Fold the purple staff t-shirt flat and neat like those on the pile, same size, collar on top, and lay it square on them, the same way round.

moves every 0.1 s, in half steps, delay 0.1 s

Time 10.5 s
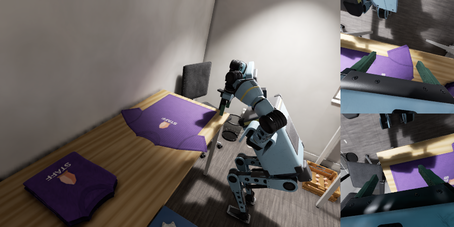C532 R628661608500600500448500414110e674643658 L598650514499600500448500414110e638624455

hold
B501501500
B502505500
B504511500
B506517500
B508521500
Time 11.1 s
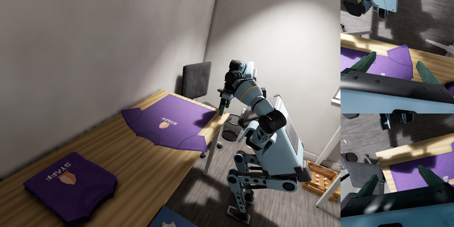C532 R626661607500600500448500414110e672643657 L596650512499600500448500415110e636624454

B509525500
B510528500
B512531500
B513534500
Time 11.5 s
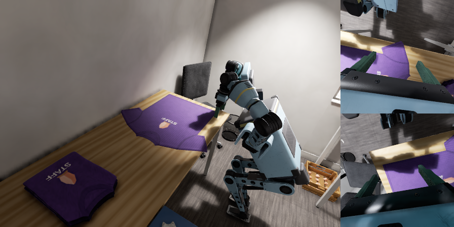C532 R617661600500600500448500414110e663643650 L587650505499600500448500415110e627624446

B513536500
B513536501
B513535501
B513534500
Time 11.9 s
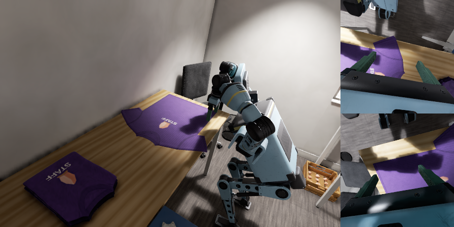C532 R604661589500600500448500414110e650643639 L574650494499600500448500414110e614624436

B512532500
B511530500
B510527500
B508522500
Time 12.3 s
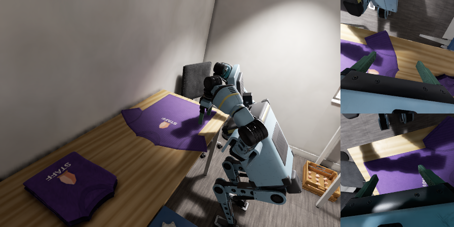C532 R592661579500600500448500414110e638643630 L562650484499600500448500414110e602624426

B507518500
B505513500
B503508500
hold
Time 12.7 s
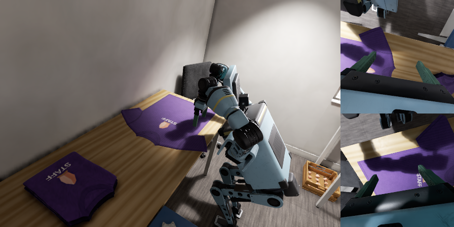C532 R584661573500600500448500414110e630643624 L555650479500600500448500414110e595624420

hold
hold
R500494500 L500496500e489502494
R500482498e505482497 L500484498e470502485
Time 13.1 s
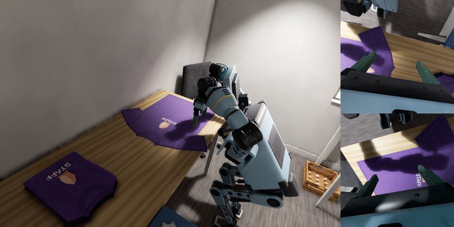C532 R585661574500600500448500414110e630643624 L555650479499600500448500414110e595624420

R503468497e508466493 L503468497e463492484
R502456498e510458492 L503456497502500500500e468480487
R502446498e508452490 L502448498e475470494
R500450500502500502500e506456491 L500452500e482466498
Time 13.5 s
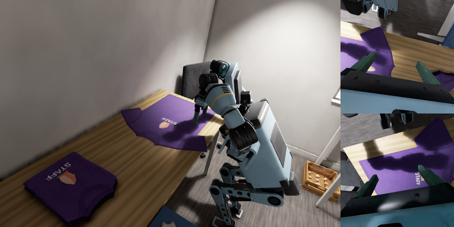C532 R585654573500600500448500414110e632636622 L555643478499600501448500415110e588622417

R500460500e508460493 L500460500e488466499
R500464500500500500500e507462495 L500462502e492466498
R500464500e505462495 L500462500e492464498
R498462500e506460493 L498462500e492464498
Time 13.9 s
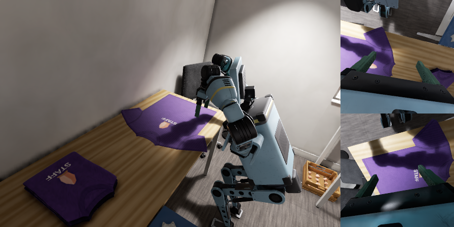C532 R585643573499600500448500414110e634624620 L555632478499600501448500415110e585612417

R498462500e506460493 L498462500e494464501
R498462502e505460495 L498462502e494464501
R498464502e505462495 L500464502e492466500
R498470502e505464497 L498470502e490470500
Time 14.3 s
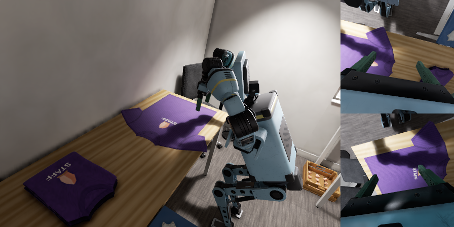C532 R585636573500600500448500414110e635617619 L555624478499600501448500415110e584606417

R498482502498500498500e504476501 L498482502e490480498
L498494502e490492500
L498500500498500500500
hold
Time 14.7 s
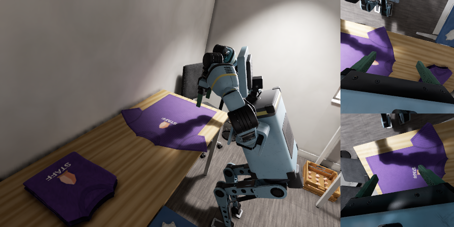C532 R584631573501600500448500414110e635612619 L555620479499600501448500415110e582602416

hold
hold
R504522519500512500470 L490524510500486500470
R507544541500526500500 L479552520500472500500
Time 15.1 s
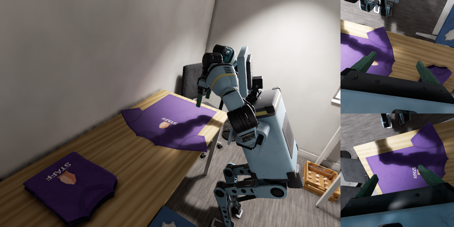C532 R584632574500600500447500415110e636613621 L554621479499600500449500414109e581602417

R509554551500532500500 L476562523500468498500
R510550549500532500500 L477558522500468500500
R510550547500532500500 L477558520500468500500
R511550545500530500500 L477558522502470500500
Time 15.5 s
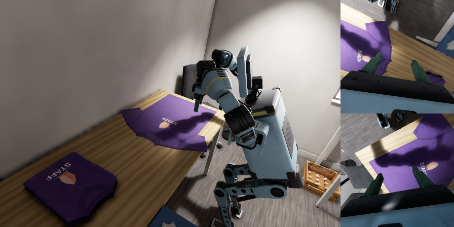C532 R586642583500600500431500428080e640618628 L550633483500600500469500405080e579603417

R508552547500530500500 L474558523502470500500
R508550549500530500500e534524534 L475558521500468500500
R508550547500532500500e536524532 L477560522500468500500
R510550547500532502500e532526530 L477558522500468500500
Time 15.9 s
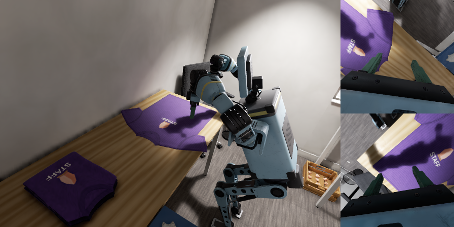C532 R588654594500600500416500446080e647624637 L544646488500600500493500400080e576604419

R510550547500530500500e533526528 L477558522500470500500
R508550547500530500500 L477558522500470500500
R508550547500530500500 L477560522500468500500
R510552547500532500500 L477560522500468502500
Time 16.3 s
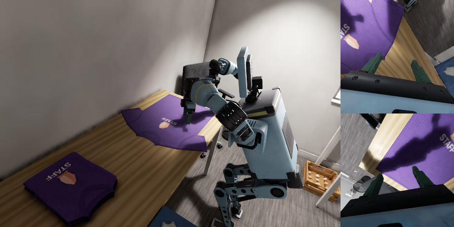C532 R590665604500600500405500468080e654630643 L539659492500600500516500401080e572604424

R510552547500532500500 L475560521500468502500
R508550547500530500500 L475558521502470500500e469516522
R508550547500530500500 L477558522502470500500e465520519
R509550545500530500500 L477558522500468500500e465522521
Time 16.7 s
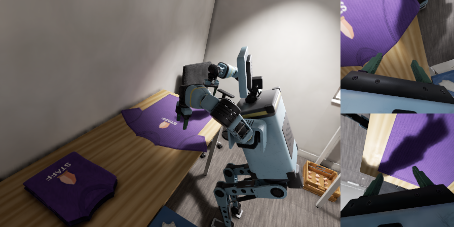C532 R593677615500600500400500492080e661637648 L533672497500600500540500408080e567605429

R510550547500530500500 L477558522500468500500e464526523
R508552549500532500500 L475560521500468500500e465530521
R508550547500532500500 L475560519500470500500e465532521
R508550547500530500500 L477560522502470500500e470526526
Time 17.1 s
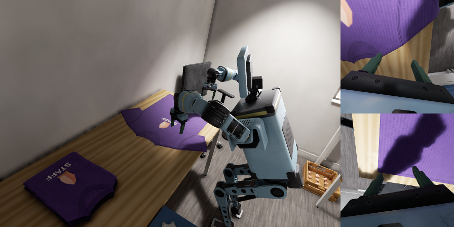C532 R595688625500600500401500515080e667642651 L528685502500600500561500421080e559611435

R508550547502530500500 L477558522502468500500e470530524
R510552547502532502500 L477558522500468500500e468536526
R508550547500530502500 L477558522500470500500e468540524
R509546543500528500500 L477554520500472502500e473536523
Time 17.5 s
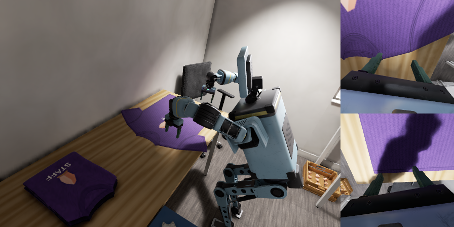C532 R597700636500600500408499539080e672648653 L523699507501600500579500438080e551618440

R505530526500518500500 L485534511500482500500
R502508509 L495510503
hold
hold
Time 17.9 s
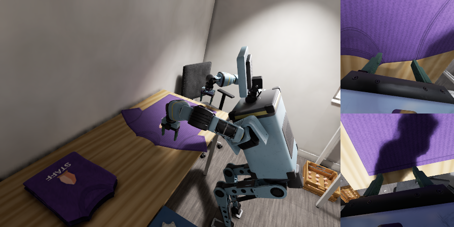C532 R598707642500600500414500551080e674650654 L519706509501600500586499449080e548623444

L500500500
hold
R498500500
hold
R498500500
hold
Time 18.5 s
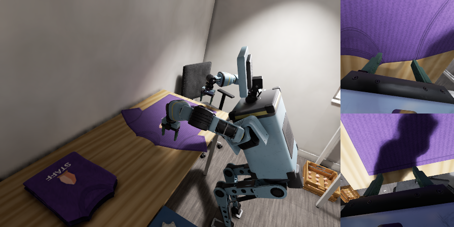C532 R598706642500600500414499551080e674650654 L520706509501600500586500449080e548623444

hold
R500514498 L498514500
R500528498 L497528497
R500534498 L497534497
R500532498 L497532497
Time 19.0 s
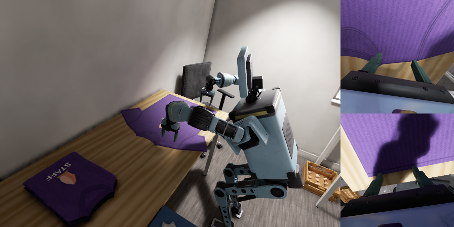C532 R598709642500600500414500551080e674651654 L519709509500600500586500449080e547624444

R500532498 L497532497
R500528498 L497530497e492520498
R500518498 L497518497e493520494
L498506498
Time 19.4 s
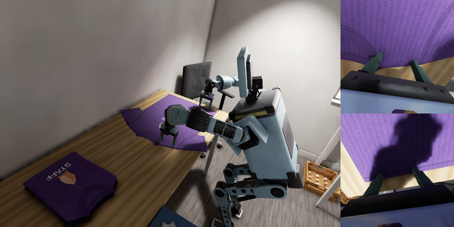C532 R598716641500600500414500551080e674654654 L518716509501600500586500449080e545628445

hold
hold
hold
hold
R500502500 L500502500
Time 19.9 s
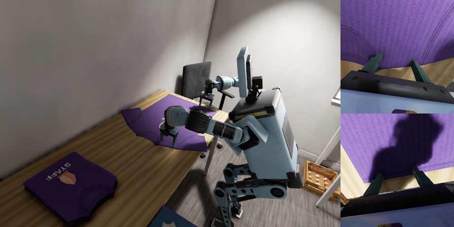C532 R598717641500600500414499551080e674655654 L518717508501600500586500449080e545629444

R500504500 L500504500
R500506500 L500506500
R500506500 L500506500
R500508500 L500506500
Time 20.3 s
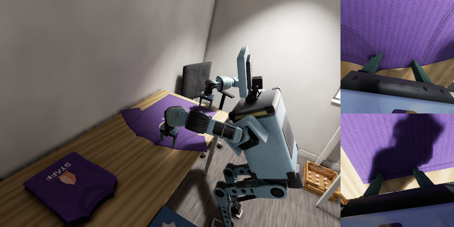C532 R598718641500600500414499551080e674655654 L518718508501600500586500449080e545629445

R498508500 L500506500
R498506500 L500508500
R500506500 L500508500
R500506500 L500508500
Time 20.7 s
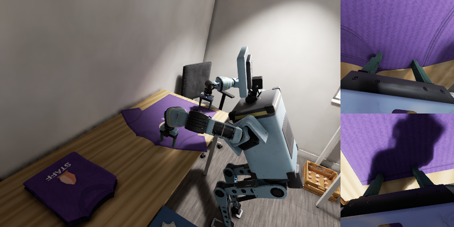C532 R598719641500600500414499551080e673655654 L518719508500600501586500449080e544630445

R500508500
R500506502500500500491 L500506500500500500492
R500506502
hold
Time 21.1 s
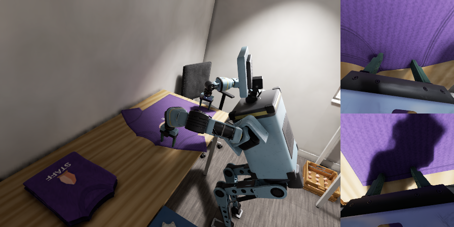C532 R598720641500600500414499551071e673656654 L518719509500600501586501449072e544629445

R500506500
R500506500500500500492 L500508498498500500490
L500508498498500500490
L500506498
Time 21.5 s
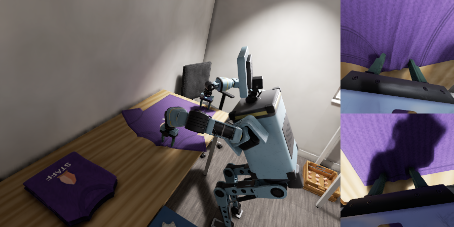C532 R598721641500600500414500551063e673656654 L518719509500600500586501449062e544629445

hold
R500508502500500500492 L500508498500500498493
hold
R500506500 L500506498
hold
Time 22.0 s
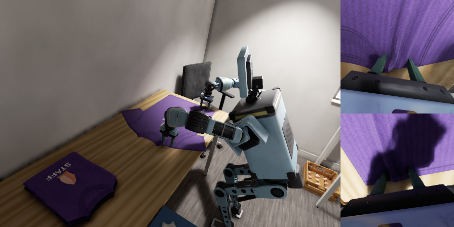C532 R598721641500600500414500551056e673656654 L518719509500600501586501449055e544630445

R500506502502500500492 L500508498498500500492
hold
hold
L500506500
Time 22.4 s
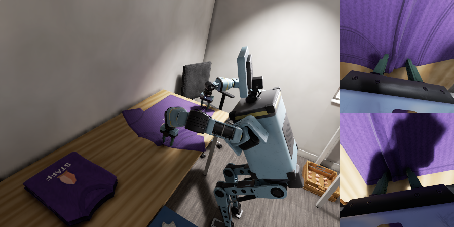C532 R598721641500600501414500551048e673656654 L518719509500600501586501449048e544629445

R500506500500500500491 L500506500500500500492
L500508498
hold
hold
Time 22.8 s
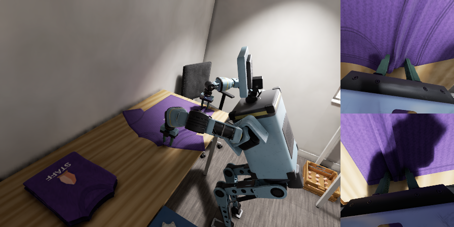C532 R598721641500600500414500551039e673656654 L518719509499600501586501449040e544629445

R500508502500500500492 L500506498498500498491
hold
R500506500 L500508500
hold
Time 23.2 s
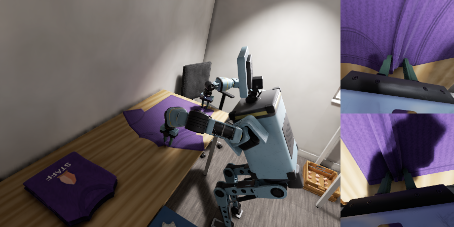C532 R598721641500600500414500551031e673656654 L518719509500600501586500449031e544630445

R500506502500500500492 L500508498500500500492
hold
R500508500 L500506498
hold
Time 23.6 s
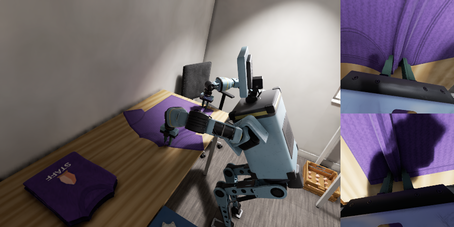C532 R598721641500600500414500551024e673656654 L518719509500600501586501449023e544629445

R500506502500500500492 L500508498498500500492
hold
hold
hold
R500508500500500500493 L500508498500500498493
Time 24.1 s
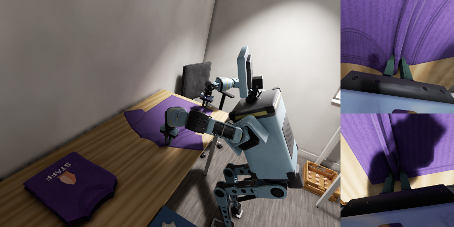C532 R598721641500600500414499550016e673656654 L518719509499600501586501449016e544629445

hold
hold
R500506500 L498508500498500500500
R500506500500500500495
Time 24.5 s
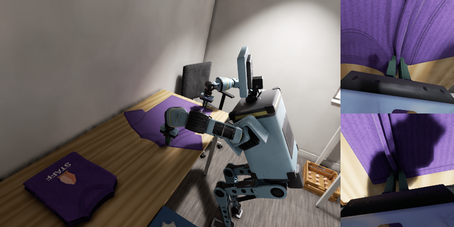C532 R598721641499600500414499550009e673656654 L518719509500600501586501449009e544630445

L500506498500500500495
R500508502
L498508498
hold
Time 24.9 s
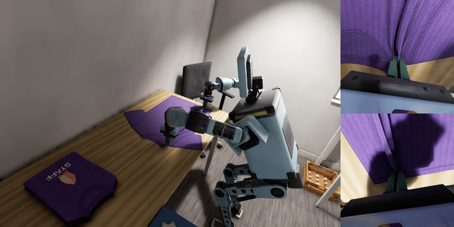C532 R598721641499600500414499550005e673656654 L518719509500600501586501449005e544629445

R500506502
hold
hold
L500508498498500500500
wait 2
R500508500500500498510 L498508498498500498510
hold
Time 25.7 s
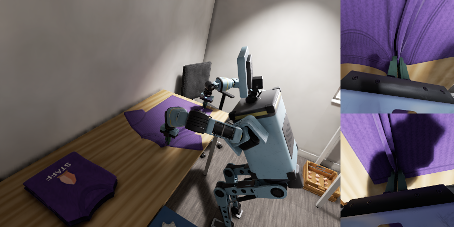C532 R598721641499600500414499550005e673656654 L518719509500600501586501449005e544629445

R500506502 L500506500500500500500
hold
hold
hold
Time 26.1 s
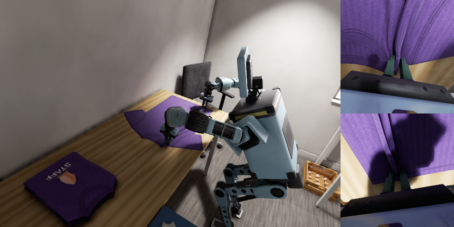C532 R598721641500600501414500550015e673656654 L518719509500600501586501449015e544629445

hold
R502506500
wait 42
R502506500500500500509 L500506498500500500510
hold
hold
hold
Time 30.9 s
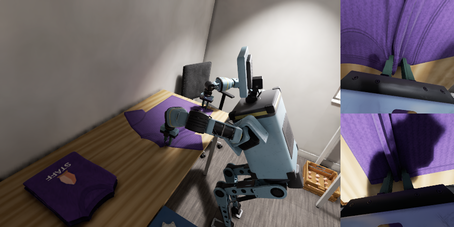C532 R598721641499600501414499550024e673656654 L518719508500600501586501449024e544629445

R500506502500502500510 L500506500498500500510
hold
R502508500
L500506500500500498500
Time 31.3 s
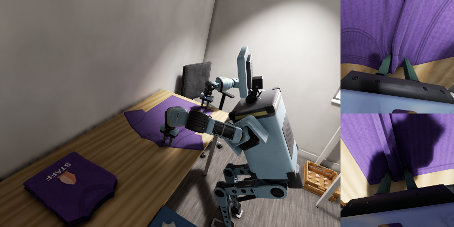C532 R597721641499600501414499551034e673656654 L518719509500600500586500449034e544629445

R502506500
hold
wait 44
R500508500498500498510 L500504500500500500510
R500506500
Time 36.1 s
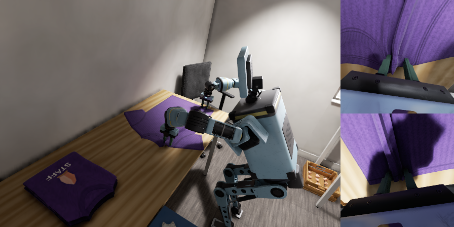C532 R598721641499600501414499551034e674656654 L518719509500600500586500450034e544629445

R502506500
L498506498
hold
hold
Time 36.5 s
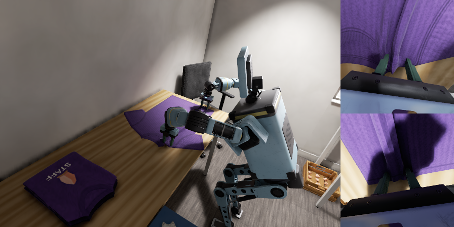C532 R597721641500600500414500551043e673656654 L518719509500600501586501450044e544629445

L500506500
hold
hold
hold
hold
hold
hold
hold
hold
hold
R502508500
hold
R502506500
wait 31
R502508500500500500510 L500506500500500500510
hold
R502506500
L498506498
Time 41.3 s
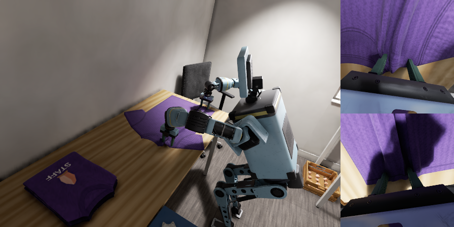C532 R598721641499600500414499551053e673656654 L518719509500600501586501450054e544629445

hold
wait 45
R500504500500500500510 L500506498498500500509
R500506500
hold
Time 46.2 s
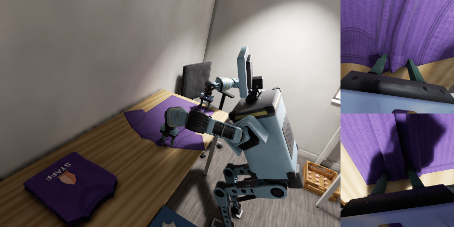C532 R598721641500600500414500551054e673656654 L518719509500600501586501450062e544629445

hold
R502506500500500500510 L498508500500502498510
hold
R500506500 L500506498
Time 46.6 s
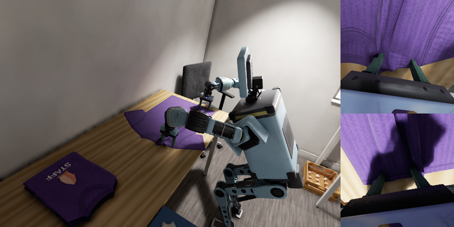C532 R598721641500600500414500551073e673656654 L518719509500600501586500449072e544629445

hold
R500506500500500500510 L500506498498500500510
hold
hold
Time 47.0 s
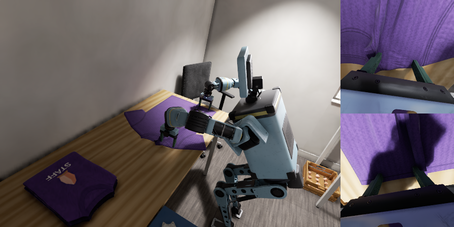C532 R598721641500600500414500551082e673656654 L518719509500600501586500449082e544629445

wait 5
R502494498 L498498498
R504484499502498500500 L498488498
R504482501 L500486498
R502486500500500500500 L500488500
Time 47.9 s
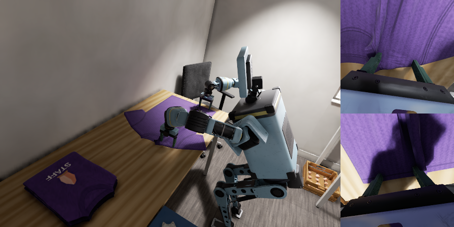C532 R598719641500600500414500551083e674656654 L518718508500600500586500449083e545629445

L500492500
R500498500
hold
R500500500500500500460 L500500500500498500460
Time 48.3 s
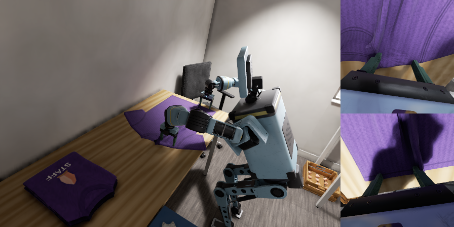C532 R598717641500600500414500551083e674655654 L518716508500600500586500449083e545628444

R500500500500500500460 L500500500500498500460
R500500500500500500460 L500500500500500500460
R500500500500500500468 L500500500500500500467
hold
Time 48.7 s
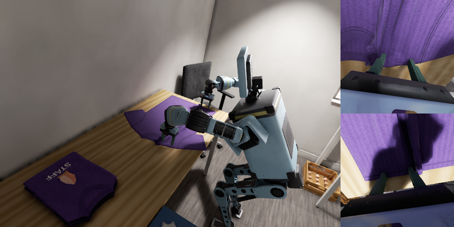C532 R598717641500600500414500551044e674655654 L518716508500600500586500450046e545628444

hold
hold
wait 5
R498506500 L498506502
R494514501 L493512503
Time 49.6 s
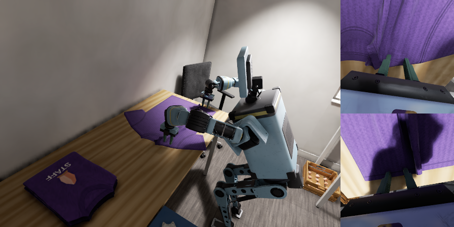C532 R598717641500600500414500551034e674655654 L518716508500600500586500450034e545628444

R492516500 L491514502
R496510501 L496512501
R500506500 L500508500
R500506500 L500506500
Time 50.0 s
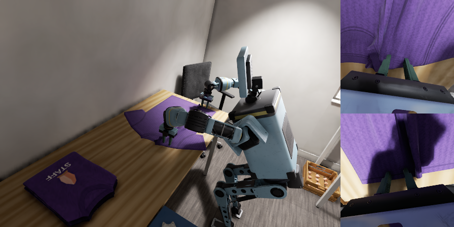C532 R597720641500600500414500551034e673656654 L517719509500600500586500450034e544629446

R500508500 L500508500
R500508500
R500508500
hold
R500508500500500500493 L500506500498500500492
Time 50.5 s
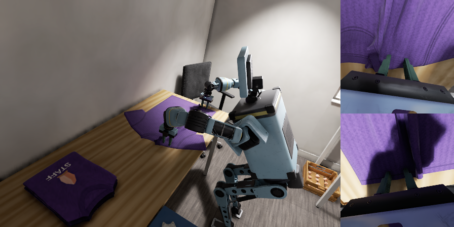C532 R597721641500600500414499551034e673657654 L517719509500600500586500450034e544629446

hold
R500506500
hold
R500506500500500500492 L500506498500500498493
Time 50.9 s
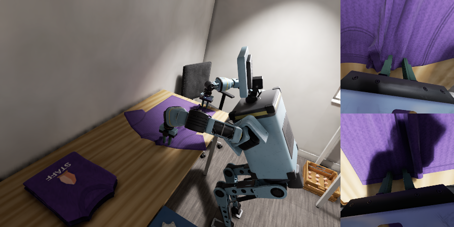C532 R597721641500600500414499551027e673657654 L517719509500600500586500450026e544629446

hold
hold
hold
R500508500500500498493 L500508500500500500493
hold
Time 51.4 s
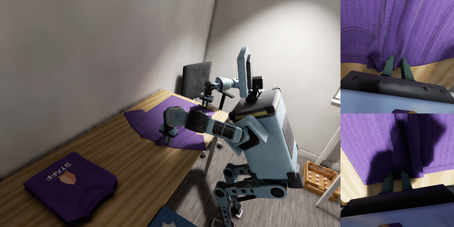C532 R597721641500600501414499551014e673657654 L517719509500600500586500450014e544629446

R500506500500500500500 L500506498
hold
R500508500500500500495 L500506498498500500495
hold
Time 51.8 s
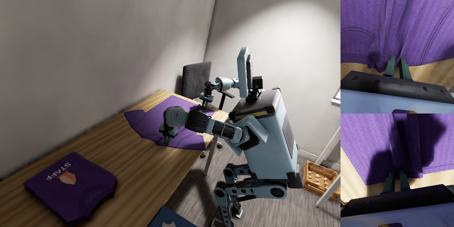C532 R597721641500600501414499551014e673657654 L517719509500600500586500450013e544629446

R500506502500500500497 L500508500
hold
R500508500 L500506500500500498495
hold
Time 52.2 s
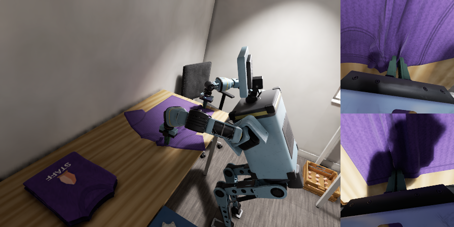C532 R597721641500600501414499551003e673657654 L517719509500600500586500450007e544629446

L500508500500500500500
hold
L500506500
hold
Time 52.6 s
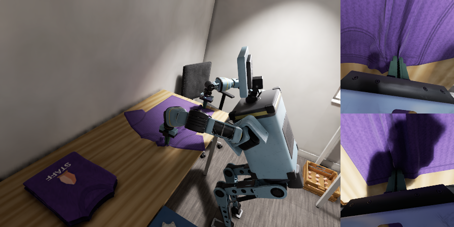C532 R597721641500600501414499551003e673657654 L517719509500600500586500449003e544629446

hold
R500506500
hold
hold
hold
R500508502
hold
L500508500
hold
R500506500
L500506500
R500508500
hold
hold
hold
L500508500
hold
hold
L500506500
hold
hold
hold
R500506500
L500508500
hold
R500508500 L500506498
hold
hold
L500508500
hold
hold
hold
L500506500
hold
hold
hold
R500506500
L500508500
hold
R500508500
L500506500
hold
hold
hold
L500508500
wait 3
R500498502498500498500 L498498498
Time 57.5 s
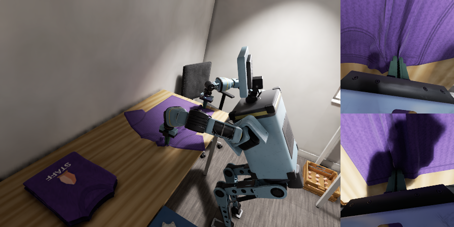C532 R597721641499600501414499551003e673657654 L517719509500600500586500449003e544629446

R499488504 L497488497
R499480506498500500500 L496480499
R499476506 L494476501
R496474507 L493474503
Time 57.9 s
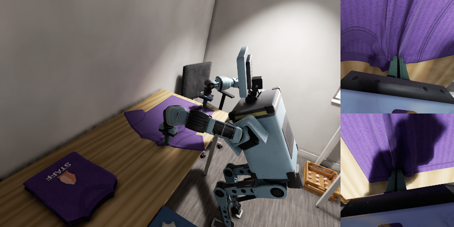C532 R597718642500600500414501551002e673656654 L516716508500600500586500449003e545628445

R492472507 L491472504
R488468508502500502500 L489468506502502502500
R486466507503500505500 L486466507503502505500
R483464511503500507500 L484462509503500507500
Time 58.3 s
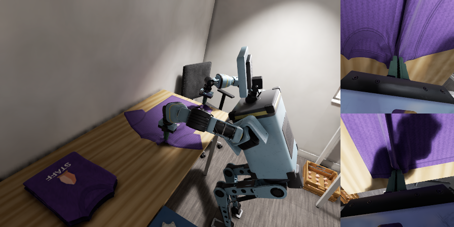C532 R595711643499600500414499551002e672654654 L514709510499600501586501449003e546626445

R479460514505500507500 L481460512503500507500
R476456515505500505500 L476458515505500507500
R474456515505500505500 L474456517505500507500
R472454516505500507500 L472454516505500507500e501496504
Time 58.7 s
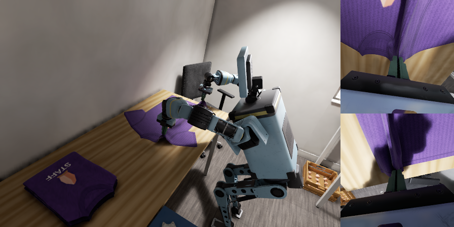C532 R590702646494600503414493551002e670651653 L509700512494600504586507449003e547623445

R471454518505500507500e485476495 L470454516505500507500e496508501
R469452518505500507500 L468454517505500507500e497504505
R469452518505500507500 L468454517503500507500e499496514
R469454520505500507500 L469452520503500507500
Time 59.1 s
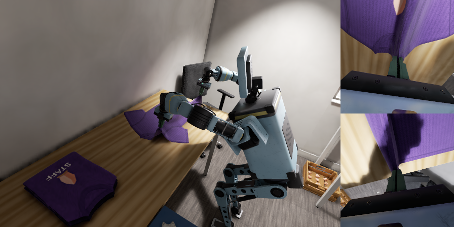C532 R583691650489599506415487550002e667646652 L503690516489599507585513449003e547623446

R469456520505500507500 L469454520505500507500
R469456518505500507500 L469458518505500507500
R472458516505500507500 L470460516505498507500e499498514
R474462517505500507500 L472460516504498509500e495506511
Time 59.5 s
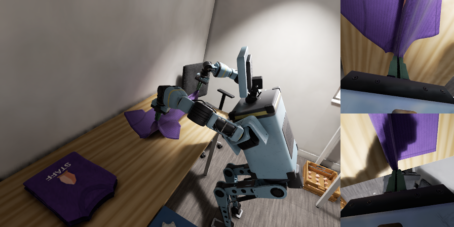C532 R576680655483598510416480550002e661642649 L495679521483598510584520450003e547621451

R474462517505500507500 L474462515504500509500e495504511
R474462517505500507500 L474464515505500507500
R474464515505500507500 L474466515505500507500
R474464515505500507500 L472464516505500507500
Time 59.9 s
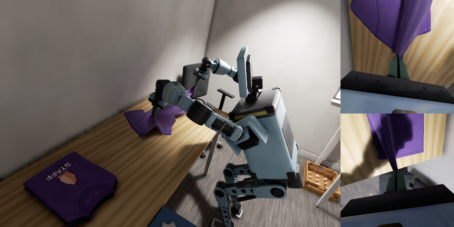C532 R571673658479597512417475549002e658639648 L490671524478597513583525451003e547621454

R472464516505500507500 L472464516505500507500
R472466516507500508500 L472466514504500509500e496502520
R472466516507500508500 L472466516504500509500e494510519
R474466517504500509500 L474468515505500507500e488520518
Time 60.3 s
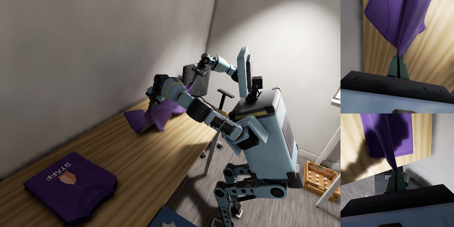C532 R565665661473595516418469548002e653636645 L484663527473595516582532452003e547621458

R474468515504502509500 L476470515505500507500e480536518
R479472512 L479474514503500507500e478552518
R483480511503500503500 L483484504503498505500e476554517
R486484509503500505500 L488492499e488532508
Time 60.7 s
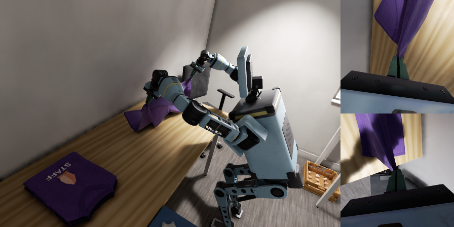C532 R560659664469593518420464548002e649634642 L479657531468593519580537452003e543628463

R488486508503500505500
hold
R500498502
L500500500
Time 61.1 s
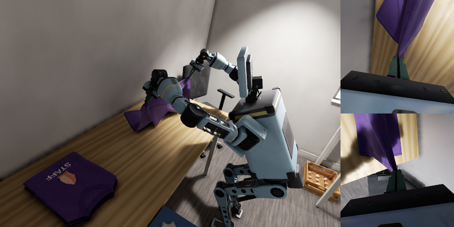C532 R558656666467592520421461547002e647632641 L478656531468593519580538453003e541632464

hold
hold
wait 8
R519500488498500498500 L519500488498500498500
R540502476497500493500 L538500478497500495500
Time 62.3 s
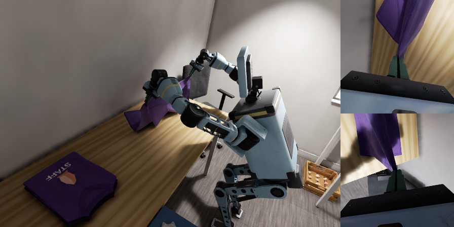C532 R558657665467592520421462547002e647633641 L479656530468593519580537453003e541632463

R549502472495500493500 L543500473497500495500
R547506471495500493500 L542504474495500493500
R542510474495500493500 L540506478495500493500e500506471
R542512474495500493500 L540506478495500493500
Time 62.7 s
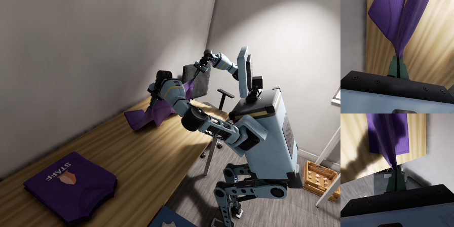C532 R568658659472594517419467548002e655633645 L488657525472595516581532452003e542632455

R540512476495500493500 L538508478495500493500
R540512476496500491500 L538508478495500493500
R540512476496500491500 L535510479495500493500
R538514478495500493500e527502508 L535512479495500493500
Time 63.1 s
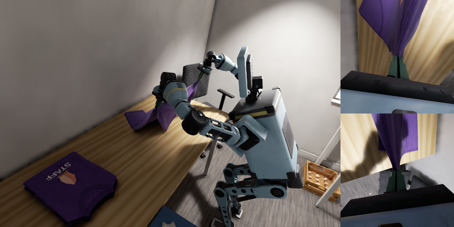C532 R577660654477596514417473549002e661634647 L497659520477596513583527451003e542633449

R535516481495500493500e527498506 L533510481495500493500
R533516481495500493500e519504506 L533510481497500493500
R531516480495500493500e517506506 L531514482497500493500
R531520480495500493500 L529518482495500493500
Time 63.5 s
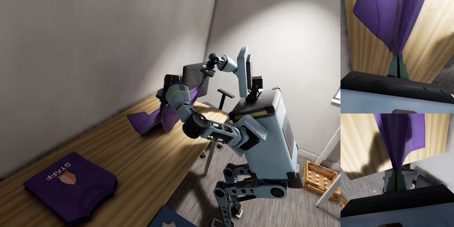C532 R585664649482598511416479550002e667635649 L504662516482598511584521450003e543633444

R530522484495500493500 L528520484495500493500
R530526484495500493500 L528522484495500493500
R528530484495500493500 L529528482495500493500e500516484
R526532483495500493500 L529532482495500493500e500518484
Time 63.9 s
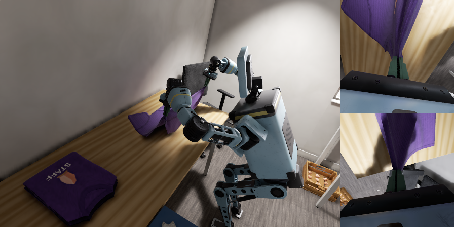C532 R591669645487599508415485550002e671637651 L510667512487599507585515450003e544635439

R526536483495500493500 L526536483495500493500e500520484
R526538483495500493500 L526538485495500493500e501514484
R526540485495500493500 L526540485495500493500e502516482
R523542487495500493500 L523542487497500493500
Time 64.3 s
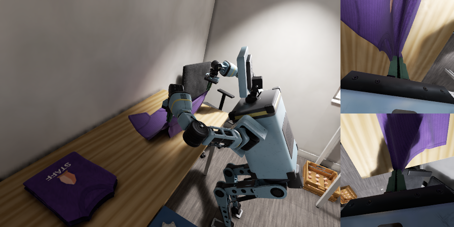C532 R597677642492600504414491551002e675641652 L516675509492600504586509449003e544639435

R523546489496500491500 L521546486495500493500
R521546488497500493500 L521548486495500493500
R519548488497500493500 L521548488495500493500
R519544490495500493500 L519546488495500493500
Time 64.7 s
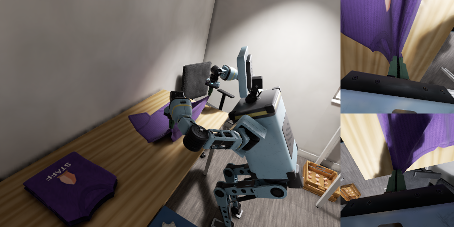C532 R603688639498600501414498551002e678646653 L522687505498600501586502449003e544644431

R511528494 L512530492
hold
hold
R500500500
hold
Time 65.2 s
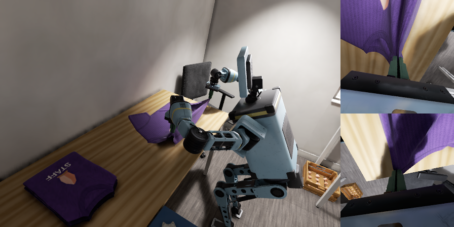C532 R604692638500600500414500551002e679647654 L523691504499600500586500449003e545645431

L500500500500500498500
hold
hold
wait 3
R479510512 L497500503
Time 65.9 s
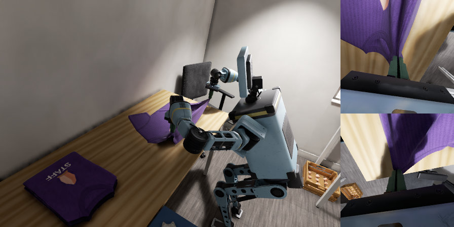C532 R604692638500600500414500551002e679647654 L523691504500600500586500449003e545645431

R460522524 L497502505
R453526527 L496506507
R458526526e462504496 L496504507
R460526524e466502495 L496502507e497504505
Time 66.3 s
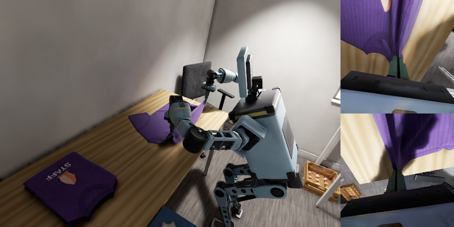C532 R596697642500600500414500551002e673648653 L523691506500600500586500449003e544645432

R460526524e466504495 L498504508e497506505
R464526523 L498506508e496504509
R467526521 L496502507e496504507
R469528518 L497502505
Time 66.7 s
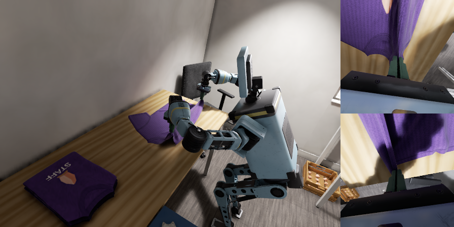C532 R588703648500600500414500551002e665650652 L522692507500600500586500449003e543646433

R470530516 L497504505
R472528516 L496504507
R474530517 L498504508
R474530515 L498504508
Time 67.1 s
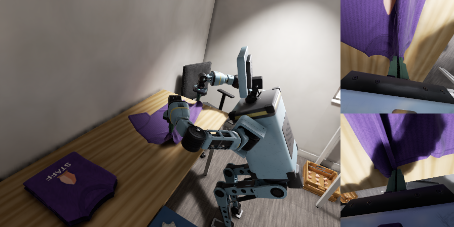C532 R581709651500600500414500551002e659652650 L521693509500600500586500449003e543646435

R477532513 L496504507
R479532512 L496504507
R481530512 L499502506
R488518508 L499500504
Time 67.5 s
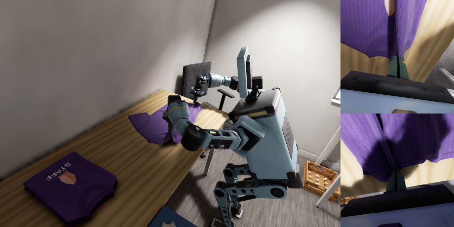C532 R576716654500600500414500551002e654656649 L521694510500600500586500449003e542646436

hold
L500500500
hold
hold
hold
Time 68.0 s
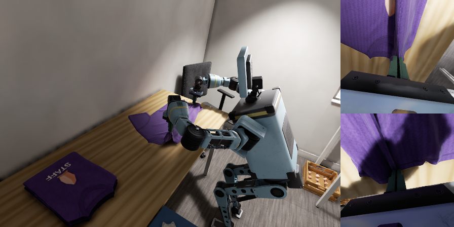C532 R575718655500600500414500551002e652657648 L520694511500600500586500449003e542646437

hold
hold
R500500500500500500516
hold
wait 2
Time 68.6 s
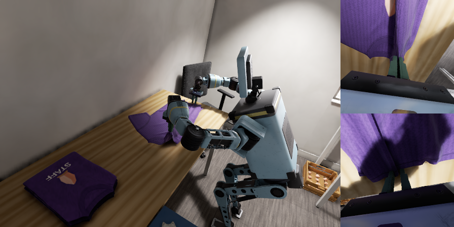C532 R575718655500600500414500551018e652657648 L520694511500600500586500449003e542646437

hold
hold
R500498500 L502502498
R500488500 L505508495
R498474500 L510516492
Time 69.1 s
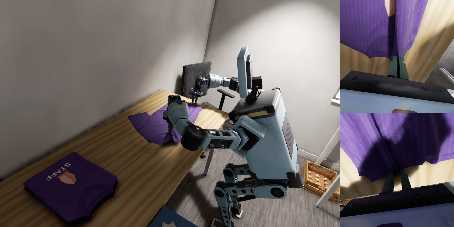C532 R575717655500600500414500551018e652657648 L521694510500600500586500449003e542646437

R496460499 L517528487
R496452499 L522540482
R496456499 L525546479
R494466501500500500532 L529548478
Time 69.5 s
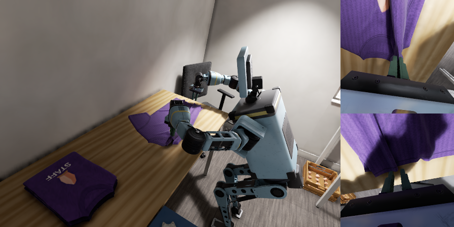C532 R575708655500600500414500551018e652654648 L525701507500600500586500449003e543648433

R494480501 L527546479
R494488499e495496497 L524540483e507522479
R496492499e495488497 L518530485
R494494499 L512520490500500500527
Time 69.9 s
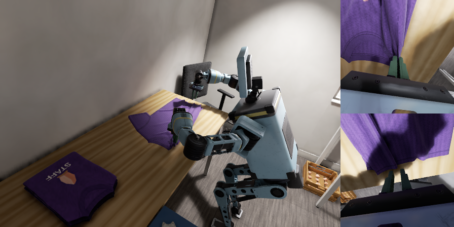C532 R573704654500600500414500551018e650651647 L531711503500600500586500449003e545652428

R494494499
R494496499 L502504498
R494494499
R494496499 L500498500500500500520
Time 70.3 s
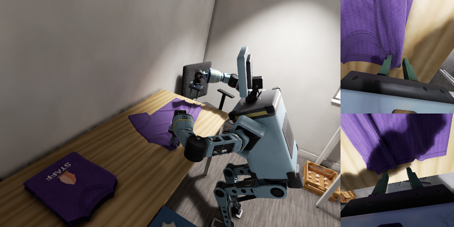C532 R572703654500600500414500551050e649650646 L532713502500600500586500449030e545653426

R494496499 L498494502
R495496497 L496488501
R493496496 L494480501
R493498496 L494472501
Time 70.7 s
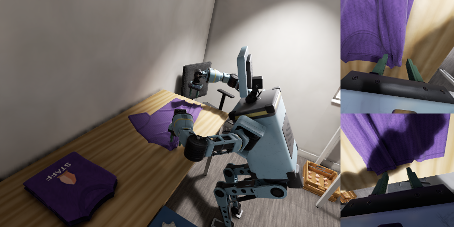C532 R571702654500600500414500551050e648649645 L531711502500600500586500449050e545653426

R493498496 L491466502
R494498499 L489458502e500492502
R494498499 L485452501
R493500496 L487456501
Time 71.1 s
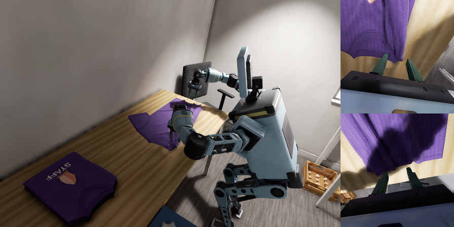C532 R569702653500600500414500551050e646649645 L529703503500600500586500449050e545650427

L492472500
hold
L500500500
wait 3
B506501500
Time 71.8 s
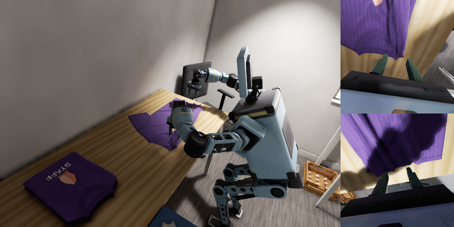C532 R568701653500600500414500551050e645649644 L527698503500600500586500449050e545648427

B518501500
R496502501 B531500500
B536500500
B531500500
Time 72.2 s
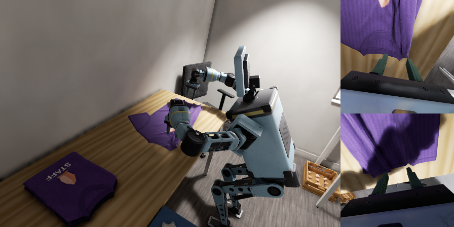C532 R562701656500600500414500551050e639649648 L522697506500600500586501449050e539648431

B516500500
hold
hold
hold
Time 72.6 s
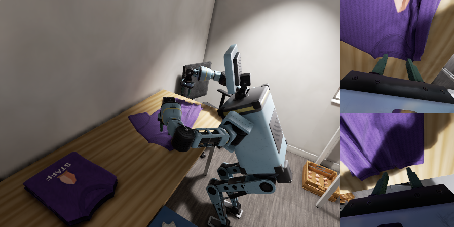C532 R554702661500600500414500551050e631649652 L513698511500600500586500449050e532648435

hold
hold
hold
hold
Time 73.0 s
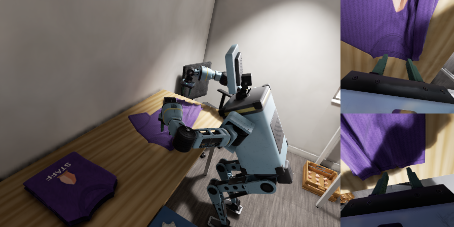C532 R555702660500600500414500551050e632649652 L514698510500600500586500449050e532648435

hold
hold
R500492500e500500500 L500492500e504472501
R500476500e500494498 L502478500e510436500
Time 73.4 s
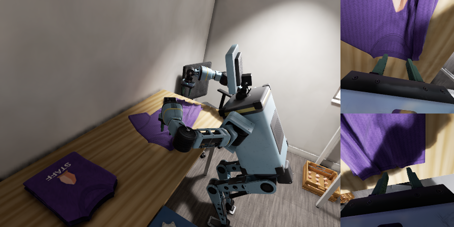C532 R555701660500600500414500551050e632649652 L514698510500600500586500449050e532648435

R500462500e501482496 L502462502e514414503
R500454500e499472496 L500454500e517406506
R500448500502500500500e499470494 L498448500e519410506
R500456500e499474496 L500456500502500502500e515430505
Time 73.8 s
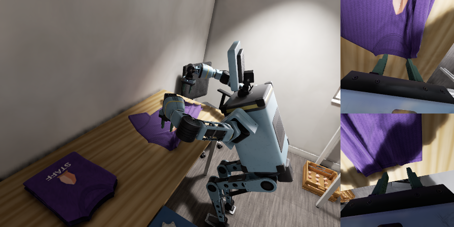C532 R555693660500600500414500551050e631645651 L514690510500600500586500449050e535631436

R500464500e499474496 L500464502e511442505
R500470500e499474496 L500470500e509448506
R498468500e499472496 L500468500e509448506
R500470500e499472496 L500468500e508448508
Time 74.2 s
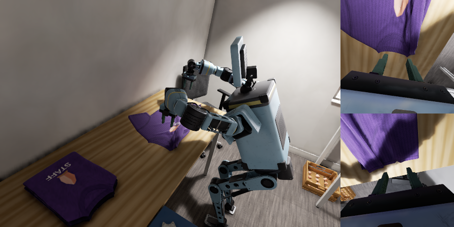C532 R555684660500600501414499551050e631639650 L514681510499600501586501449050e538617437

R500464502e499470494 L500464502e508444508
R500462500e499466494 L502462502e510438510
R500460500e500464492 L502460500e514432511
R500464500e498468491 L500464500e513432513
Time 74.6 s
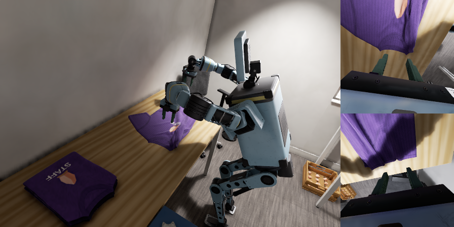C532 R555676660500600501414499551050e631632648 L514673510499600501586501450050e540604439

R500476500e498470491 L500474500500502498500e511436517
R500492500498500500500 L500490500498502498500e508452518
R500504502 Le504480511
hold
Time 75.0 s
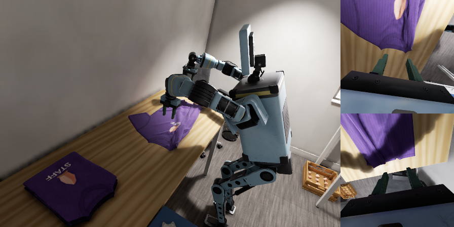C532 R555671660500600500414500551050e630626646 L514667510500600500586500449050e543590442

hold
R500496498
L500498500
hold
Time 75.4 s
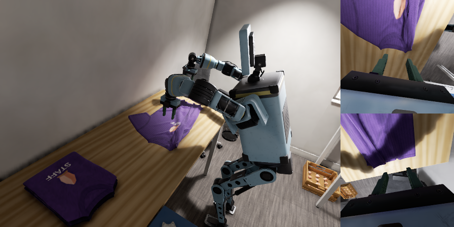C532 R555672660500600500414500551050e630627646 L514668510500600500586500449050e543590443

L497498497502498500500
L493494492
L490490488503496503500
L485488484503494503500e510494482
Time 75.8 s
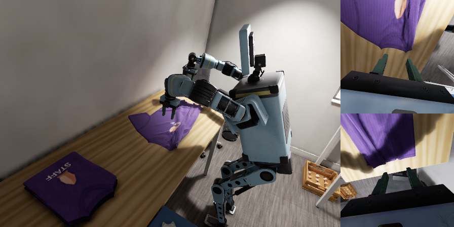C532 R555672660500600500414500551050e630627646 L513667509500600501587501450050e543590442

L482486480505492503500e513492480
L479484475507490504500e516494473
L476484470509490504500e517500467
L475480466509490504500e519502461
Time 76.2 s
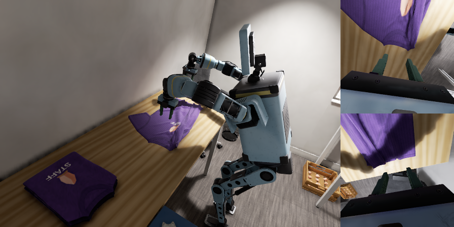C532 R555672660500600500414500551050e630626646 L509664504497600506590506456050e546589437

L474478461511488505500e522502458
L472478459513486505500e524504454
L473480457515486505500e525510452
L473482457517486506500e527514451
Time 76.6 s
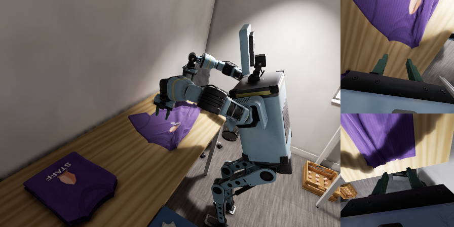C532 R555671660500600500414500551050e630626646 L503659496492598516593513466050e551590427

L473484455517486506500e527520451
L475486456520486504500e528526449
L478488458521488505500e527530451
L480492461524488503500e527536453
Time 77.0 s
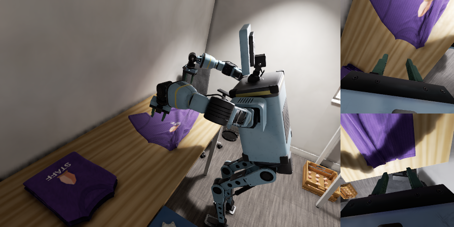C532 R555671660500600500414500551050e630626646 L497656485485594531595522480050e558597413

L481496465524488503500e524544454
L481500473526490504500e522550458
L484504480526492502500e516558463
L484508488526492502500e513562468
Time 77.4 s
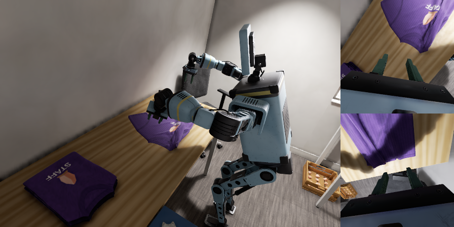C532 R555671660500600500414500551050e630626646 L493656479481586548596526492050e563608403

L484512499528494502500e509562475
L486516507526496502500e504566482
L487522513525498499500e496570491
L488528518521500496500e490570498
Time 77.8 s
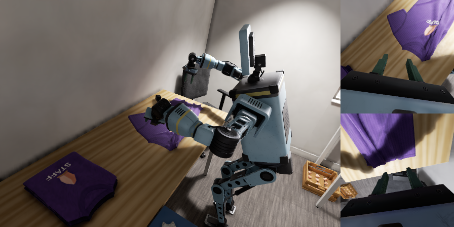C532 R555671660500600500414500551050e630627646 L490658479478575562596528500050e564619400

L487536524517502496500e482570506
L487544530511504494500e478566516
L492554535506506491500e472564525
L493556540500510490500e466562535
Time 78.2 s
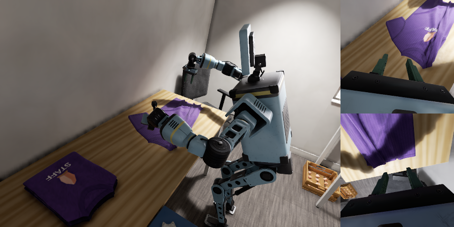C532 R555672660500600500414500551050e630627646 L488667485483568571597524501050e561634401

L496562544494512489500e462558545
L499560549490514488500e458546552
L503558554486516489500e455536558
L504550556482518490500e453526563
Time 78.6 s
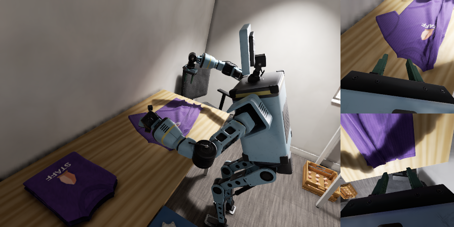C532 R555671660500600500414500551050e630626646 L487680496496573569598515490050e552647411

L506544559479518491500e455518566
L506534557479518495500e457508566
L505528554478518499500e461500565
L501516549475518501500e463492568
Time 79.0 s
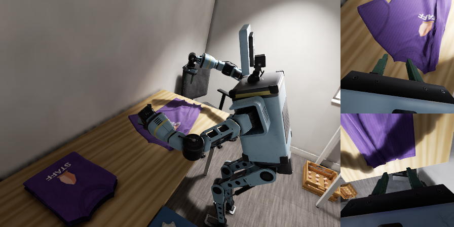C532 R555672660500600500414500551050e630627646 L488689508509582556596507474050e542651425

L502510548475518503500e464486570
L501504543474516505500e469482565
L496496536474514507500e474476562
L496492530474514507500e477474560
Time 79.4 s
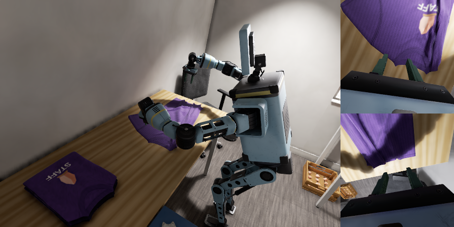C532 R555671660500600500414500551050e630626646 L488691518513592537592503461050e534648440

L492484525476512509500e480470555
L493484521477510509500e486472546
L492480519479508510500e488470545
L491480514479506510500e491470541
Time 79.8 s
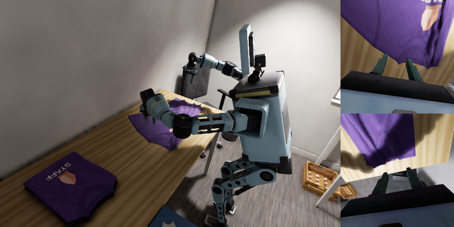C532 R555671660500600500414500551050e630626646 L486687524509598519588501453050e530642452

L489478512482504508500e494474536
L490480508484504509500e496476530
L492482507488504508500e497480522
L495484505490502506500e498484518
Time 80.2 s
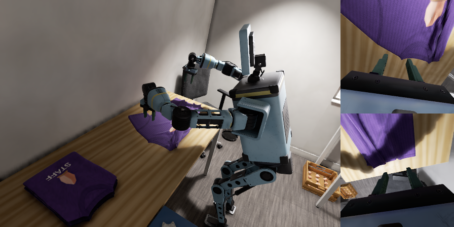C532 R555671660500600500414500551050e630626646 L484683526503600505587500450050e528636461

L495488503493502505500e499490512
L498492502495502503500e498492510
L498496500
hold
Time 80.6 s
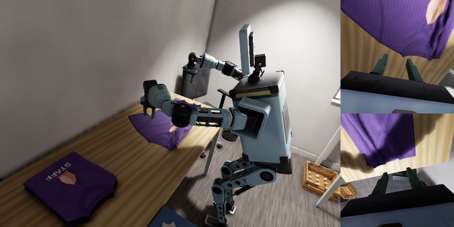C532 R555672660500600500414500551050e630626646 L483680526500600500586500449050e528634464

L500500500
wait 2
R500524500500500500503 L498520502500500500495
R500548498 L498538502
R500558498 L498546502
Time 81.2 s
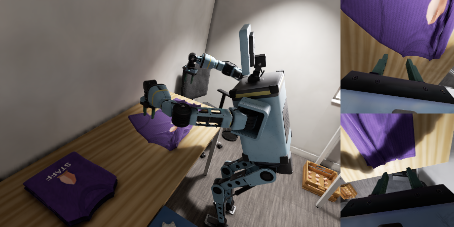C532 R555673660500600500414500551050e631627647 L483682526500600501586500449048e528634464

R500552500 L495542503
R500554498 L496544501
R500554498 L497542503
R500556498 L498544502498498500500
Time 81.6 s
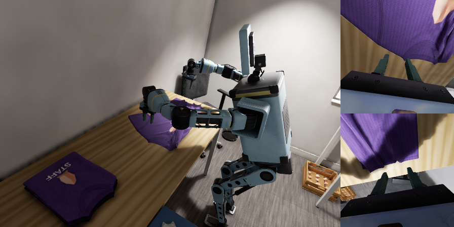C532 R555686660500600500414500551053e631633647 L482692527500600500586500449045e528638465

R500556500 L496542501
R498554500 L496544501500500500500
R498554498 L495544503
R500554498 L497542503
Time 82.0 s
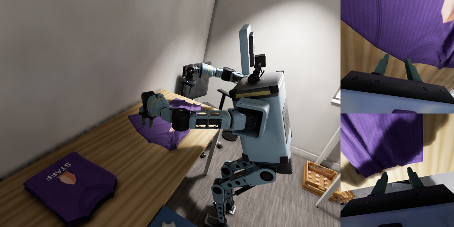C532 R555698660500600500414500551053e631639647 L481701527500600500586500449045e528643467

R500554498 L498542502
R500554498 L496544501
R500550500 L496540501
R500532500 L498524502
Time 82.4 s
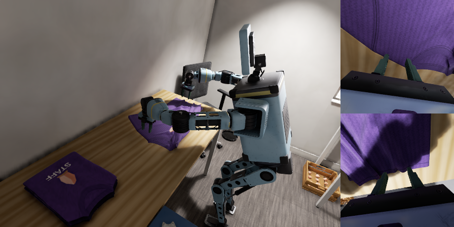C532 R555710659500600500414500551053e631645645 L480711528500600500586500449045e529647469

hold
hold
hold
hold
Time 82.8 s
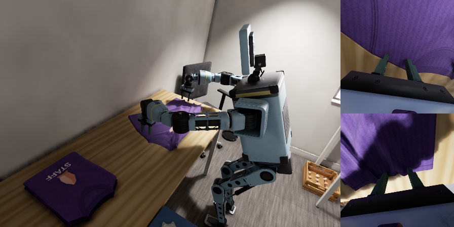C532 R555714659500600500414500551053e630647645 L480714528500600500586500449045e530649470

L500500500
hold
R502500500
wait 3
R500506502 L500504500
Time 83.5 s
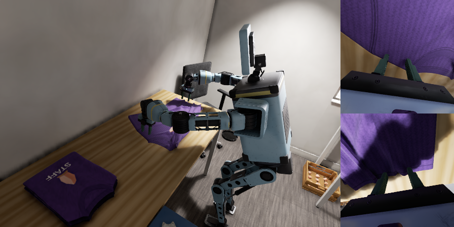C532 R556714659500600500414500551053e631647645 L480714528500600500586500449045e530649470

R500516502 L500514498
R498524500 L498520498
R498526500 L498522498
R500522502 L500518500
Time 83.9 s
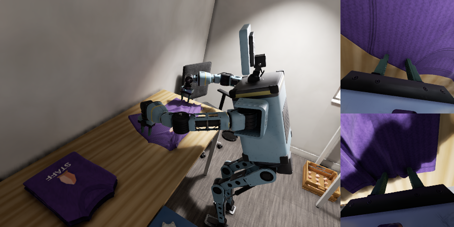C532 R555718659500600500414500551053e630648644 L479717528500600500586500449045e530650470

R500514500 L500514500
R500508500 L500512500
R500508502
R498510502
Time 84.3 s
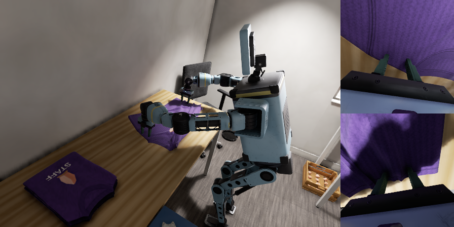C532 R556721659500600500414500551053e629650643 L479718528500600500586500449045e530651471

R498510500 L500510498
R498512500
R498510500
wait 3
R500508502 L500508500
R500508502500500500492 L500508500498500500493
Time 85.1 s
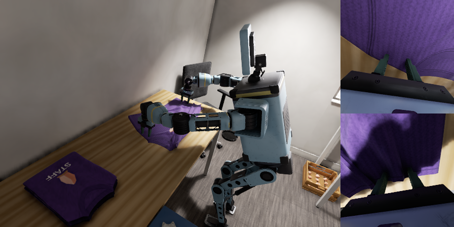C532 R556721659500600500414500551053e629650643 L479718528500600501586501449045e530651471

L500510500
R498508500
hold
R498510500500500500492 L502508498498500498493
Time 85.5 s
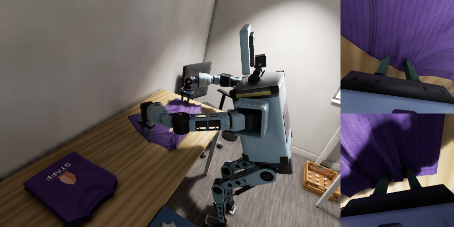C532 R556721659500600500414500551045e629650643 L479718528499600500586501449038e530651471

hold
L500510500
R500508500
R500508500500500500492 L500510500500500500494
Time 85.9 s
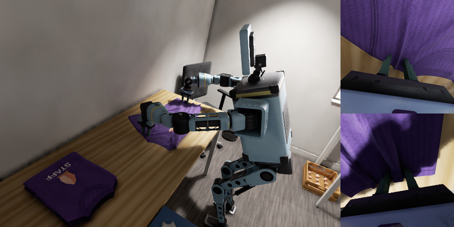C532 R555721659500600500414500551038e629650643 L479718528500600500586500449031e530651471

R500510500
hold
hold
R500510500500500500492 L500510498498500500493
hold
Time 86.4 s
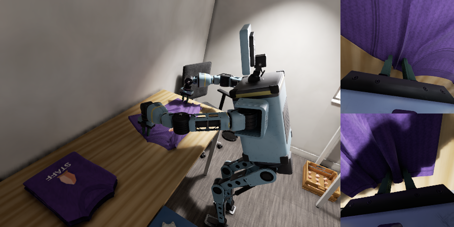C532 R555721659500600500414500551030e629650643 L479718528500600501586501449026e530651471

hold
hold
R500508500500500498492 L500510500498500498493
hold
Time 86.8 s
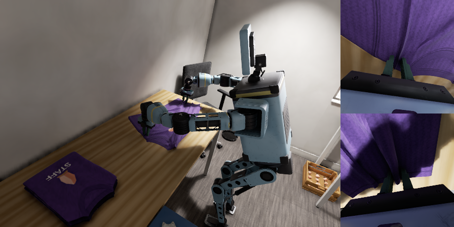C532 R555721659500600500414500551022e629650643 L479718528499600500586501449019e530651471

R500510500
R500510500
R500510500500498500494 L500510498500500500495
hold
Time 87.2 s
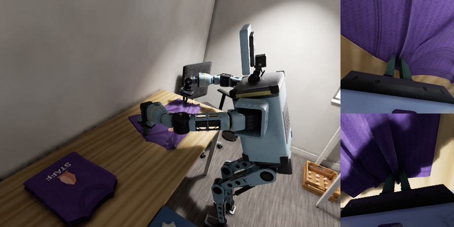C532 R555721659500600500414500551010e629650643 L479718528500600500586500449007e530651471

hold
hold
R500510500500500498495 L500510500498500500495
R500510500500500498495
hold
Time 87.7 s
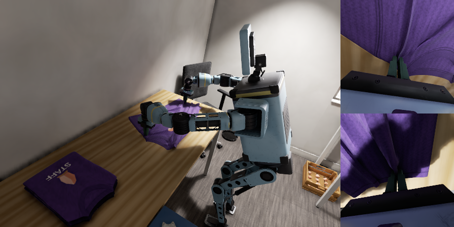C532 R555721659500600500414500551005e629650643 L479718528500600500586500450004e530651471

hold
hold
R500510500500500500490
hold
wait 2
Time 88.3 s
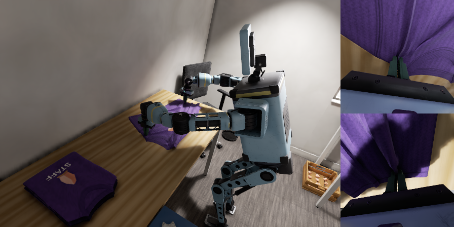C532 R555721659500600500414500551005e629650643 L479718528500600500586500450004e530651471

hold
R503502503 L502502498
R507492506 L502492498
R510484508 L502484498500502498500
R511476506 L505476497
R510474500 L505474497
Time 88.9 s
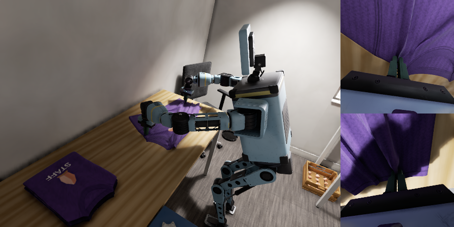C532 R556719660500600500414500551005e631649644 L480717527500600500586500449004e530650470

R511474498498502498500 L505472497
R511472496 L507472495
R512468492 L510470494
R516468491 L514468491
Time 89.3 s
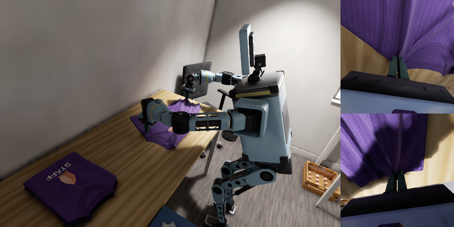C532 R559713660501600500414501551004e633646647 L481710527500600500586500449004e529647467

R521468488 L519466488
R526466485 L521464486
R526464483 L526464483
R531462482 L529462482
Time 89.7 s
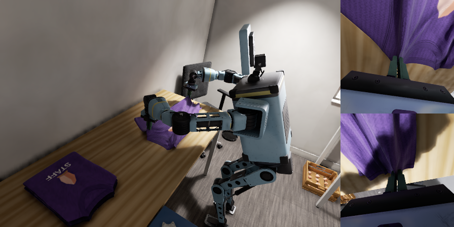C532 R563705658500600500414500552004e639643651 L485703524500600500586500449004e529644461

R535460481 L531458480
R537458479 L535456479
R538456478 L540456476
R542454474 L540454474
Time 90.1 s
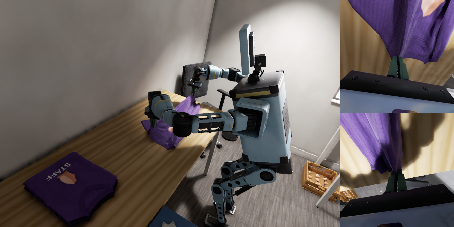C532 R571695653500600500414500552005e649638655 L494693519500600500586500449004e530639450

R540456474 L540456476
R526474485 L526474485
L507492495
hold
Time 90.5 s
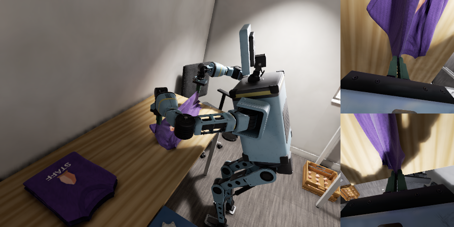C532 R578688649500600500414500552005e654636657 L501685515500600500586500449004e531637445

R498502500500498500500
hold
hold
hold
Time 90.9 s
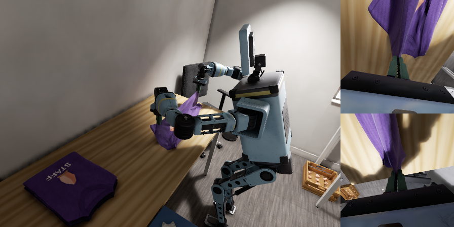C532 R578688649500600500414500551004e654636657 L500685515501600500586499449004e531637445

hold
hold
hold
hold
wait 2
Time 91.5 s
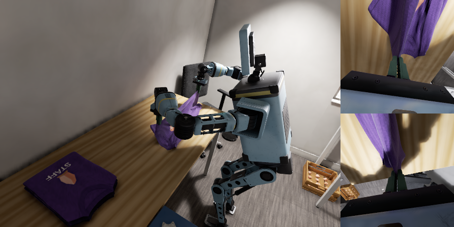C532 R578688649500600500414500551004e654636657 L500685515501600500586499449004e531637445

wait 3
R502496500 L502496498500500502500
R513476495502500500500 L512476492
R523454489502500502500 L519454486502502502500
R528446484501500504500 L526446483503502505500
R530448484502500502500 L527446481
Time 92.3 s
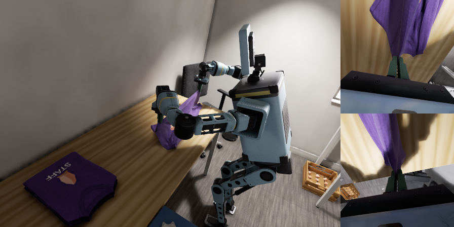C532 R580683648499600501414499551005e657634658 L503680514499600501586501448004e532635442

R530448486502500502500 L526446483502500502500
R529450488502500502500 L526450483502500502500
R528450486503500503500 L526450483502500502500e509476477
R528452484503500503500 L527450481502500502500
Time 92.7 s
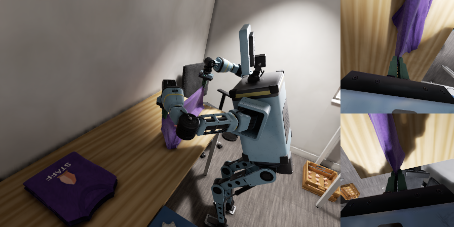C532 R587671644496600502414496551005e663630659 L509669510496600502586504448004e534631437

R528452484501500504500 L527450481501500504500
R530454484502500502500 L526454483501500504500
R530454486502500502500e522476501 L526454483503500503500
R528456486502500502500 L527454481502500502500
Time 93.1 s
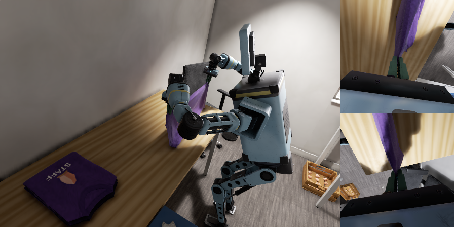C532 R594659640493600504414492551005e669625659 L516657505493600504585508449004e536626431

R528456484502498502500 L529454482502500502500
R530456484501500504500 L528456484502500502500
R530458484501500504500 L528458484502500502500
R531460482503500503500 L529458482501500504500e510480484
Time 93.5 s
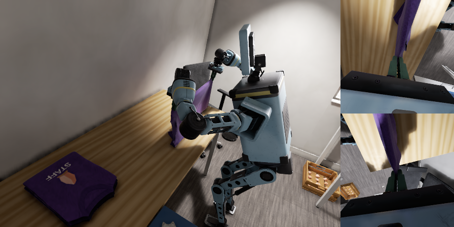C532 R599650637491599505415489551005e672622659 L521648502491599506585511449004e538624429

R529460482503500503500e508488500 L527460481503500505500e514474481
R529462482502500502500e515486497 L527462481e517474479
R528464484502500502500e521478496 L528462484502500502500e512480484
R530460484503500505500e524472495 L531460482501500504500e511484488
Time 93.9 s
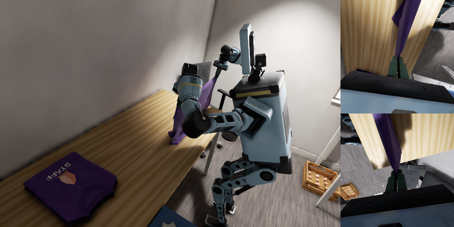C532 R606642633488599507415486551005e676619659 L527639498488599507585514449004e541619425

R531462482e520474494 L531460482503500505500
R531466482502500502500 L529464482
R531466482502500502500 L529464482502500502500e515476487
R531464482501500504500 L529464482501500504500
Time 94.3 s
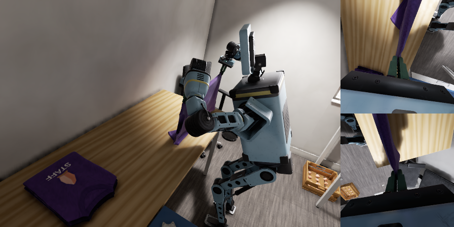C532 R613633629486599509415483550005e680614658 L534631494485599509585517450004e543615422

R531464482503500505500e520476492 L531464482503500505500
R529468482e522476493 L531466482
R529468482502500502500 L531468482502500502500e512482492
R530468484502500502500 L529468482501502504500e518478485
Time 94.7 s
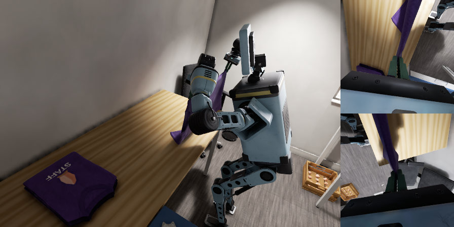C532 R619625625483598511416480550005e684610657 L541623490483598511584520450004e546611420

R532468483503500505500 L531468482501500504500e520476484
R533470481 L531468480503500503500e524476483
R531472482502500502500e518482492 L531470480503500503500e525478481
R528474484502500502500e523480489 L529474482501500504500e523480480
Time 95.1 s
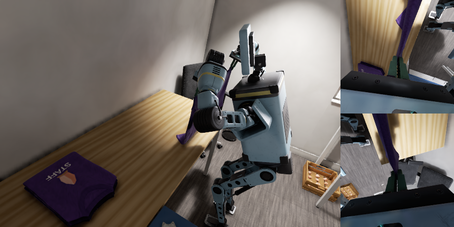C532 R626618621480597512417477550005e687607655 L548616486480597512583523450004e550606416

R519484490502500502500e516488493 L517484489e514486491
L505494497500500500500
hold
hold
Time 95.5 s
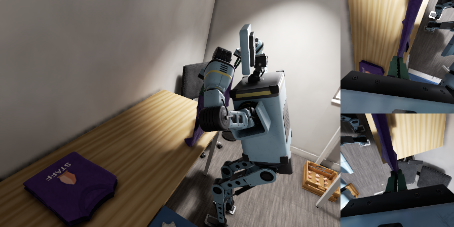C532 R631615619478597513417475550005e690604654 L552612483478597513583525450004e553603414

hold
hold
R500500500
hold
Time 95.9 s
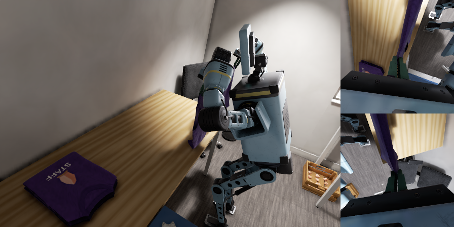C532 R630615619479597513417475550005e690604654 L552612483479597513583525450004e553604414

hold
hold
hold
hold
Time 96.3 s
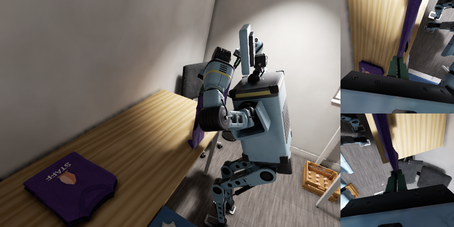C532 R630615619479597513417475550005e690604654 L552612483479597513583525450004e553604414

hold
hold
hold
hold
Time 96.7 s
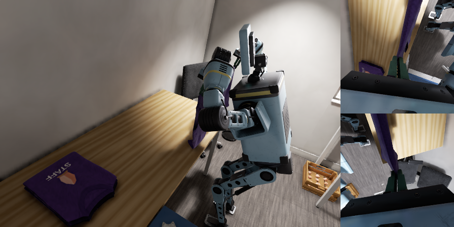C532 R630615619479597513417475550005e690604654 L552612483479597513583525450004e553604414

hold
hold
hold
hold
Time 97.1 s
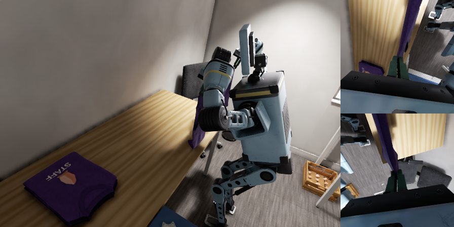C532 R630615619479597513417475550005e690604654 L552612483479597513583525450004e553604414

hold
hold
hold
hold
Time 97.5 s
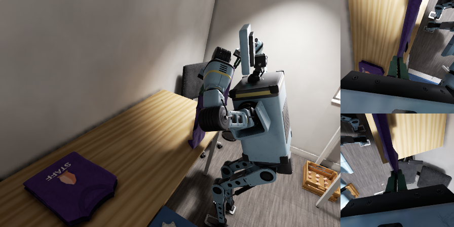C532 R630615619479597513417475550005e690604654 L552612483479597513583525450004e553604414

hold
hold
hold
hold
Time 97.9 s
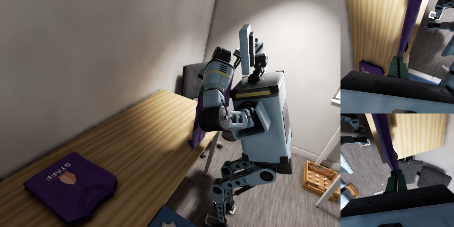C532 R630615619479597513417475550005e690604654 L552612483479597513583525450004e553604414

hold
hold
hold
hold
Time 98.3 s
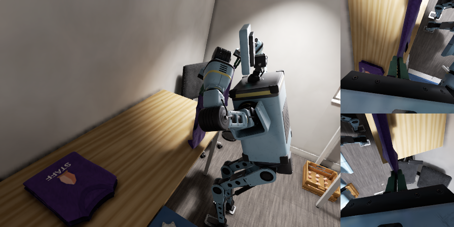C532 R630615619479597513417475550005e690604654 L552612483479597513583525450004e553604414

hold
hold
R498514502 L498514502
R495530503498500498500 L495530503498500498500e490522500
R491538504 L493538505e487526505
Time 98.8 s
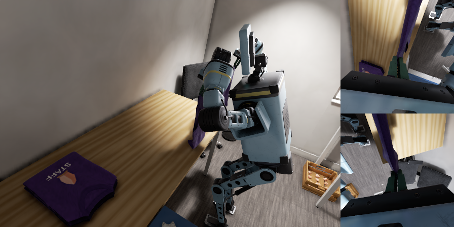C532 R630617619479597513417475550005e691606654 L551615484479597513583525450004e552606414

R488538508498500498500 L489538506498500498500e490526500
R488538508 L486538507498500498500
R488538508498498498500 L488538508498500498500
R486538509 L486540509498500498500
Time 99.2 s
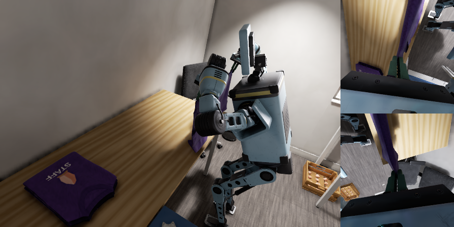C532 R628625620481597512416478550005e691609655 L549622485481597512584522450004e551610414

R481540512498500498500 L481542512498500498500
R476542515 L477542513498500498500
R472542516497500497500 L472542516498500498500
R469542518497500497500 L469544518498500498500e495508505
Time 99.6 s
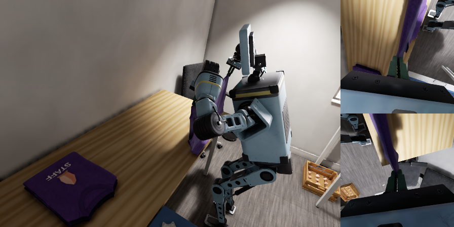C532 R623634623483598511416480550005e691613656 L545631487483598510584520450004e550613414

R465544521498500498500 L465546521498500498500e492508507
R462544522498500498500 L462544522498500498500e489506512
R460544524498500498500 L460546522497500497500
R460546526498500498500 L460546524498500498500
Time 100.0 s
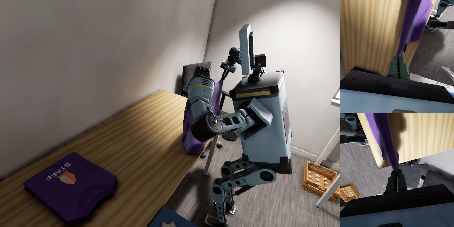C532 R616644627486599508415484550005e687616658 L538641492486599509585517449004e548615416

R458546526498500498500e477506503 L457546527498500498500
R456544525498500498500 L458546526498500498500
R455542527498500498500 L458546526498500498500
R455544527498500498500 L455546527498500498500
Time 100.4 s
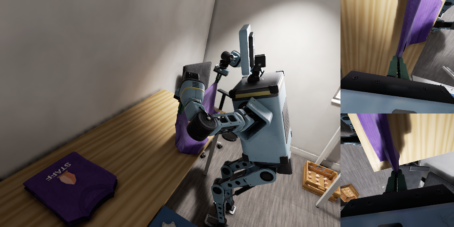C532 R607654633489599507415487551004e682618658 L528652498488599507585514449004e544618420

R455546527498500498500 L455546527498500498500
R458544526498500498500 L458546526498500498500
R460542524498500498500 L460544524498500498500
R460544524498500498500 L462544524499500496500
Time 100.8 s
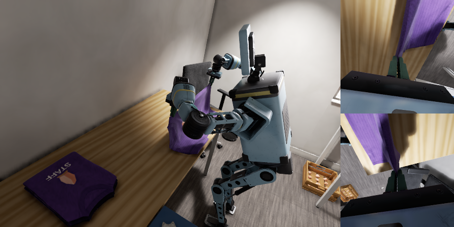C532 R597664639491599506414490551004e675621659 L518662503491599505585511449004e539620426

R462542522498500498500e467508499 L462544522498500498500
R462540522498500498500e468504497 L462542522498502498500
R462540522498500498500 L464542523498500498500e485512530
R460544524e468512497 L462544522
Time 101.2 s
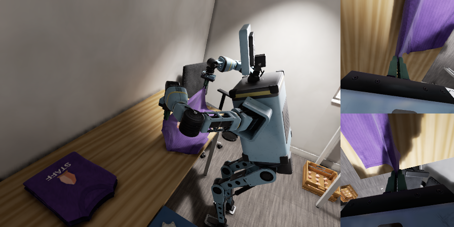C532 R588674644494600504414493551004e667623659 L510671509494600504585507449004e536622433

R462548522498500498500 L463548521498500498500
R460536524 L460538526
R462546524498500498500 L462548522498500498500
R460542526 L462544522
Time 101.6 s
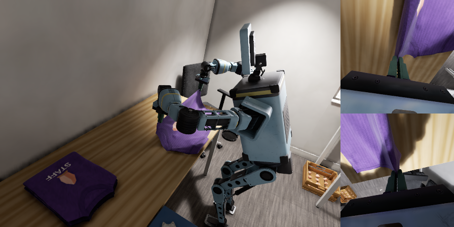C532 R580684649495600503414494551004e659626658 L501681514495600503586506449004e532626441

R460544524498500498500 L462544524498500500500
R462544522 L462544524498500500500
R460542522 L462544522498500498500
R462540522498500498500 L465542521
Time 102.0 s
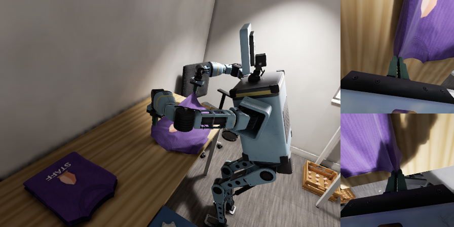C532 R571694654497600502414496551004e649630655 L492691519497600502586504449004e530630450

R465538521 L467540521500500498500
R467538519 L469538520498500498500
R469536518500500498500 L471536518
R472534516498500498500 L474534517498500500500
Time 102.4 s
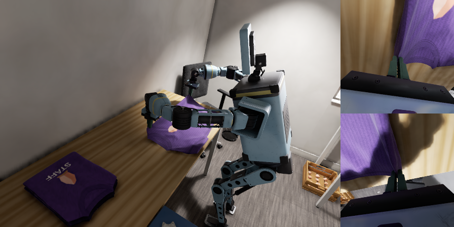C532 R563702659498600501414498551004e640635652 L485700524499600501586502449004e528635460

R474532515 L474532515498500498500
R479528514498500498500 L479528514
R481524512 L483526513
R483522511 L486524509
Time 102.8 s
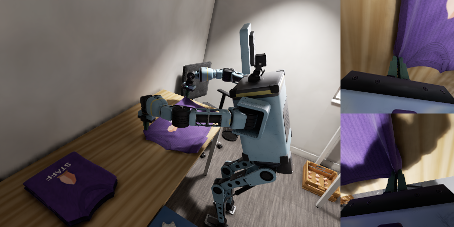C532 R557710662500600500414500551004e631639646 L479707527500600500586500449004e528639470

R486522509 L486522507
R486520509 L486520507
R486520507 L488520508
R486518507 L488518508
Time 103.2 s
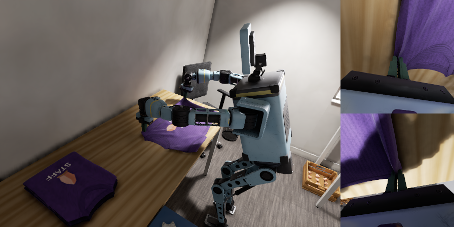C532 R554715664501600500414501551004e626643642 L476712529500600500586500449004e529642476

R488516508 L489518506
R491514504 L493516505
R493514505 L495514505
R495512503 L495512503
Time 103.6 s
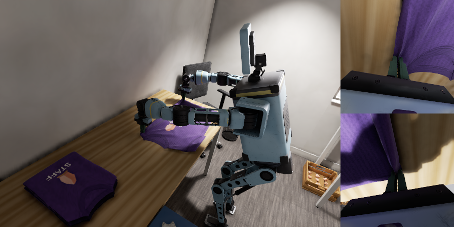C532 R552718666501600500414501551005e621645637 L473716530500600500586500449004e530645481

R498512502 L496512501
L498508502498500498500
R500504502
L500502500500500500500
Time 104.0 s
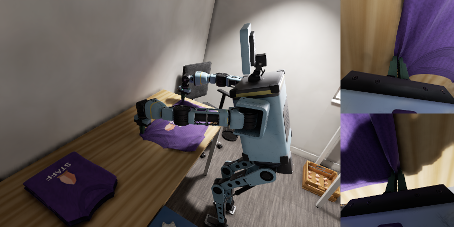C532 R551720666501600500414501551005e618647635 L472718531501600500586499449004e531646485

hold
hold
R500498502502500500510 L500498502500500500510
R500494502502500500521 L498494502500500500522
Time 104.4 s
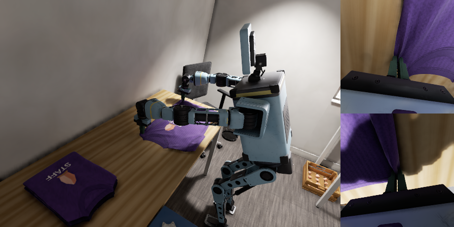C532 R551720666501600500414501551005e618647635 L472718531500600500586500449004e531646484

R500492502 L498492500
R500492500 L500492500
R500494500
R500496500 L500496500
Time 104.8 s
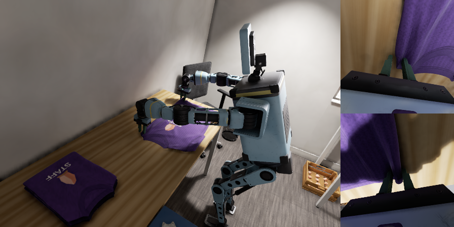C532 R551719666500600501414500551026e619646636 L472716531500600500586500449026e531645484

R496494501 L498494502
R493490505 L493490505
R489488506e483496486 L488490508
R486488507 L488488510
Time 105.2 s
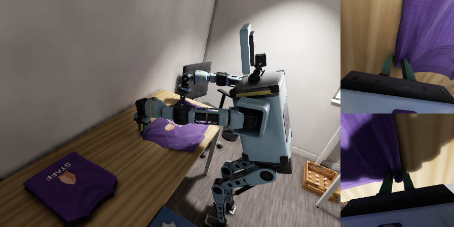C532 R550717667500600501414500551026e618645635 L471715531500600500586500449026e531645485

R488488508 L490486506
R490480506500500502504 L491482504500500500504
R498478502 L496478501
R500472500 L500470502
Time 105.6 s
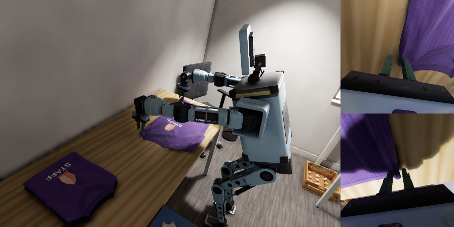C532 R547714668500600500414500551026e613644630 L469712533501600500586500449030e532644490

R502464498 L502462500
R504460499 L503460497
R507466497 L503466497
R507474495500500500525 L505476497500500500515
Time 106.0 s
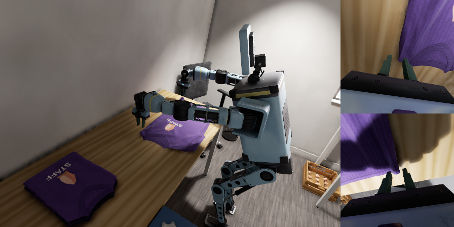C532 R548706668500600500414500551030e617640635 L469704533500600500586500449030e530640487

R507482495 L507484497
R510488494 L510492494
R514492491 L515496489
R521492486 L521496486
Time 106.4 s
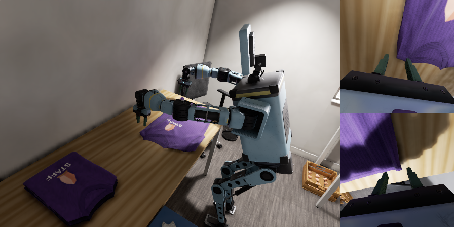C532 R549702667500600500414499551055e621637640 L471700532500600500586500449045e529638482

R530492484 L528494484
R534494483 L535494481
R540494478 L540496478500500500500e496486444
R544494475 L542496474
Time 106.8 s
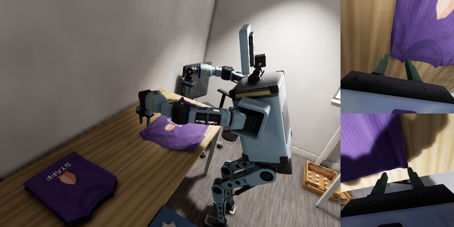C532 R555700664499600501414499551055e630635646 L477699528500600500586500449045e528636471

R549494472 L549496472500500500500
R554494469498500498500 L554496469
R559496466 L559498466
R563498465 L563498463
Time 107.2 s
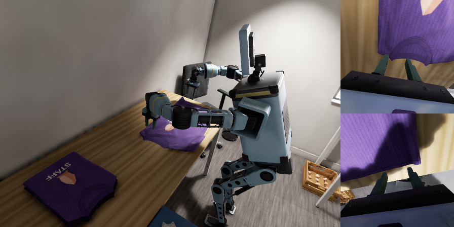C532 R566699658500600501414499551055e643633653 L488699522500600500586500449045e528634457

R565498463e561490520 L568498462
R570498460 L573498459
R575498457 L575498455
R579500456 L580498454e524494436
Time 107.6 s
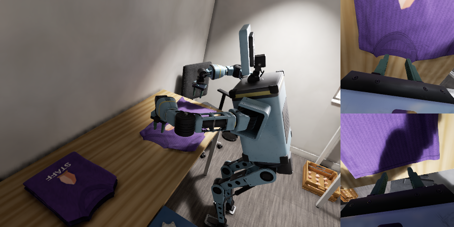C532 R581698650500600501414500551055e657632658 L503698513500600500586500449045e532633442

R582500454 L584498453e525490440
R577500456 L580500454
R549502474 L549500472498500500500
R514498491 L516498491
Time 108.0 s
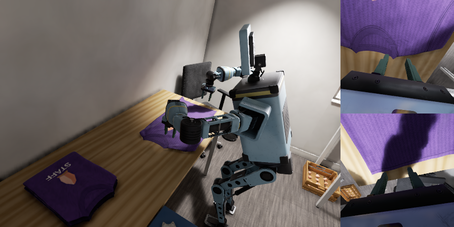C532 R599698640500600500414500551055e672632660 L522698503500600500586500449045e537632429

hold
L498502502
hold
R500500500
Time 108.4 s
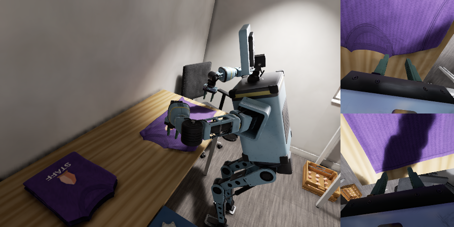C532 R600698639500600500414500551055e674632660 L524698502500600500586500449045e538632428

R500512500500500500505 L502510500
R502530498 L506526499
R506542499 L508538500
R506544499 L508542500
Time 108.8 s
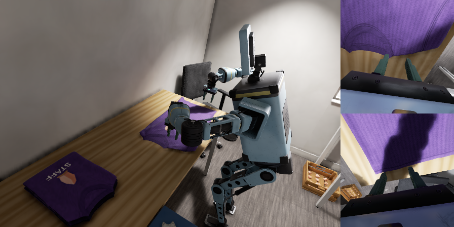C532 R601701638500600500414500551060e674633660 L524701502500600499586500449045e538633428

R506544499 L508542500
R506544499 L511540498
R505544497e496508499 L511540498
R505544497 L510542500
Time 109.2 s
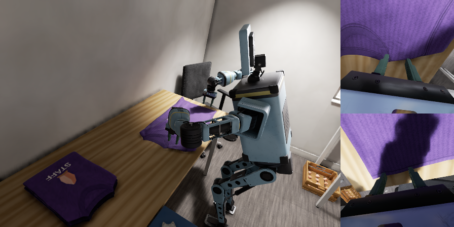C532 R602711638500600500414500551060e674637660 L526710502500600499586500449045e538637428

R504532501 L506532499
R504516501 L504514499
hold
L500500500
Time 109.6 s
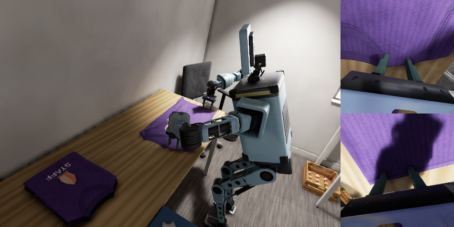C532 R603718638500600500414500551060e673638659 L528716502500600499586499449045e538639429

hold
R500502500 L500502500
R500504500 L500504500
R500508500 L500506500
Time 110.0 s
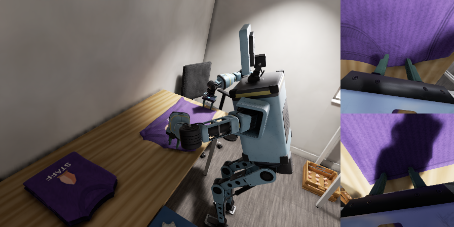C532 R603718638500600500414500551060e673638659 L528717502500600500586500449045e538639429

R498508500 L500508500
R500508500 L500508500
R500508500 L500508500
R500508500 L500506500
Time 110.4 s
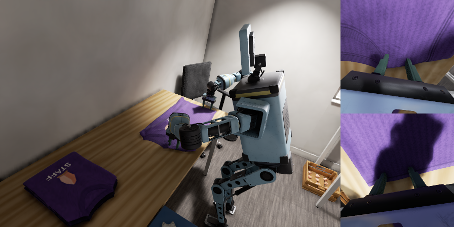C532 R603720638500600500414500551060e673639659 L528718502500600500586500449045e537640430

R500508500 L500506500
R500508500 L500508500
L500510500
R500508500500500500492 L500510500500500500494
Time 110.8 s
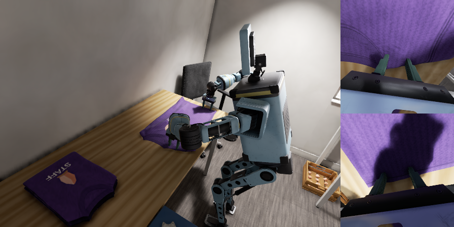C532 R603721638500600500414500551060e672639659 L528719502500600500586500449045e537640430

R496508501 L498508502
R493508505500500500490 L495508503500500498490
R492508507500500500493 L493508503
R493508505500500500490 L495508503498500500493
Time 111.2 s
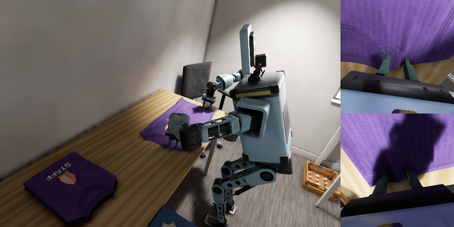C532 R602721638500600500414500551045e672640659 L527719502500600500586500449034e537640430

R493508505 L493508503
R493508505500500500491 L495508503500500500495
R490508506 L493508503
R492506507500500500493 L495508503500500500494
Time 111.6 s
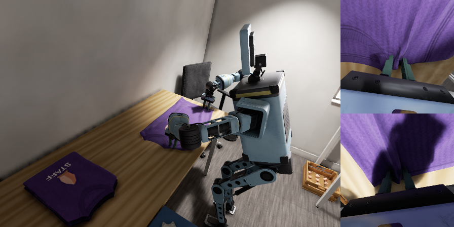C532 R601721639500600500414500551029e670640659 L526719503500600500586500449022e537640431

R492508507 L493508505
R493508505500500500492 L493506503498500498494
R493508505 L493508503
R493508505500500500494 L493508503500500500497
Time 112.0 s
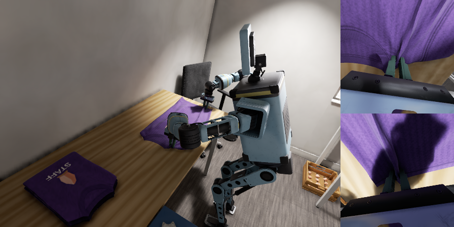C532 R599721640500600500414500551014e669640659 L525719504500600500586500449011e536640432

R493508505 L493508503
R493508505500500500495 L495508503500500500495
R493508505 L493508503
R495508505 L495508503
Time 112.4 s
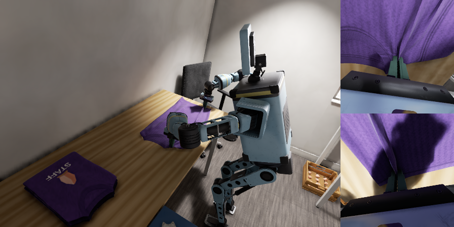C532 R598721641500600500414500551004e668640659 L524719504500600500586500449003e536640432

hold
hold
L498508500
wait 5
R499500504 L496498501
R497490503 L494490501
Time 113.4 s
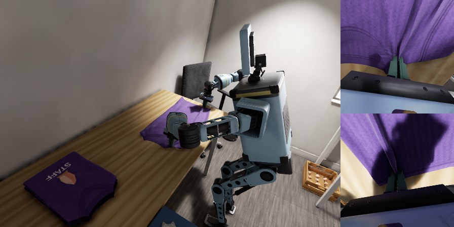C532 R597721641500600500414500551004e668640659 L524719504500600500586500448003e536641432

R495482505 L491482502
R495476505 L491474502500498500500
R492474507 L489472504
R490476506500498500500 L489474506
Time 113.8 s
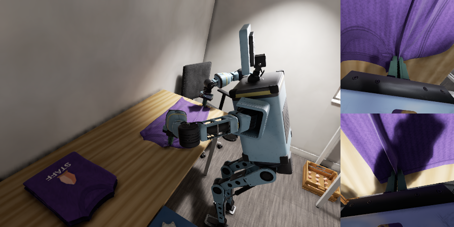C532 R596716642500600500414500551004e668639659 L522714505500600500586500449003e536639432

R488474508 L486472507500500502500
R486472509502500502500 L483468511
R483468511 L479466512502500502500
R479466514501500504500 L477464513501500504500
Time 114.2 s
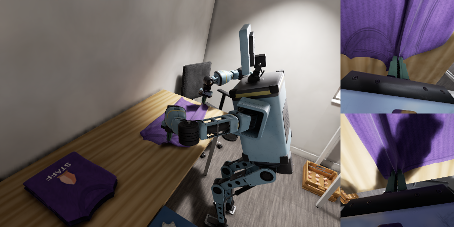C532 R593710644499600501414499551004e667637659 L519708507499600500586501449003e535637433

R476466515503500505500 L472462516501500504500
R474466517 L469462518502500502500
R469464518503500503500 L467460519503500503500
R469464518 L467460519503500505500
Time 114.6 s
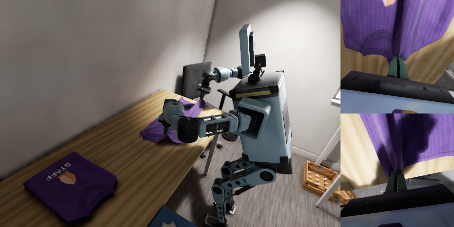C532 R588702648496600502414496551004e665634659 L512699510496600502586504449003e534634435

R469464518501500504500 L467460521
R469464520503500505500 L465460521502500502500e491480523
R469466520503500505500e480482498 L465462521501500504500e493480521
R469466520 L467462521503500505500e493484521
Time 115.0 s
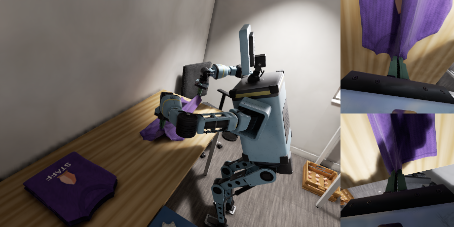C532 R581695652494600504414493551004e661632659 L505690515494600503586507449003e533631440

R469468518502500502500 L467464519
R472470516503500505500 L469466518502500502500
R474472515503500505500 L472468516501500504500
R476472515 L472470516503500505500
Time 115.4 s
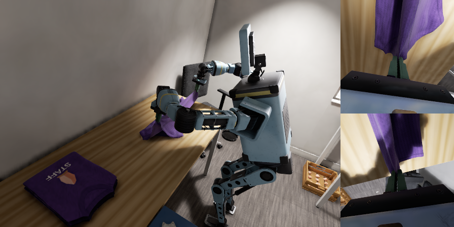C532 R574687656491599505414489550004e657629658 L498682519491600505586510449003e531628444

R474472515503500503500 L472470516
R474474515503500505500 L474472517502500502500
R476476515 L474472517501500504500
R476476515502500502500 L472470516501500504500
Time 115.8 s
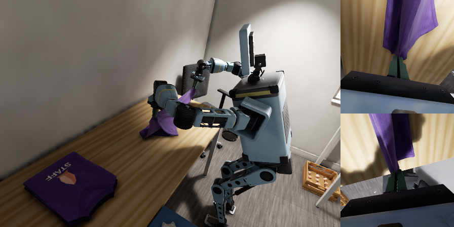C532 R568681659489599506414487550004e652626656 L491675523488599506585513450003e530625450

R476476515503500503500 L472472514501500504500
R476476515503500505500 L474474515503500503500
R477476513 L474474515503500503500
R477478513502500502500 L474472517501500504500
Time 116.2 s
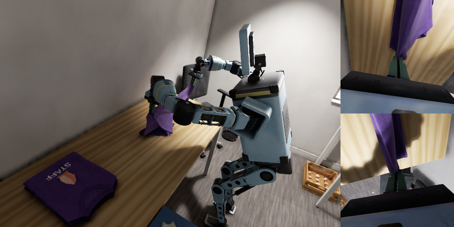C532 R563676662486599508415484550004e648625655 L485669526487599508585516450003e529623454

R477480513503500503500 L474474517501500504500
R478480516503500505500 L474476515
R477478513 L475476513502500502500
R477480513501500504500 L476476515503500505500
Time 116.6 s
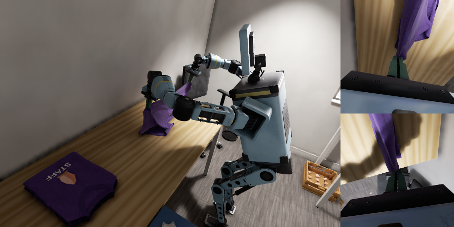C532 R558672665484598509415482550004e644623653 L480664530485598509585518450003e529621460

R477480513503500505500 L476478515
R481482514 L477480513502500502500
R488490508 L486488509502500502500
R496498501 L495496503
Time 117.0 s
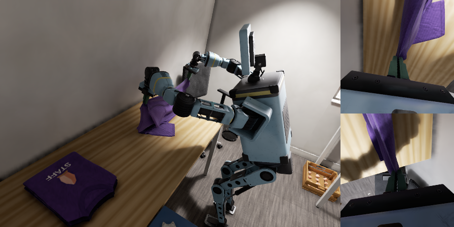C532 R554668668482598510416480549004e640621651 L475659533482598510584520450003e528619465

hold
hold
hold
hold
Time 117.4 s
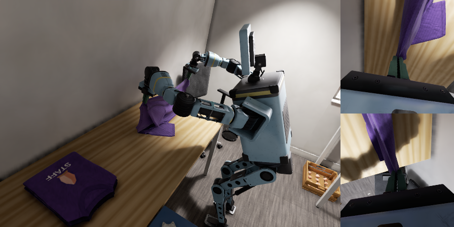C532 R553668668482598510416480549004e639621651 L474659533482598510584521450003e529619466

hold
hold
hold
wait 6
R505502497 L507502495
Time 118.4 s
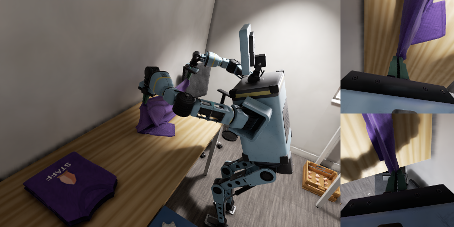C532 R553668668482598510416480549004e639621651 L474659533482598510584521450003e528619465

R511506494502500502500 L514506491
R516510491 L517508489502500502500
R516510491 L516508491
R516510491 L517510489
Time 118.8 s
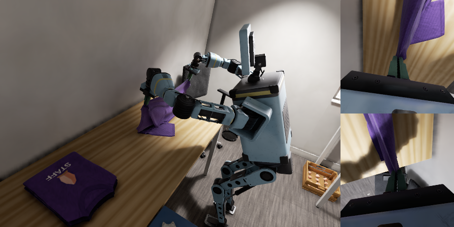C532 R556669666481598511416478549004e642622652 L477660531481598511584522450003e529620462

R517512489502500502500 L519512488500500502500
R517516489 L519516488502500502500e502500474
R519516490502500502500e523504509 L519518488502500502500
R519520490501500504500e531498509 L521520486502500502500
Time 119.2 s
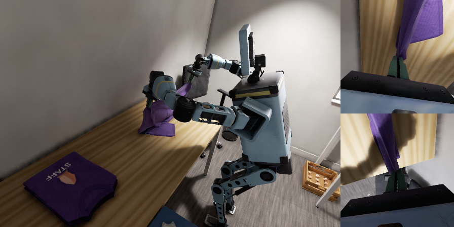C532 R560673664480597512416477549004e647624654 L481664529480597511584523451003e529620456

R519520488503500505500e531500509 L521524486503500505500
R523530487502502502500e525514509 L523532487
R523530487502500502500e525516509 L524534485502500502500
R523528489501500504500 L524532485503500505500
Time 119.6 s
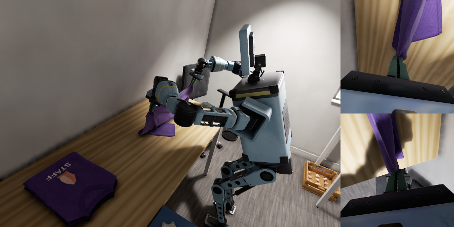C532 R564678661478597513417474549004e653625656 L487670526478597513583526451003e530622449

R523528487503500505500 L524534485
R523532487 L526536485502500502500
R521534486502500502500 L526538483501500504500
R523534487501500504500 L524540483503500505500
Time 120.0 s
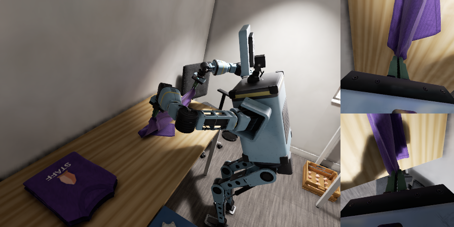C532 R569685659475596515417471548004e659628658 L492678522475596514582529451003e532626443

R524532485501500504500 L526538485
R523532487502500502500 L526536485502500502500
R523530487503500505500 L524536485501500504500
R523530487 L524534485503500505500
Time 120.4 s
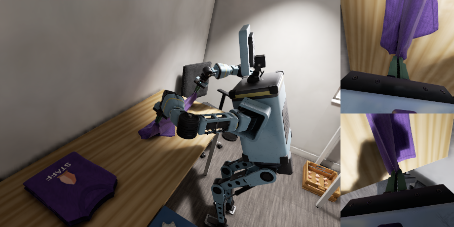C532 R575693655472595516418467548004e666632659 L499687518472595516581532452003e534631435

R521528488502500502500 L524532485
R521526488502500502500 L522530484502500502500
R521526488503500505500 L521530486501498504500
R521524488 L523526487503500505500
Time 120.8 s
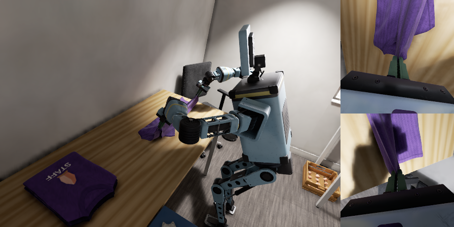C532 R579698653470594518419465547004e670634660 L503693516470594517581535452003e536633432

R521524488501500504500 L523526487e510502482
R519522488501500504500 L521528486502500502500
R519524488503500503500 L521526486501500504500
R521526486503500503500 L521528486501500504500
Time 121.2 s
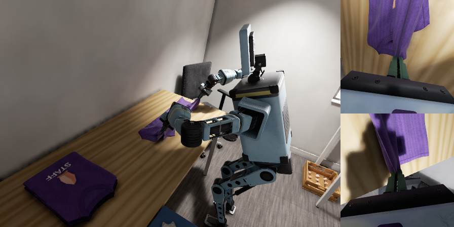C532 R584703650467593519420462547004e674635660 L508699513468593519580537453003e538634428

R521522488501500504500 L521524486503500505500
R521522490501500504500 L521526486
R519520488 L521524486501500504500
R519522488502500502500 L521526486501500504500
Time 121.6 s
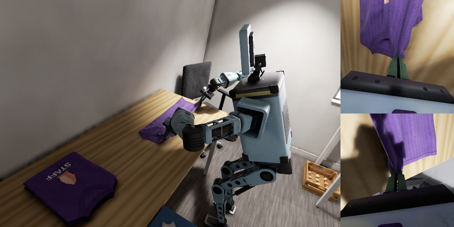C532 R589708647465591520421459546004e678637660 L513705510465591520579540453003e540637424

R519522490503502505500 L521524488503500505500
R521522488 L521524486
R519520488503500505500 L521522486503500503500
R519520490 L519524488503500505500
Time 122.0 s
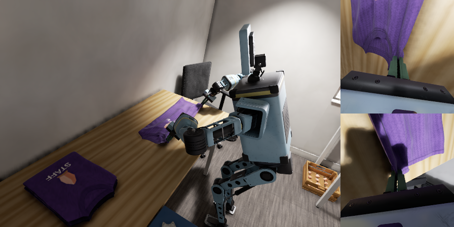C532 R593714644462590522423456546004e682640659 L519711507462590522577544454003e543640421

R519518490502500502500 L521524488
R519518488502500502500 L521522488501500504500
R519518490503500505500 L519520488
R511512494 L512512492502500502500
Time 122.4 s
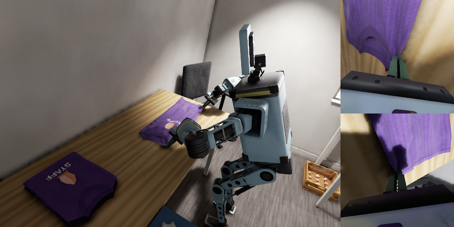C532 R598718642460588524424453545004e686642658 L523716504460589523576547455003e545642419

hold
hold
hold
R500500500
hold
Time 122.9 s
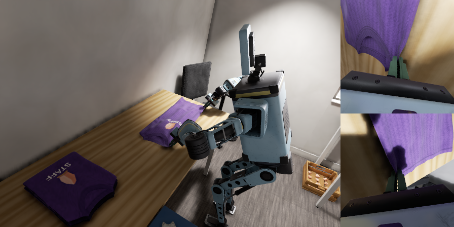C532 R598718642459588524424453545004e686642658 L524717504459588524576547455003e545642418

R502500498 L500500498
R505500497 L505500497
R507500495 L507500495
R507500495 L507500495
R505500497500500500510 L505500497500500500510
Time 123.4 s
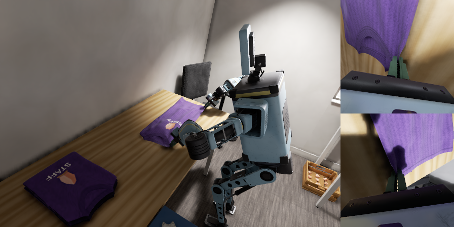C532 R599718641459588524424453545004e687642658 L524717503459588524576547455003e545642418

R502498500500500500506 L502498498500500500507
R500496500500500500516 L500496500500500500511
R500494500 L500494500
R500496500
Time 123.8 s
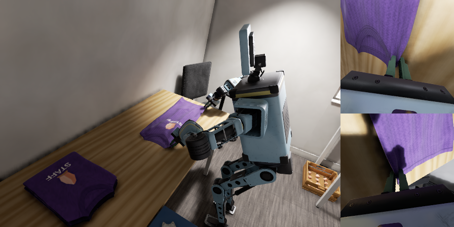C532 R600718641460588524424453545015e687642658 L525716503459588524576547455011e546642417

R500496500 L500496500
R503494497 L502494498
R510492494 L509492496
R516492491 L514490491
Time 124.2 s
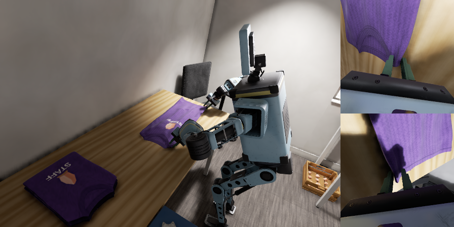C532 R600717640460588524424453545022e688641658 L525715503459588524576547455021e546642417

R521490488 L519490486
R521488488 L521488486
R519486490 L519486490
R514486493498500498528 L512484492498500498528
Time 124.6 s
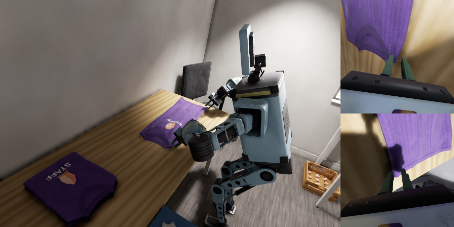C532 R604714638459588524424453545022e691640658 L529713500459588524576547455021e548641414

R507482495495500493500e498484502 L507482495495500493500
R503478497492500488500 L504480499492500488500
R500474498493500486500 L504476499493500486500
R502472498493500486500 L502470500493500486500e492480507
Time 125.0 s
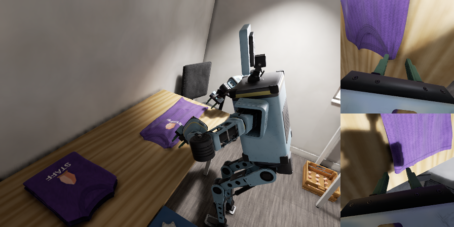C532 R606710637464591521422458546050e692638658 L532709499464591521578542454049e549639413

R502468498492500488500 L502466498493500486500
R502464498492500488500 L502464500492500488500
R502460500493500486500 L502462498490500488500
R502456500493500486500 L500456500491500486500
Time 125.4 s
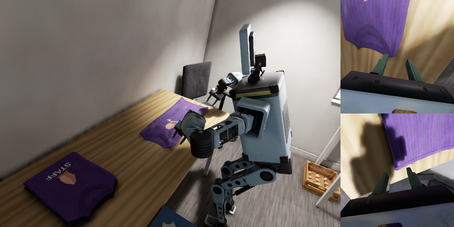C532 R606703637473595516418469548050e690635658 L532702499473595516582531452049e547635414

R502454500493500486500 L500452500493498486500
R500452500493500486500 L500450500493500486500
R500448498492500488500 L500448500492500488500
R500454500494500490500 L500454502494500490500
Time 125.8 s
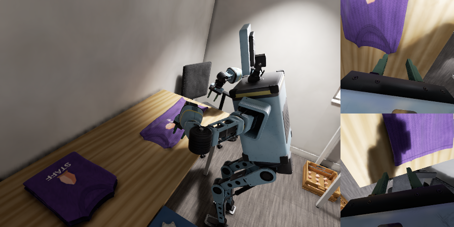C532 R607693637483598510416480550050e687631659 L532691498483598510584519450049e545632416

R500474500495500493500 L500474502
R500494500498500498500 L500494500498500498500
hold
hold
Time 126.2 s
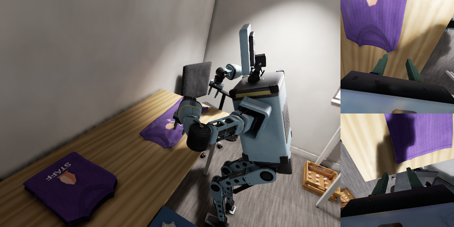C532 R607686637488599507415486550050e686630659 L532685499488599507585514450049e544630418

hold
hold
B500502497
B501506491
B502512483
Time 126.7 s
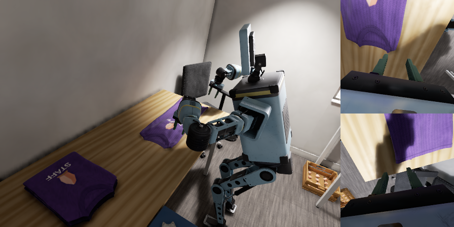C532 R607687637488599507415486551050e686630659 L532685499488599507585514449049e544630418

B503517476
B504522470
B505525464
L500500500 B506529459
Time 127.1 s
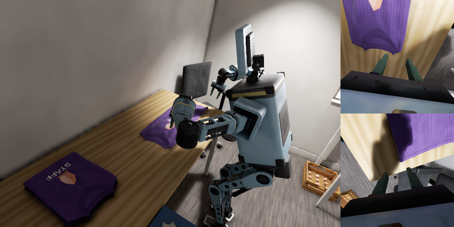C532 R612686634488599508419486558050e691630651 L526685503488599508581514442049e532630421

B506532455
B507534452
B508535450
B508535449
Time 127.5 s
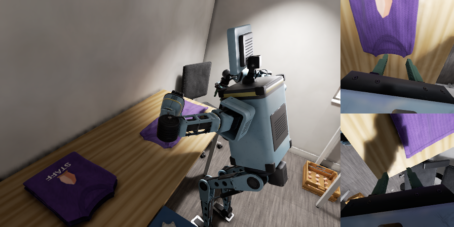C532 R619686628490599510428486568050e700630635 L515685511490599509572514432049e511630429

B507535450
B507534451
B507532454
B506530457
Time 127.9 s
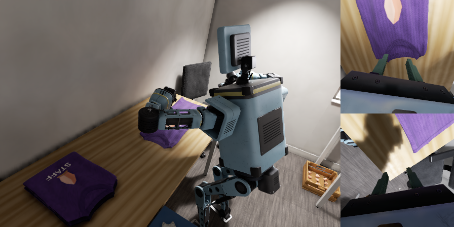C532 R626686622491599511440486579050e707630615 L505685522491599511560514421049e489630441

B505526462
B504522468
B503518474
B503514481
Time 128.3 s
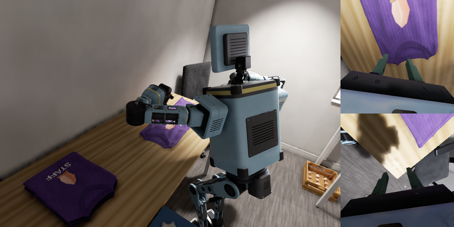C532 R630686616493599512449486585050e711630600 L499685530493599512551514415049e473630453

B502508488
hold
hold
hold
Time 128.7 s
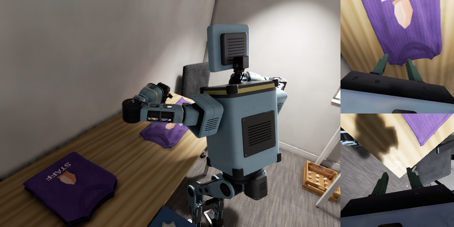C532 R631686615493599512452486586050e711630594 L498685533493599512549514414049e468630457

hold
hold
hold
hold
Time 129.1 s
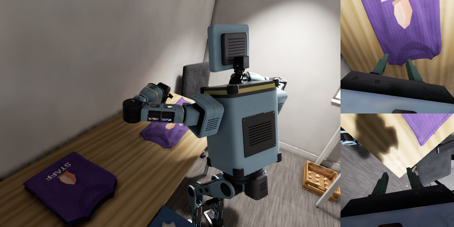C532 R631686615493599512451486586050e711630595 L498685533493599512549514414049e468630457

R483500492498508500525 L502500519498486498525
R465500484496514499500 L502502539499470496500
R456502484494516499500 L502504548499464496500
R456504484494516499500 L503504544497466497500
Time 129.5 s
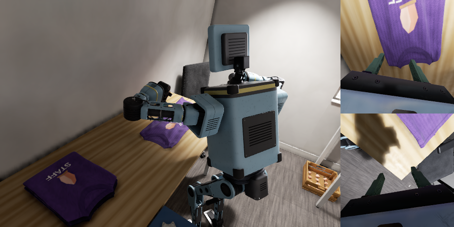C532 R627686613494599511457488590075e708630597 L498685538493599510561512422074e468630462

R457502480496518499500 L505504542497466497500
R460502479496518499500 L505506542499466496500
R457504480496516499500 L503506542499466496500
R457504480496516499500 L505506542499466496500
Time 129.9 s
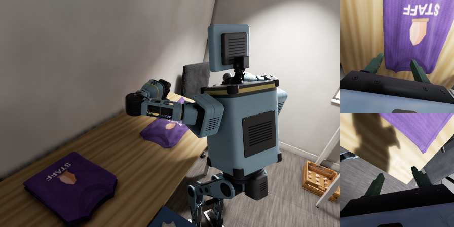C532 R617687608496600508470491595075e698630603 L499686548494600506580508440074e468631474

R458504478494516499500e451494520 L505508542499466496500
R460506479494516499500 L506508540498466498500e510498547
R460504479496516499500 L506508538497466497500e511496545
R460506479496518499500 L507506541499466496500
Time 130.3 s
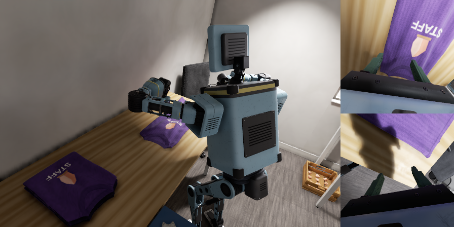C532 R608688604498600505482495598075e687629608 L500688557495600503593505463074e469632484

R458508478496518499500 L508508539499466496500
R458506478496516499500 L508508537499466496500
R458506476494516499500 L510510537497466495500
R460506477496516499500 L510508537498466498500
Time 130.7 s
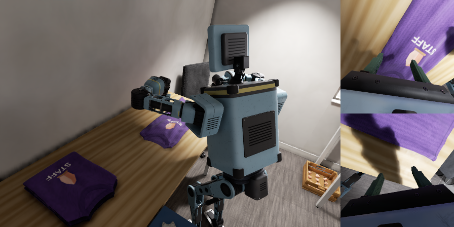C532 R598690599500600502495498600075e676630610 L502690565499600501599501489074e472632493

R460506477498516500500 L510508537500466498500
R460506477498516502500 L509510535500468500500
R458508476500516502500 L509512533500468500500
R458510476500516500500 L511512533500466500500
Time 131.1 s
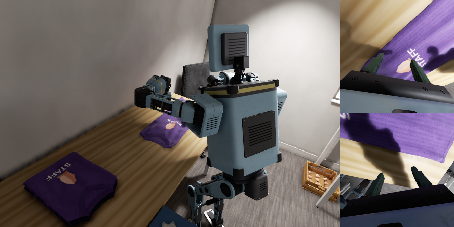C532 R589691594500600500508500600075e666632612 L504691573500600500599500515074e475634501

R458512475500516500500 L511512535500466500500
R460514475500516500500 L509514535500466500500
R460514475500516500500 L509514533500466500500
R458514475500516500500 L511514533500466500500e518500529
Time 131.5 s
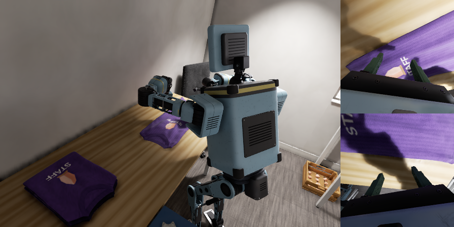C532 R580694588500600500520500598075e655634611 L506694581500600500591500541074e479636508

R458516475500516500500 L511516533500466500500
R459518473500516500500e453506492 L511516533500466502500
R461518473500516500500e455506490 L512518531500468502500
R461518473500516500500e455510488 L512518531502468500500
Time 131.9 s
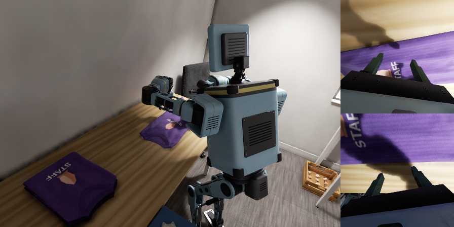C532 R571698582500600500532500595075e644636610 L508698589500600499578500563074e483637515

R459520473500516502500 L512520529502466500500
R459520473500516502500 L512520529500466500500
R459518471500516500500 L514520530500466500500
R463518473500514500500 L515518526500468500500
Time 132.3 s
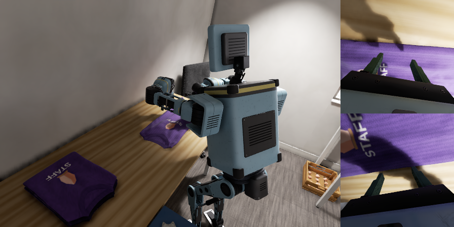C532 R562702576500600500544500590075e634638607 L511702595500600500559500581074e488639521

R477512483 L509512516500480500500
R493504494
hold
hold
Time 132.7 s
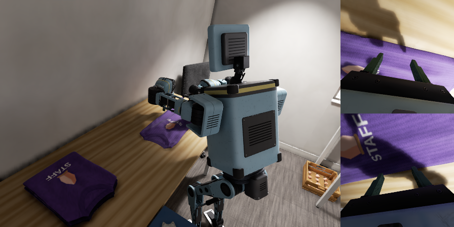C532 R558704573500600500548500588075e628640604 L512704598500600500548500588074e492641525

R500516500 L498514500
R498534502500502500500 L498528498
R496540501 L498536498
R496538501 L498536500
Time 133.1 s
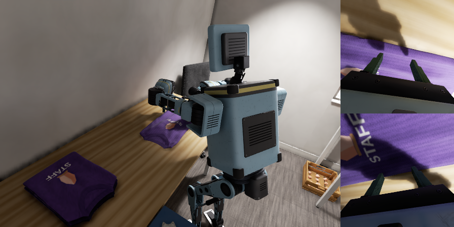C532 R558709573500600500549500587075e628643604 L512708598500600500549500587074e492642524

R496538499 L500534500
R496536501 L498532498
R498522500 L498520498
R500506500
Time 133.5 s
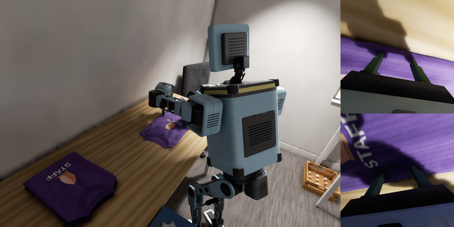C532 R557717573500600500549500587075e627647602 L512715598500600500549500587074e493646525

hold
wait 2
R500502500
R500504500 L500504500
R500508500 L500508500
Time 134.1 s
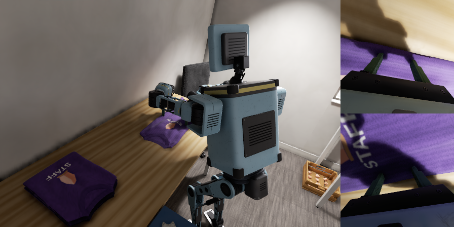C532 R557717573500600500549500587075e627648602 L512715598500600500549500587074e493647524

R500508500 L500510500
R500510500 L500510500
R500510500 L500510500
R500508500 L500510500
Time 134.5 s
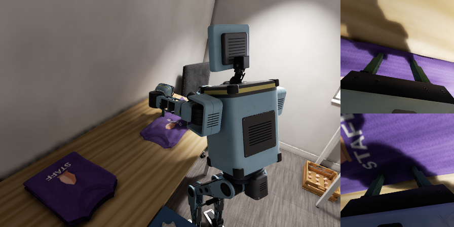C532 R557719573500600500549500587075e627649602 L512717598500600500549500587074e493648525

R500508500 L500510500
R500510500 L500512500
R500510500
R500510500500500500492 L500510500500500500492
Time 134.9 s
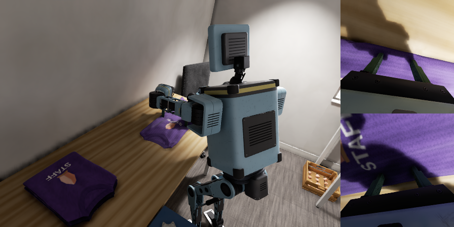C532 R557720573500600500549500587075e627649602 L512718598500600500549500587074e494648525

hold
hold
hold
R500508500498500500492 L500510500500500500492
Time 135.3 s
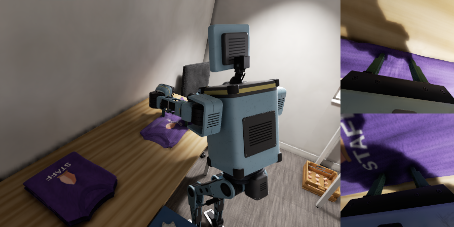C532 R557720573499600501549500587068e627650602 L512718598500600501549499587067e494648525

hold
hold
hold
R500510500500500498492 L498508500498500500493
hold
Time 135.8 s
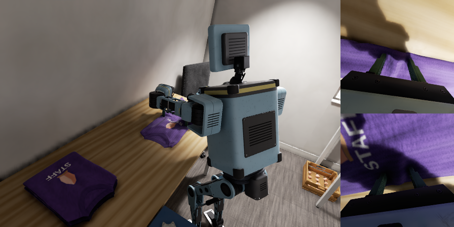C532 R557720573499600500549500587060e627650602 L512718598500600501549499587059e494648525

R502508502498500500500 L500510500
hold
R500508500500500500492 L500510498500500500492
hold
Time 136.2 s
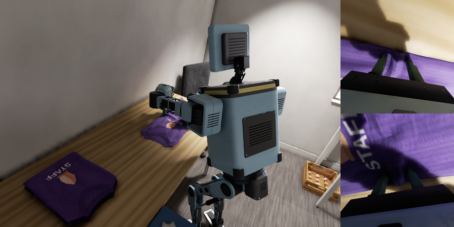C532 R557720573499600500549500587052e627650602 L512718598500600500549500587052e494648525

R502510500
hold
R502508500498500498492 L498510500500500502492
hold
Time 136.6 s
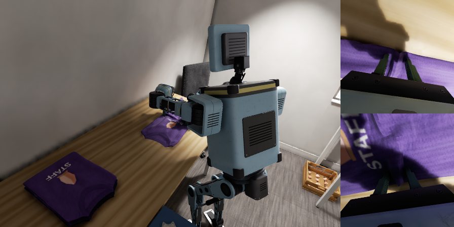C532 R557720573499600501549500587038e627650602 L512718598500600500549500587039e494648525

hold
hold
R500510500500500500492 L500512500498500500492
hold
L498510498
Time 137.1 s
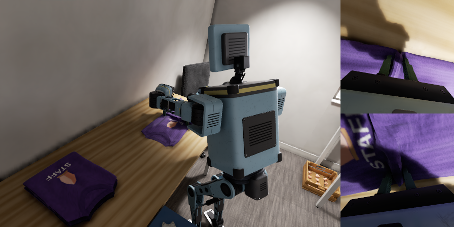C532 R557720573499600501549500587030e627650602 L512718598500600500548500587030e494648525

hold
R502508500498500498492 L500510498500500500492
hold
L498512500
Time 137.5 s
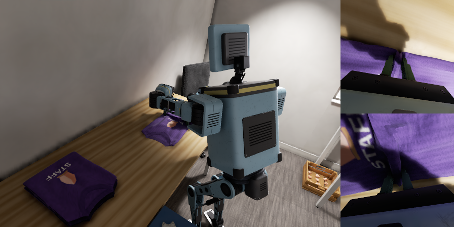C532 R557720573500600500549500587022e627650602 L512718598500600500548500587023e494648525

hold
R500510500500500500492 L500510498500500500490
L500510498500500500490
L500510500
hold
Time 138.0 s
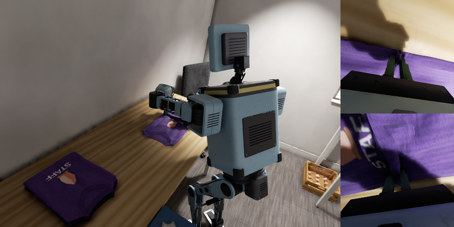C532 R557720573499600501549500587015e627650602 L512718598500600501549499587014e494648525

R500510500498498500493 L500512500498500500494
hold
R502508502498500498495 L500510500
R502510502498502498495
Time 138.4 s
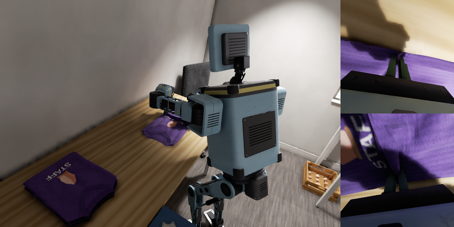C532 R557720573499600500548500588006e627650602 L512718598500600500549500587008e494648525

hold
R502510500500500500500
hold
R502508502
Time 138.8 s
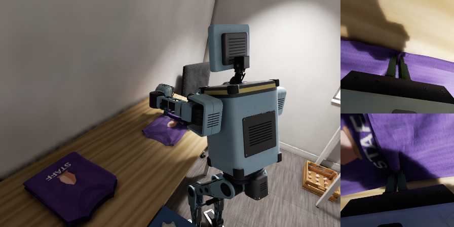C532 R557720573499600500549500587006e627650602 L512718598500600500549500587008e494648525

hold
R502510502
hold
hold
hold
hold
hold
hold
hold
hold
hold
R502508500
L498512498
R502510502
L500510500
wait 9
R502508500
hold
R502510502
hold
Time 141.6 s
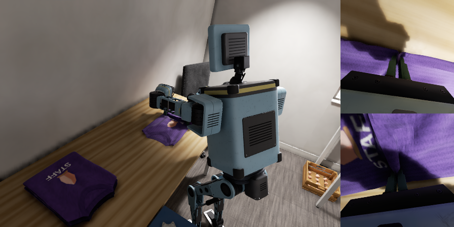C532 R557720573499600500549500587006e627650602 L512718598500600500549500587008e494648525

hold
hold
hold
L498512498
hold
L498510500
hold
hold
hold
hold
hold
hold
L500512498
hold
hold
L498510500
hold
hold
hold
R502508500
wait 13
R502506502 L498508498
R502502502498500498500 L498504498
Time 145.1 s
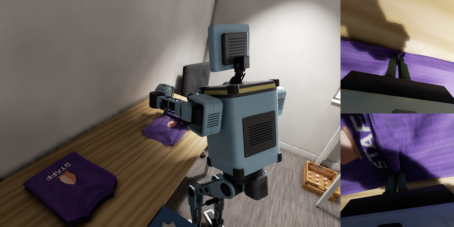C532 R557720573499600500549500587006e627650602 L512718598500600500549500587008e494648525

R502496502499500496500 L498498498
R502490502 L498492498
R500486500 L498486500
R500482500 L500482500
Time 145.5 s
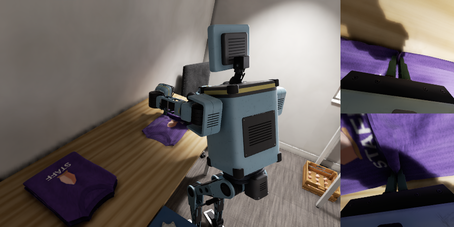C532 R557719573501600500549500587005e626649602 L512717598500600500549500587008e493648525

R500478500 L500478500
R500474500 L500474502
R500470500 L500470502
R502468500 L500468500
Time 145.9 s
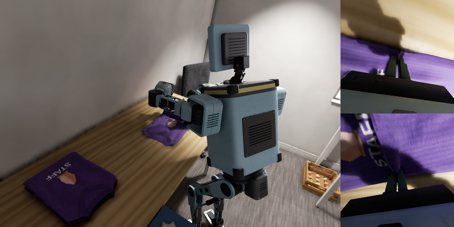C532 R557713573501600500549500587005e627646603 L512712598500600500549500587008e493645524

R502464498 L500466500
R500462500 L500462500
R500458500 L500456502
R500454498 L500454502
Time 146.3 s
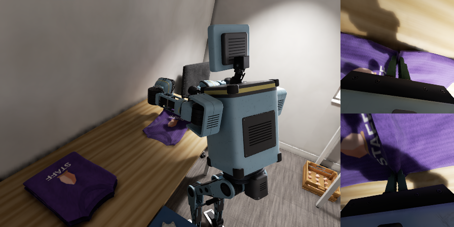C532 R557704573501600500549500587005e627641604 L512702598500600500548500587008e491640524

R500450498 L498452502
R502454500 L498454500500502500500
R502472500 L500470500
hold
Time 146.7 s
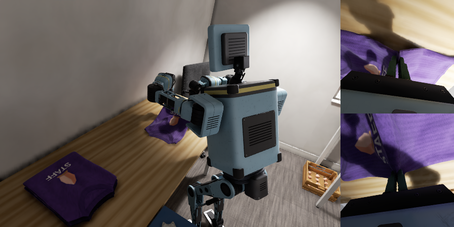C532 R557695573501600500549500587005e627637604 L511693598500600500549500587008e491636524

hold
R498500500
hold
hold
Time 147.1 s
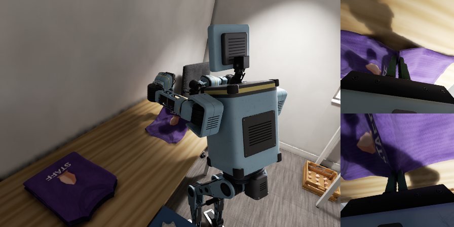C532 R557695573501600500549500587005e627636604 L511693598500600500549500587008e491636524

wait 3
R500484500 L500484500
R500468500 L500468500
R500460500 L500460500
R502462500 L500462500
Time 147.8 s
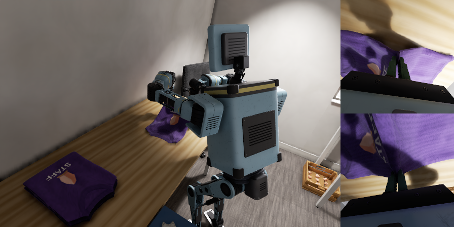C532 R557691573501600500549500587005e627635604 L511689598500600500549500587008e490634524

R500462500 L500462500
R500462500 L500460500
R500462498 L500460500
R500460500 L500460502
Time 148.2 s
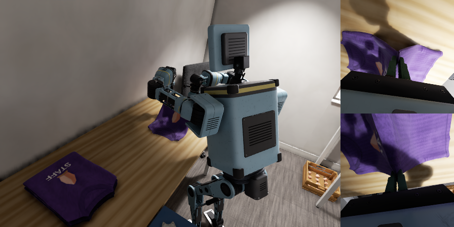C532 R557683573501600499549500587005e627630604 L511681598500600500549500587008e490630524

R500460500 L500460500
R500460500 L500460500
R500460500 L500460500
R500460500 L500460500
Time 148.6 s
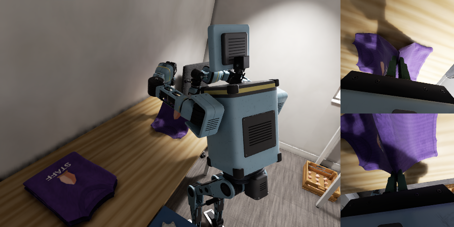C532 R557674573501600499549500587005e627625604 L511672598500600500549500587008e491626524

R498458500 L500458500
R500458500 L500458500
R500456500 L500458500
R500456500 L502456500
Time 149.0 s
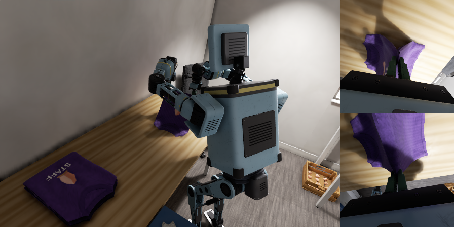C532 R557663573501600499549500587005e626619603 L511661598500600500549500587008e492620525

R500454500e499466494 L500452500
R500452500e502454492 L500450500
R500450500 L500450500
R500450500e501458488 L500452500e512460501
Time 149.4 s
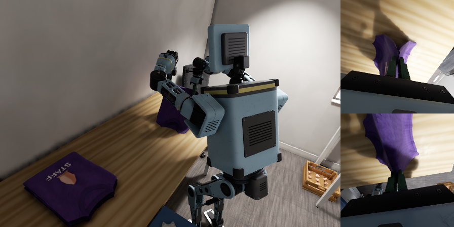C532 R557654573501600499549500587005e626613602 L512652598500600500549500587008e494616525

R500450500e501456488 L500452500e515454499
R500452500e503456486 L500452500e514464501
R498456500e503456484 L500454500e514472503
R498458500e501462486 L500456500e516468500
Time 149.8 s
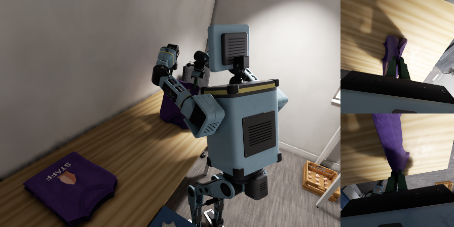C532 R557643573501600499549500587005e627604600 L512641598500600500549500587008e496608526

R500462500e501472488 L502462500e516466500
R500464500500498500500e503470486 L500466500
R500466500502496498500e504462482 L500466500502496500500
R500470500504492499500e500470484 L498470500504492499500
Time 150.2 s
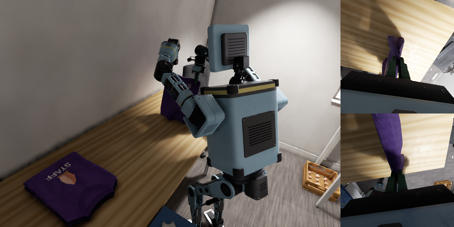C532 R557634573501600499548500587005e628596596 L512633598500600500549500587008e500601526

R496472501504490499500 L495470497504490499500
R494472501504492499500 L493472494504490499500
R494470499504492499500 L491470494504492499500e497480485
R494474499504490499500 L490472490504492499500e496472481
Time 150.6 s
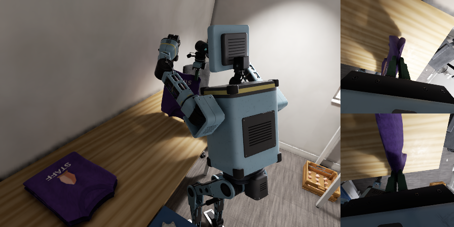C532 R556628573502600502543497590005e627591593 L511626597500600503543497590008e500598524

R492474498504490499500 L488474487505492497500e492476480
R490474498504490499500 L487474485505490497500
R488474499504490499500 L483476484504490499500
R488476499507490497500e489478477 L483476484504492499500
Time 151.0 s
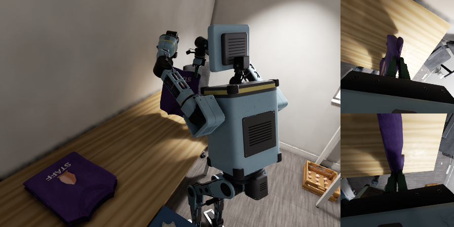C532 R554622573502600506536494593005e624588590 L508620595502600507536493593008e498594520

R488478497507490497500e491474474 L482478482502492498500
R486478497504492499500e491478476 L480476479504490499500
R484480497504492499500e487484477 L478478477504490499500
R484480497504490499500 L478480477504492499500
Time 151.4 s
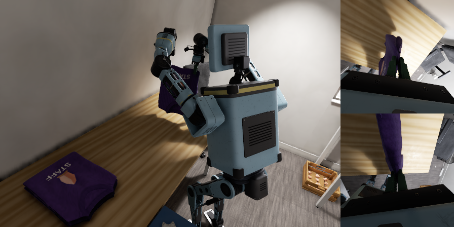C532 R551617572504599510530490595006e621583585 L504615590502599510530490595008e495592515

R484484497504490499500 L477484476502490498500
R484484497504490499500 L475482474504490499500
R482486496504490499500 L475484474504492499500
R480486496504490499500 L473486472504492499500
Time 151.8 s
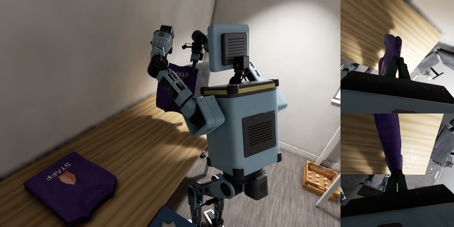C532 R548613572504599513522487597006e618582580 L499611585502599513523487596008e491591509

R480490496504490499500 L471490471505490497500
R482492496504492499500 L473492474505490497500
L485494484
R498498500502498500500
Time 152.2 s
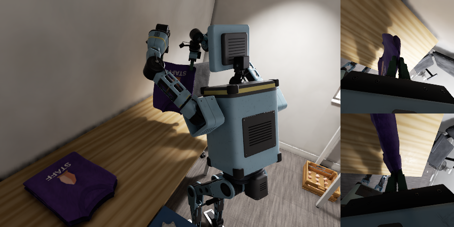C532 R544611571504599516516484597006e614581576 L493609579503598517516483597008e486591502

hold
L500500500
R498500500
R498500500
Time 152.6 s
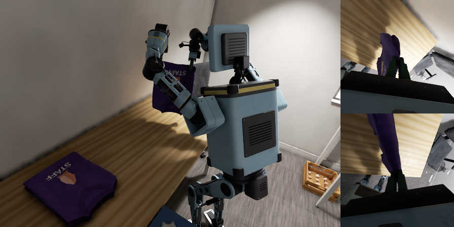C532 R544610571503599517515483597006e613581575 L493608578503598517515482597008e486591501

hold
hold
hold
hold
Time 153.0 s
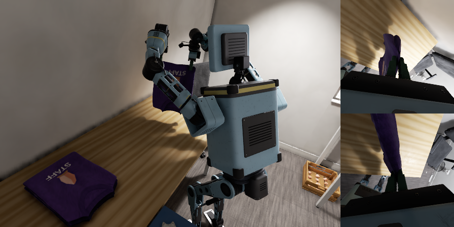C532 R543610571503599517515483597006e613581575 L493608578503598517515482597008e486591501

hold
hold
hold
hold
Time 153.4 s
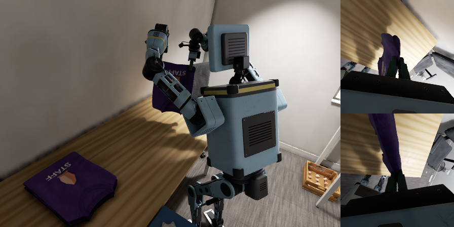C532 R543610571503599517515483597006e613581575 L493608578503598517515482597008e486591501

hold
hold
hold
hold
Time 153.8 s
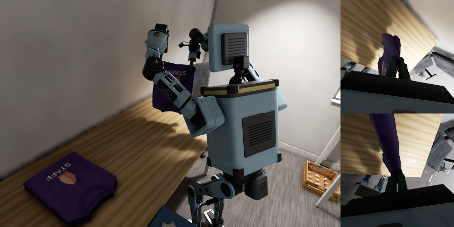C532 R543610571503599517515483597006e613581575 L493608578503598517515482597008e486591501

hold
hold
hold
hold
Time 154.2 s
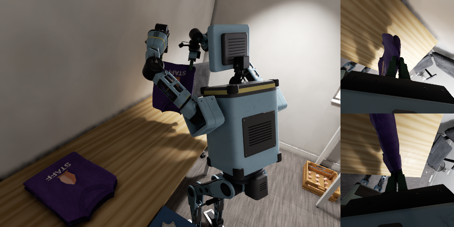C532 R543610571503599517515483597006e613581575 L493608578503598517515482597008e486591501

hold
hold
hold
hold
hold
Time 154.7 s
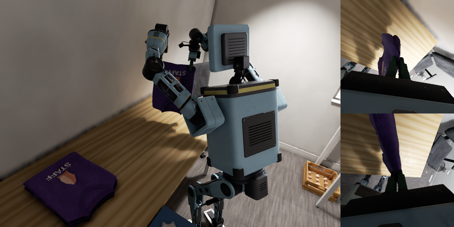C532 R543610571503599517515483597006e613581575 L493608578503598517515482597008e486591501

hold
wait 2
B501501504
B502504511
B503507519
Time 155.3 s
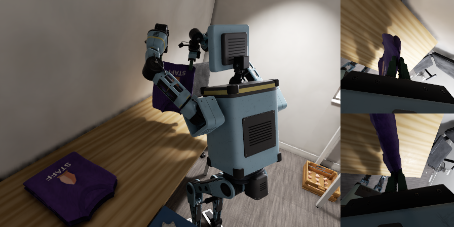C532 R542610570503599517514483597006e613581575 L492608577502598517515483597008e486591501

B504510528
B505513536
B506516543
B507518550
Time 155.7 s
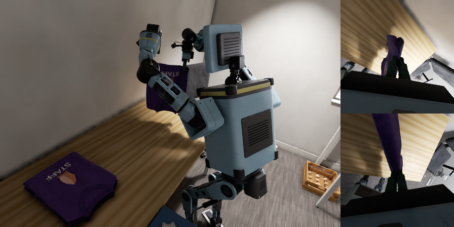C532 R529610563501599517505483598006e601581574 L478608565501598517505483598008e480591490

B508520556
B509522562
B510525568
B510526572
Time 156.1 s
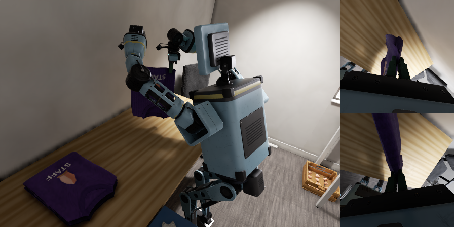C532 R507610545498599517487483598006e576581569 L456608537498598517488482598007e472591465

B510527575
B511528577
B511529579
B511530581
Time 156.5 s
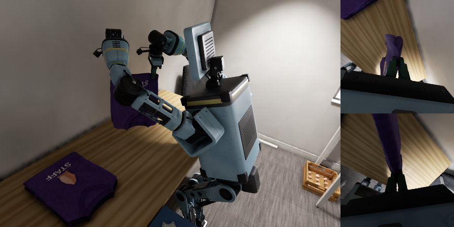C532 R482610515495599516465483592006e545581556 L435608496494598516465482592007e467591431

B511530581
B510529580
B510528579
B510527575
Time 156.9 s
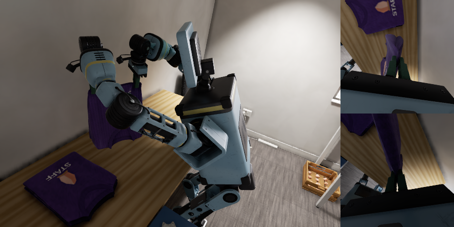C532 R465611478491599515443483580005e515581533 L423609448490598514443482581007e471591393

B510526572
B510525569
B509523564
B508521558
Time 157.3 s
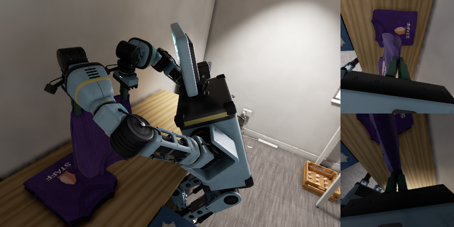C532 R457610444488598512427483566005e494581508 L423609405487598512427482566007e483591361

B508519551
L502498502498500500500 B507516545
B505513537
B504511530
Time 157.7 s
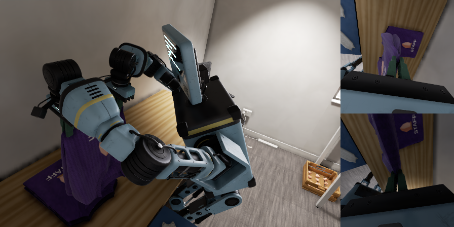C532 R457610419486598510418483554005e483581487 L429609376486599509418483554007e495591340

B503508522
B502504513
hold
hold
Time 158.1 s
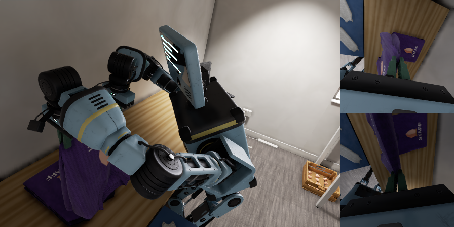C532 R458610409485598509415483549005e479581477 L433608365485599508415483550007e502591332

hold
hold
hold
hold
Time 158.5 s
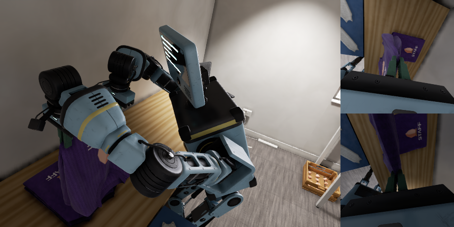C532 R458610410485599509415483549005e479581477 L433608366485599508415483550007e502591332

hold
hold
hold
hold
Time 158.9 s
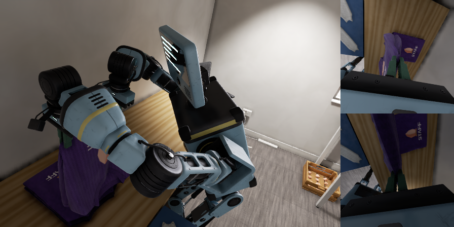C532 R458610410485599509415483549005e479581477 L433608366485599508415483550007e502591332

hold
hold
hold
hold
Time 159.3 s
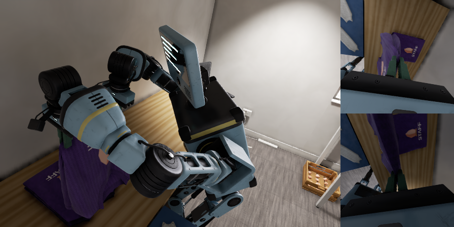C532 R458610410485599509415483549005e479581477 L433608366485599508415483550007e502591332

hold
hold
hold
hold
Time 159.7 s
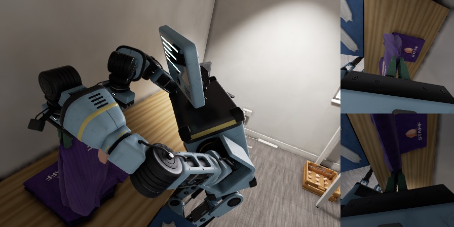C532 R458610410485599509415483549005e479581477 L433608366485599508415483550007e502591332

hold
hold
hold
hold
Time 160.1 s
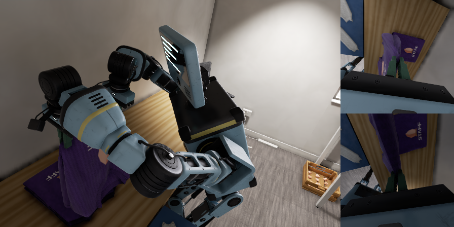C532 R458610410485599509415483549005e479581477 L433608366485599508415483550007e502591332

hold
hold
hold
hold
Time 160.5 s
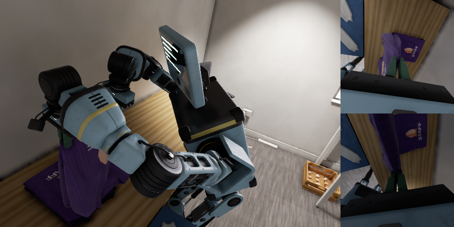C532 R458610410485599509415483549005e479581477 L433608366485599508415483550007e502591332

hold
hold
hold
hold
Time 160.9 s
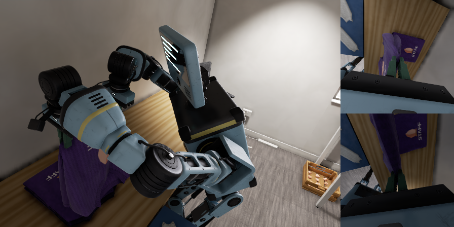C532 R458610410485599509415483549005e479581477 L433608366485599508415483550007e502591332

hold
hold
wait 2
R508512493498500498500 L506512493498500498500
R513524487497500495500 L512524484497500495500
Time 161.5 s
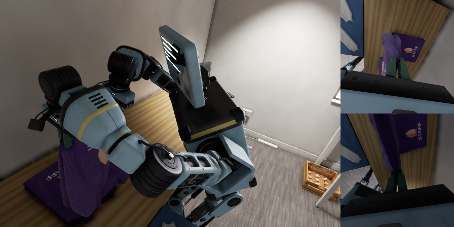C532 R459611410486599509415484550005e479581477 L433609365486599508415484550007e502591331

R516528485497500495500 L512528482497500495500
R514526485497500495500 L510526484497502495500
R513526488495500495500 L509526486497502493500
R510526490495500493500 L508526490497500493500
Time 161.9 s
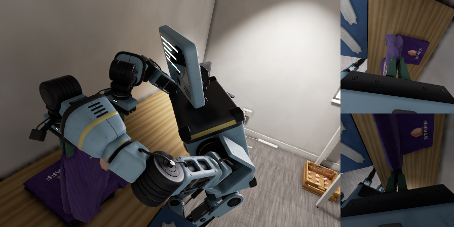C532 R461617407489599507414487550005e477583476 L435615362489599506415488551007e503594328

R508524492497502493500 L506526491497500495500
R508524493497502495500 L504524493497500495500
R505526495495500495500 L504524493497500493495
R503524497497500495500 L503524497497502495500
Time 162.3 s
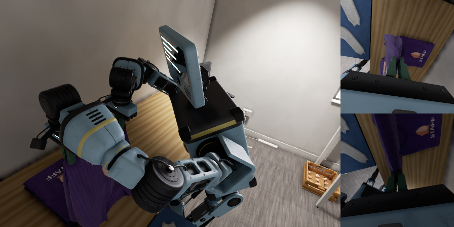C532 R463623405494600504415492551005e475586477 L437621360494600504414493551007e503596327

R500524500498500498500 L500526500
R498526502 L500524502
R495526503 L498524502500498498500
R495526503 L495526503
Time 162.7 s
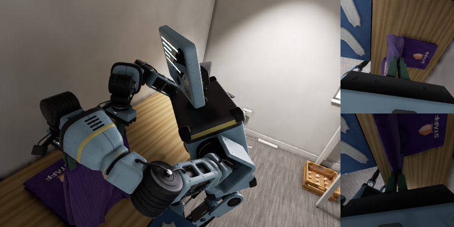C532 R463628405495600503414494551005e473589478 L437626360495600503415494552005e503598325

R491524504 L491526504
R490522506 L490522506
R490520506 L490520506
R490518506 L490518506
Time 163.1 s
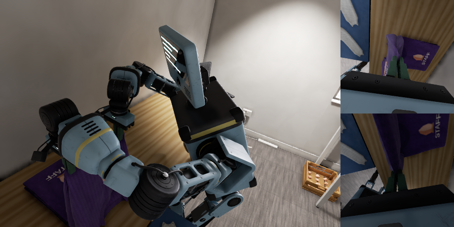C532 R461634406495600503414494551005e471592480 L435632361496600503414495551005e502601325

R488516508 L488516508500500502500
R486514509 L486516509
R483514511 L485516511
R481514510502500502500 L483514511502500502500
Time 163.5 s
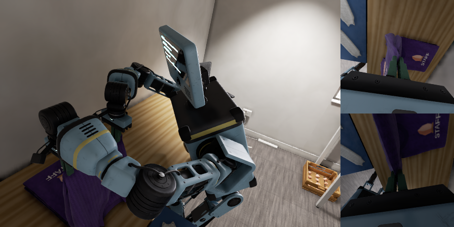C532 R458637408495600503414494551005e469594482 L432635363495600503414494552005e500602326

R479512512 L479512512
R479512514 L479512514
R476512515500500502500 L476512515
R474510517502500502500 L474512517502500502500
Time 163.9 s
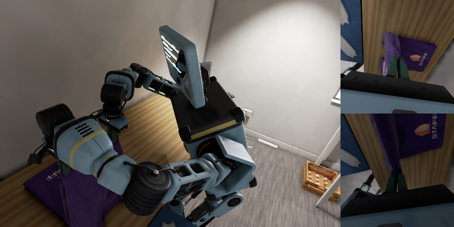C532 R454640410494600504415493551005e467596484 L427638365494600504415493552005e497604329

R472508516 L471510518
R469508518502500502500 L470508516502498502500
R467508519 L469508520
R467506519 L469508522502500502500
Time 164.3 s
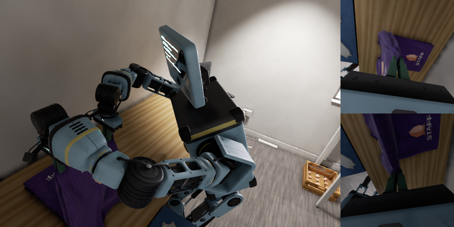C532 R447642414492600505415491552005e466597487 L421640369492600505414491551005e493605334

R467504521500500502500 L467506521
R467502521 L467502519
R479500512502500502500 L479500514
hold
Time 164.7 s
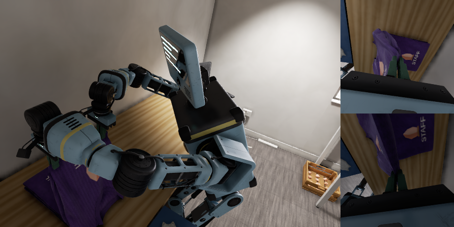C532 R440643419491600505415490552005e465599490 L414641374492600505415490551005e488606342

hold
R502500498
hold
hold
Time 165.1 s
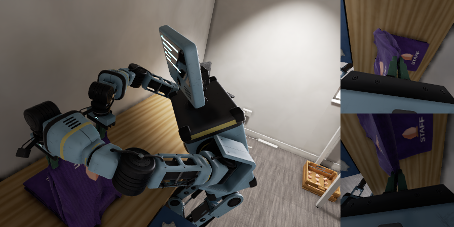C532 R440643419491599505415489552005e465599490 L413641374491599505415490551005e487606343

R500500502
hold
hold
hold
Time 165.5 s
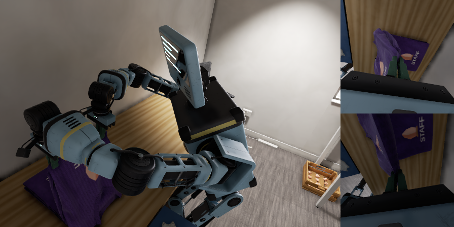C532 R440643419491599505415489552005e465599490 L413641374491599505415490551005e487606343

hold
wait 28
R488504508 L490506506502500502500
R479510514502498502500 L479510514
R474514517503498505500 L474514517503500503500
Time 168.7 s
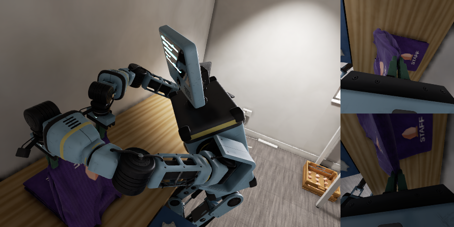C532 R439644419491599505415489552005e464599490 L413642374491599506415489551005e487606343

R476514517503500505500 L474514515503498505500
R476514515 L477514513503498505500
R477516513503500505500 L477516513501500504500
R477516513 L476518515501500504500
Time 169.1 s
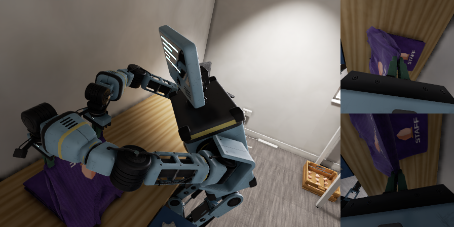C532 R433647423488599507415486551005e463601492 L407645377488599508415486551005e484608348

R479518514501500504500 L479518514503500505500
R479520514501500504500 L479520514503500505500
R479520514503498505500 L479522514
R479522512 L479522512502498502500
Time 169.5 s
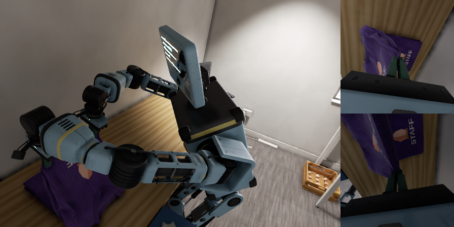C532 R428651426485598509416483551005e462603494 L402649381485598509416482551005e482611352

R479524512502500502500 L481524512503500505500
R481526512501500504500 L481526512503500505500
R481526512503500505500 L481528512
R481528512 L481530512502500502500
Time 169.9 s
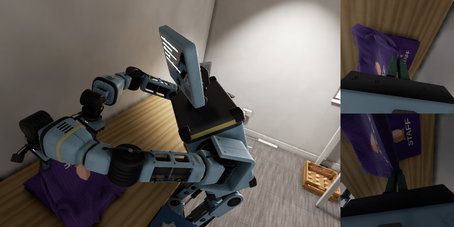C532 R423657429482598510416479550005e461606495 L397655384482598511416479550005e479615357

R479530512501500504500 L481532512501500504500
R479532512501500504500e496508501 L481532510503498505500
R483532511503500503500 L483532511
R484534509503500505500 L483534511501500504500
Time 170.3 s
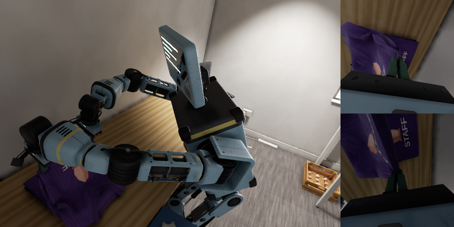C532 R419663432480597512417477550005e460608496 L393661386480597512417477550005e478618359

R486534509 L483532511501500504500
R490520506 L490522506
hold
hold
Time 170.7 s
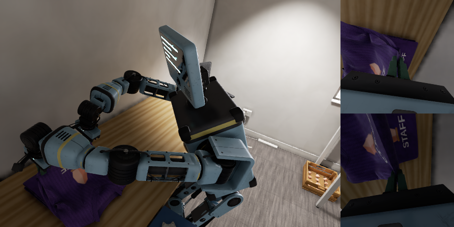C532 R416670433478597513417475550005e460611497 L390668388478597513417475550005e477622363

hold
hold
hold
hold
R500500500
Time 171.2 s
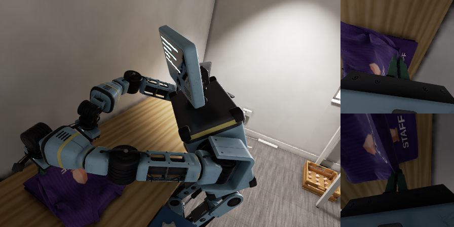C532 R416670433478597513417475550005e460611497 L390668388478597513417474550005e477622363

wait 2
R500500498 L500500498
R504500493500498500500 L504500491 B501500497
R505500487500496500500 L508500483502496500500 B502500493
R507500479500496500500 L513498476 B503500490
R510500474502494500500 L517498469500496500500 B504500488
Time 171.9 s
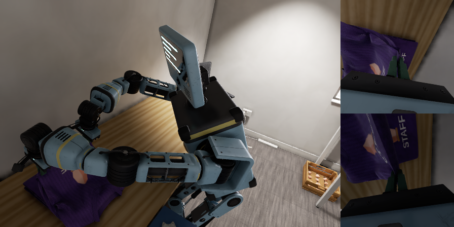C532 R416670433478597513417475550005e460611496 L390668388478597513417474550005e476622360

R510500472502494502500 L520498465500494500500 B504499486
R511500470500494502500 L520500463500492500500 B504499485
R512498472500494500500 L520498465500494500500e518486455 B505500485
R512500472500494500500 L519498467500494500500e517488459 B505500486
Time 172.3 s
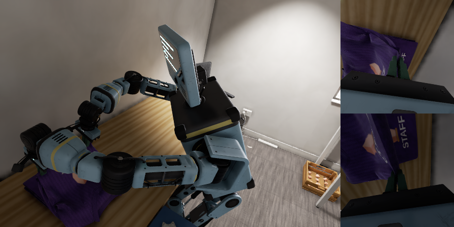C532 R416670433477597513417474550005e461611496 L390668387478597513417474549005e474621353

R508500475500494500500 L517500469500494500500 B504500488
R506500481 L513502476 B502500490
R505498489500498500500 L509498488500498500500 B501500493
R503500497 L503498495
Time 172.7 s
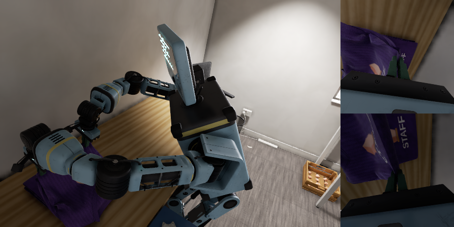C532 R416670433478597513417474550005e462611495 L390668387478597513417474550005e472619348

hold
R500500500 L500500500
hold
hold
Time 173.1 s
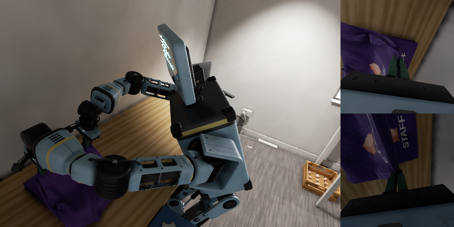C532 R416670433478597513417474550005e462611495 L390668388478597513417474550005e472619348

hold
R500500500 L500500500
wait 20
R500500498 L500500498
R501500494500498500500 L502500492500498500500 B500500497
R501500486500496500500 L506500483500496500500 B500500493
R501500478500496500500 L510500474500496500500 B500500489
R503500470500494500500 L512498464500494500500 B500500486
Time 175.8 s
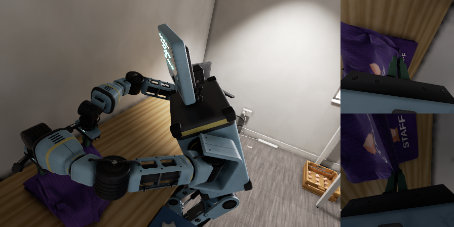C532 R416670433478597513417474550005e462611495 L390668388478597513417474550005e472619347

R503500466500492500500 L513498458500492500500 B500500483
R504500462500492502500 L514500454500492500500 B500500481
R503500460500492502500 L514500454500492500500 B500500480
R503500460500492500500 L517500452500492500500 B500500480
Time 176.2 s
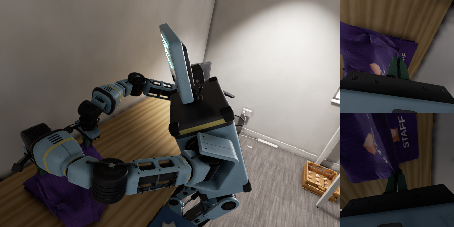C532 R417670433478597513417474550005e466612494 L390668387478597513417474550005e470619344

R504500462500492500500 L516500454500492500500 B500500481
R503500466500492500500 L513500460500492500500 B500500483
R502500472 L511500468500494500500 B500500486
R500500480500496500500 L507500477500496500500 B500500489
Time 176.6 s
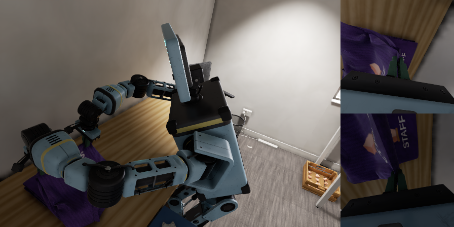C532 R417670433478597513417475550005e470614491 L390668387478597513417474550005e468619341

R501500488 L503500484 B500500493
hold
L500498498
hold
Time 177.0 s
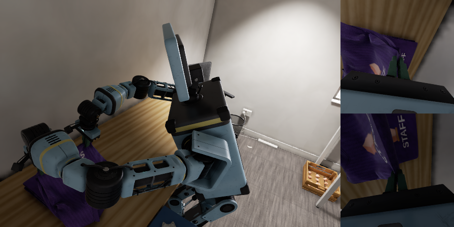C532 R416670433478597513417475550005e471614490 L390668388478597513417474550005e468619341

hold
hold
R500500500
L500500500
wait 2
R490510506500500502500 L490510506
R481520512 L481522512500500502500
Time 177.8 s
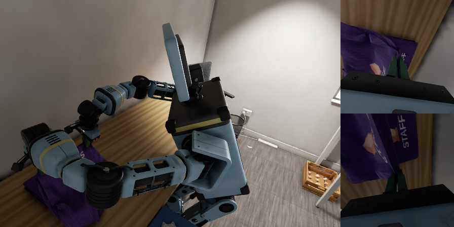C532 R416670433478597513417475550005e471614490 L390668388478597513417474550005e468619341

R476524515498500502500 L476528515
R477524513497500503500 L478524516500498502500
R477524513 L478522516499498504500
R479522514499498504500 L481524514
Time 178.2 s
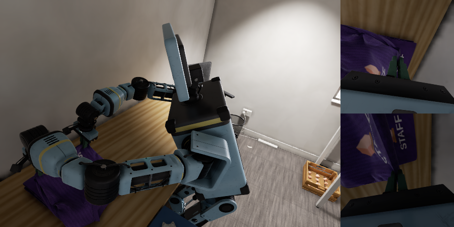C532 R412675436477597512418474551005e470617492 L385673391477597513417474550005e465622345

R479522512497498503500 L479524514
R479522512497500503500 L479524514500500502500
R479522512499500504500 L481524514
R479522512499500504500 L481522512499500504500
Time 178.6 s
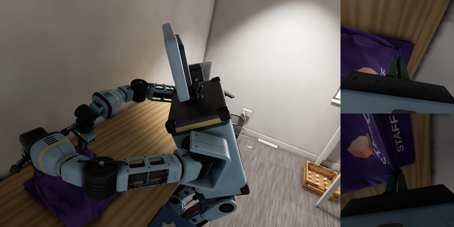C532 R407680439475596510418473551005e470621493 L381678394476596512418473550005e462624351

R481520510497500503500 L483520511
R481520510497500503500 L483522511
R481520512 L481522512500498502500
R483520513499500504500 L483520511
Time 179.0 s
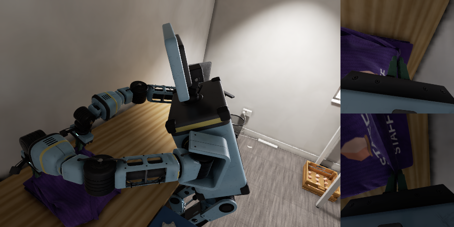C532 R403685441472596509419472551005e469624494 L377683396474596512418472550005e460627356

R483520511 L483522511500500502500
R484520509497500503500 L483520511
R484520509 L483520511500500502500
R481518510 L485520511499500504500
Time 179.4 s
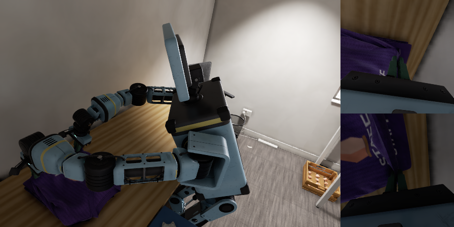C532 R399690444470595507419471552005e469628494 L372688399473596511418471550005e458631364

R483518511499500504500 L486520509
R486520509 L484520509
R484520509497500503500 L483520511
R484518509 L486520509500500502500
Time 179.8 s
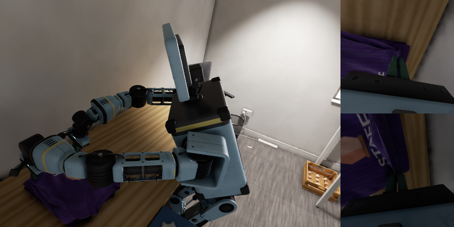C532 R396694446469595507420470552005e469630494 L369692401472595511419470551005e457633368

R484518509 L486518507
R486518507499500504500 L486520509500500502500
R486516507 L486520509
R486516509497500503500 L488516508499498504500
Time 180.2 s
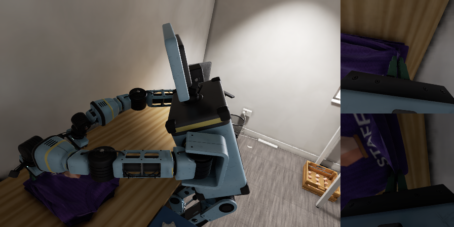C532 R392698448467594505421469553005e469634493 L366697403471595511419470551005e456638380

R493512505 L493510505
hold
hold
hold
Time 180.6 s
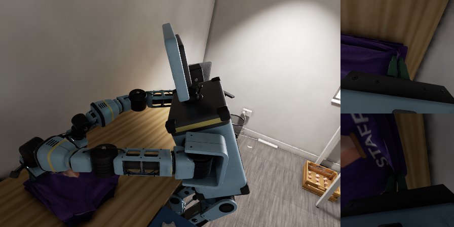C532 R391700449466594504421470553005e469635493 L364698404470595510419469550005e456639381

hold
hold
R498498500 L498500500
R498498498
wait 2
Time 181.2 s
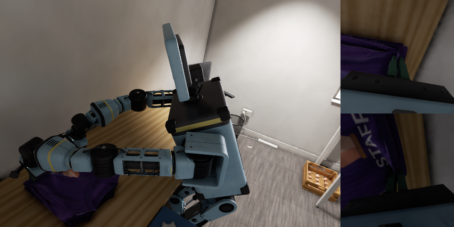C532 R391700448466594504421469553005e469635493 L364698403470595510419469550005e456639382

hold
hold
R498498500500500500510 L498498500500500498510
R498496500500500500520 L498496500500500498521
R500496500
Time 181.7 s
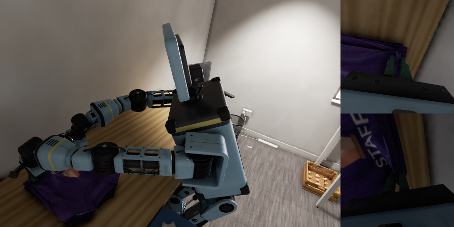C532 R390700448466594504421470553025e469635492 L364698404471595510419470550026e456639385

R502496500 L500496500
R500496500 L500494500
R500496502 L498494500500500502500
R498496502503500503500 L496496501503500505500
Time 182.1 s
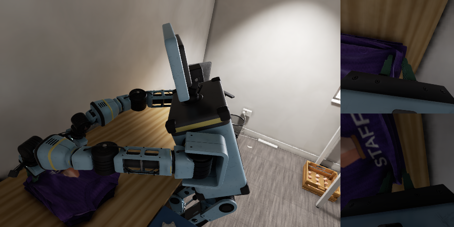C532 R390699449466594504421469553025e469634493 L364697404470595510419469550026e456638384

R493496505507500508500 L491496504506502510500
R489494506506502510500 L488494508506502510500
R484494509506502511500 L486494509506500510500
R483494511506502511500 L483494511506500511500
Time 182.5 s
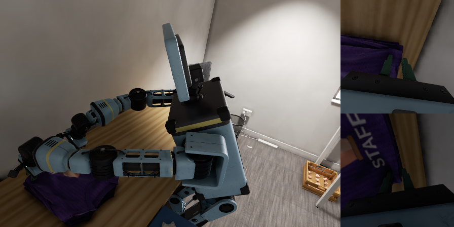C532 R388697450461592508423463552025e469633493 L362696405465592514422463550026e456638379

R486494509506502510500 L484494509506500511500
R484490509506502510500 L484492507506500510500
R486488509506502510500 L486490509506502510500
R486488509506502510500 L485488511506502510500
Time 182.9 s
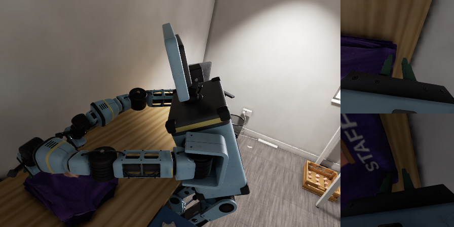C532 R385696452454588513427455551025e469633492 L359694407457589518425454548026e456638377

R486486509504502509500 L486484509506500510500
R488484508504500509500 L489482506506500510500
R492482507505500507504 L491480502505500507504
R500476502 L498478502
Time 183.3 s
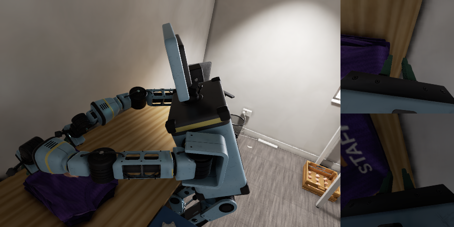C532 R382692453448584516431448550025e469631492 L356690408451585522429447546026e456638375

R505470497498500500500 L504472501498500500500
R511466494497500497500 L510464494494500499500
R516460493497500497500 L514458493495500497500
R518454492497500497500 L518456492497500497500
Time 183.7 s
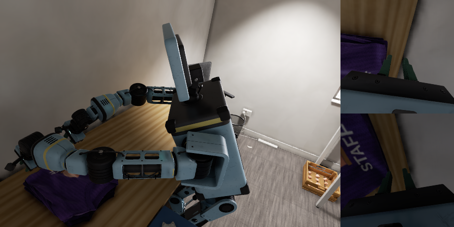C532 R384685453449584516431448551029e469627494 L357684408451585520429448547030e456634372

R520452492495498497500 L520452492497500497500
R522456493 L520452492495500497500
R522456495495500497500 L522454493495500497500
R524460493493498494500 L522458493495500495500
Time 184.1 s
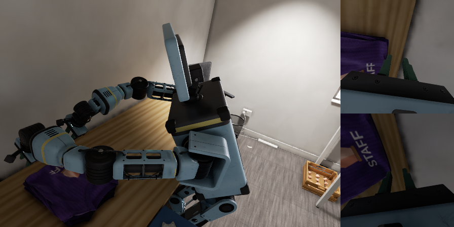C532 R388675451450586512430451552029e469620499 L362673406453587517428451549030e457627366

R524462493491498494500 L523458491493498492500
R526464493489498494500 L528460496492498492500
R527464498489498494500 L528460496492500492500
R529462498491496496500 L529460496493500492500
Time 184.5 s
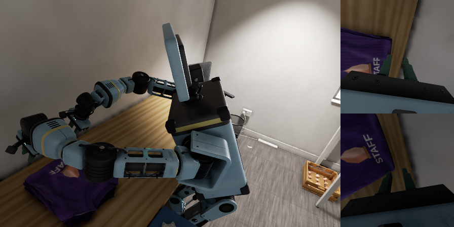C532 R394667450454589505427459554029e469614504 L367664405457590512425458551030e459621362

R531464499489496495500 L534458495493498492500
R533464501489498494500 L536458496492498492500
R534464501491498494500 L535460498492498492500
R536466502491496494500 L537460498492498492500e511464494
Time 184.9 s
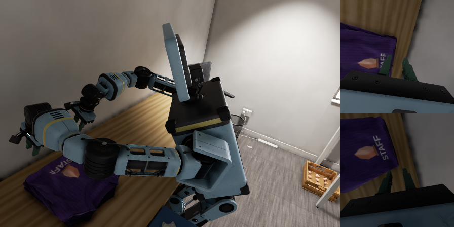C532 R401658450457590497424466555029e471609512 L375655404463593506422465552030e460614360

R538466502489496494500 L539460498492500492500
R540466505489498494500 L543458499492500492500
R541470507489498494500 L545462500492498492500
R541466507489496494500 L545458500493498492500
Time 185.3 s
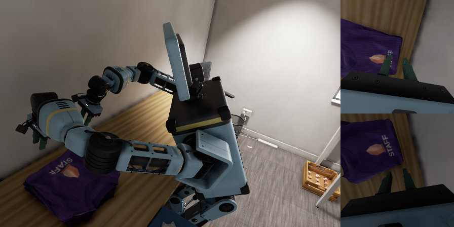C532 R409651450461591489422473556029e472605520 L384646403468595500420473553030e463607359

R545466508491496494500 L549460501493498492500
R548466506491498494500 L551460501492498492500
R547468508489498494500e517484536 L551460501492498492500
R549470509489496494500e518486539 L553458501492500492500
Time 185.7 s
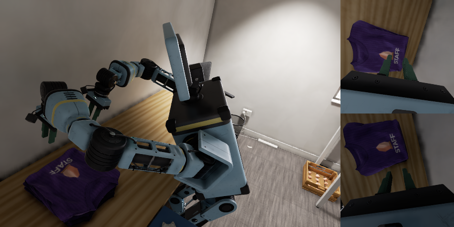C532 R419643452465592481419481556029e475603528 L395637403473596494418481553030e465601356

R547472510491496494500e515492534 L551462501493500492500
R529480506e510494521 L531474501
R508496502498500498500e503498505 L508494500498500498500
R498502498
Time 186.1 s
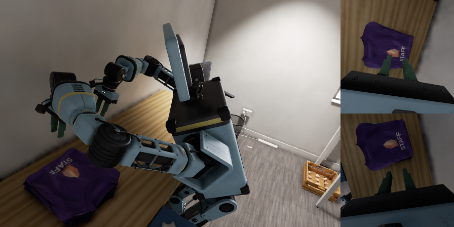C532 R428638454468592475418487555029e478600535 L404631404477597490417486553030e468596355

L498502502
hold
hold
R502502500 L502500500
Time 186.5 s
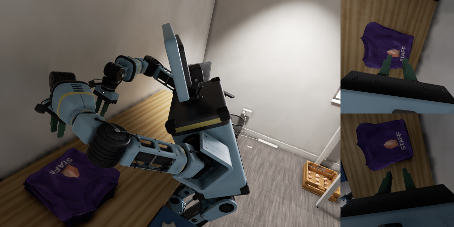C532 R427638454469592475418487555029e478600535 L404631404477597490417486554030e468596356

hold
hold
hold
L506518491498512498500
L511534480499526496500e507512467
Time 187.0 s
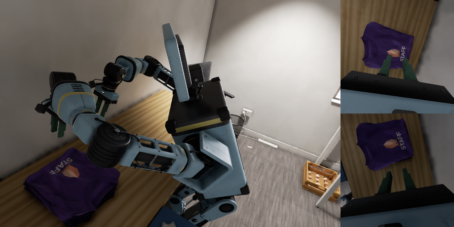C532 R427639454469592475418487555029e478600535 L404631404477597490417486554030e468596356

R500500500 L512540474499530496500
L512538474499530496500
L513542476497532493500
L513540476497532493500
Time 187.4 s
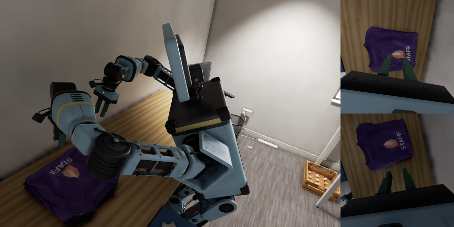C532 R427639454469592475418487555029e479600536 L407639399479597493430490570030e470600348

L511540476499530496500
L512540474499530496500
L514540474499530494500
L513540476499530494500
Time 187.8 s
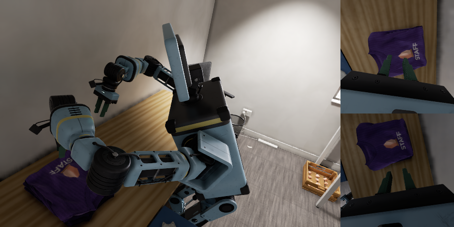C532 R427639454469592475418487555029e479600536 L409648394481598496448494585030e472606340

L513540476499530496500
L511540476497530495500
L512540474497530495500
L513540476499530496500
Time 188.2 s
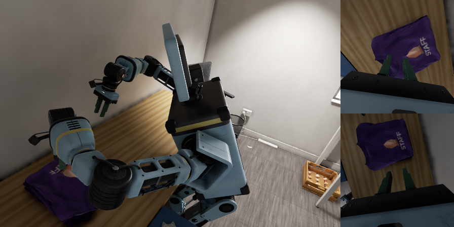C532 R427639454469592475418487555029e479600536 L412657388485599499469497595030e474611334

L514540474499530494500
L512538474497532493500
L513540476497532495500e512514482
L513540476499530496500e512512482
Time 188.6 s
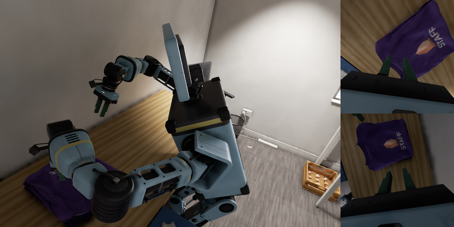C532 R427639454469592475418487555029e479600536 L415666383489599500493499600030e476616330

L514540474499530494500
L514540474499530494500
L512538474499530496500
L512538474497530495500
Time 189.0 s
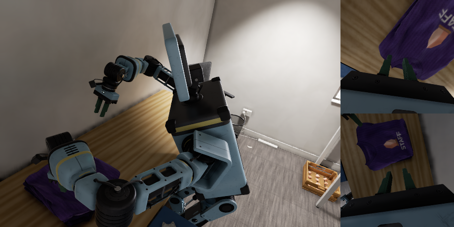C532 R427639454469592475418487555029e479600536 L418675377494600501516500599030e479619326

L514540474497530495500
L514540474499530496500
L514540474499532496500
L511538476499528496500
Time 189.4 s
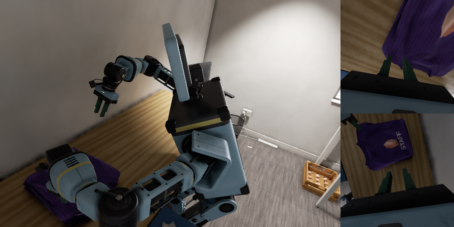C532 R427639454469592475418487555029e479600536 L421684372497600501539500592030e482623322

L507524485499516496500
hold
hold
hold
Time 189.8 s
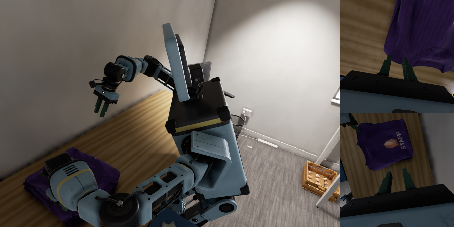C532 R427639454469592475418487555029e479600536 L423689368500600500551500586030e483626321

L500514500
L500530500
L500536500
L500536500
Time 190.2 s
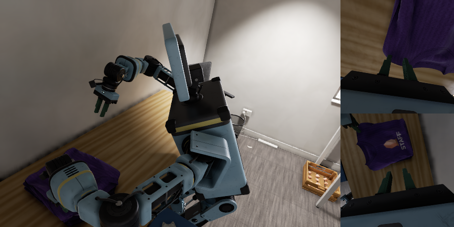C532 R427639454469592475418487555029e479600536 L423692368500600500551500586030e482627321

L500534500
L500532500e495504505
L500520500
hold
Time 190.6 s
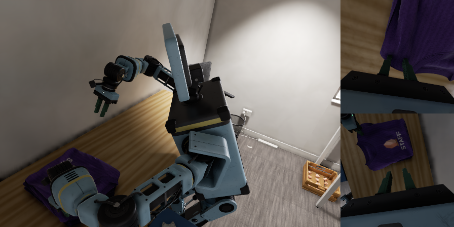C532 R427638454469592475418487555029e479600536 L423700368501600500551500586030e482629322

hold
hold
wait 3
L498502498
hold
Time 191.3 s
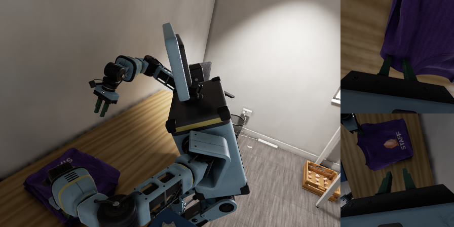C532 R427639454469592475418487555029e479600536 L423701368500600500551500586030e482629322

hold
L500500500
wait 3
L500504500
L500506500
L500506500
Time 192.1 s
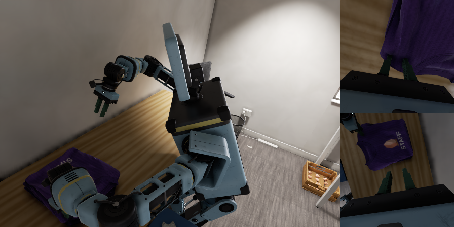C532 R427639454469592475418487555029e479600536 L423701368500600500551500586030e482629322

L500506500
hold
hold
L500504500
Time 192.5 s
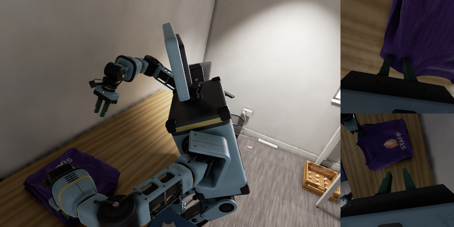C532 R427639454469592475418487555029e479600536 L423702368500600500551500586030e481629322

hold
L500504498
L500504498
hold
L500504500
L500506500
hold
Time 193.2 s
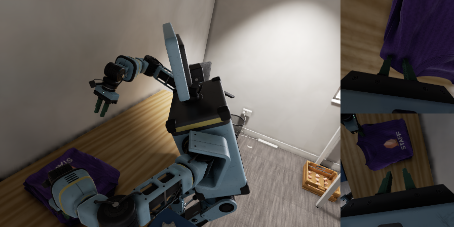C532 R428639454469592475418487555029e479600536 L422702368500600500551500586030e481630322

L502504498500502500493
hold
L500506500
hold
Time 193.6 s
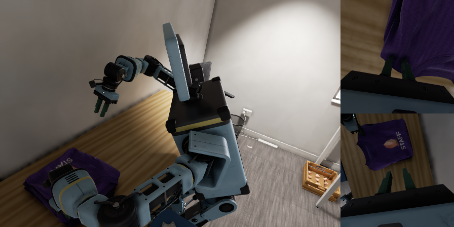C532 R428639454469592475418487555029e479600536 L423703368500600500552500586023e482630322

L500504500500500500494
hold
L502506500500500498494
hold
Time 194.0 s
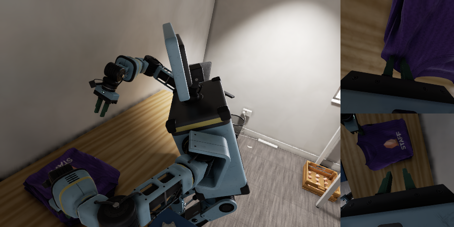C532 R428639454469592475418487555029e479600536 L422703368499600500552500586012e482630322

L500506502500500500495
hold
L500504500500500498494
hold
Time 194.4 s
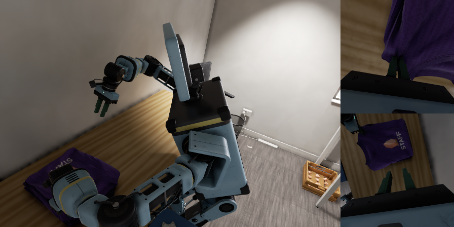C532 R428639454469592475418487555029e479600536 L423703368499600500551501586003e482630322

L500506500
hold
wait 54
L502496502
L501486504
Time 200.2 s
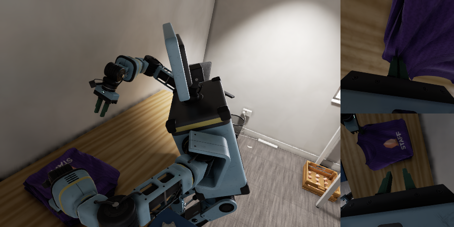C532 R428639454469592475418487555029e479600536 L423703368500600500551500586003e481630322

L501480504
L503478507
L502476509
L504476511
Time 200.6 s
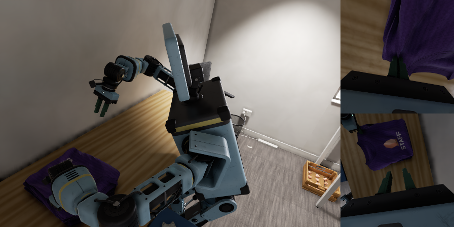C532 R427639454469592475418487555029e479600536 L423698369500600500551500586002e482629322

L505476515
L504476517
L505474522
L509474524
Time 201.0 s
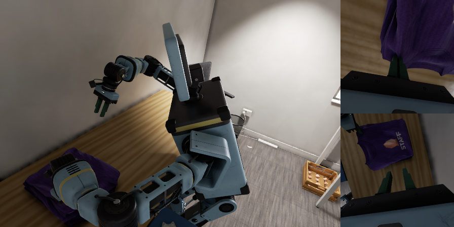C532 R427639454469592475418487555029e479600536 L424693373500600500551500586002e481627323

L508476528
L507474532
L511474535
L512474537502500500500
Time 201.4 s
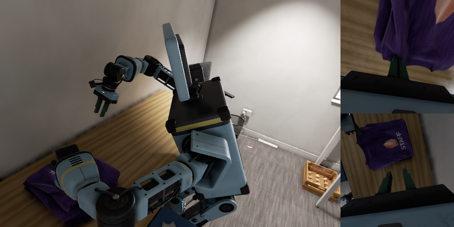C532 R427639454469592475418487555029e479600536 L426687379500600500551500586002e480625324

L512474539
L510474537
L507484524
hold
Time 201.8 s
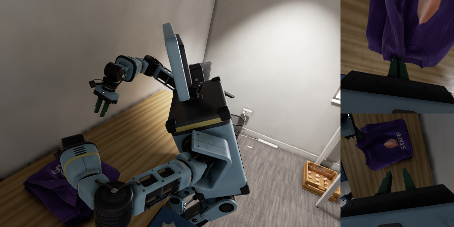C532 R427639454469592475418487555029e479600536 L428682387500600500551500586002e477622327

hold
hold
hold
hold
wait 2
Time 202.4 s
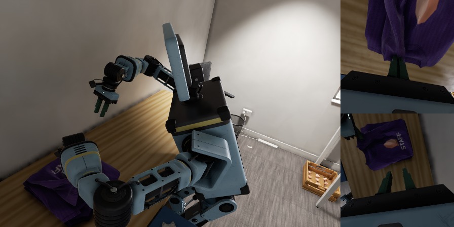C532 R427639454469592475418487555029e479600536 L429682387500600501551500586002e477622328

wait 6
L504510511
L507522522e489502512
L509528526e489504512
L509526524e489508512
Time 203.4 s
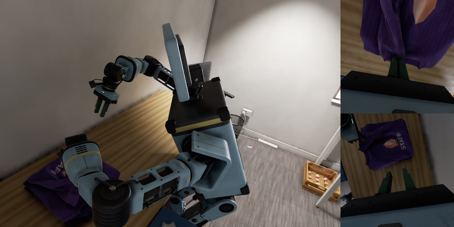C532 R427639454469592475418487555029e478600536 L430686391500600500551500586002e475623329

L508524520e492504510
L507524514e492506510
L504520511e494506507
L504524509e495512505
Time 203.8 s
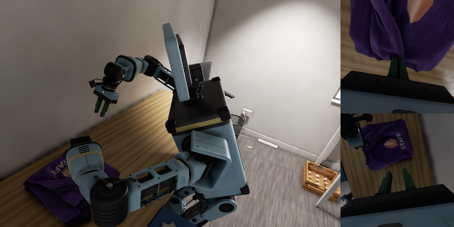C532 R427639454469592475418487555029e479600536 L431690395500600500551500586002e474624331

L503522507502500498500
L503520505507500497500
L502516502509500496500
L502514500508500493500
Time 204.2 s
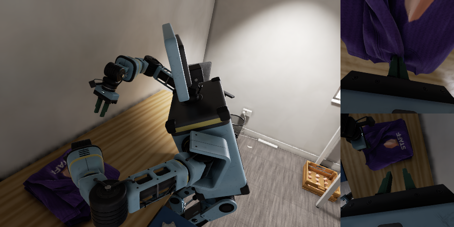C532 R427638454469592475418487555029e479600536 L432695396502600504551496586002e473626332

L500506500510500494500
L498500498511500494500
L496500489511500494500
L492500482512500492500
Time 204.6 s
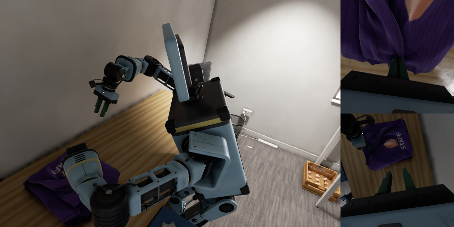C532 R427639454469592475418487555029e479600536 L432696396506599511551487585002e474628330

L489500477512500492500
L487500475512500492500
L486500470512500492500
L486500470512500492500
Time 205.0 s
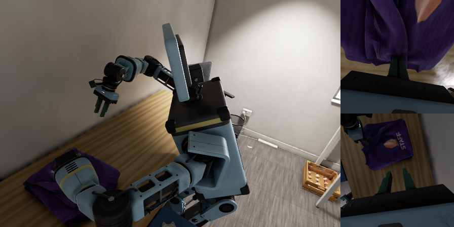C532 R427639454469592475418487555029e479600536 L429696389513597521550475583002e477631326

L486500470511500494500
L486500470511500494500
L486498472512500492500
L487498475512500492500
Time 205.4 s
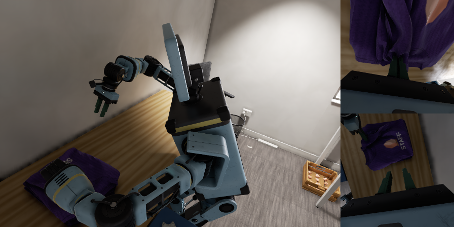C532 R427639454469592475418487555029e479600536 L426696384517594529549467581002e479632325

L491500477510500494500
L491502477
L490502479505500497500
L492502480507500495500
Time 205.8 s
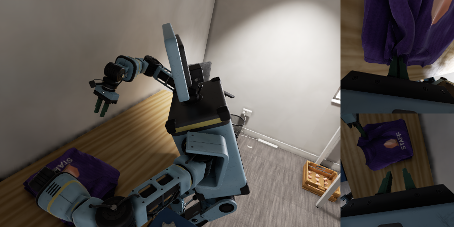C532 R427639454469592475418487555029e479600536 L423695379520592534547460579002e480634324

L492504480
L492504480505500497500
L492504480507500497500
L492506480505500497500
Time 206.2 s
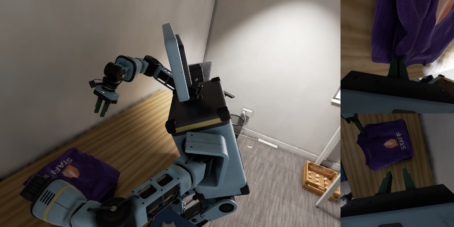C532 R427639454469592475418487555029e479600536 L422696374523589539546455576002e480635324

L492506482505500495500
L494506482505500495500
L494506482505500497500
L494506482507500497500
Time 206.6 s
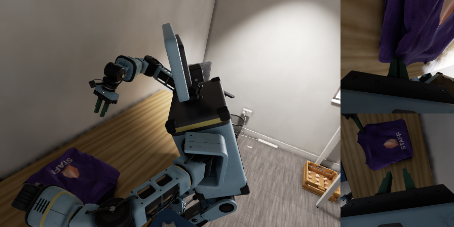C532 R427639454469592475418487555029e479600536 L420698369526587542545450574002e479637325

L494508482507500497500
L493508484505500497500
L496504491
hold
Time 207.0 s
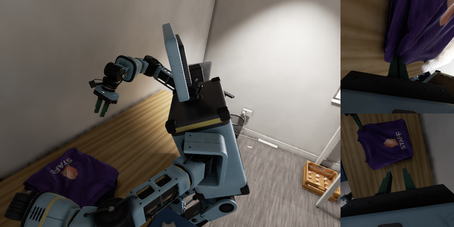C532 R427639454469592475418487555029e479600536 L418699366527585546544447572002e478639326

hold
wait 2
L503502495
L506502489
L506502489
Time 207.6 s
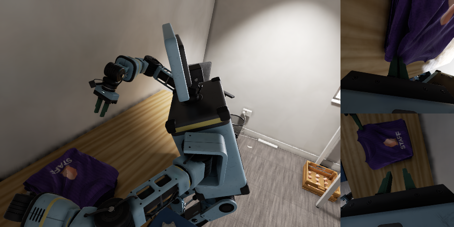C532 R427639454469592475418487555029e479600536 L419699365527585545544447573002e478639326

L503500495500500500510
L502498498500500500507
L500496500500500500517
hold
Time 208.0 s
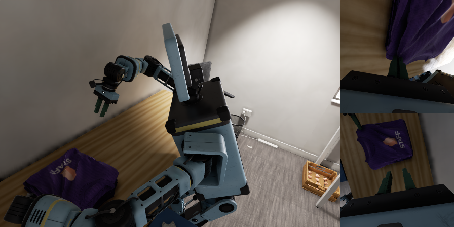C532 R427639454469592475418487555029e479600536 L420699364527585545544447573002e479639325

L500496500
L500496498e496492501
L498496498
L497492495
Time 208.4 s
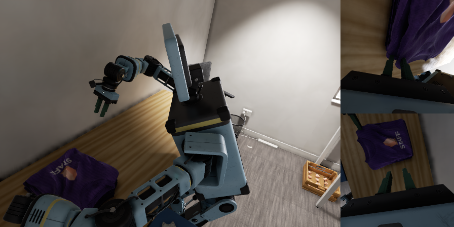C532 R427638454469592475418487555029e479600536 L420698364527585545544447573019e479637325

L495490493
L492486488
L491484486
L492480488
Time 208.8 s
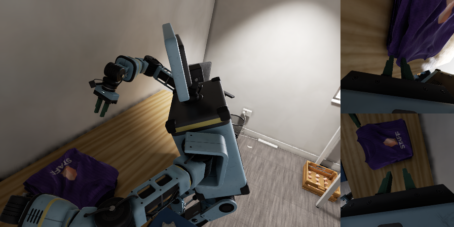C532 R427639454469592475418487555029e479600536 L418696362527585545544447573019e479637325

L494478490500498500510
L495476495492490500500
L494474499484480499500
L495470505482476500500
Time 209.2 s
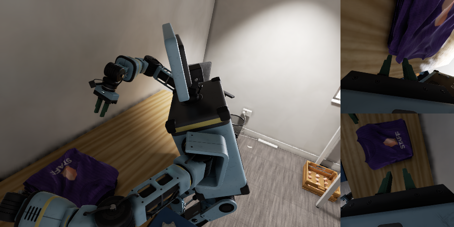C532 R427639454469592475418487555029e479600536 L417691360525587543540450577029e479635325

L494468509482474500500
L492462510482474500500
L491460514482476500500
L492456519482476500500
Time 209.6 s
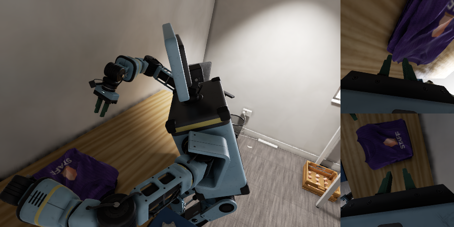C532 R427639454469592475418487555029e479600536 L415682363516593534521463591029e480628323

L492456519482476500500
L492456519480476500500
L492456519480476500500
L491454521482476500500e486464519
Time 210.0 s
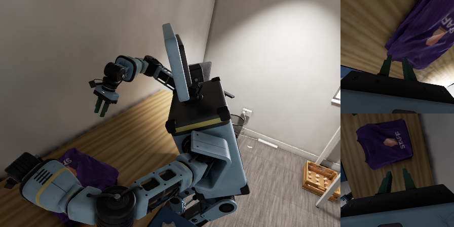C532 R427639454469592475418487555029e479600536 L414673366511597523506476597029e479624325

L491454521484474500470
L491456523487472501500
L489456524491470504500
L489456524492470507500
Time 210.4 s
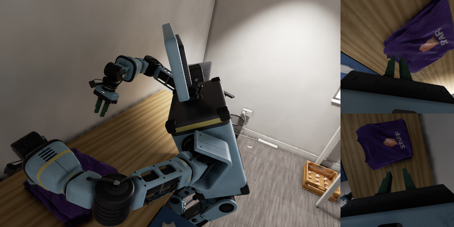C532 R427639454469592475418487555029e479600536 L412663371507599514485487598005e477617329

L490456526494470507500
L490456528494470507500
L487454530492468507500
L487454532492468507500
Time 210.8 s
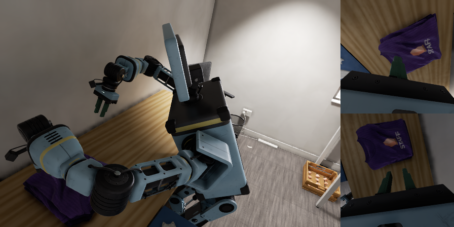C532 R427639454469592475418487555029e479600536 L409653377498599510463490592000e476611332

L486452534494470507500
L486452534494470507500
L488452536492470507500
L488452536492470507500
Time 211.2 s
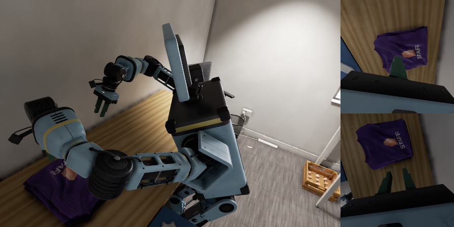C532 R427639454469592475418487555029e479600536 L406642384491600504442492581000e473605338

L488452538494468507500e490462545
L485450540494468507500
L487450540492470507500
L487450542492470507500
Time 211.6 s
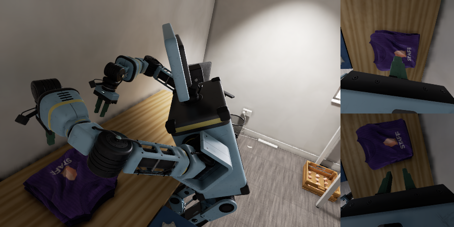C532 R427639454469592475418487555029e479600536 L403631393486599496425492565000e471597348

L487454540494472507500
L492472525497482503500
hold
hold
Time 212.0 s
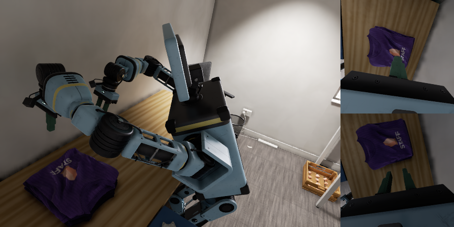C532 R427639454469592475418487555029e479600536 L401623400484598490415491552000e469592360

hold
L518520504500512498528
L535540510501524496500
L541546509501528494500
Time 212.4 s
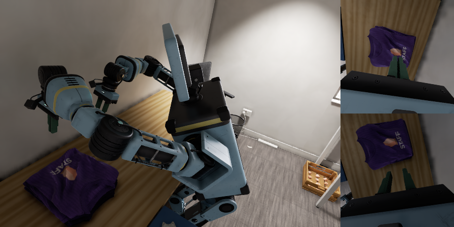C532 R427639454469592475418487555029e479600536 L404627400484598491418492557010e469592358

L541546509501528494500
L541546511502528492500
L540546513502528492500
L539544511501528494500
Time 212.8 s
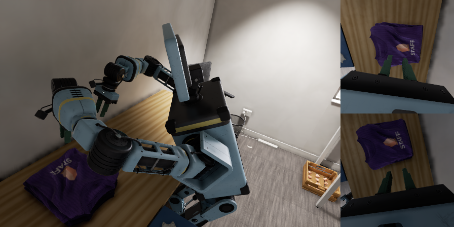C532 R427639454469592475418487555029e479600536 L413637402488599495432495574028e470597350

L537546510501528494500
L537544510502528492500
L534544512500528492500e501516486
L534542512501528494500e501514488
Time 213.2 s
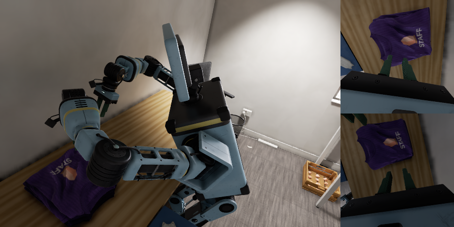C532 R427639454469592475418487555029e479600536 L421647405492600498450498586028e470602345

L534542512501528494500e501516488
L532544511501528494500
L530544511501528494500
L530542511502528492500
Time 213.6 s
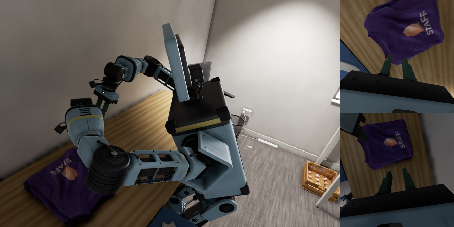C532 R427639454469592475418487555029e479600536 L429657408496600500470499595028e470605342

L530542511500528492500
L530540513501528496500
L528540514500528500500
L530540515500530500500
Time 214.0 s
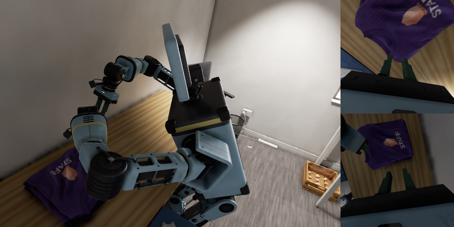C532 R427639454469592475418487555029e479600536 L435666410500600500491500600028e470610341

L530540515500530500500
L530542515500530500500
L528540514502530500500
L528540514502530500500e495512505
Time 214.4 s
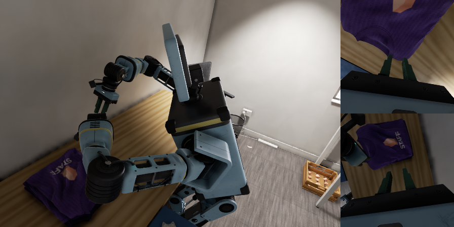C532 R427639454469592475418487555029e479600536 L442675414500600500515500599028e468614341

L524540513500530500500
L522538513500530500500
L518538510500530500500
L511536506500528500500
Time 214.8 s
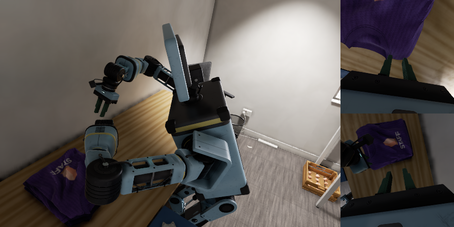C532 R427639454469592475418487555029e479600536 L447684416500600500537500593028e467618343

L507534506500526500500
L505532503500516500500
L503532503500506500500
L500532502
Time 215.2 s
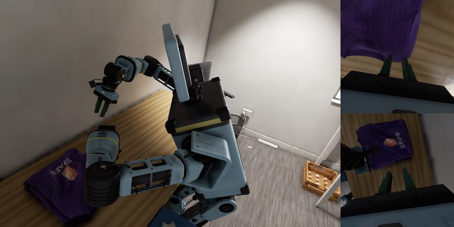C532 R427639454469592475418487555029e479600536 L448693417500600500551500586028e465623344

L500530500
L500528500
L500526500
L500516500
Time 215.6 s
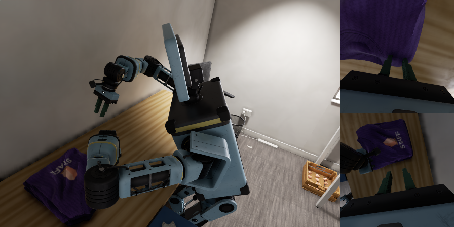C532 R427639454469592475418487555029e479600536 L448698418500600500551500586028e465625345

L500504500
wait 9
L500502500
L500504500
L500506500
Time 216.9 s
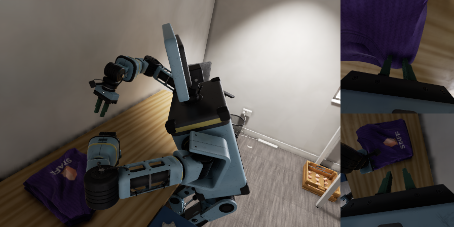C532 R427639454469592475418487555029e478600536 L448700418500600500551500586028e465627345

L500506500
L500506500
L500506500
L500506500
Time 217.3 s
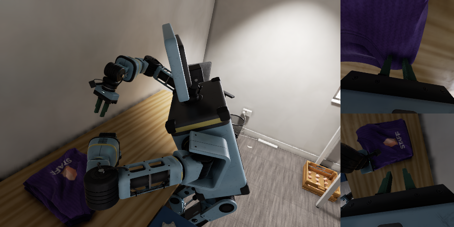C532 R427639454469592475418487555029e478600536 L448701418500600500551500586028e465627345

hold
L500502500
L500502500
L500504500
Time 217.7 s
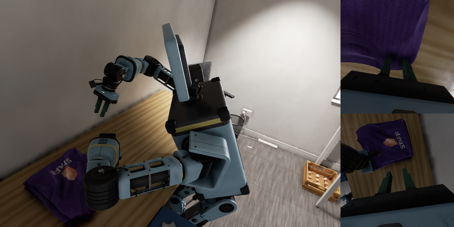C532 R427639454469592475418487555029e478600536 L448702418500600500551500586028e465628345

hold
L500502500
L500502500
L500504500
hold
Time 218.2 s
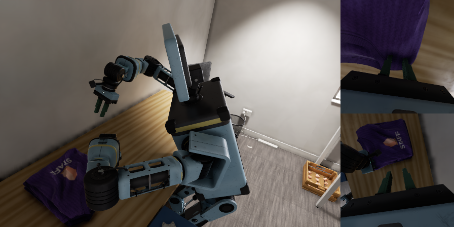C532 R427639454469592475418487555029e478600536 L448702418500600500551500586028e465628345

L500502500
L500504500500500500495
L500504498
L499502496500500500496
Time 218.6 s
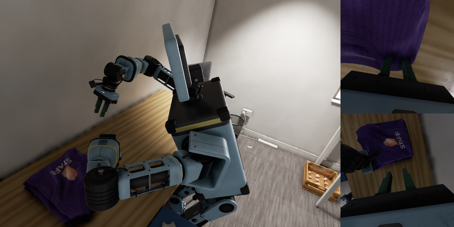C532 R427639454469592475418487555029e478600536 L448703418500600500551500586023e465628345

L497502495
L497504495500500500494
L497504495
L497504495500500500496
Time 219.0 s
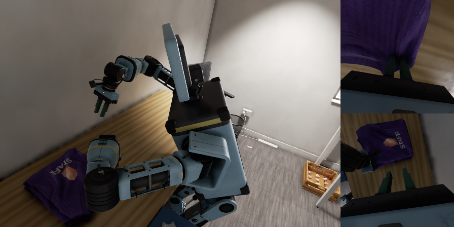C532 R428639454469592475418487555029e478600536 L448703417500600500551500586013e465629344

L497504495
L497504495500500500497
L497504495
L497504495
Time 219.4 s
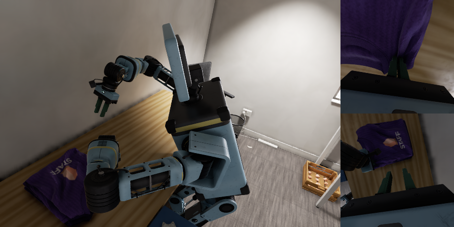C532 R428639454469592475418487555029e478600536 L448703416500600501552499586004e465629344

L497504495
L497504493
hold
hold
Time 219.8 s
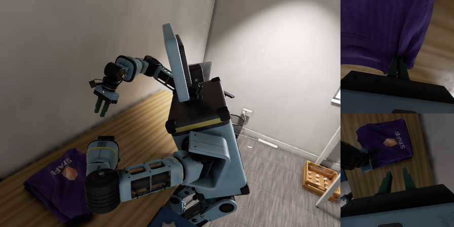C532 R428639454469592475418487555029e479600536 L447703416500600501552499586004e466629343

L498506498
hold
L498504498
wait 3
L497494495498500500500
L495484493
L495478493498498500500
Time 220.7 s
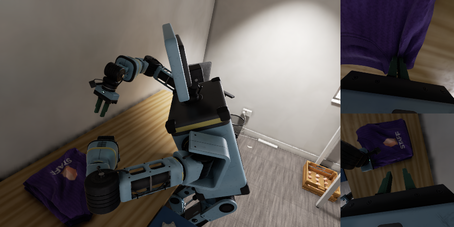C532 R428639454469592475418487555029e478600536 L447703415500600501552499586004e466629343

L495476495
L493476494498500500500
L492476490
L490476488
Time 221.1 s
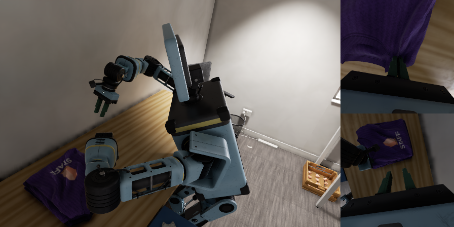C532 R427639454469592475418487555029e479600536 L446698414500600499551500586004e466626342

L488478487
L487478487
L485476484
L483476482
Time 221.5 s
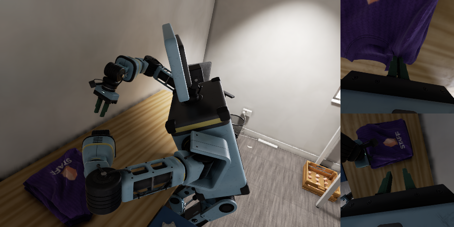C532 R427639454469592475418487555029e479600536 L443692411500600499551500586004e468624340

L482478480
L480478479
L478478477e508484492
L477478476
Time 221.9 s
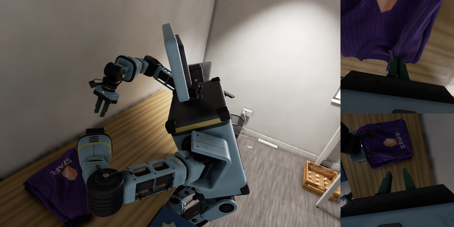C532 R427639454469592475418487555029e478600536 L440687407500600499551500586004e470622337

L478482477
L487488485
L495496495
hold
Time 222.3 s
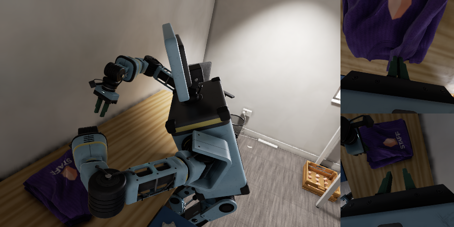C532 R427639454469592475418487555029e479600536 L435683402500600499551500586004e471620335

hold
hold
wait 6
R511520488 L489502494507500497500
R520540474498498498500 L476504489511500494500
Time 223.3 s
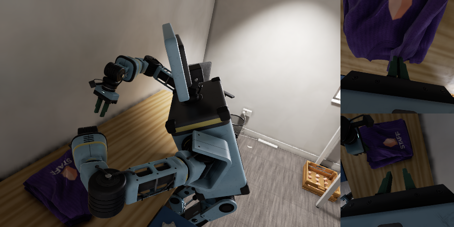C532 R427639454469592475418487555029e479600536 L435683402500600499551501586004e471620335

R521546468 L470506485514500491500
R521544472498500498500 L472504486514500491500
R522544472498500498500 L476504489514500493495
R522542474498498498500 L476504489514500493500
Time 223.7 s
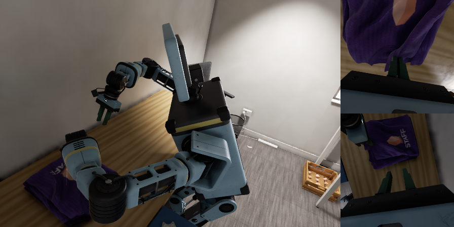C532 R432648448471592474417489555029e476603534 L429684399506599509551489585004e472623333

R520542474498498498500 L478504489512500492500
R518542473498500498500 L477504491512498492500
R518542473498500498500 L479504491514498491500
R516542475498498498500 L483502492514500491500
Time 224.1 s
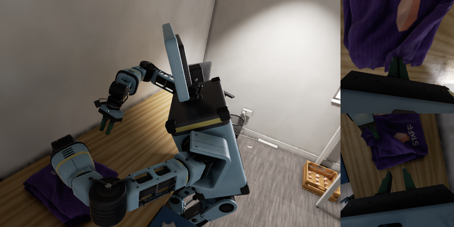C532 R437658441473592473417491554029e474608530 L424685397513597520549476584003e472627333

R515540477498498498500 L485500493514500493500
R515538477 L487502495514500493500
R515538479498500498500 L491502496514500493500
R513538478498498498500e493514484 L492500498514500493500
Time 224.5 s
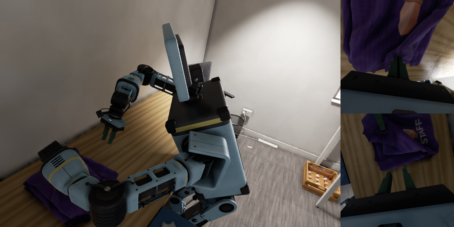C532 R440666436474592472416493554029e472612527 L421685395518594529548466581002e472629333

R511538478498498498500e494514482 L494498501514500493500
R511534480498500498500e493518484 L498500502512500492500
R511536480498500498500e493520484 L500500500507500495500
R510540482501498496500e493520478
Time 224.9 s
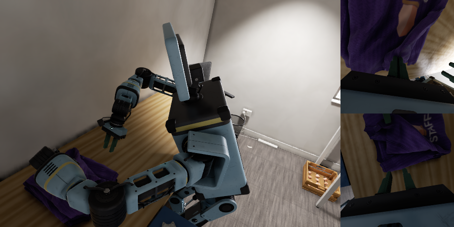C532 R443674431476592471415495553029e471615523 L419685395523589539546455577002e472631333

R506532481501498496500 L498496500502500500500
R508534481501500496500
R508534481503500497500
R508532481
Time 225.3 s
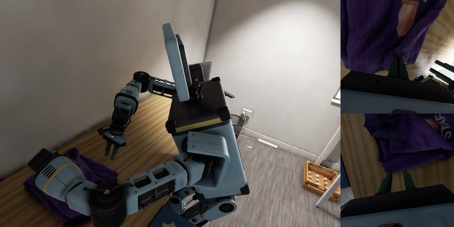C532 R445683427479593471415497553029e469620519 L419685395524589540545454576002e472631333

R508532483500500498500
R505532485501500496500
R503532484501498496500
R506532483501498496500
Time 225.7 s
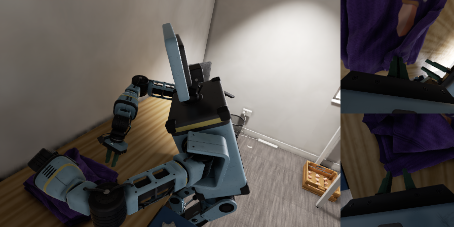C532 R446690423481594472415498552029e468624514 L419685395524589540545454576002e472631333

R503530484
R503528486503500497500
R502516492
hold
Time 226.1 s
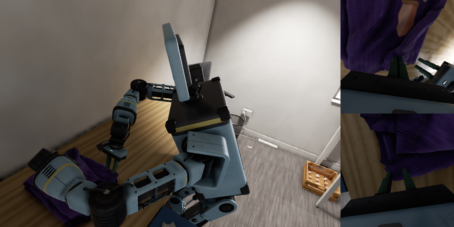C532 R447697420484595473414500552029e468628509 L419685395524589540545454576002e472631333

hold
hold
R497508497
R495518493
R496522491
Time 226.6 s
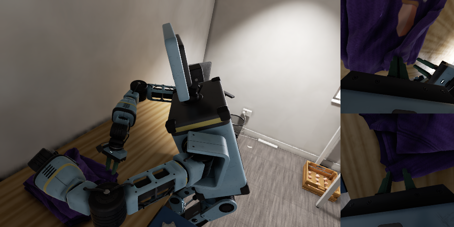C532 R447698419484595474414500552029e468629508 L419685395524589540545454576002e472631333

R497520493
R499512496
hold
R500500500
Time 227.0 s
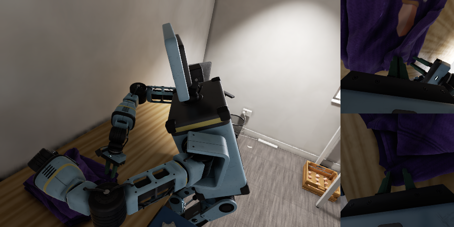C532 R447702418484595474414500551029e468631506 L419685395524589540545454576002e472631333

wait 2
R500502500
R498504500
R498506498
R500506498
R500504498500500500497
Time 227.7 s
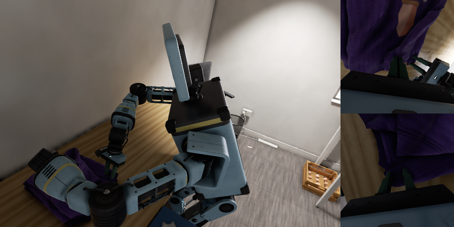C532 R447703418484595474414500551029e468632506 L419685395524589540545454576002e472631333

R498504498
R498504498
R498504500
R498504500
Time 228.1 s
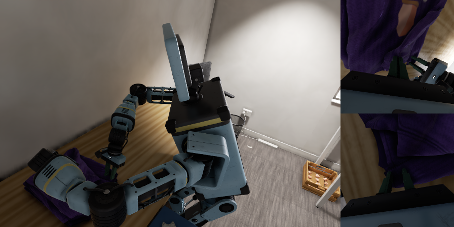C532 R446704417484595474414500551026e468633506 L419685395524589540545454576002e472631333

R498506500
R500506498
R500504498498500500496
R498506498
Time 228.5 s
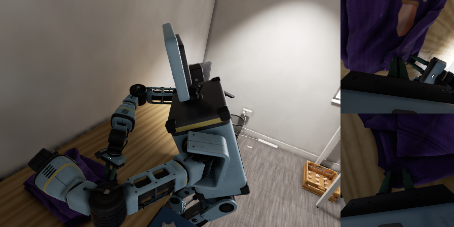C532 R446705417484595474414500552026e468633505 L420685395524589540545454576002e472631333

R498506498500500500500
R500504500
R500504500500500500494 L500500500
R500506498
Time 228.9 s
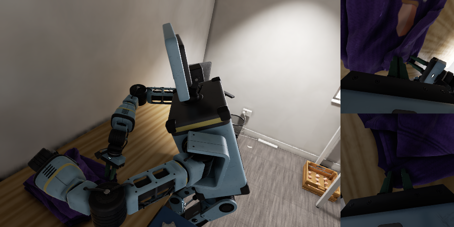C532 R446705417484595473414500552023e468633505 L420685395524589540545454576002e472631333

R500506498500500500493
hold
R500506500500500500497
hold
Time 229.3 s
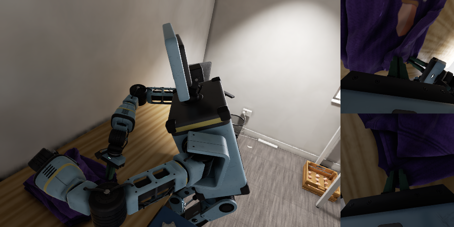C532 R446705417484595473414500552007e468633505 L420685395524589540545454576002e472631333

R500506502500500500497
hold
R500506502500500500508
hold
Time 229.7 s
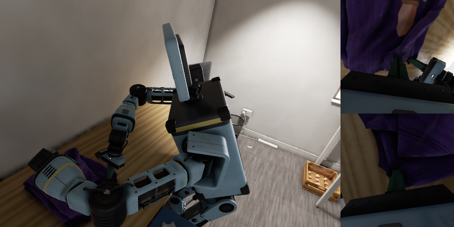C532 R446705417484595473414500551000e468633505 L420685395524589540545454576002e472631333

hold
hold
R500506500500500498495
hold
hold
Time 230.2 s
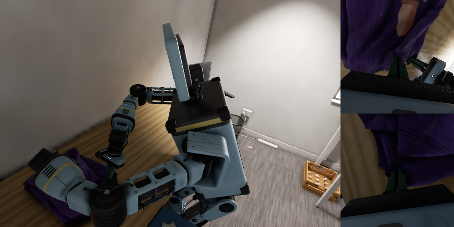C532 R446705417484595473414500552002e468633506 L420685395524589540545454576002e472631333

hold
hold
R500508502
hold
R500506502
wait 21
R500504502502500500500
R500492502504500499500
R500478502509500496500
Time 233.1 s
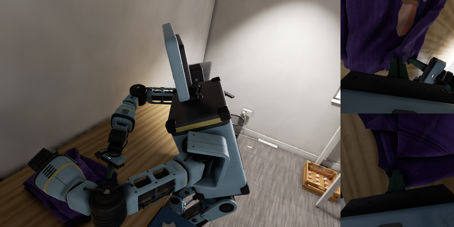C532 R446705417484595473414500551000e468633505 L420685395524589540545454576002e472631333

R497474503509500496500
R497480503509498496540
R498490502510500494500
R496496501510500494500
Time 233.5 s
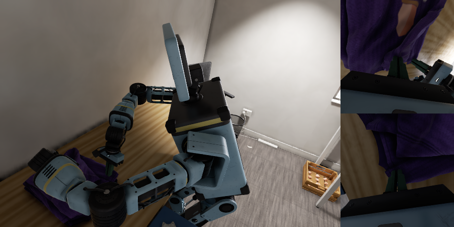C532 R446700418488597480414500551012e468630503 L420685395524589540545454576002e472631333

R493500503511500494500
R491500502511500494500
R491500504511500494500
R493500505510500494500
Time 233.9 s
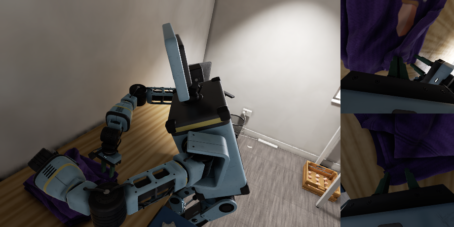C532 R444700418492599488414499551040e468630498 L420685395524589540545454576002e472631333

R493500503510500494500
R496502501510500494500
R500506500507500495500
R500510500505500497500
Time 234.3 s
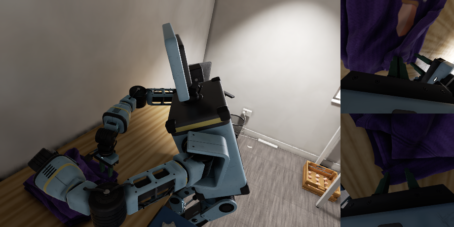C532 R443700419497600496414500551040e469630493 L420685395524589540545454576002e472631333

R500518500
R500522502
hold
R500504500
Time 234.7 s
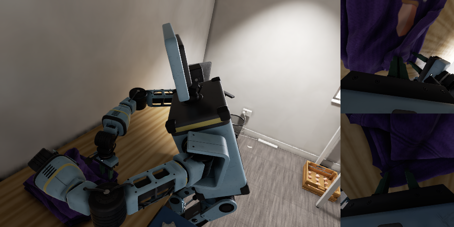C532 R443704419498600497414500551040e469632492 L420685395524589540545454576002e472631333

R500500500502500500500
hold
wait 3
R500502500
R500504500
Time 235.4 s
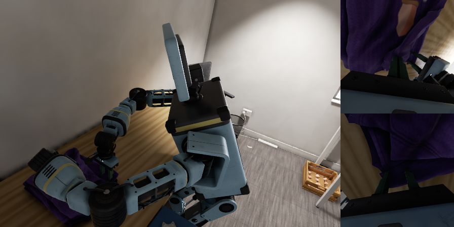C532 R443704419498600498414499551040e469632491 L420685395524589540545454576002e472631333

R500508500
R500508498
R500506500
R500506500
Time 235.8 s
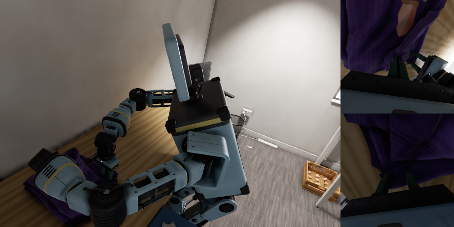C532 R443705419498600498414499551040e470633491 L420685395524589540545454576002e472631333

R500508500
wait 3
R500508500
hold
R500506500500500500494
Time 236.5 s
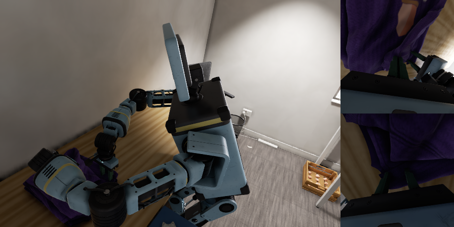C532 R443705419498600498414499551040e470633491 L420685395524589540545454576002e472631333

hold
hold
R500508500
R500508500500500500494
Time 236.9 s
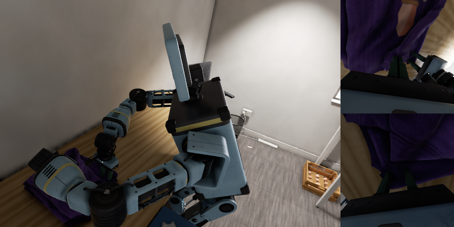C532 R443705419498600498414499551035e470633491 L420685395524589540545454576002e472631333

hold
hold
hold
R500506500500500498493
hold
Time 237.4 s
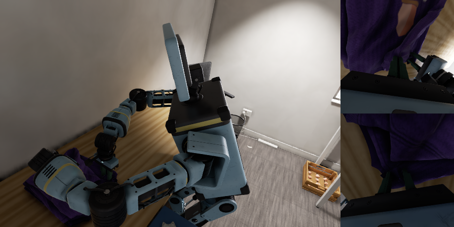C532 R443705419498600498414499551023e470633491 L420685395524589540545454576002e472631333

R500508500500500500500
hold
R500508502500500500494
hold
hold
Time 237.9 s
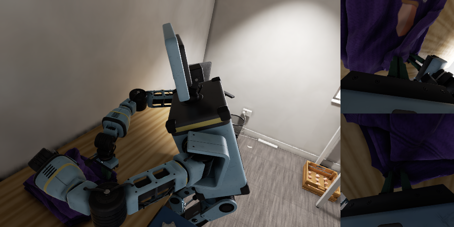C532 R443705419498600498414500551018e470633491 L420685395524589540545454576002e472631333

hold
R500506500500500500493
hold
R500508502
hold
R500508502500500500496
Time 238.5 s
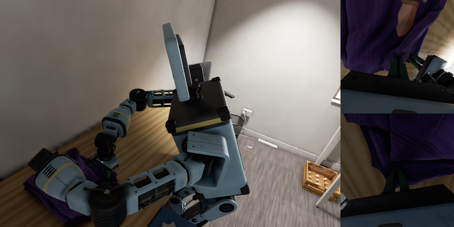C532 R443705419498600497414500551012e470633491 L420685395524589540545454576002e472631333

hold
R500508500
hold
R500508500500500500495
hold
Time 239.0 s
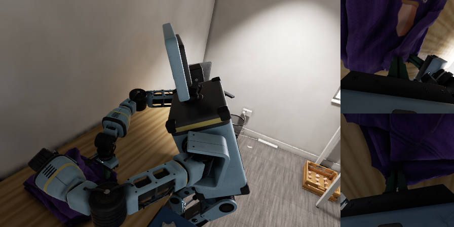C532 R443705419498600497414500551006e470633491 L420685395524589540545454576002e472631333

hold
hold
hold
hold
R500506500
hold
R500508500
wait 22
R500502500498500502500
R500494498493500503500
R499492496491500504500
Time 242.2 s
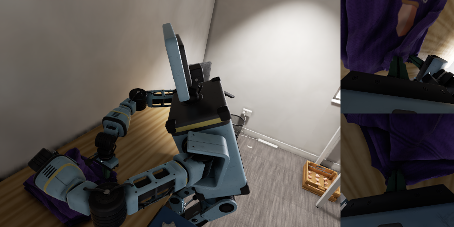C532 R443705419497600496414500551002e469633492 L420685395524589540545454576002e472631333

R497490493493500505500
R499490494493500505500
R497492493491500504500
R497496493491500504500
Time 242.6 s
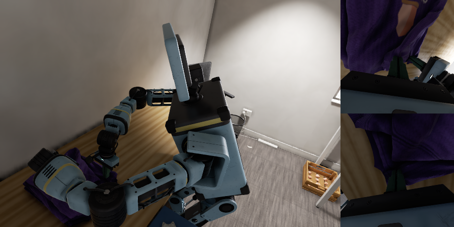C532 R443703417494599490414500551002e469632495 L420685395524589540545454576002e472631333

R498500491493500505500
R498500491493500505500
R496500489493500505500
R494500489491500504500
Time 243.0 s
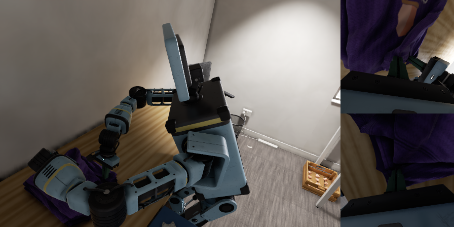C532 R442703415490598484414500551002e469632497 L420685395524589540545454576002e472631333

R495500487491500504500
R495500487493500505500
R495500485493500505500
R493500484493500505500
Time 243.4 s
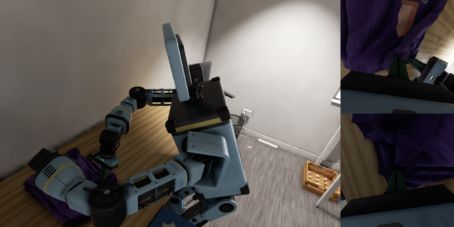C532 R441703413487597478414500551002e468633497 L420685395524589540545454576002e472631333

R493500484493500505500
R496500491495500503500
hold
R500500500
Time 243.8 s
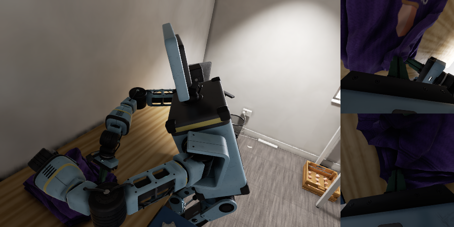C532 R440703410485595474414500551002e469634497 L420685395524589540545454576002e472631333

hold
R500500500500500500510
R500500500500500500508
hold
hold
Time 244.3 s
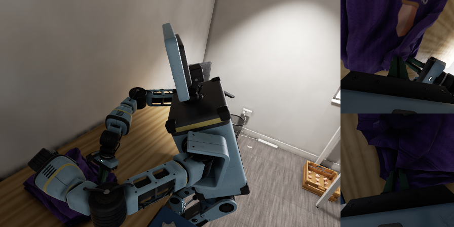C532 R440702410485595474414500551010e469634497 L420685395524589540545454576002e472631333

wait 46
R500500500500500500510
hold
hold
hold
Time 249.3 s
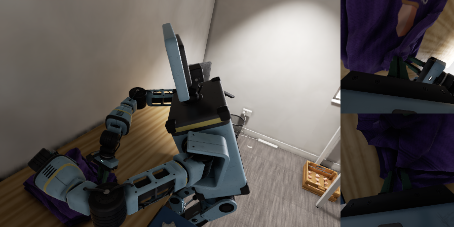C532 R440702410485595474414500551020e469634497 L420685395524589540545454576002e472631333

hold
R502498500
R502494502
R503490505
R505488507
R505484507
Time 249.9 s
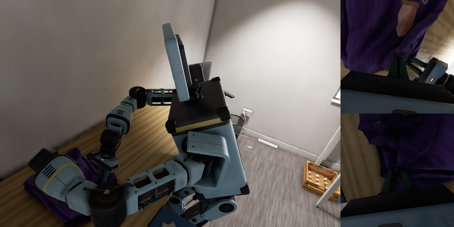C532 R440701411485595474414500551020e468633498 L420685395524589540545454576002e472631333

R506482510
R505480513500502502500
R504476517497502503500
R505470522497500503500
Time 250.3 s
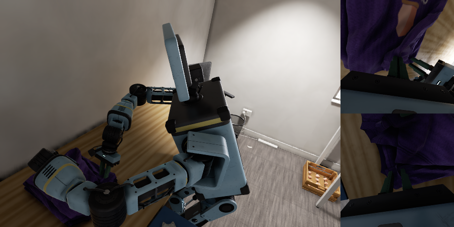C532 R441697413483595474414499552020e468631501 L420685395524589540545454576002e472631333

R504464528497500503500
R503460531497500503500
R503460533497500503500
R501458531497500505500
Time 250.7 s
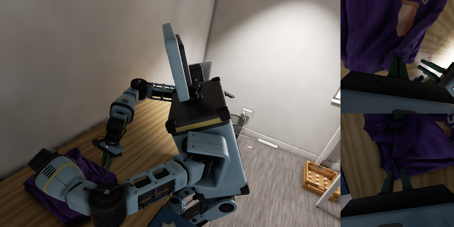C532 R442687420480594471415498552020e468625511 L420685395524589540545454576002e472631333

R499460531
R498460528500502502500
R498462528502502502500
R496460528e507468522
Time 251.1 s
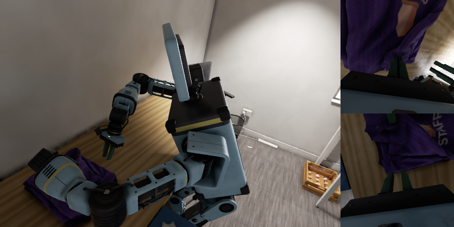C532 R442679426477593470415496553020e469621517 L420685395524589540545454576002e472631333

R494462527502500502500
R492460527502502502500
R492460529502502502500
R490460528
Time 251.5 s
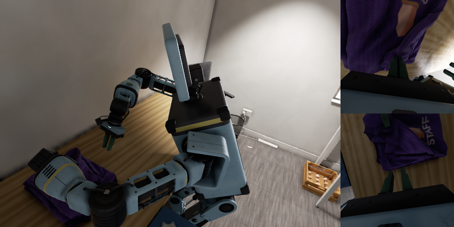C532 R441670432475593472416494554020e471615523 L420685395524589540545454576002e472631333

R488458528502500502500
R485458530503502503500
R485458530502502502500
R485458530
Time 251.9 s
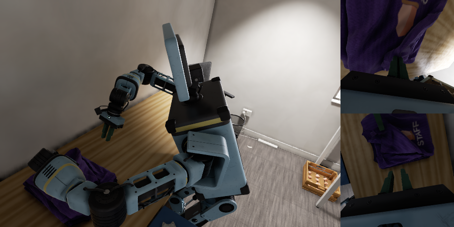C532 R438661439474593473416492554020e473610528 L420685395524589540545454576002e472631333

R483458529502500502500
R481458529503502503500
R479456528
R479456528502500502500
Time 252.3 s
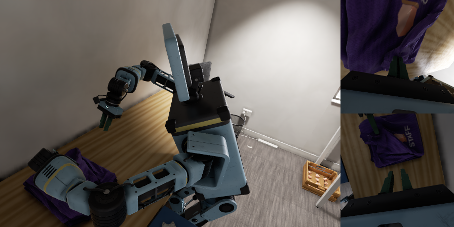C532 R434652445472592474417490555020e475606532 L420685395524589540545454576002e472631333

R477454530
R477454530502502502500
R478458526502502502500
R486474517
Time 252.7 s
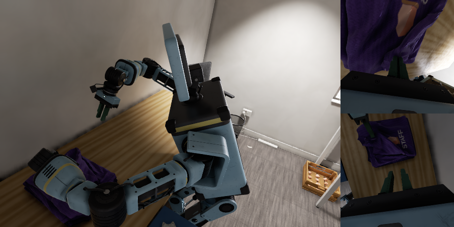C532 R429642452470592475417488555020e477603535 L420685395524589540545454576002e472631333

R495492505
hold
hold
hold
hold
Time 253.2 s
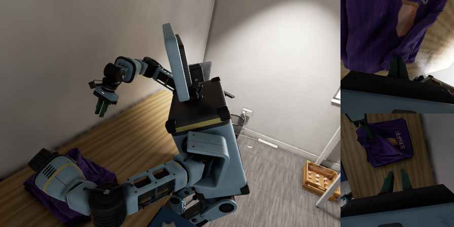C532 R428639453470592476418488555020e478602535 L420685395524589540545454576002e472631333

L505510497493500503500
L510518492484500507500
L510518492481500510500
L510518494483500513500
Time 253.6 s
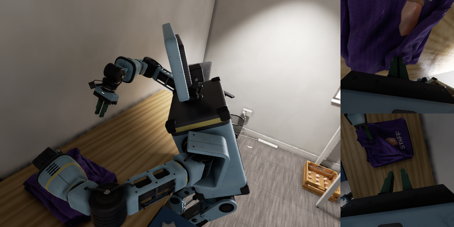C532 R428639453470592476418488555020e478602535 L421688394521592533547461579002e472631332

L511518494483500511500
L513516495481500510500
L513514497481500510500
L515512497481500510500
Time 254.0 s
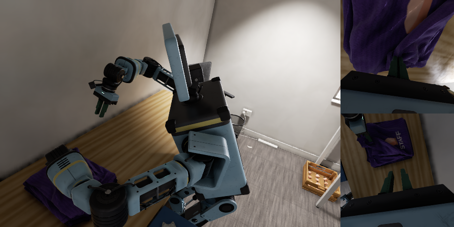C532 R428639453470592476418488555020e478602535 L423691393512597520549476584002e473629331

L516512500481500510500e500482502
L516512501483500511500e497482505
L518512504483500511500e497494503
Re502494500 L519510506481500510500e492496508
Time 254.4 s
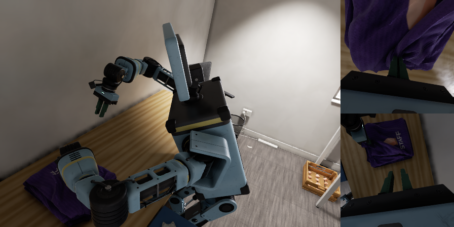C532 R428639453470592476418488555020e478602535 L427694393504600507551492586002e473626331

L519506508481502510500e491492512
L518504510481502510500e491486514
L518504512484500509500e488492518
L513500513488500508500e487492520
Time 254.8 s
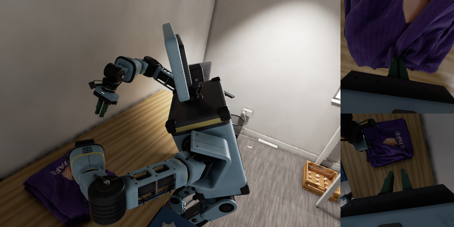C532 R428639453470592476418487555020e478601535 L431696395496600493551508586002e472625334

L513500513488500508500e487496520
R500498500 L513498513488500508500e487494522
L513500515489500506500
L513500515489500506500
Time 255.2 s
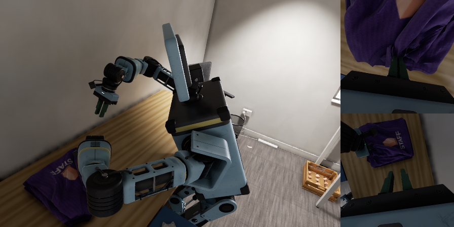C532 R428639453470592476418488555020e478601535 L434696398491598484550518585002e469623338

L513500515488500508500
L513500515488500508500
L513498517488500508500
L513498517488500508500
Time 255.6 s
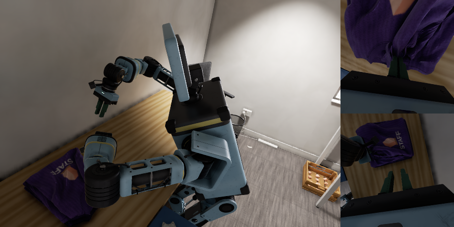C532 R428639453470592476418488555020e478601535 L437696402485595474549530582002e465622345

L510498519489500506500
L511500517489500506500
L506500510
hold
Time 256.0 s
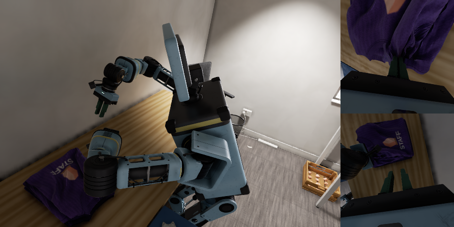C532 R428639453470592476418488555020e478601535 L439695405481592467547538580002e463621351

L500500500
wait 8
L502500502
L507500508498500502500
L512498513495500503500
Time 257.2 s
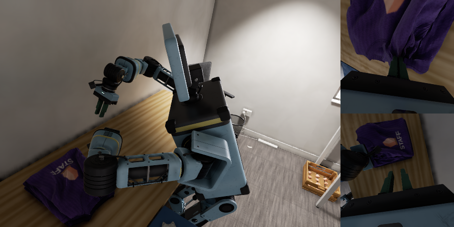C532 R428639453470592476418488555020e478601535 L440695405481592467547538580002e462621351

L513498515493500505500
L511498515493500503500
L511500515493500503500
L511500515495500503500
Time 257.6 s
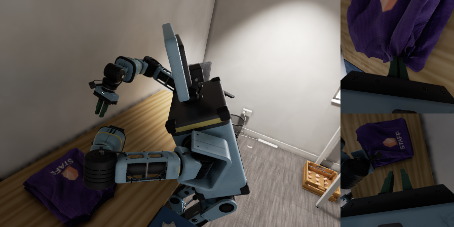C532 R428639453470592476418488555020e478601535 L442695409479590463546543578002e461621356

L512500513495500503500
L512500513493500505500
L510500510
L510500510496500501500
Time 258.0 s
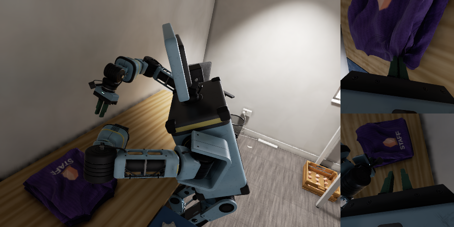C532 R428639453470592476418488555020e478601535 L445695412476588459545548576002e459621361

L510502510498500502500
L508504510498500502500
L508506510496500501500
L508508508496500501500
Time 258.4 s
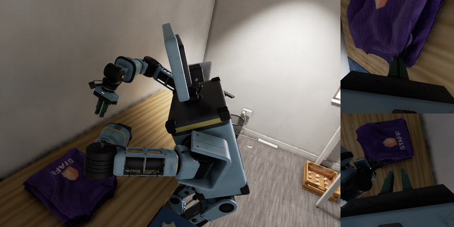C532 R428639453470592476418488555020e478601535 L447696414475587457544550575002e458621365

L508508508497502503500
L507508508497500503500
L507510508498500502500
L507510508498500502500e498500520
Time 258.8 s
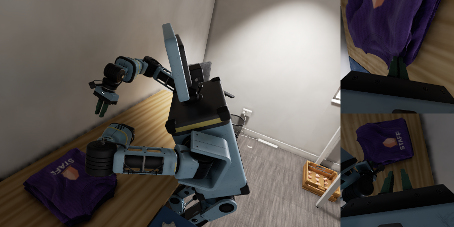C532 R428639453470592476418488555020e478601535 L448697416473585455543553573002e457623369

hold
hold
hold
hold
hold
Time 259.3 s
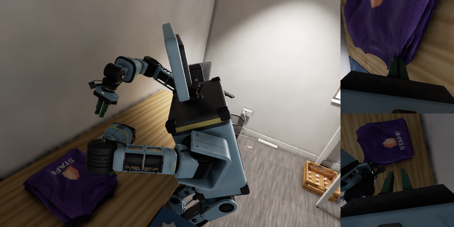C532 R428639453470592476418488555020e478601535 L449698416473585454543553573002e457623371

hold
L500500500500500500510
L500500500500500500508
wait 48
L500500500500500500510
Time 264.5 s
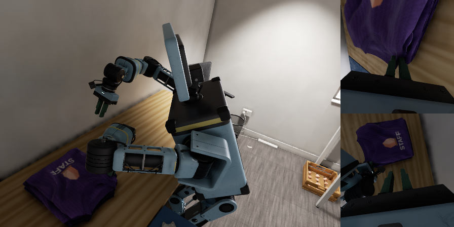C532 R428639453470592476418488555020e478601535 L449698416473585454543553573010e457623371

hold
hold
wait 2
L505492505
L510484512
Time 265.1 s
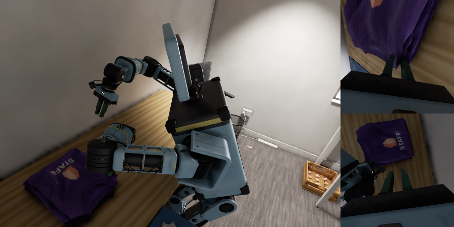C532 R428639453470592476418488555020e478601535 L449698416473585454543553573020e457623371

L511480515
L508478510
L505476505e502482509
L502476502e503470503
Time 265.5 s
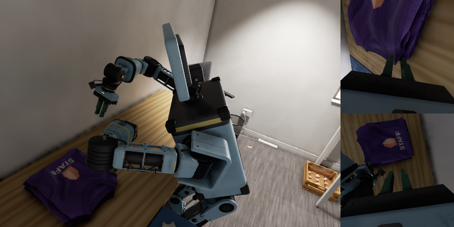C532 R428639453470592476418488555020e478601535 L451694419473585454543553573020e457619373

L498474500502498498500e507460497
L495472495507494497500e508464481
L490472488511492496500
L488472481511494496500
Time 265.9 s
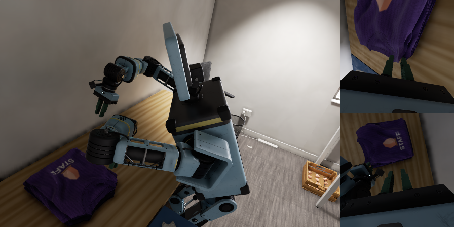C532 R428639453470592475418487555020e478601535 L451688419474586456542551575020e458613372

L483468476511494498500
L480468471511492498500
L476466468511492498500
L475466466511494496500
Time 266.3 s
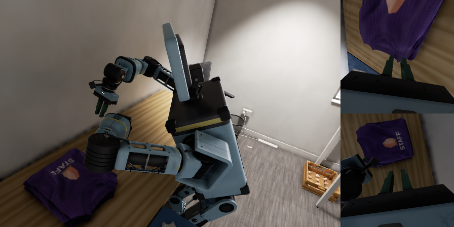C532 R428639453470592475418488555020e478601535 L447682414478590462539544581020e461610361

L477466466511494496500
L477466466509492498500
L476466470509492498500
L479468473511492498500
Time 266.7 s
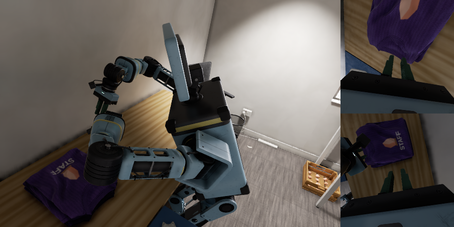C532 R428639453470592475418488555020e478601535 L442674406482593469535536586020e466608349

L479468475510486500500
L480468479508476502500
L480468481508470502500
L480468481507470504500
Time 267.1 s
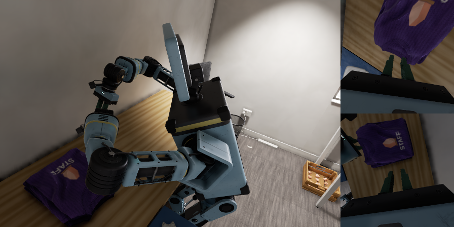C532 R428639453470592476418488555020e478601535 L438667401486595474525529592020e470607343

L477468483507470504500e513484488
L477466485509470504500
L475468484509472504500
L473468484508472502500
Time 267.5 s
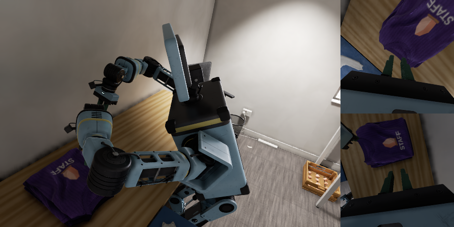C532 R428640453470592476418488555020e478601535 L432658397489597478499522598020e473604340

L472468486508470502500
L472466490507470504500
L470468489507472504500
L470470489507472504500
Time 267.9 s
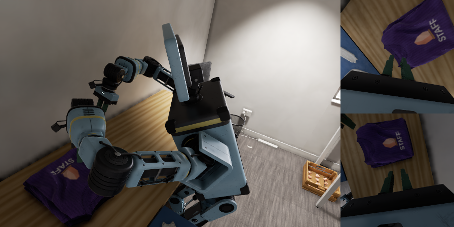C532 R428639453470592476418488555020e478601535 L427652394491598482479516596020e473603340

L467468491509470504500
L467468491509470504500
L467468493507472504500
L466468495507472504500
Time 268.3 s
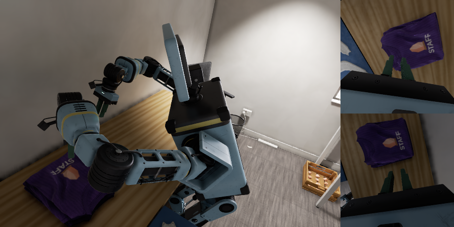C532 R428639453470592476418488555020e478601535 L419645391492599487457509590020e473601341

L464468496507470504500
L464468494508470502500
L464468496510472502500
L462468496509472504500
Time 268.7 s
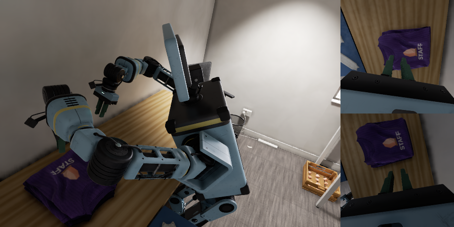C532 R428639453470592476418488555020e478601535 L412637390493599491438502579020e471600345

L462470498507470504500
L463468500507470504500
L463468502507472504500
L463470500507472504500
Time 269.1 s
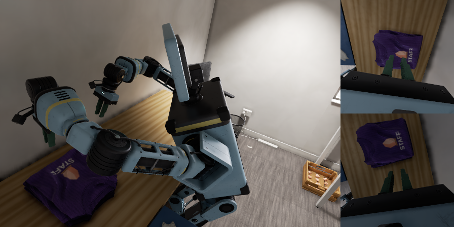C532 R428639453470592476418488555020e478601535 L403630390492600496422496563020e469598351

L476482499505482503500
hold
hold
L500500500
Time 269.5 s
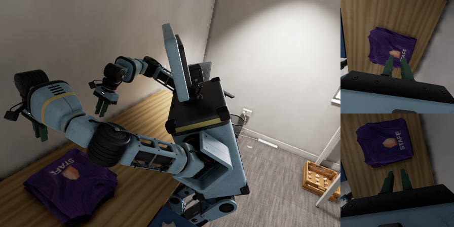C532 R428639453470592476418488555020e478601535 L398626390490599499414492551020e468596356

R500502500500500500540 L500502502500500500539
R497516495500500500540 L499520504500504498500
R494532489500500498540 L499542506501508496500e498514491
R493542484501500496532 L497552505503508497500e499516487
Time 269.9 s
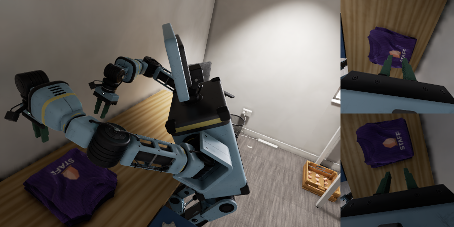C532 R427641453470592475418488555043e478602535 L398627390490600500415492552034e467597356

R491542484501498496500 L497550505503508497500e496522489
R493540486501498496500 L499552506503508497500e494528489
R493540486501500496500 L499550506502508498500e494524489
R493540486503500497500 L499550506503508497500
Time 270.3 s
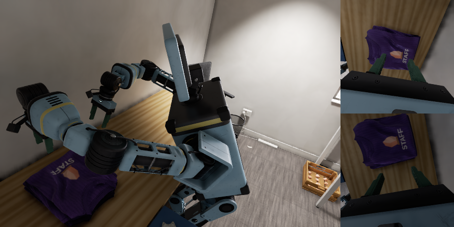C532 R426650450473593476417490554075e475606532 L397639391493600502418493557059e466602354

R493540484503498497500 L498550508503508497500
R493540486501498496500 L499552506503508497500
R493542486501500496500 L499552506503508497500
R493542486501500496500 L499550506503508497500
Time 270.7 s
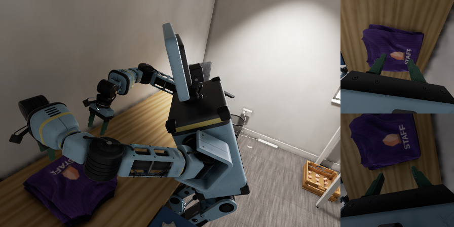C532 R424659446476594477416491554075e473610528 L397650393496600504422494562059e465607352

R493540484501500496500 L499550506502508498500
R493540484501498496500 L499552506502508498500
R493540486501498496500 L499550506503508497500
R495540487501500496500 L498550508503508497500
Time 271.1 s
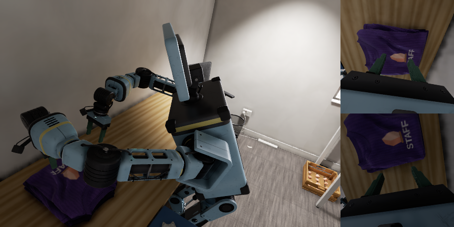C532 R423668443479595478416494553075e471615523 L397662394498600506426494567059e464613352

R493540486501500496500 L498550508503508497500
R493540484501498496500 L499550506503508497500
R493540484501498496500 L499552506503508497500
R493540486501500496500 L499552506502508498500
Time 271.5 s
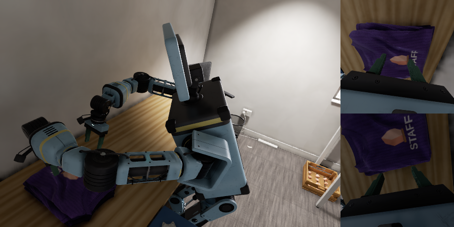C532 R421677440482596478415496552075e469621519 L396673396502600508430495571059e462619353

R493540486501500496500 L501550506502510498500
R493540484 L501550506503510497500
R493540484501500496500 L498550508503508497500
R493540486 L498552508503508497500
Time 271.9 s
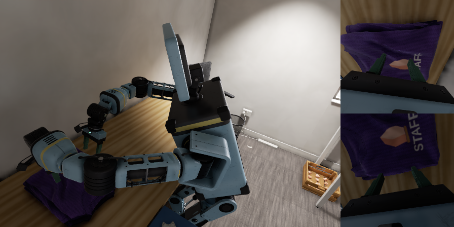C532 R420686436485597479415498552075e468626514 L396684397504599510435495576059e461625354

R494538489501498496500 L499548506501506496500
R496524491 L499530504500504498500
L500510502
R500500500
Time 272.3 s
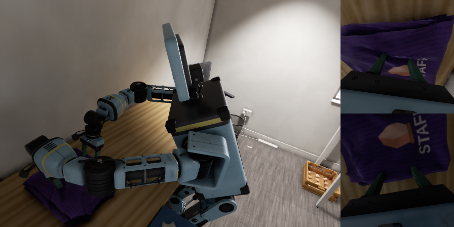C532 R419694434488597480414500551075e468631509 L396694399507599511439496579059e459631358

hold
hold
R500504500 L500504500
R500508500 L500508500
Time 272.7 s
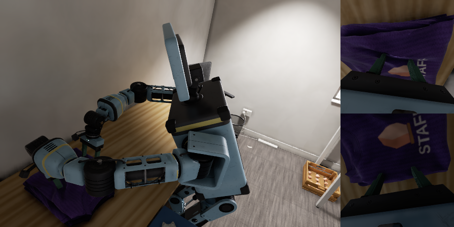C532 R419694434488597480414500551075e468631509 L396694399507599511439496579059e460631357

R500512500 L500512498
R500512500 L500510500
R500510500 L500510500
R500510500 L500510500
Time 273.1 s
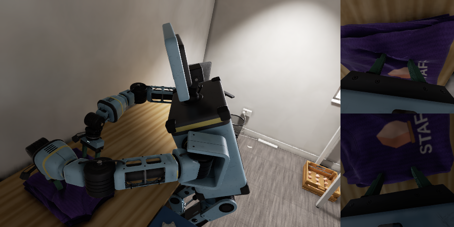C532 R419696434488597480414500551075e468632509 L396696398507599511439496579059e460632357

R500512500 L500512500
R500512500 L500512500
R500510500 L500512500
R500510500 L500512500
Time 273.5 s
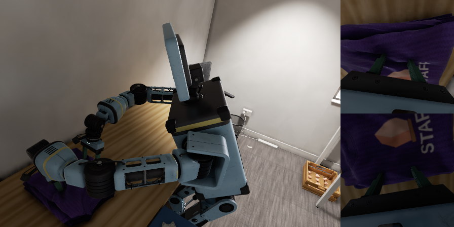C532 R419699434488597480414500551075e468633509 L396699398507599511439496579059e459633358

R500512500 L500512500
R500512500 L500512500
R500510500 L500512500
R500512500 L500512500
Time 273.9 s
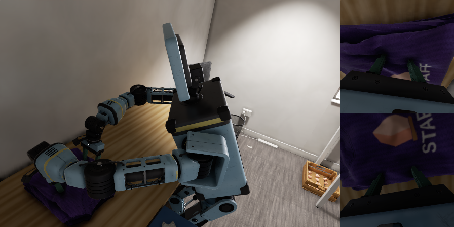C532 R419701434488597480414500551075e468635508 L396701398507599511439496579059e459634358

R500512500 L500514500
R500498500 L500500500
R498494500
hold
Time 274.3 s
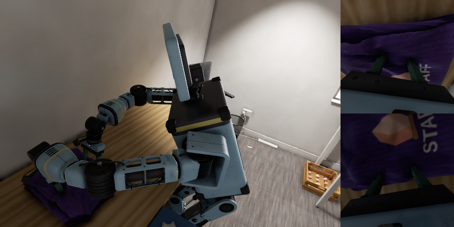C532 R419702434488597480414500551075e468635508 L396701398507599511439496579059e459634358

hold
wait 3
R500506500
R498510500
R498512500
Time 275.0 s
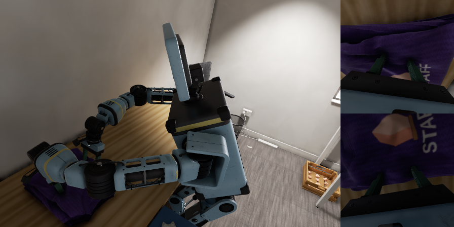C532 R419702434488597480414500551075e468635508 L396701398507599511439496579059e459634358

R498512498
R500510500
R500506500
R498500500 L498500500
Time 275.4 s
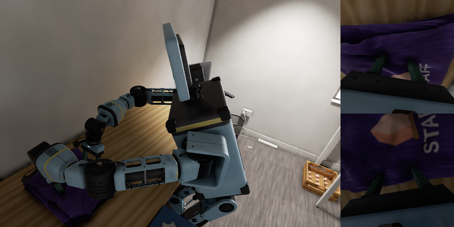C532 R419704434488597479414500551074e468636508 L396701398507599511439496579059e459634358

hold
L500502500
hold
hold
hold
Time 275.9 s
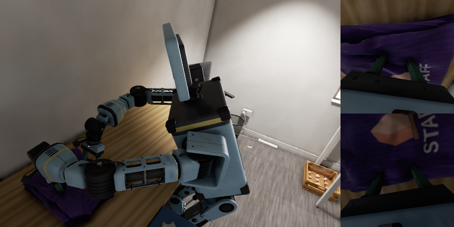C532 R419703434488597480414500551075e468636508 L396701398507599511439496579059e459634358

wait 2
R500490500 L500492502
R500478500500502502500 L500484502
R500470500 L500478502
R500468500 L500476502502500500500
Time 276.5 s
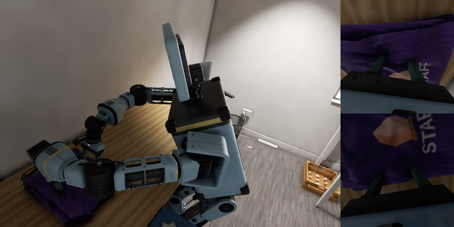C532 R419700434487597480414500552075e468635508 L396699399507599511439496579059e459634358

R500466500 L500472502
R500466500500500500535 L500470500502500500540
R502464502500500502500 L500466500500496502540
R501462504499500504500 L500464500497492503540
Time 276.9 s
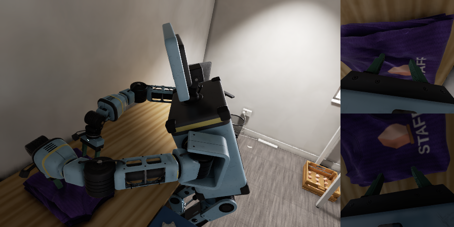C532 R419693434487597479415499552081e468631509 L396693399507599512439494579073e460631357

R501462504499500506500 L500462498497490503529
R503460505497502505500 L499460496497490503500
R505460507497502503500 L499458496497490503500
R504458511499502504500 L501454496497492503500
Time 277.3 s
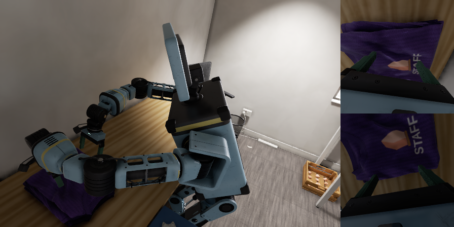C532 R419684435483596478415497553110e468626513 L396684398503599510433494574109e461626355

R505458513499500504500 L501452496497490503500
R507456514499500504500 L501448494497490503500
R507456516499502504500 L501446494497490503500
R509454516499502506500 L502442492497490503500
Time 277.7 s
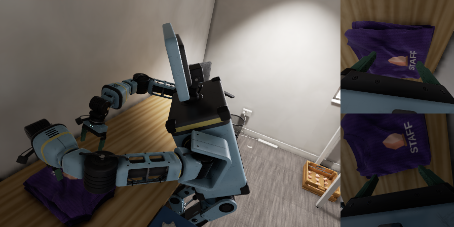C532 R421674438480595477416495553110e469621517 L396673397499600508428494569109e462620353

R510452519 L502440492497490503500
R510450521499500504500 L502438490495490503500
R510450521499500506500 L502434490497490503500
R511450523 L502432490497490503500
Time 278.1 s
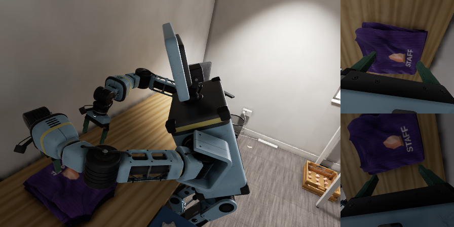C532 R422663442476594476416492554110e471615523 L397659395496600505423493563109e463614352

R511448523499502504500 L503430488497490503500
R511446525499502506500e516466528 L503426488497492503500
R514444528499500504500 L503424488497492503500e510454510
R514444528499500504500 L505422489497490503500e510456512
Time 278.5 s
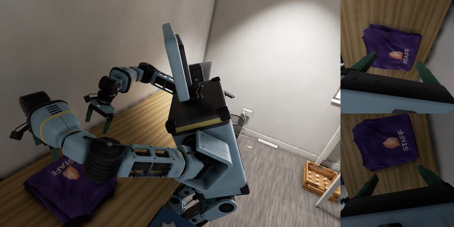C532 R425651447472593476417489555110e473609529 L397643393493600503419492558109e465606352

R514442530499502504500 L505418487497490503500
R514448528499502504500 L503424486497490503500
R509466516 L502450492
hold
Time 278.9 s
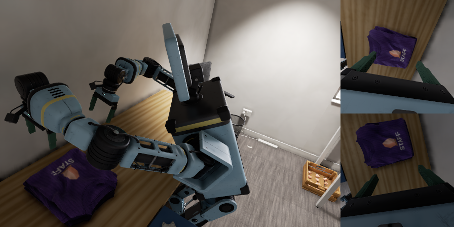C532 R428639454468592475418487556110e477603535 L398626390490599501415491552109e468598355

R498500500 L498502500
hold
R500500500
hold
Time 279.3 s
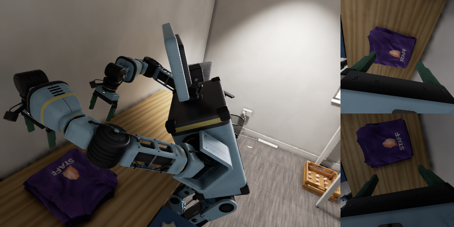C532 R428639454469592475418487556110e478602536 L398625390490599501415491552109e468597355

hold
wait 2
R505518489500500498460 L505522495500500498460
R509536477501498496460 L510544490500500498460
R510544472501498496460 L511554486500500498460
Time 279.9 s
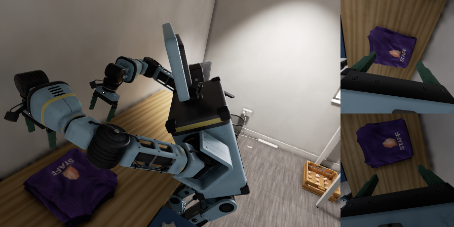C532 R428640453469592475418487556103e477602535 L399627390490600500415491552109e468597354

R508542473501500496460 L511552486501500496500
R509542475501500496460 L513550487
R509540475501500496470 L511550486501500496460
R510540474501498496500 L511550486503500497460
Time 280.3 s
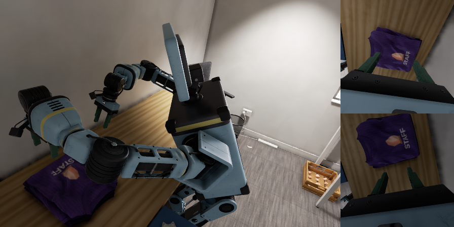C532 R431650447472593476417489555045e475606531 L401639387492600501415493552082e469603347

R510540474501498496500 L511552488502500498462
R509542475 L511550486500500498500
R509542475501500496500 L511550486501500496500
R509540475501500496500 L513550488
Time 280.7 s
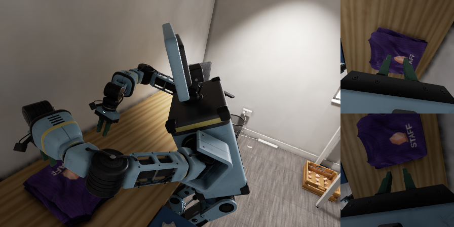C532 R433659441475594476416491554030e472610527 L404650384494600502415494552030e470608341

R510540474501498496500 L513552488501500496500e508514481
R510542474501498496500 L511552486e506518483
R509542475501500496500 L511550486503500497500e506520483
R509542475501500496500 L511552488
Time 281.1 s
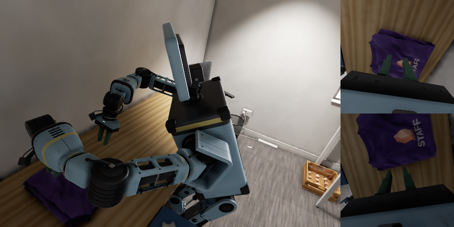C532 R435668435478595477416493553030e470614522 L406662381497600503414496552030e472613337

R510538474501498496500 L511548486500500498500
R510540474501498496500e495512474 L513550487501500496500
R509542475501500496500e496512472 L511552486
R509540475501500496500e495522474 L511550488500500498500
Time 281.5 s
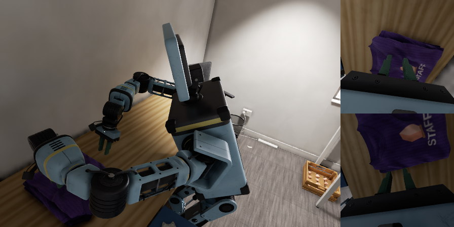C532 R437678430481596478415496553030e469619516 L409673378500600504414497552030e473617333

R509542475501500496500e495526474 L511550488501500496500
R510542474501498496500 L513552487
R508540473501498496500 L513550487502500498500
R510540474501500496500 L513550488503500497500
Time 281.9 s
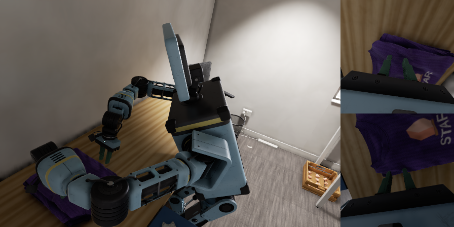C532 R439687424484596478415498552030e468624510 L412684375502600505414499552030e474622330

R509538477501500496500 L509548488
R505522487 L506530493
hold
hold
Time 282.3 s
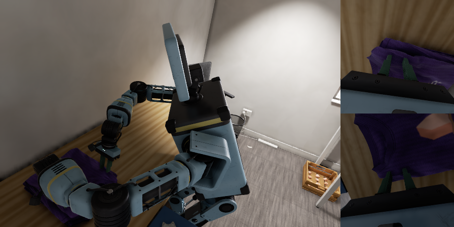C532 R441694419487597479415500552030e468628505 L414694373503600506414500552030e476627329

R500500502 L500498500
hold
hold
L498500500
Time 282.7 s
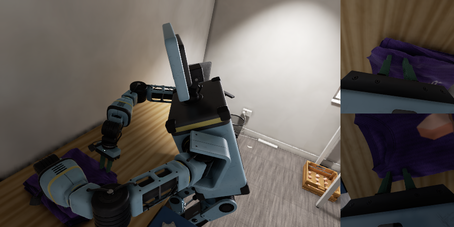C532 R441694419487597479415500552030e468628505 L414694373503600506414500552030e476626329

R498500500 L498500498
hold
hold
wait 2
R500504500 L500502500
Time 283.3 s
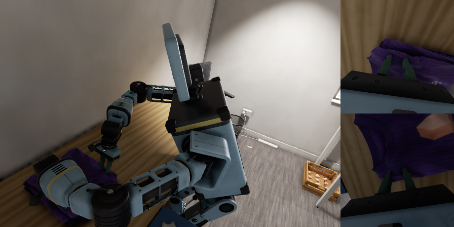C532 R441694419487597479415500552030e468628505 L414694373503600506414500552030e476627329

R500508500 L500508500
R500510500 L500512500
R500512500 L500512500
R500512500 L500510500
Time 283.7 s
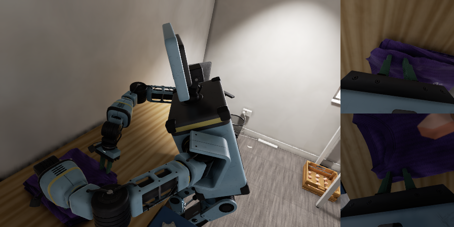C532 R441696419487597479415500552030e468629504 L414696373503600506414500552030e476627329

R500510500 L500510500
R500510500 L500512500
R500512500 L500512500
R500512500 L500512500
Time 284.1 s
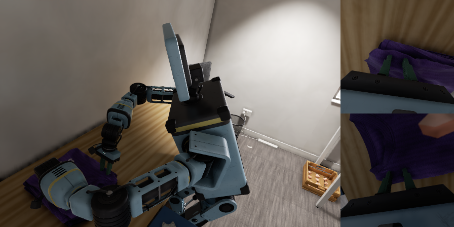C532 R441698419487597479415500552030e468631504 L414698373503600506414500552030e475628329

R500512500 L500512500
R500512500 L500512500
R500510500 L500510500
R500510500 L500512500
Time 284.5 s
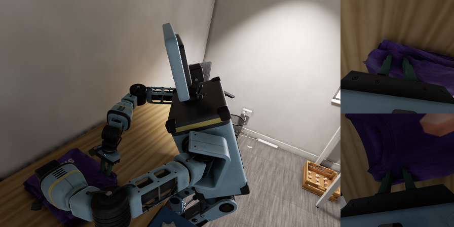C532 R441701419487597479415500552030e468632504 L414701373503600506414500552030e475629329

R500512500 L500512500
R500514500 L500514500
R500512500 L500514500
R500500500 L500500500
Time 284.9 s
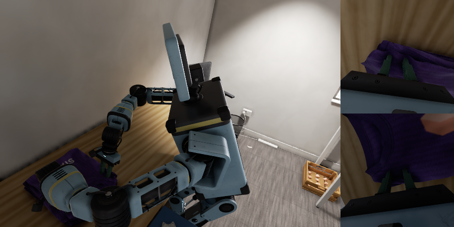C532 R441703419487597479415499552030e468633504 L413702373503600506414499552030e475630329

hold
hold
hold
hold
hold
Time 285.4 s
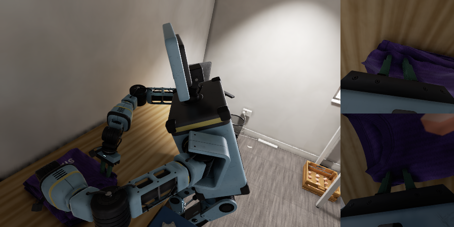C532 R441703419487597479415499552030e468633504 L413702373503600506414500552030e475630329

hold
R500490500 L500492500
R500478498 L500482500
R500472498500498498500 L500476500
R500468500 L502472500500498498500
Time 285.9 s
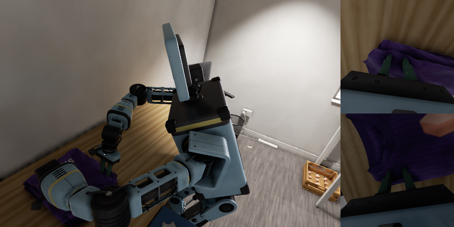C532 R441700419487597479414500552030e468632504 L413699373503600506414500552030e475629329

R500466500 L500468500
R502466500500500500540 L498466500500500500540
R499466504500500502540 L500466500500500502540
R497464503499502504540 L498462502497500503540
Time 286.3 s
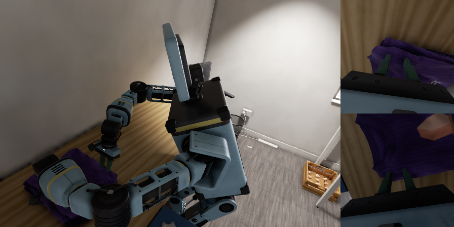C532 R441692419488597479414500551036e468628504 L414692373504600506414500551044e476627329

R497462505499502504540 L495458503497500503540
R496460509499500504540 L494458507499500504540
R495460515499500506537 L494456507500500502530
R492458517499502506500 L492454508498500502500
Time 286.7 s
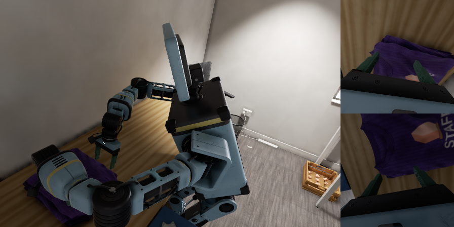C532 R440684421484596478414498552094e468624507 L413683374501600505414498551102e476623328

R491458521499502504500 L490450510497500503500
R491458523499500504500 L489448512499500504500
R490456526499500506500 L487444513499500504500e493470513
R489454530499502504500 L486444515499500504500
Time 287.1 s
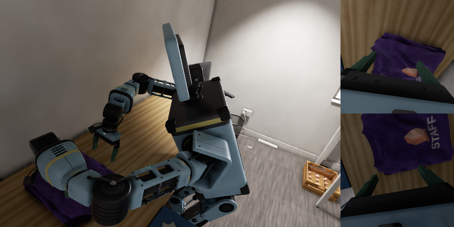C532 R438674426480595478415495553109e469618512 L410672376498600504414497551110e475619330

R487452532499502504500 L486440517
R484452533499500504500 L484438517499500504500
R486450536499500506500 L482438518497502503500
R485448540499502506500 L482434518497500503500
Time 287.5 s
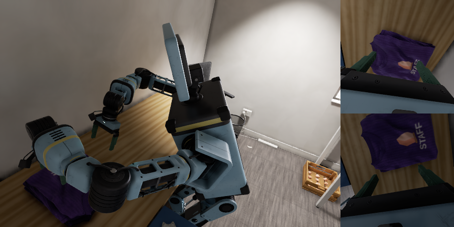C532 R435663433477594477416492553109e470613519 L407658379495600503414495551110e473613335

R483448541499502504500e515472536 L481432522499500504500
R484448544499502504500e517470536 L481430522499500504500
R482444545499500506500 L478426524497500503500
R481446547499500504500 L478426524497500503500
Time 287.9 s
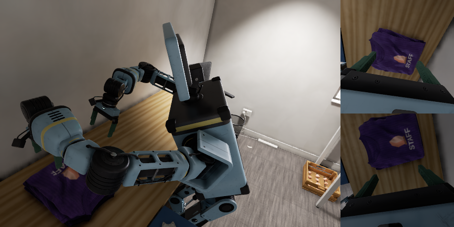C532 R432651443473593476417489555109e473607527 L403643384493600501414493551110e470606342

R479440551499502504500 L476420527499500504500
R481446549499502504500 L478428524
R487464530 L486454515500500502500
hold
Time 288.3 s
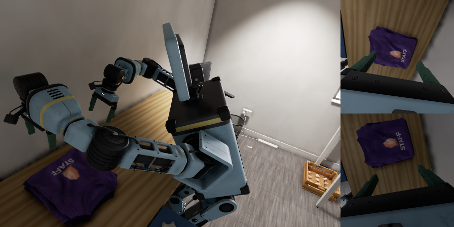C532 R427639453469592476418487555109e477603534 L398626389491600500414492551110e467598355

R500500498
hold
hold
hold
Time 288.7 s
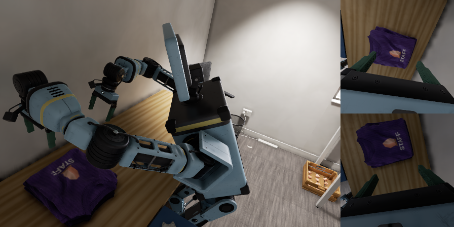C532 R427639453470592476418487555109e477603535 L398626389490600500415492551110e467598356

L502500502
R500500500
L500500502
hold
hold
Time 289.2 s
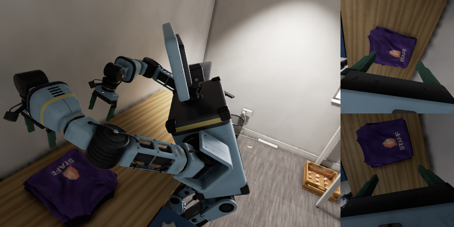C532 R427639453470592476418487555109e477603535 L398626390490600500415492551110e467598356

hold
hold
hold
hold
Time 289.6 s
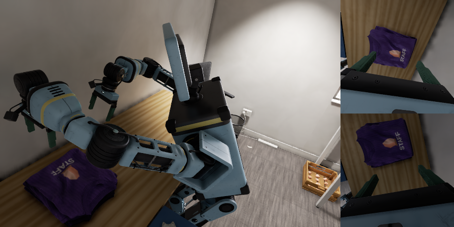C532 R427639453470592476418487555109e477603535 L398626390490600500415492551110e467598356

hold
hold
hold
hold
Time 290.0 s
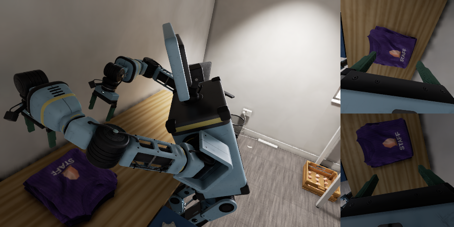C532 R427639453470592476418487555109e477603535 L398626390490600500415492551110e467598356

done
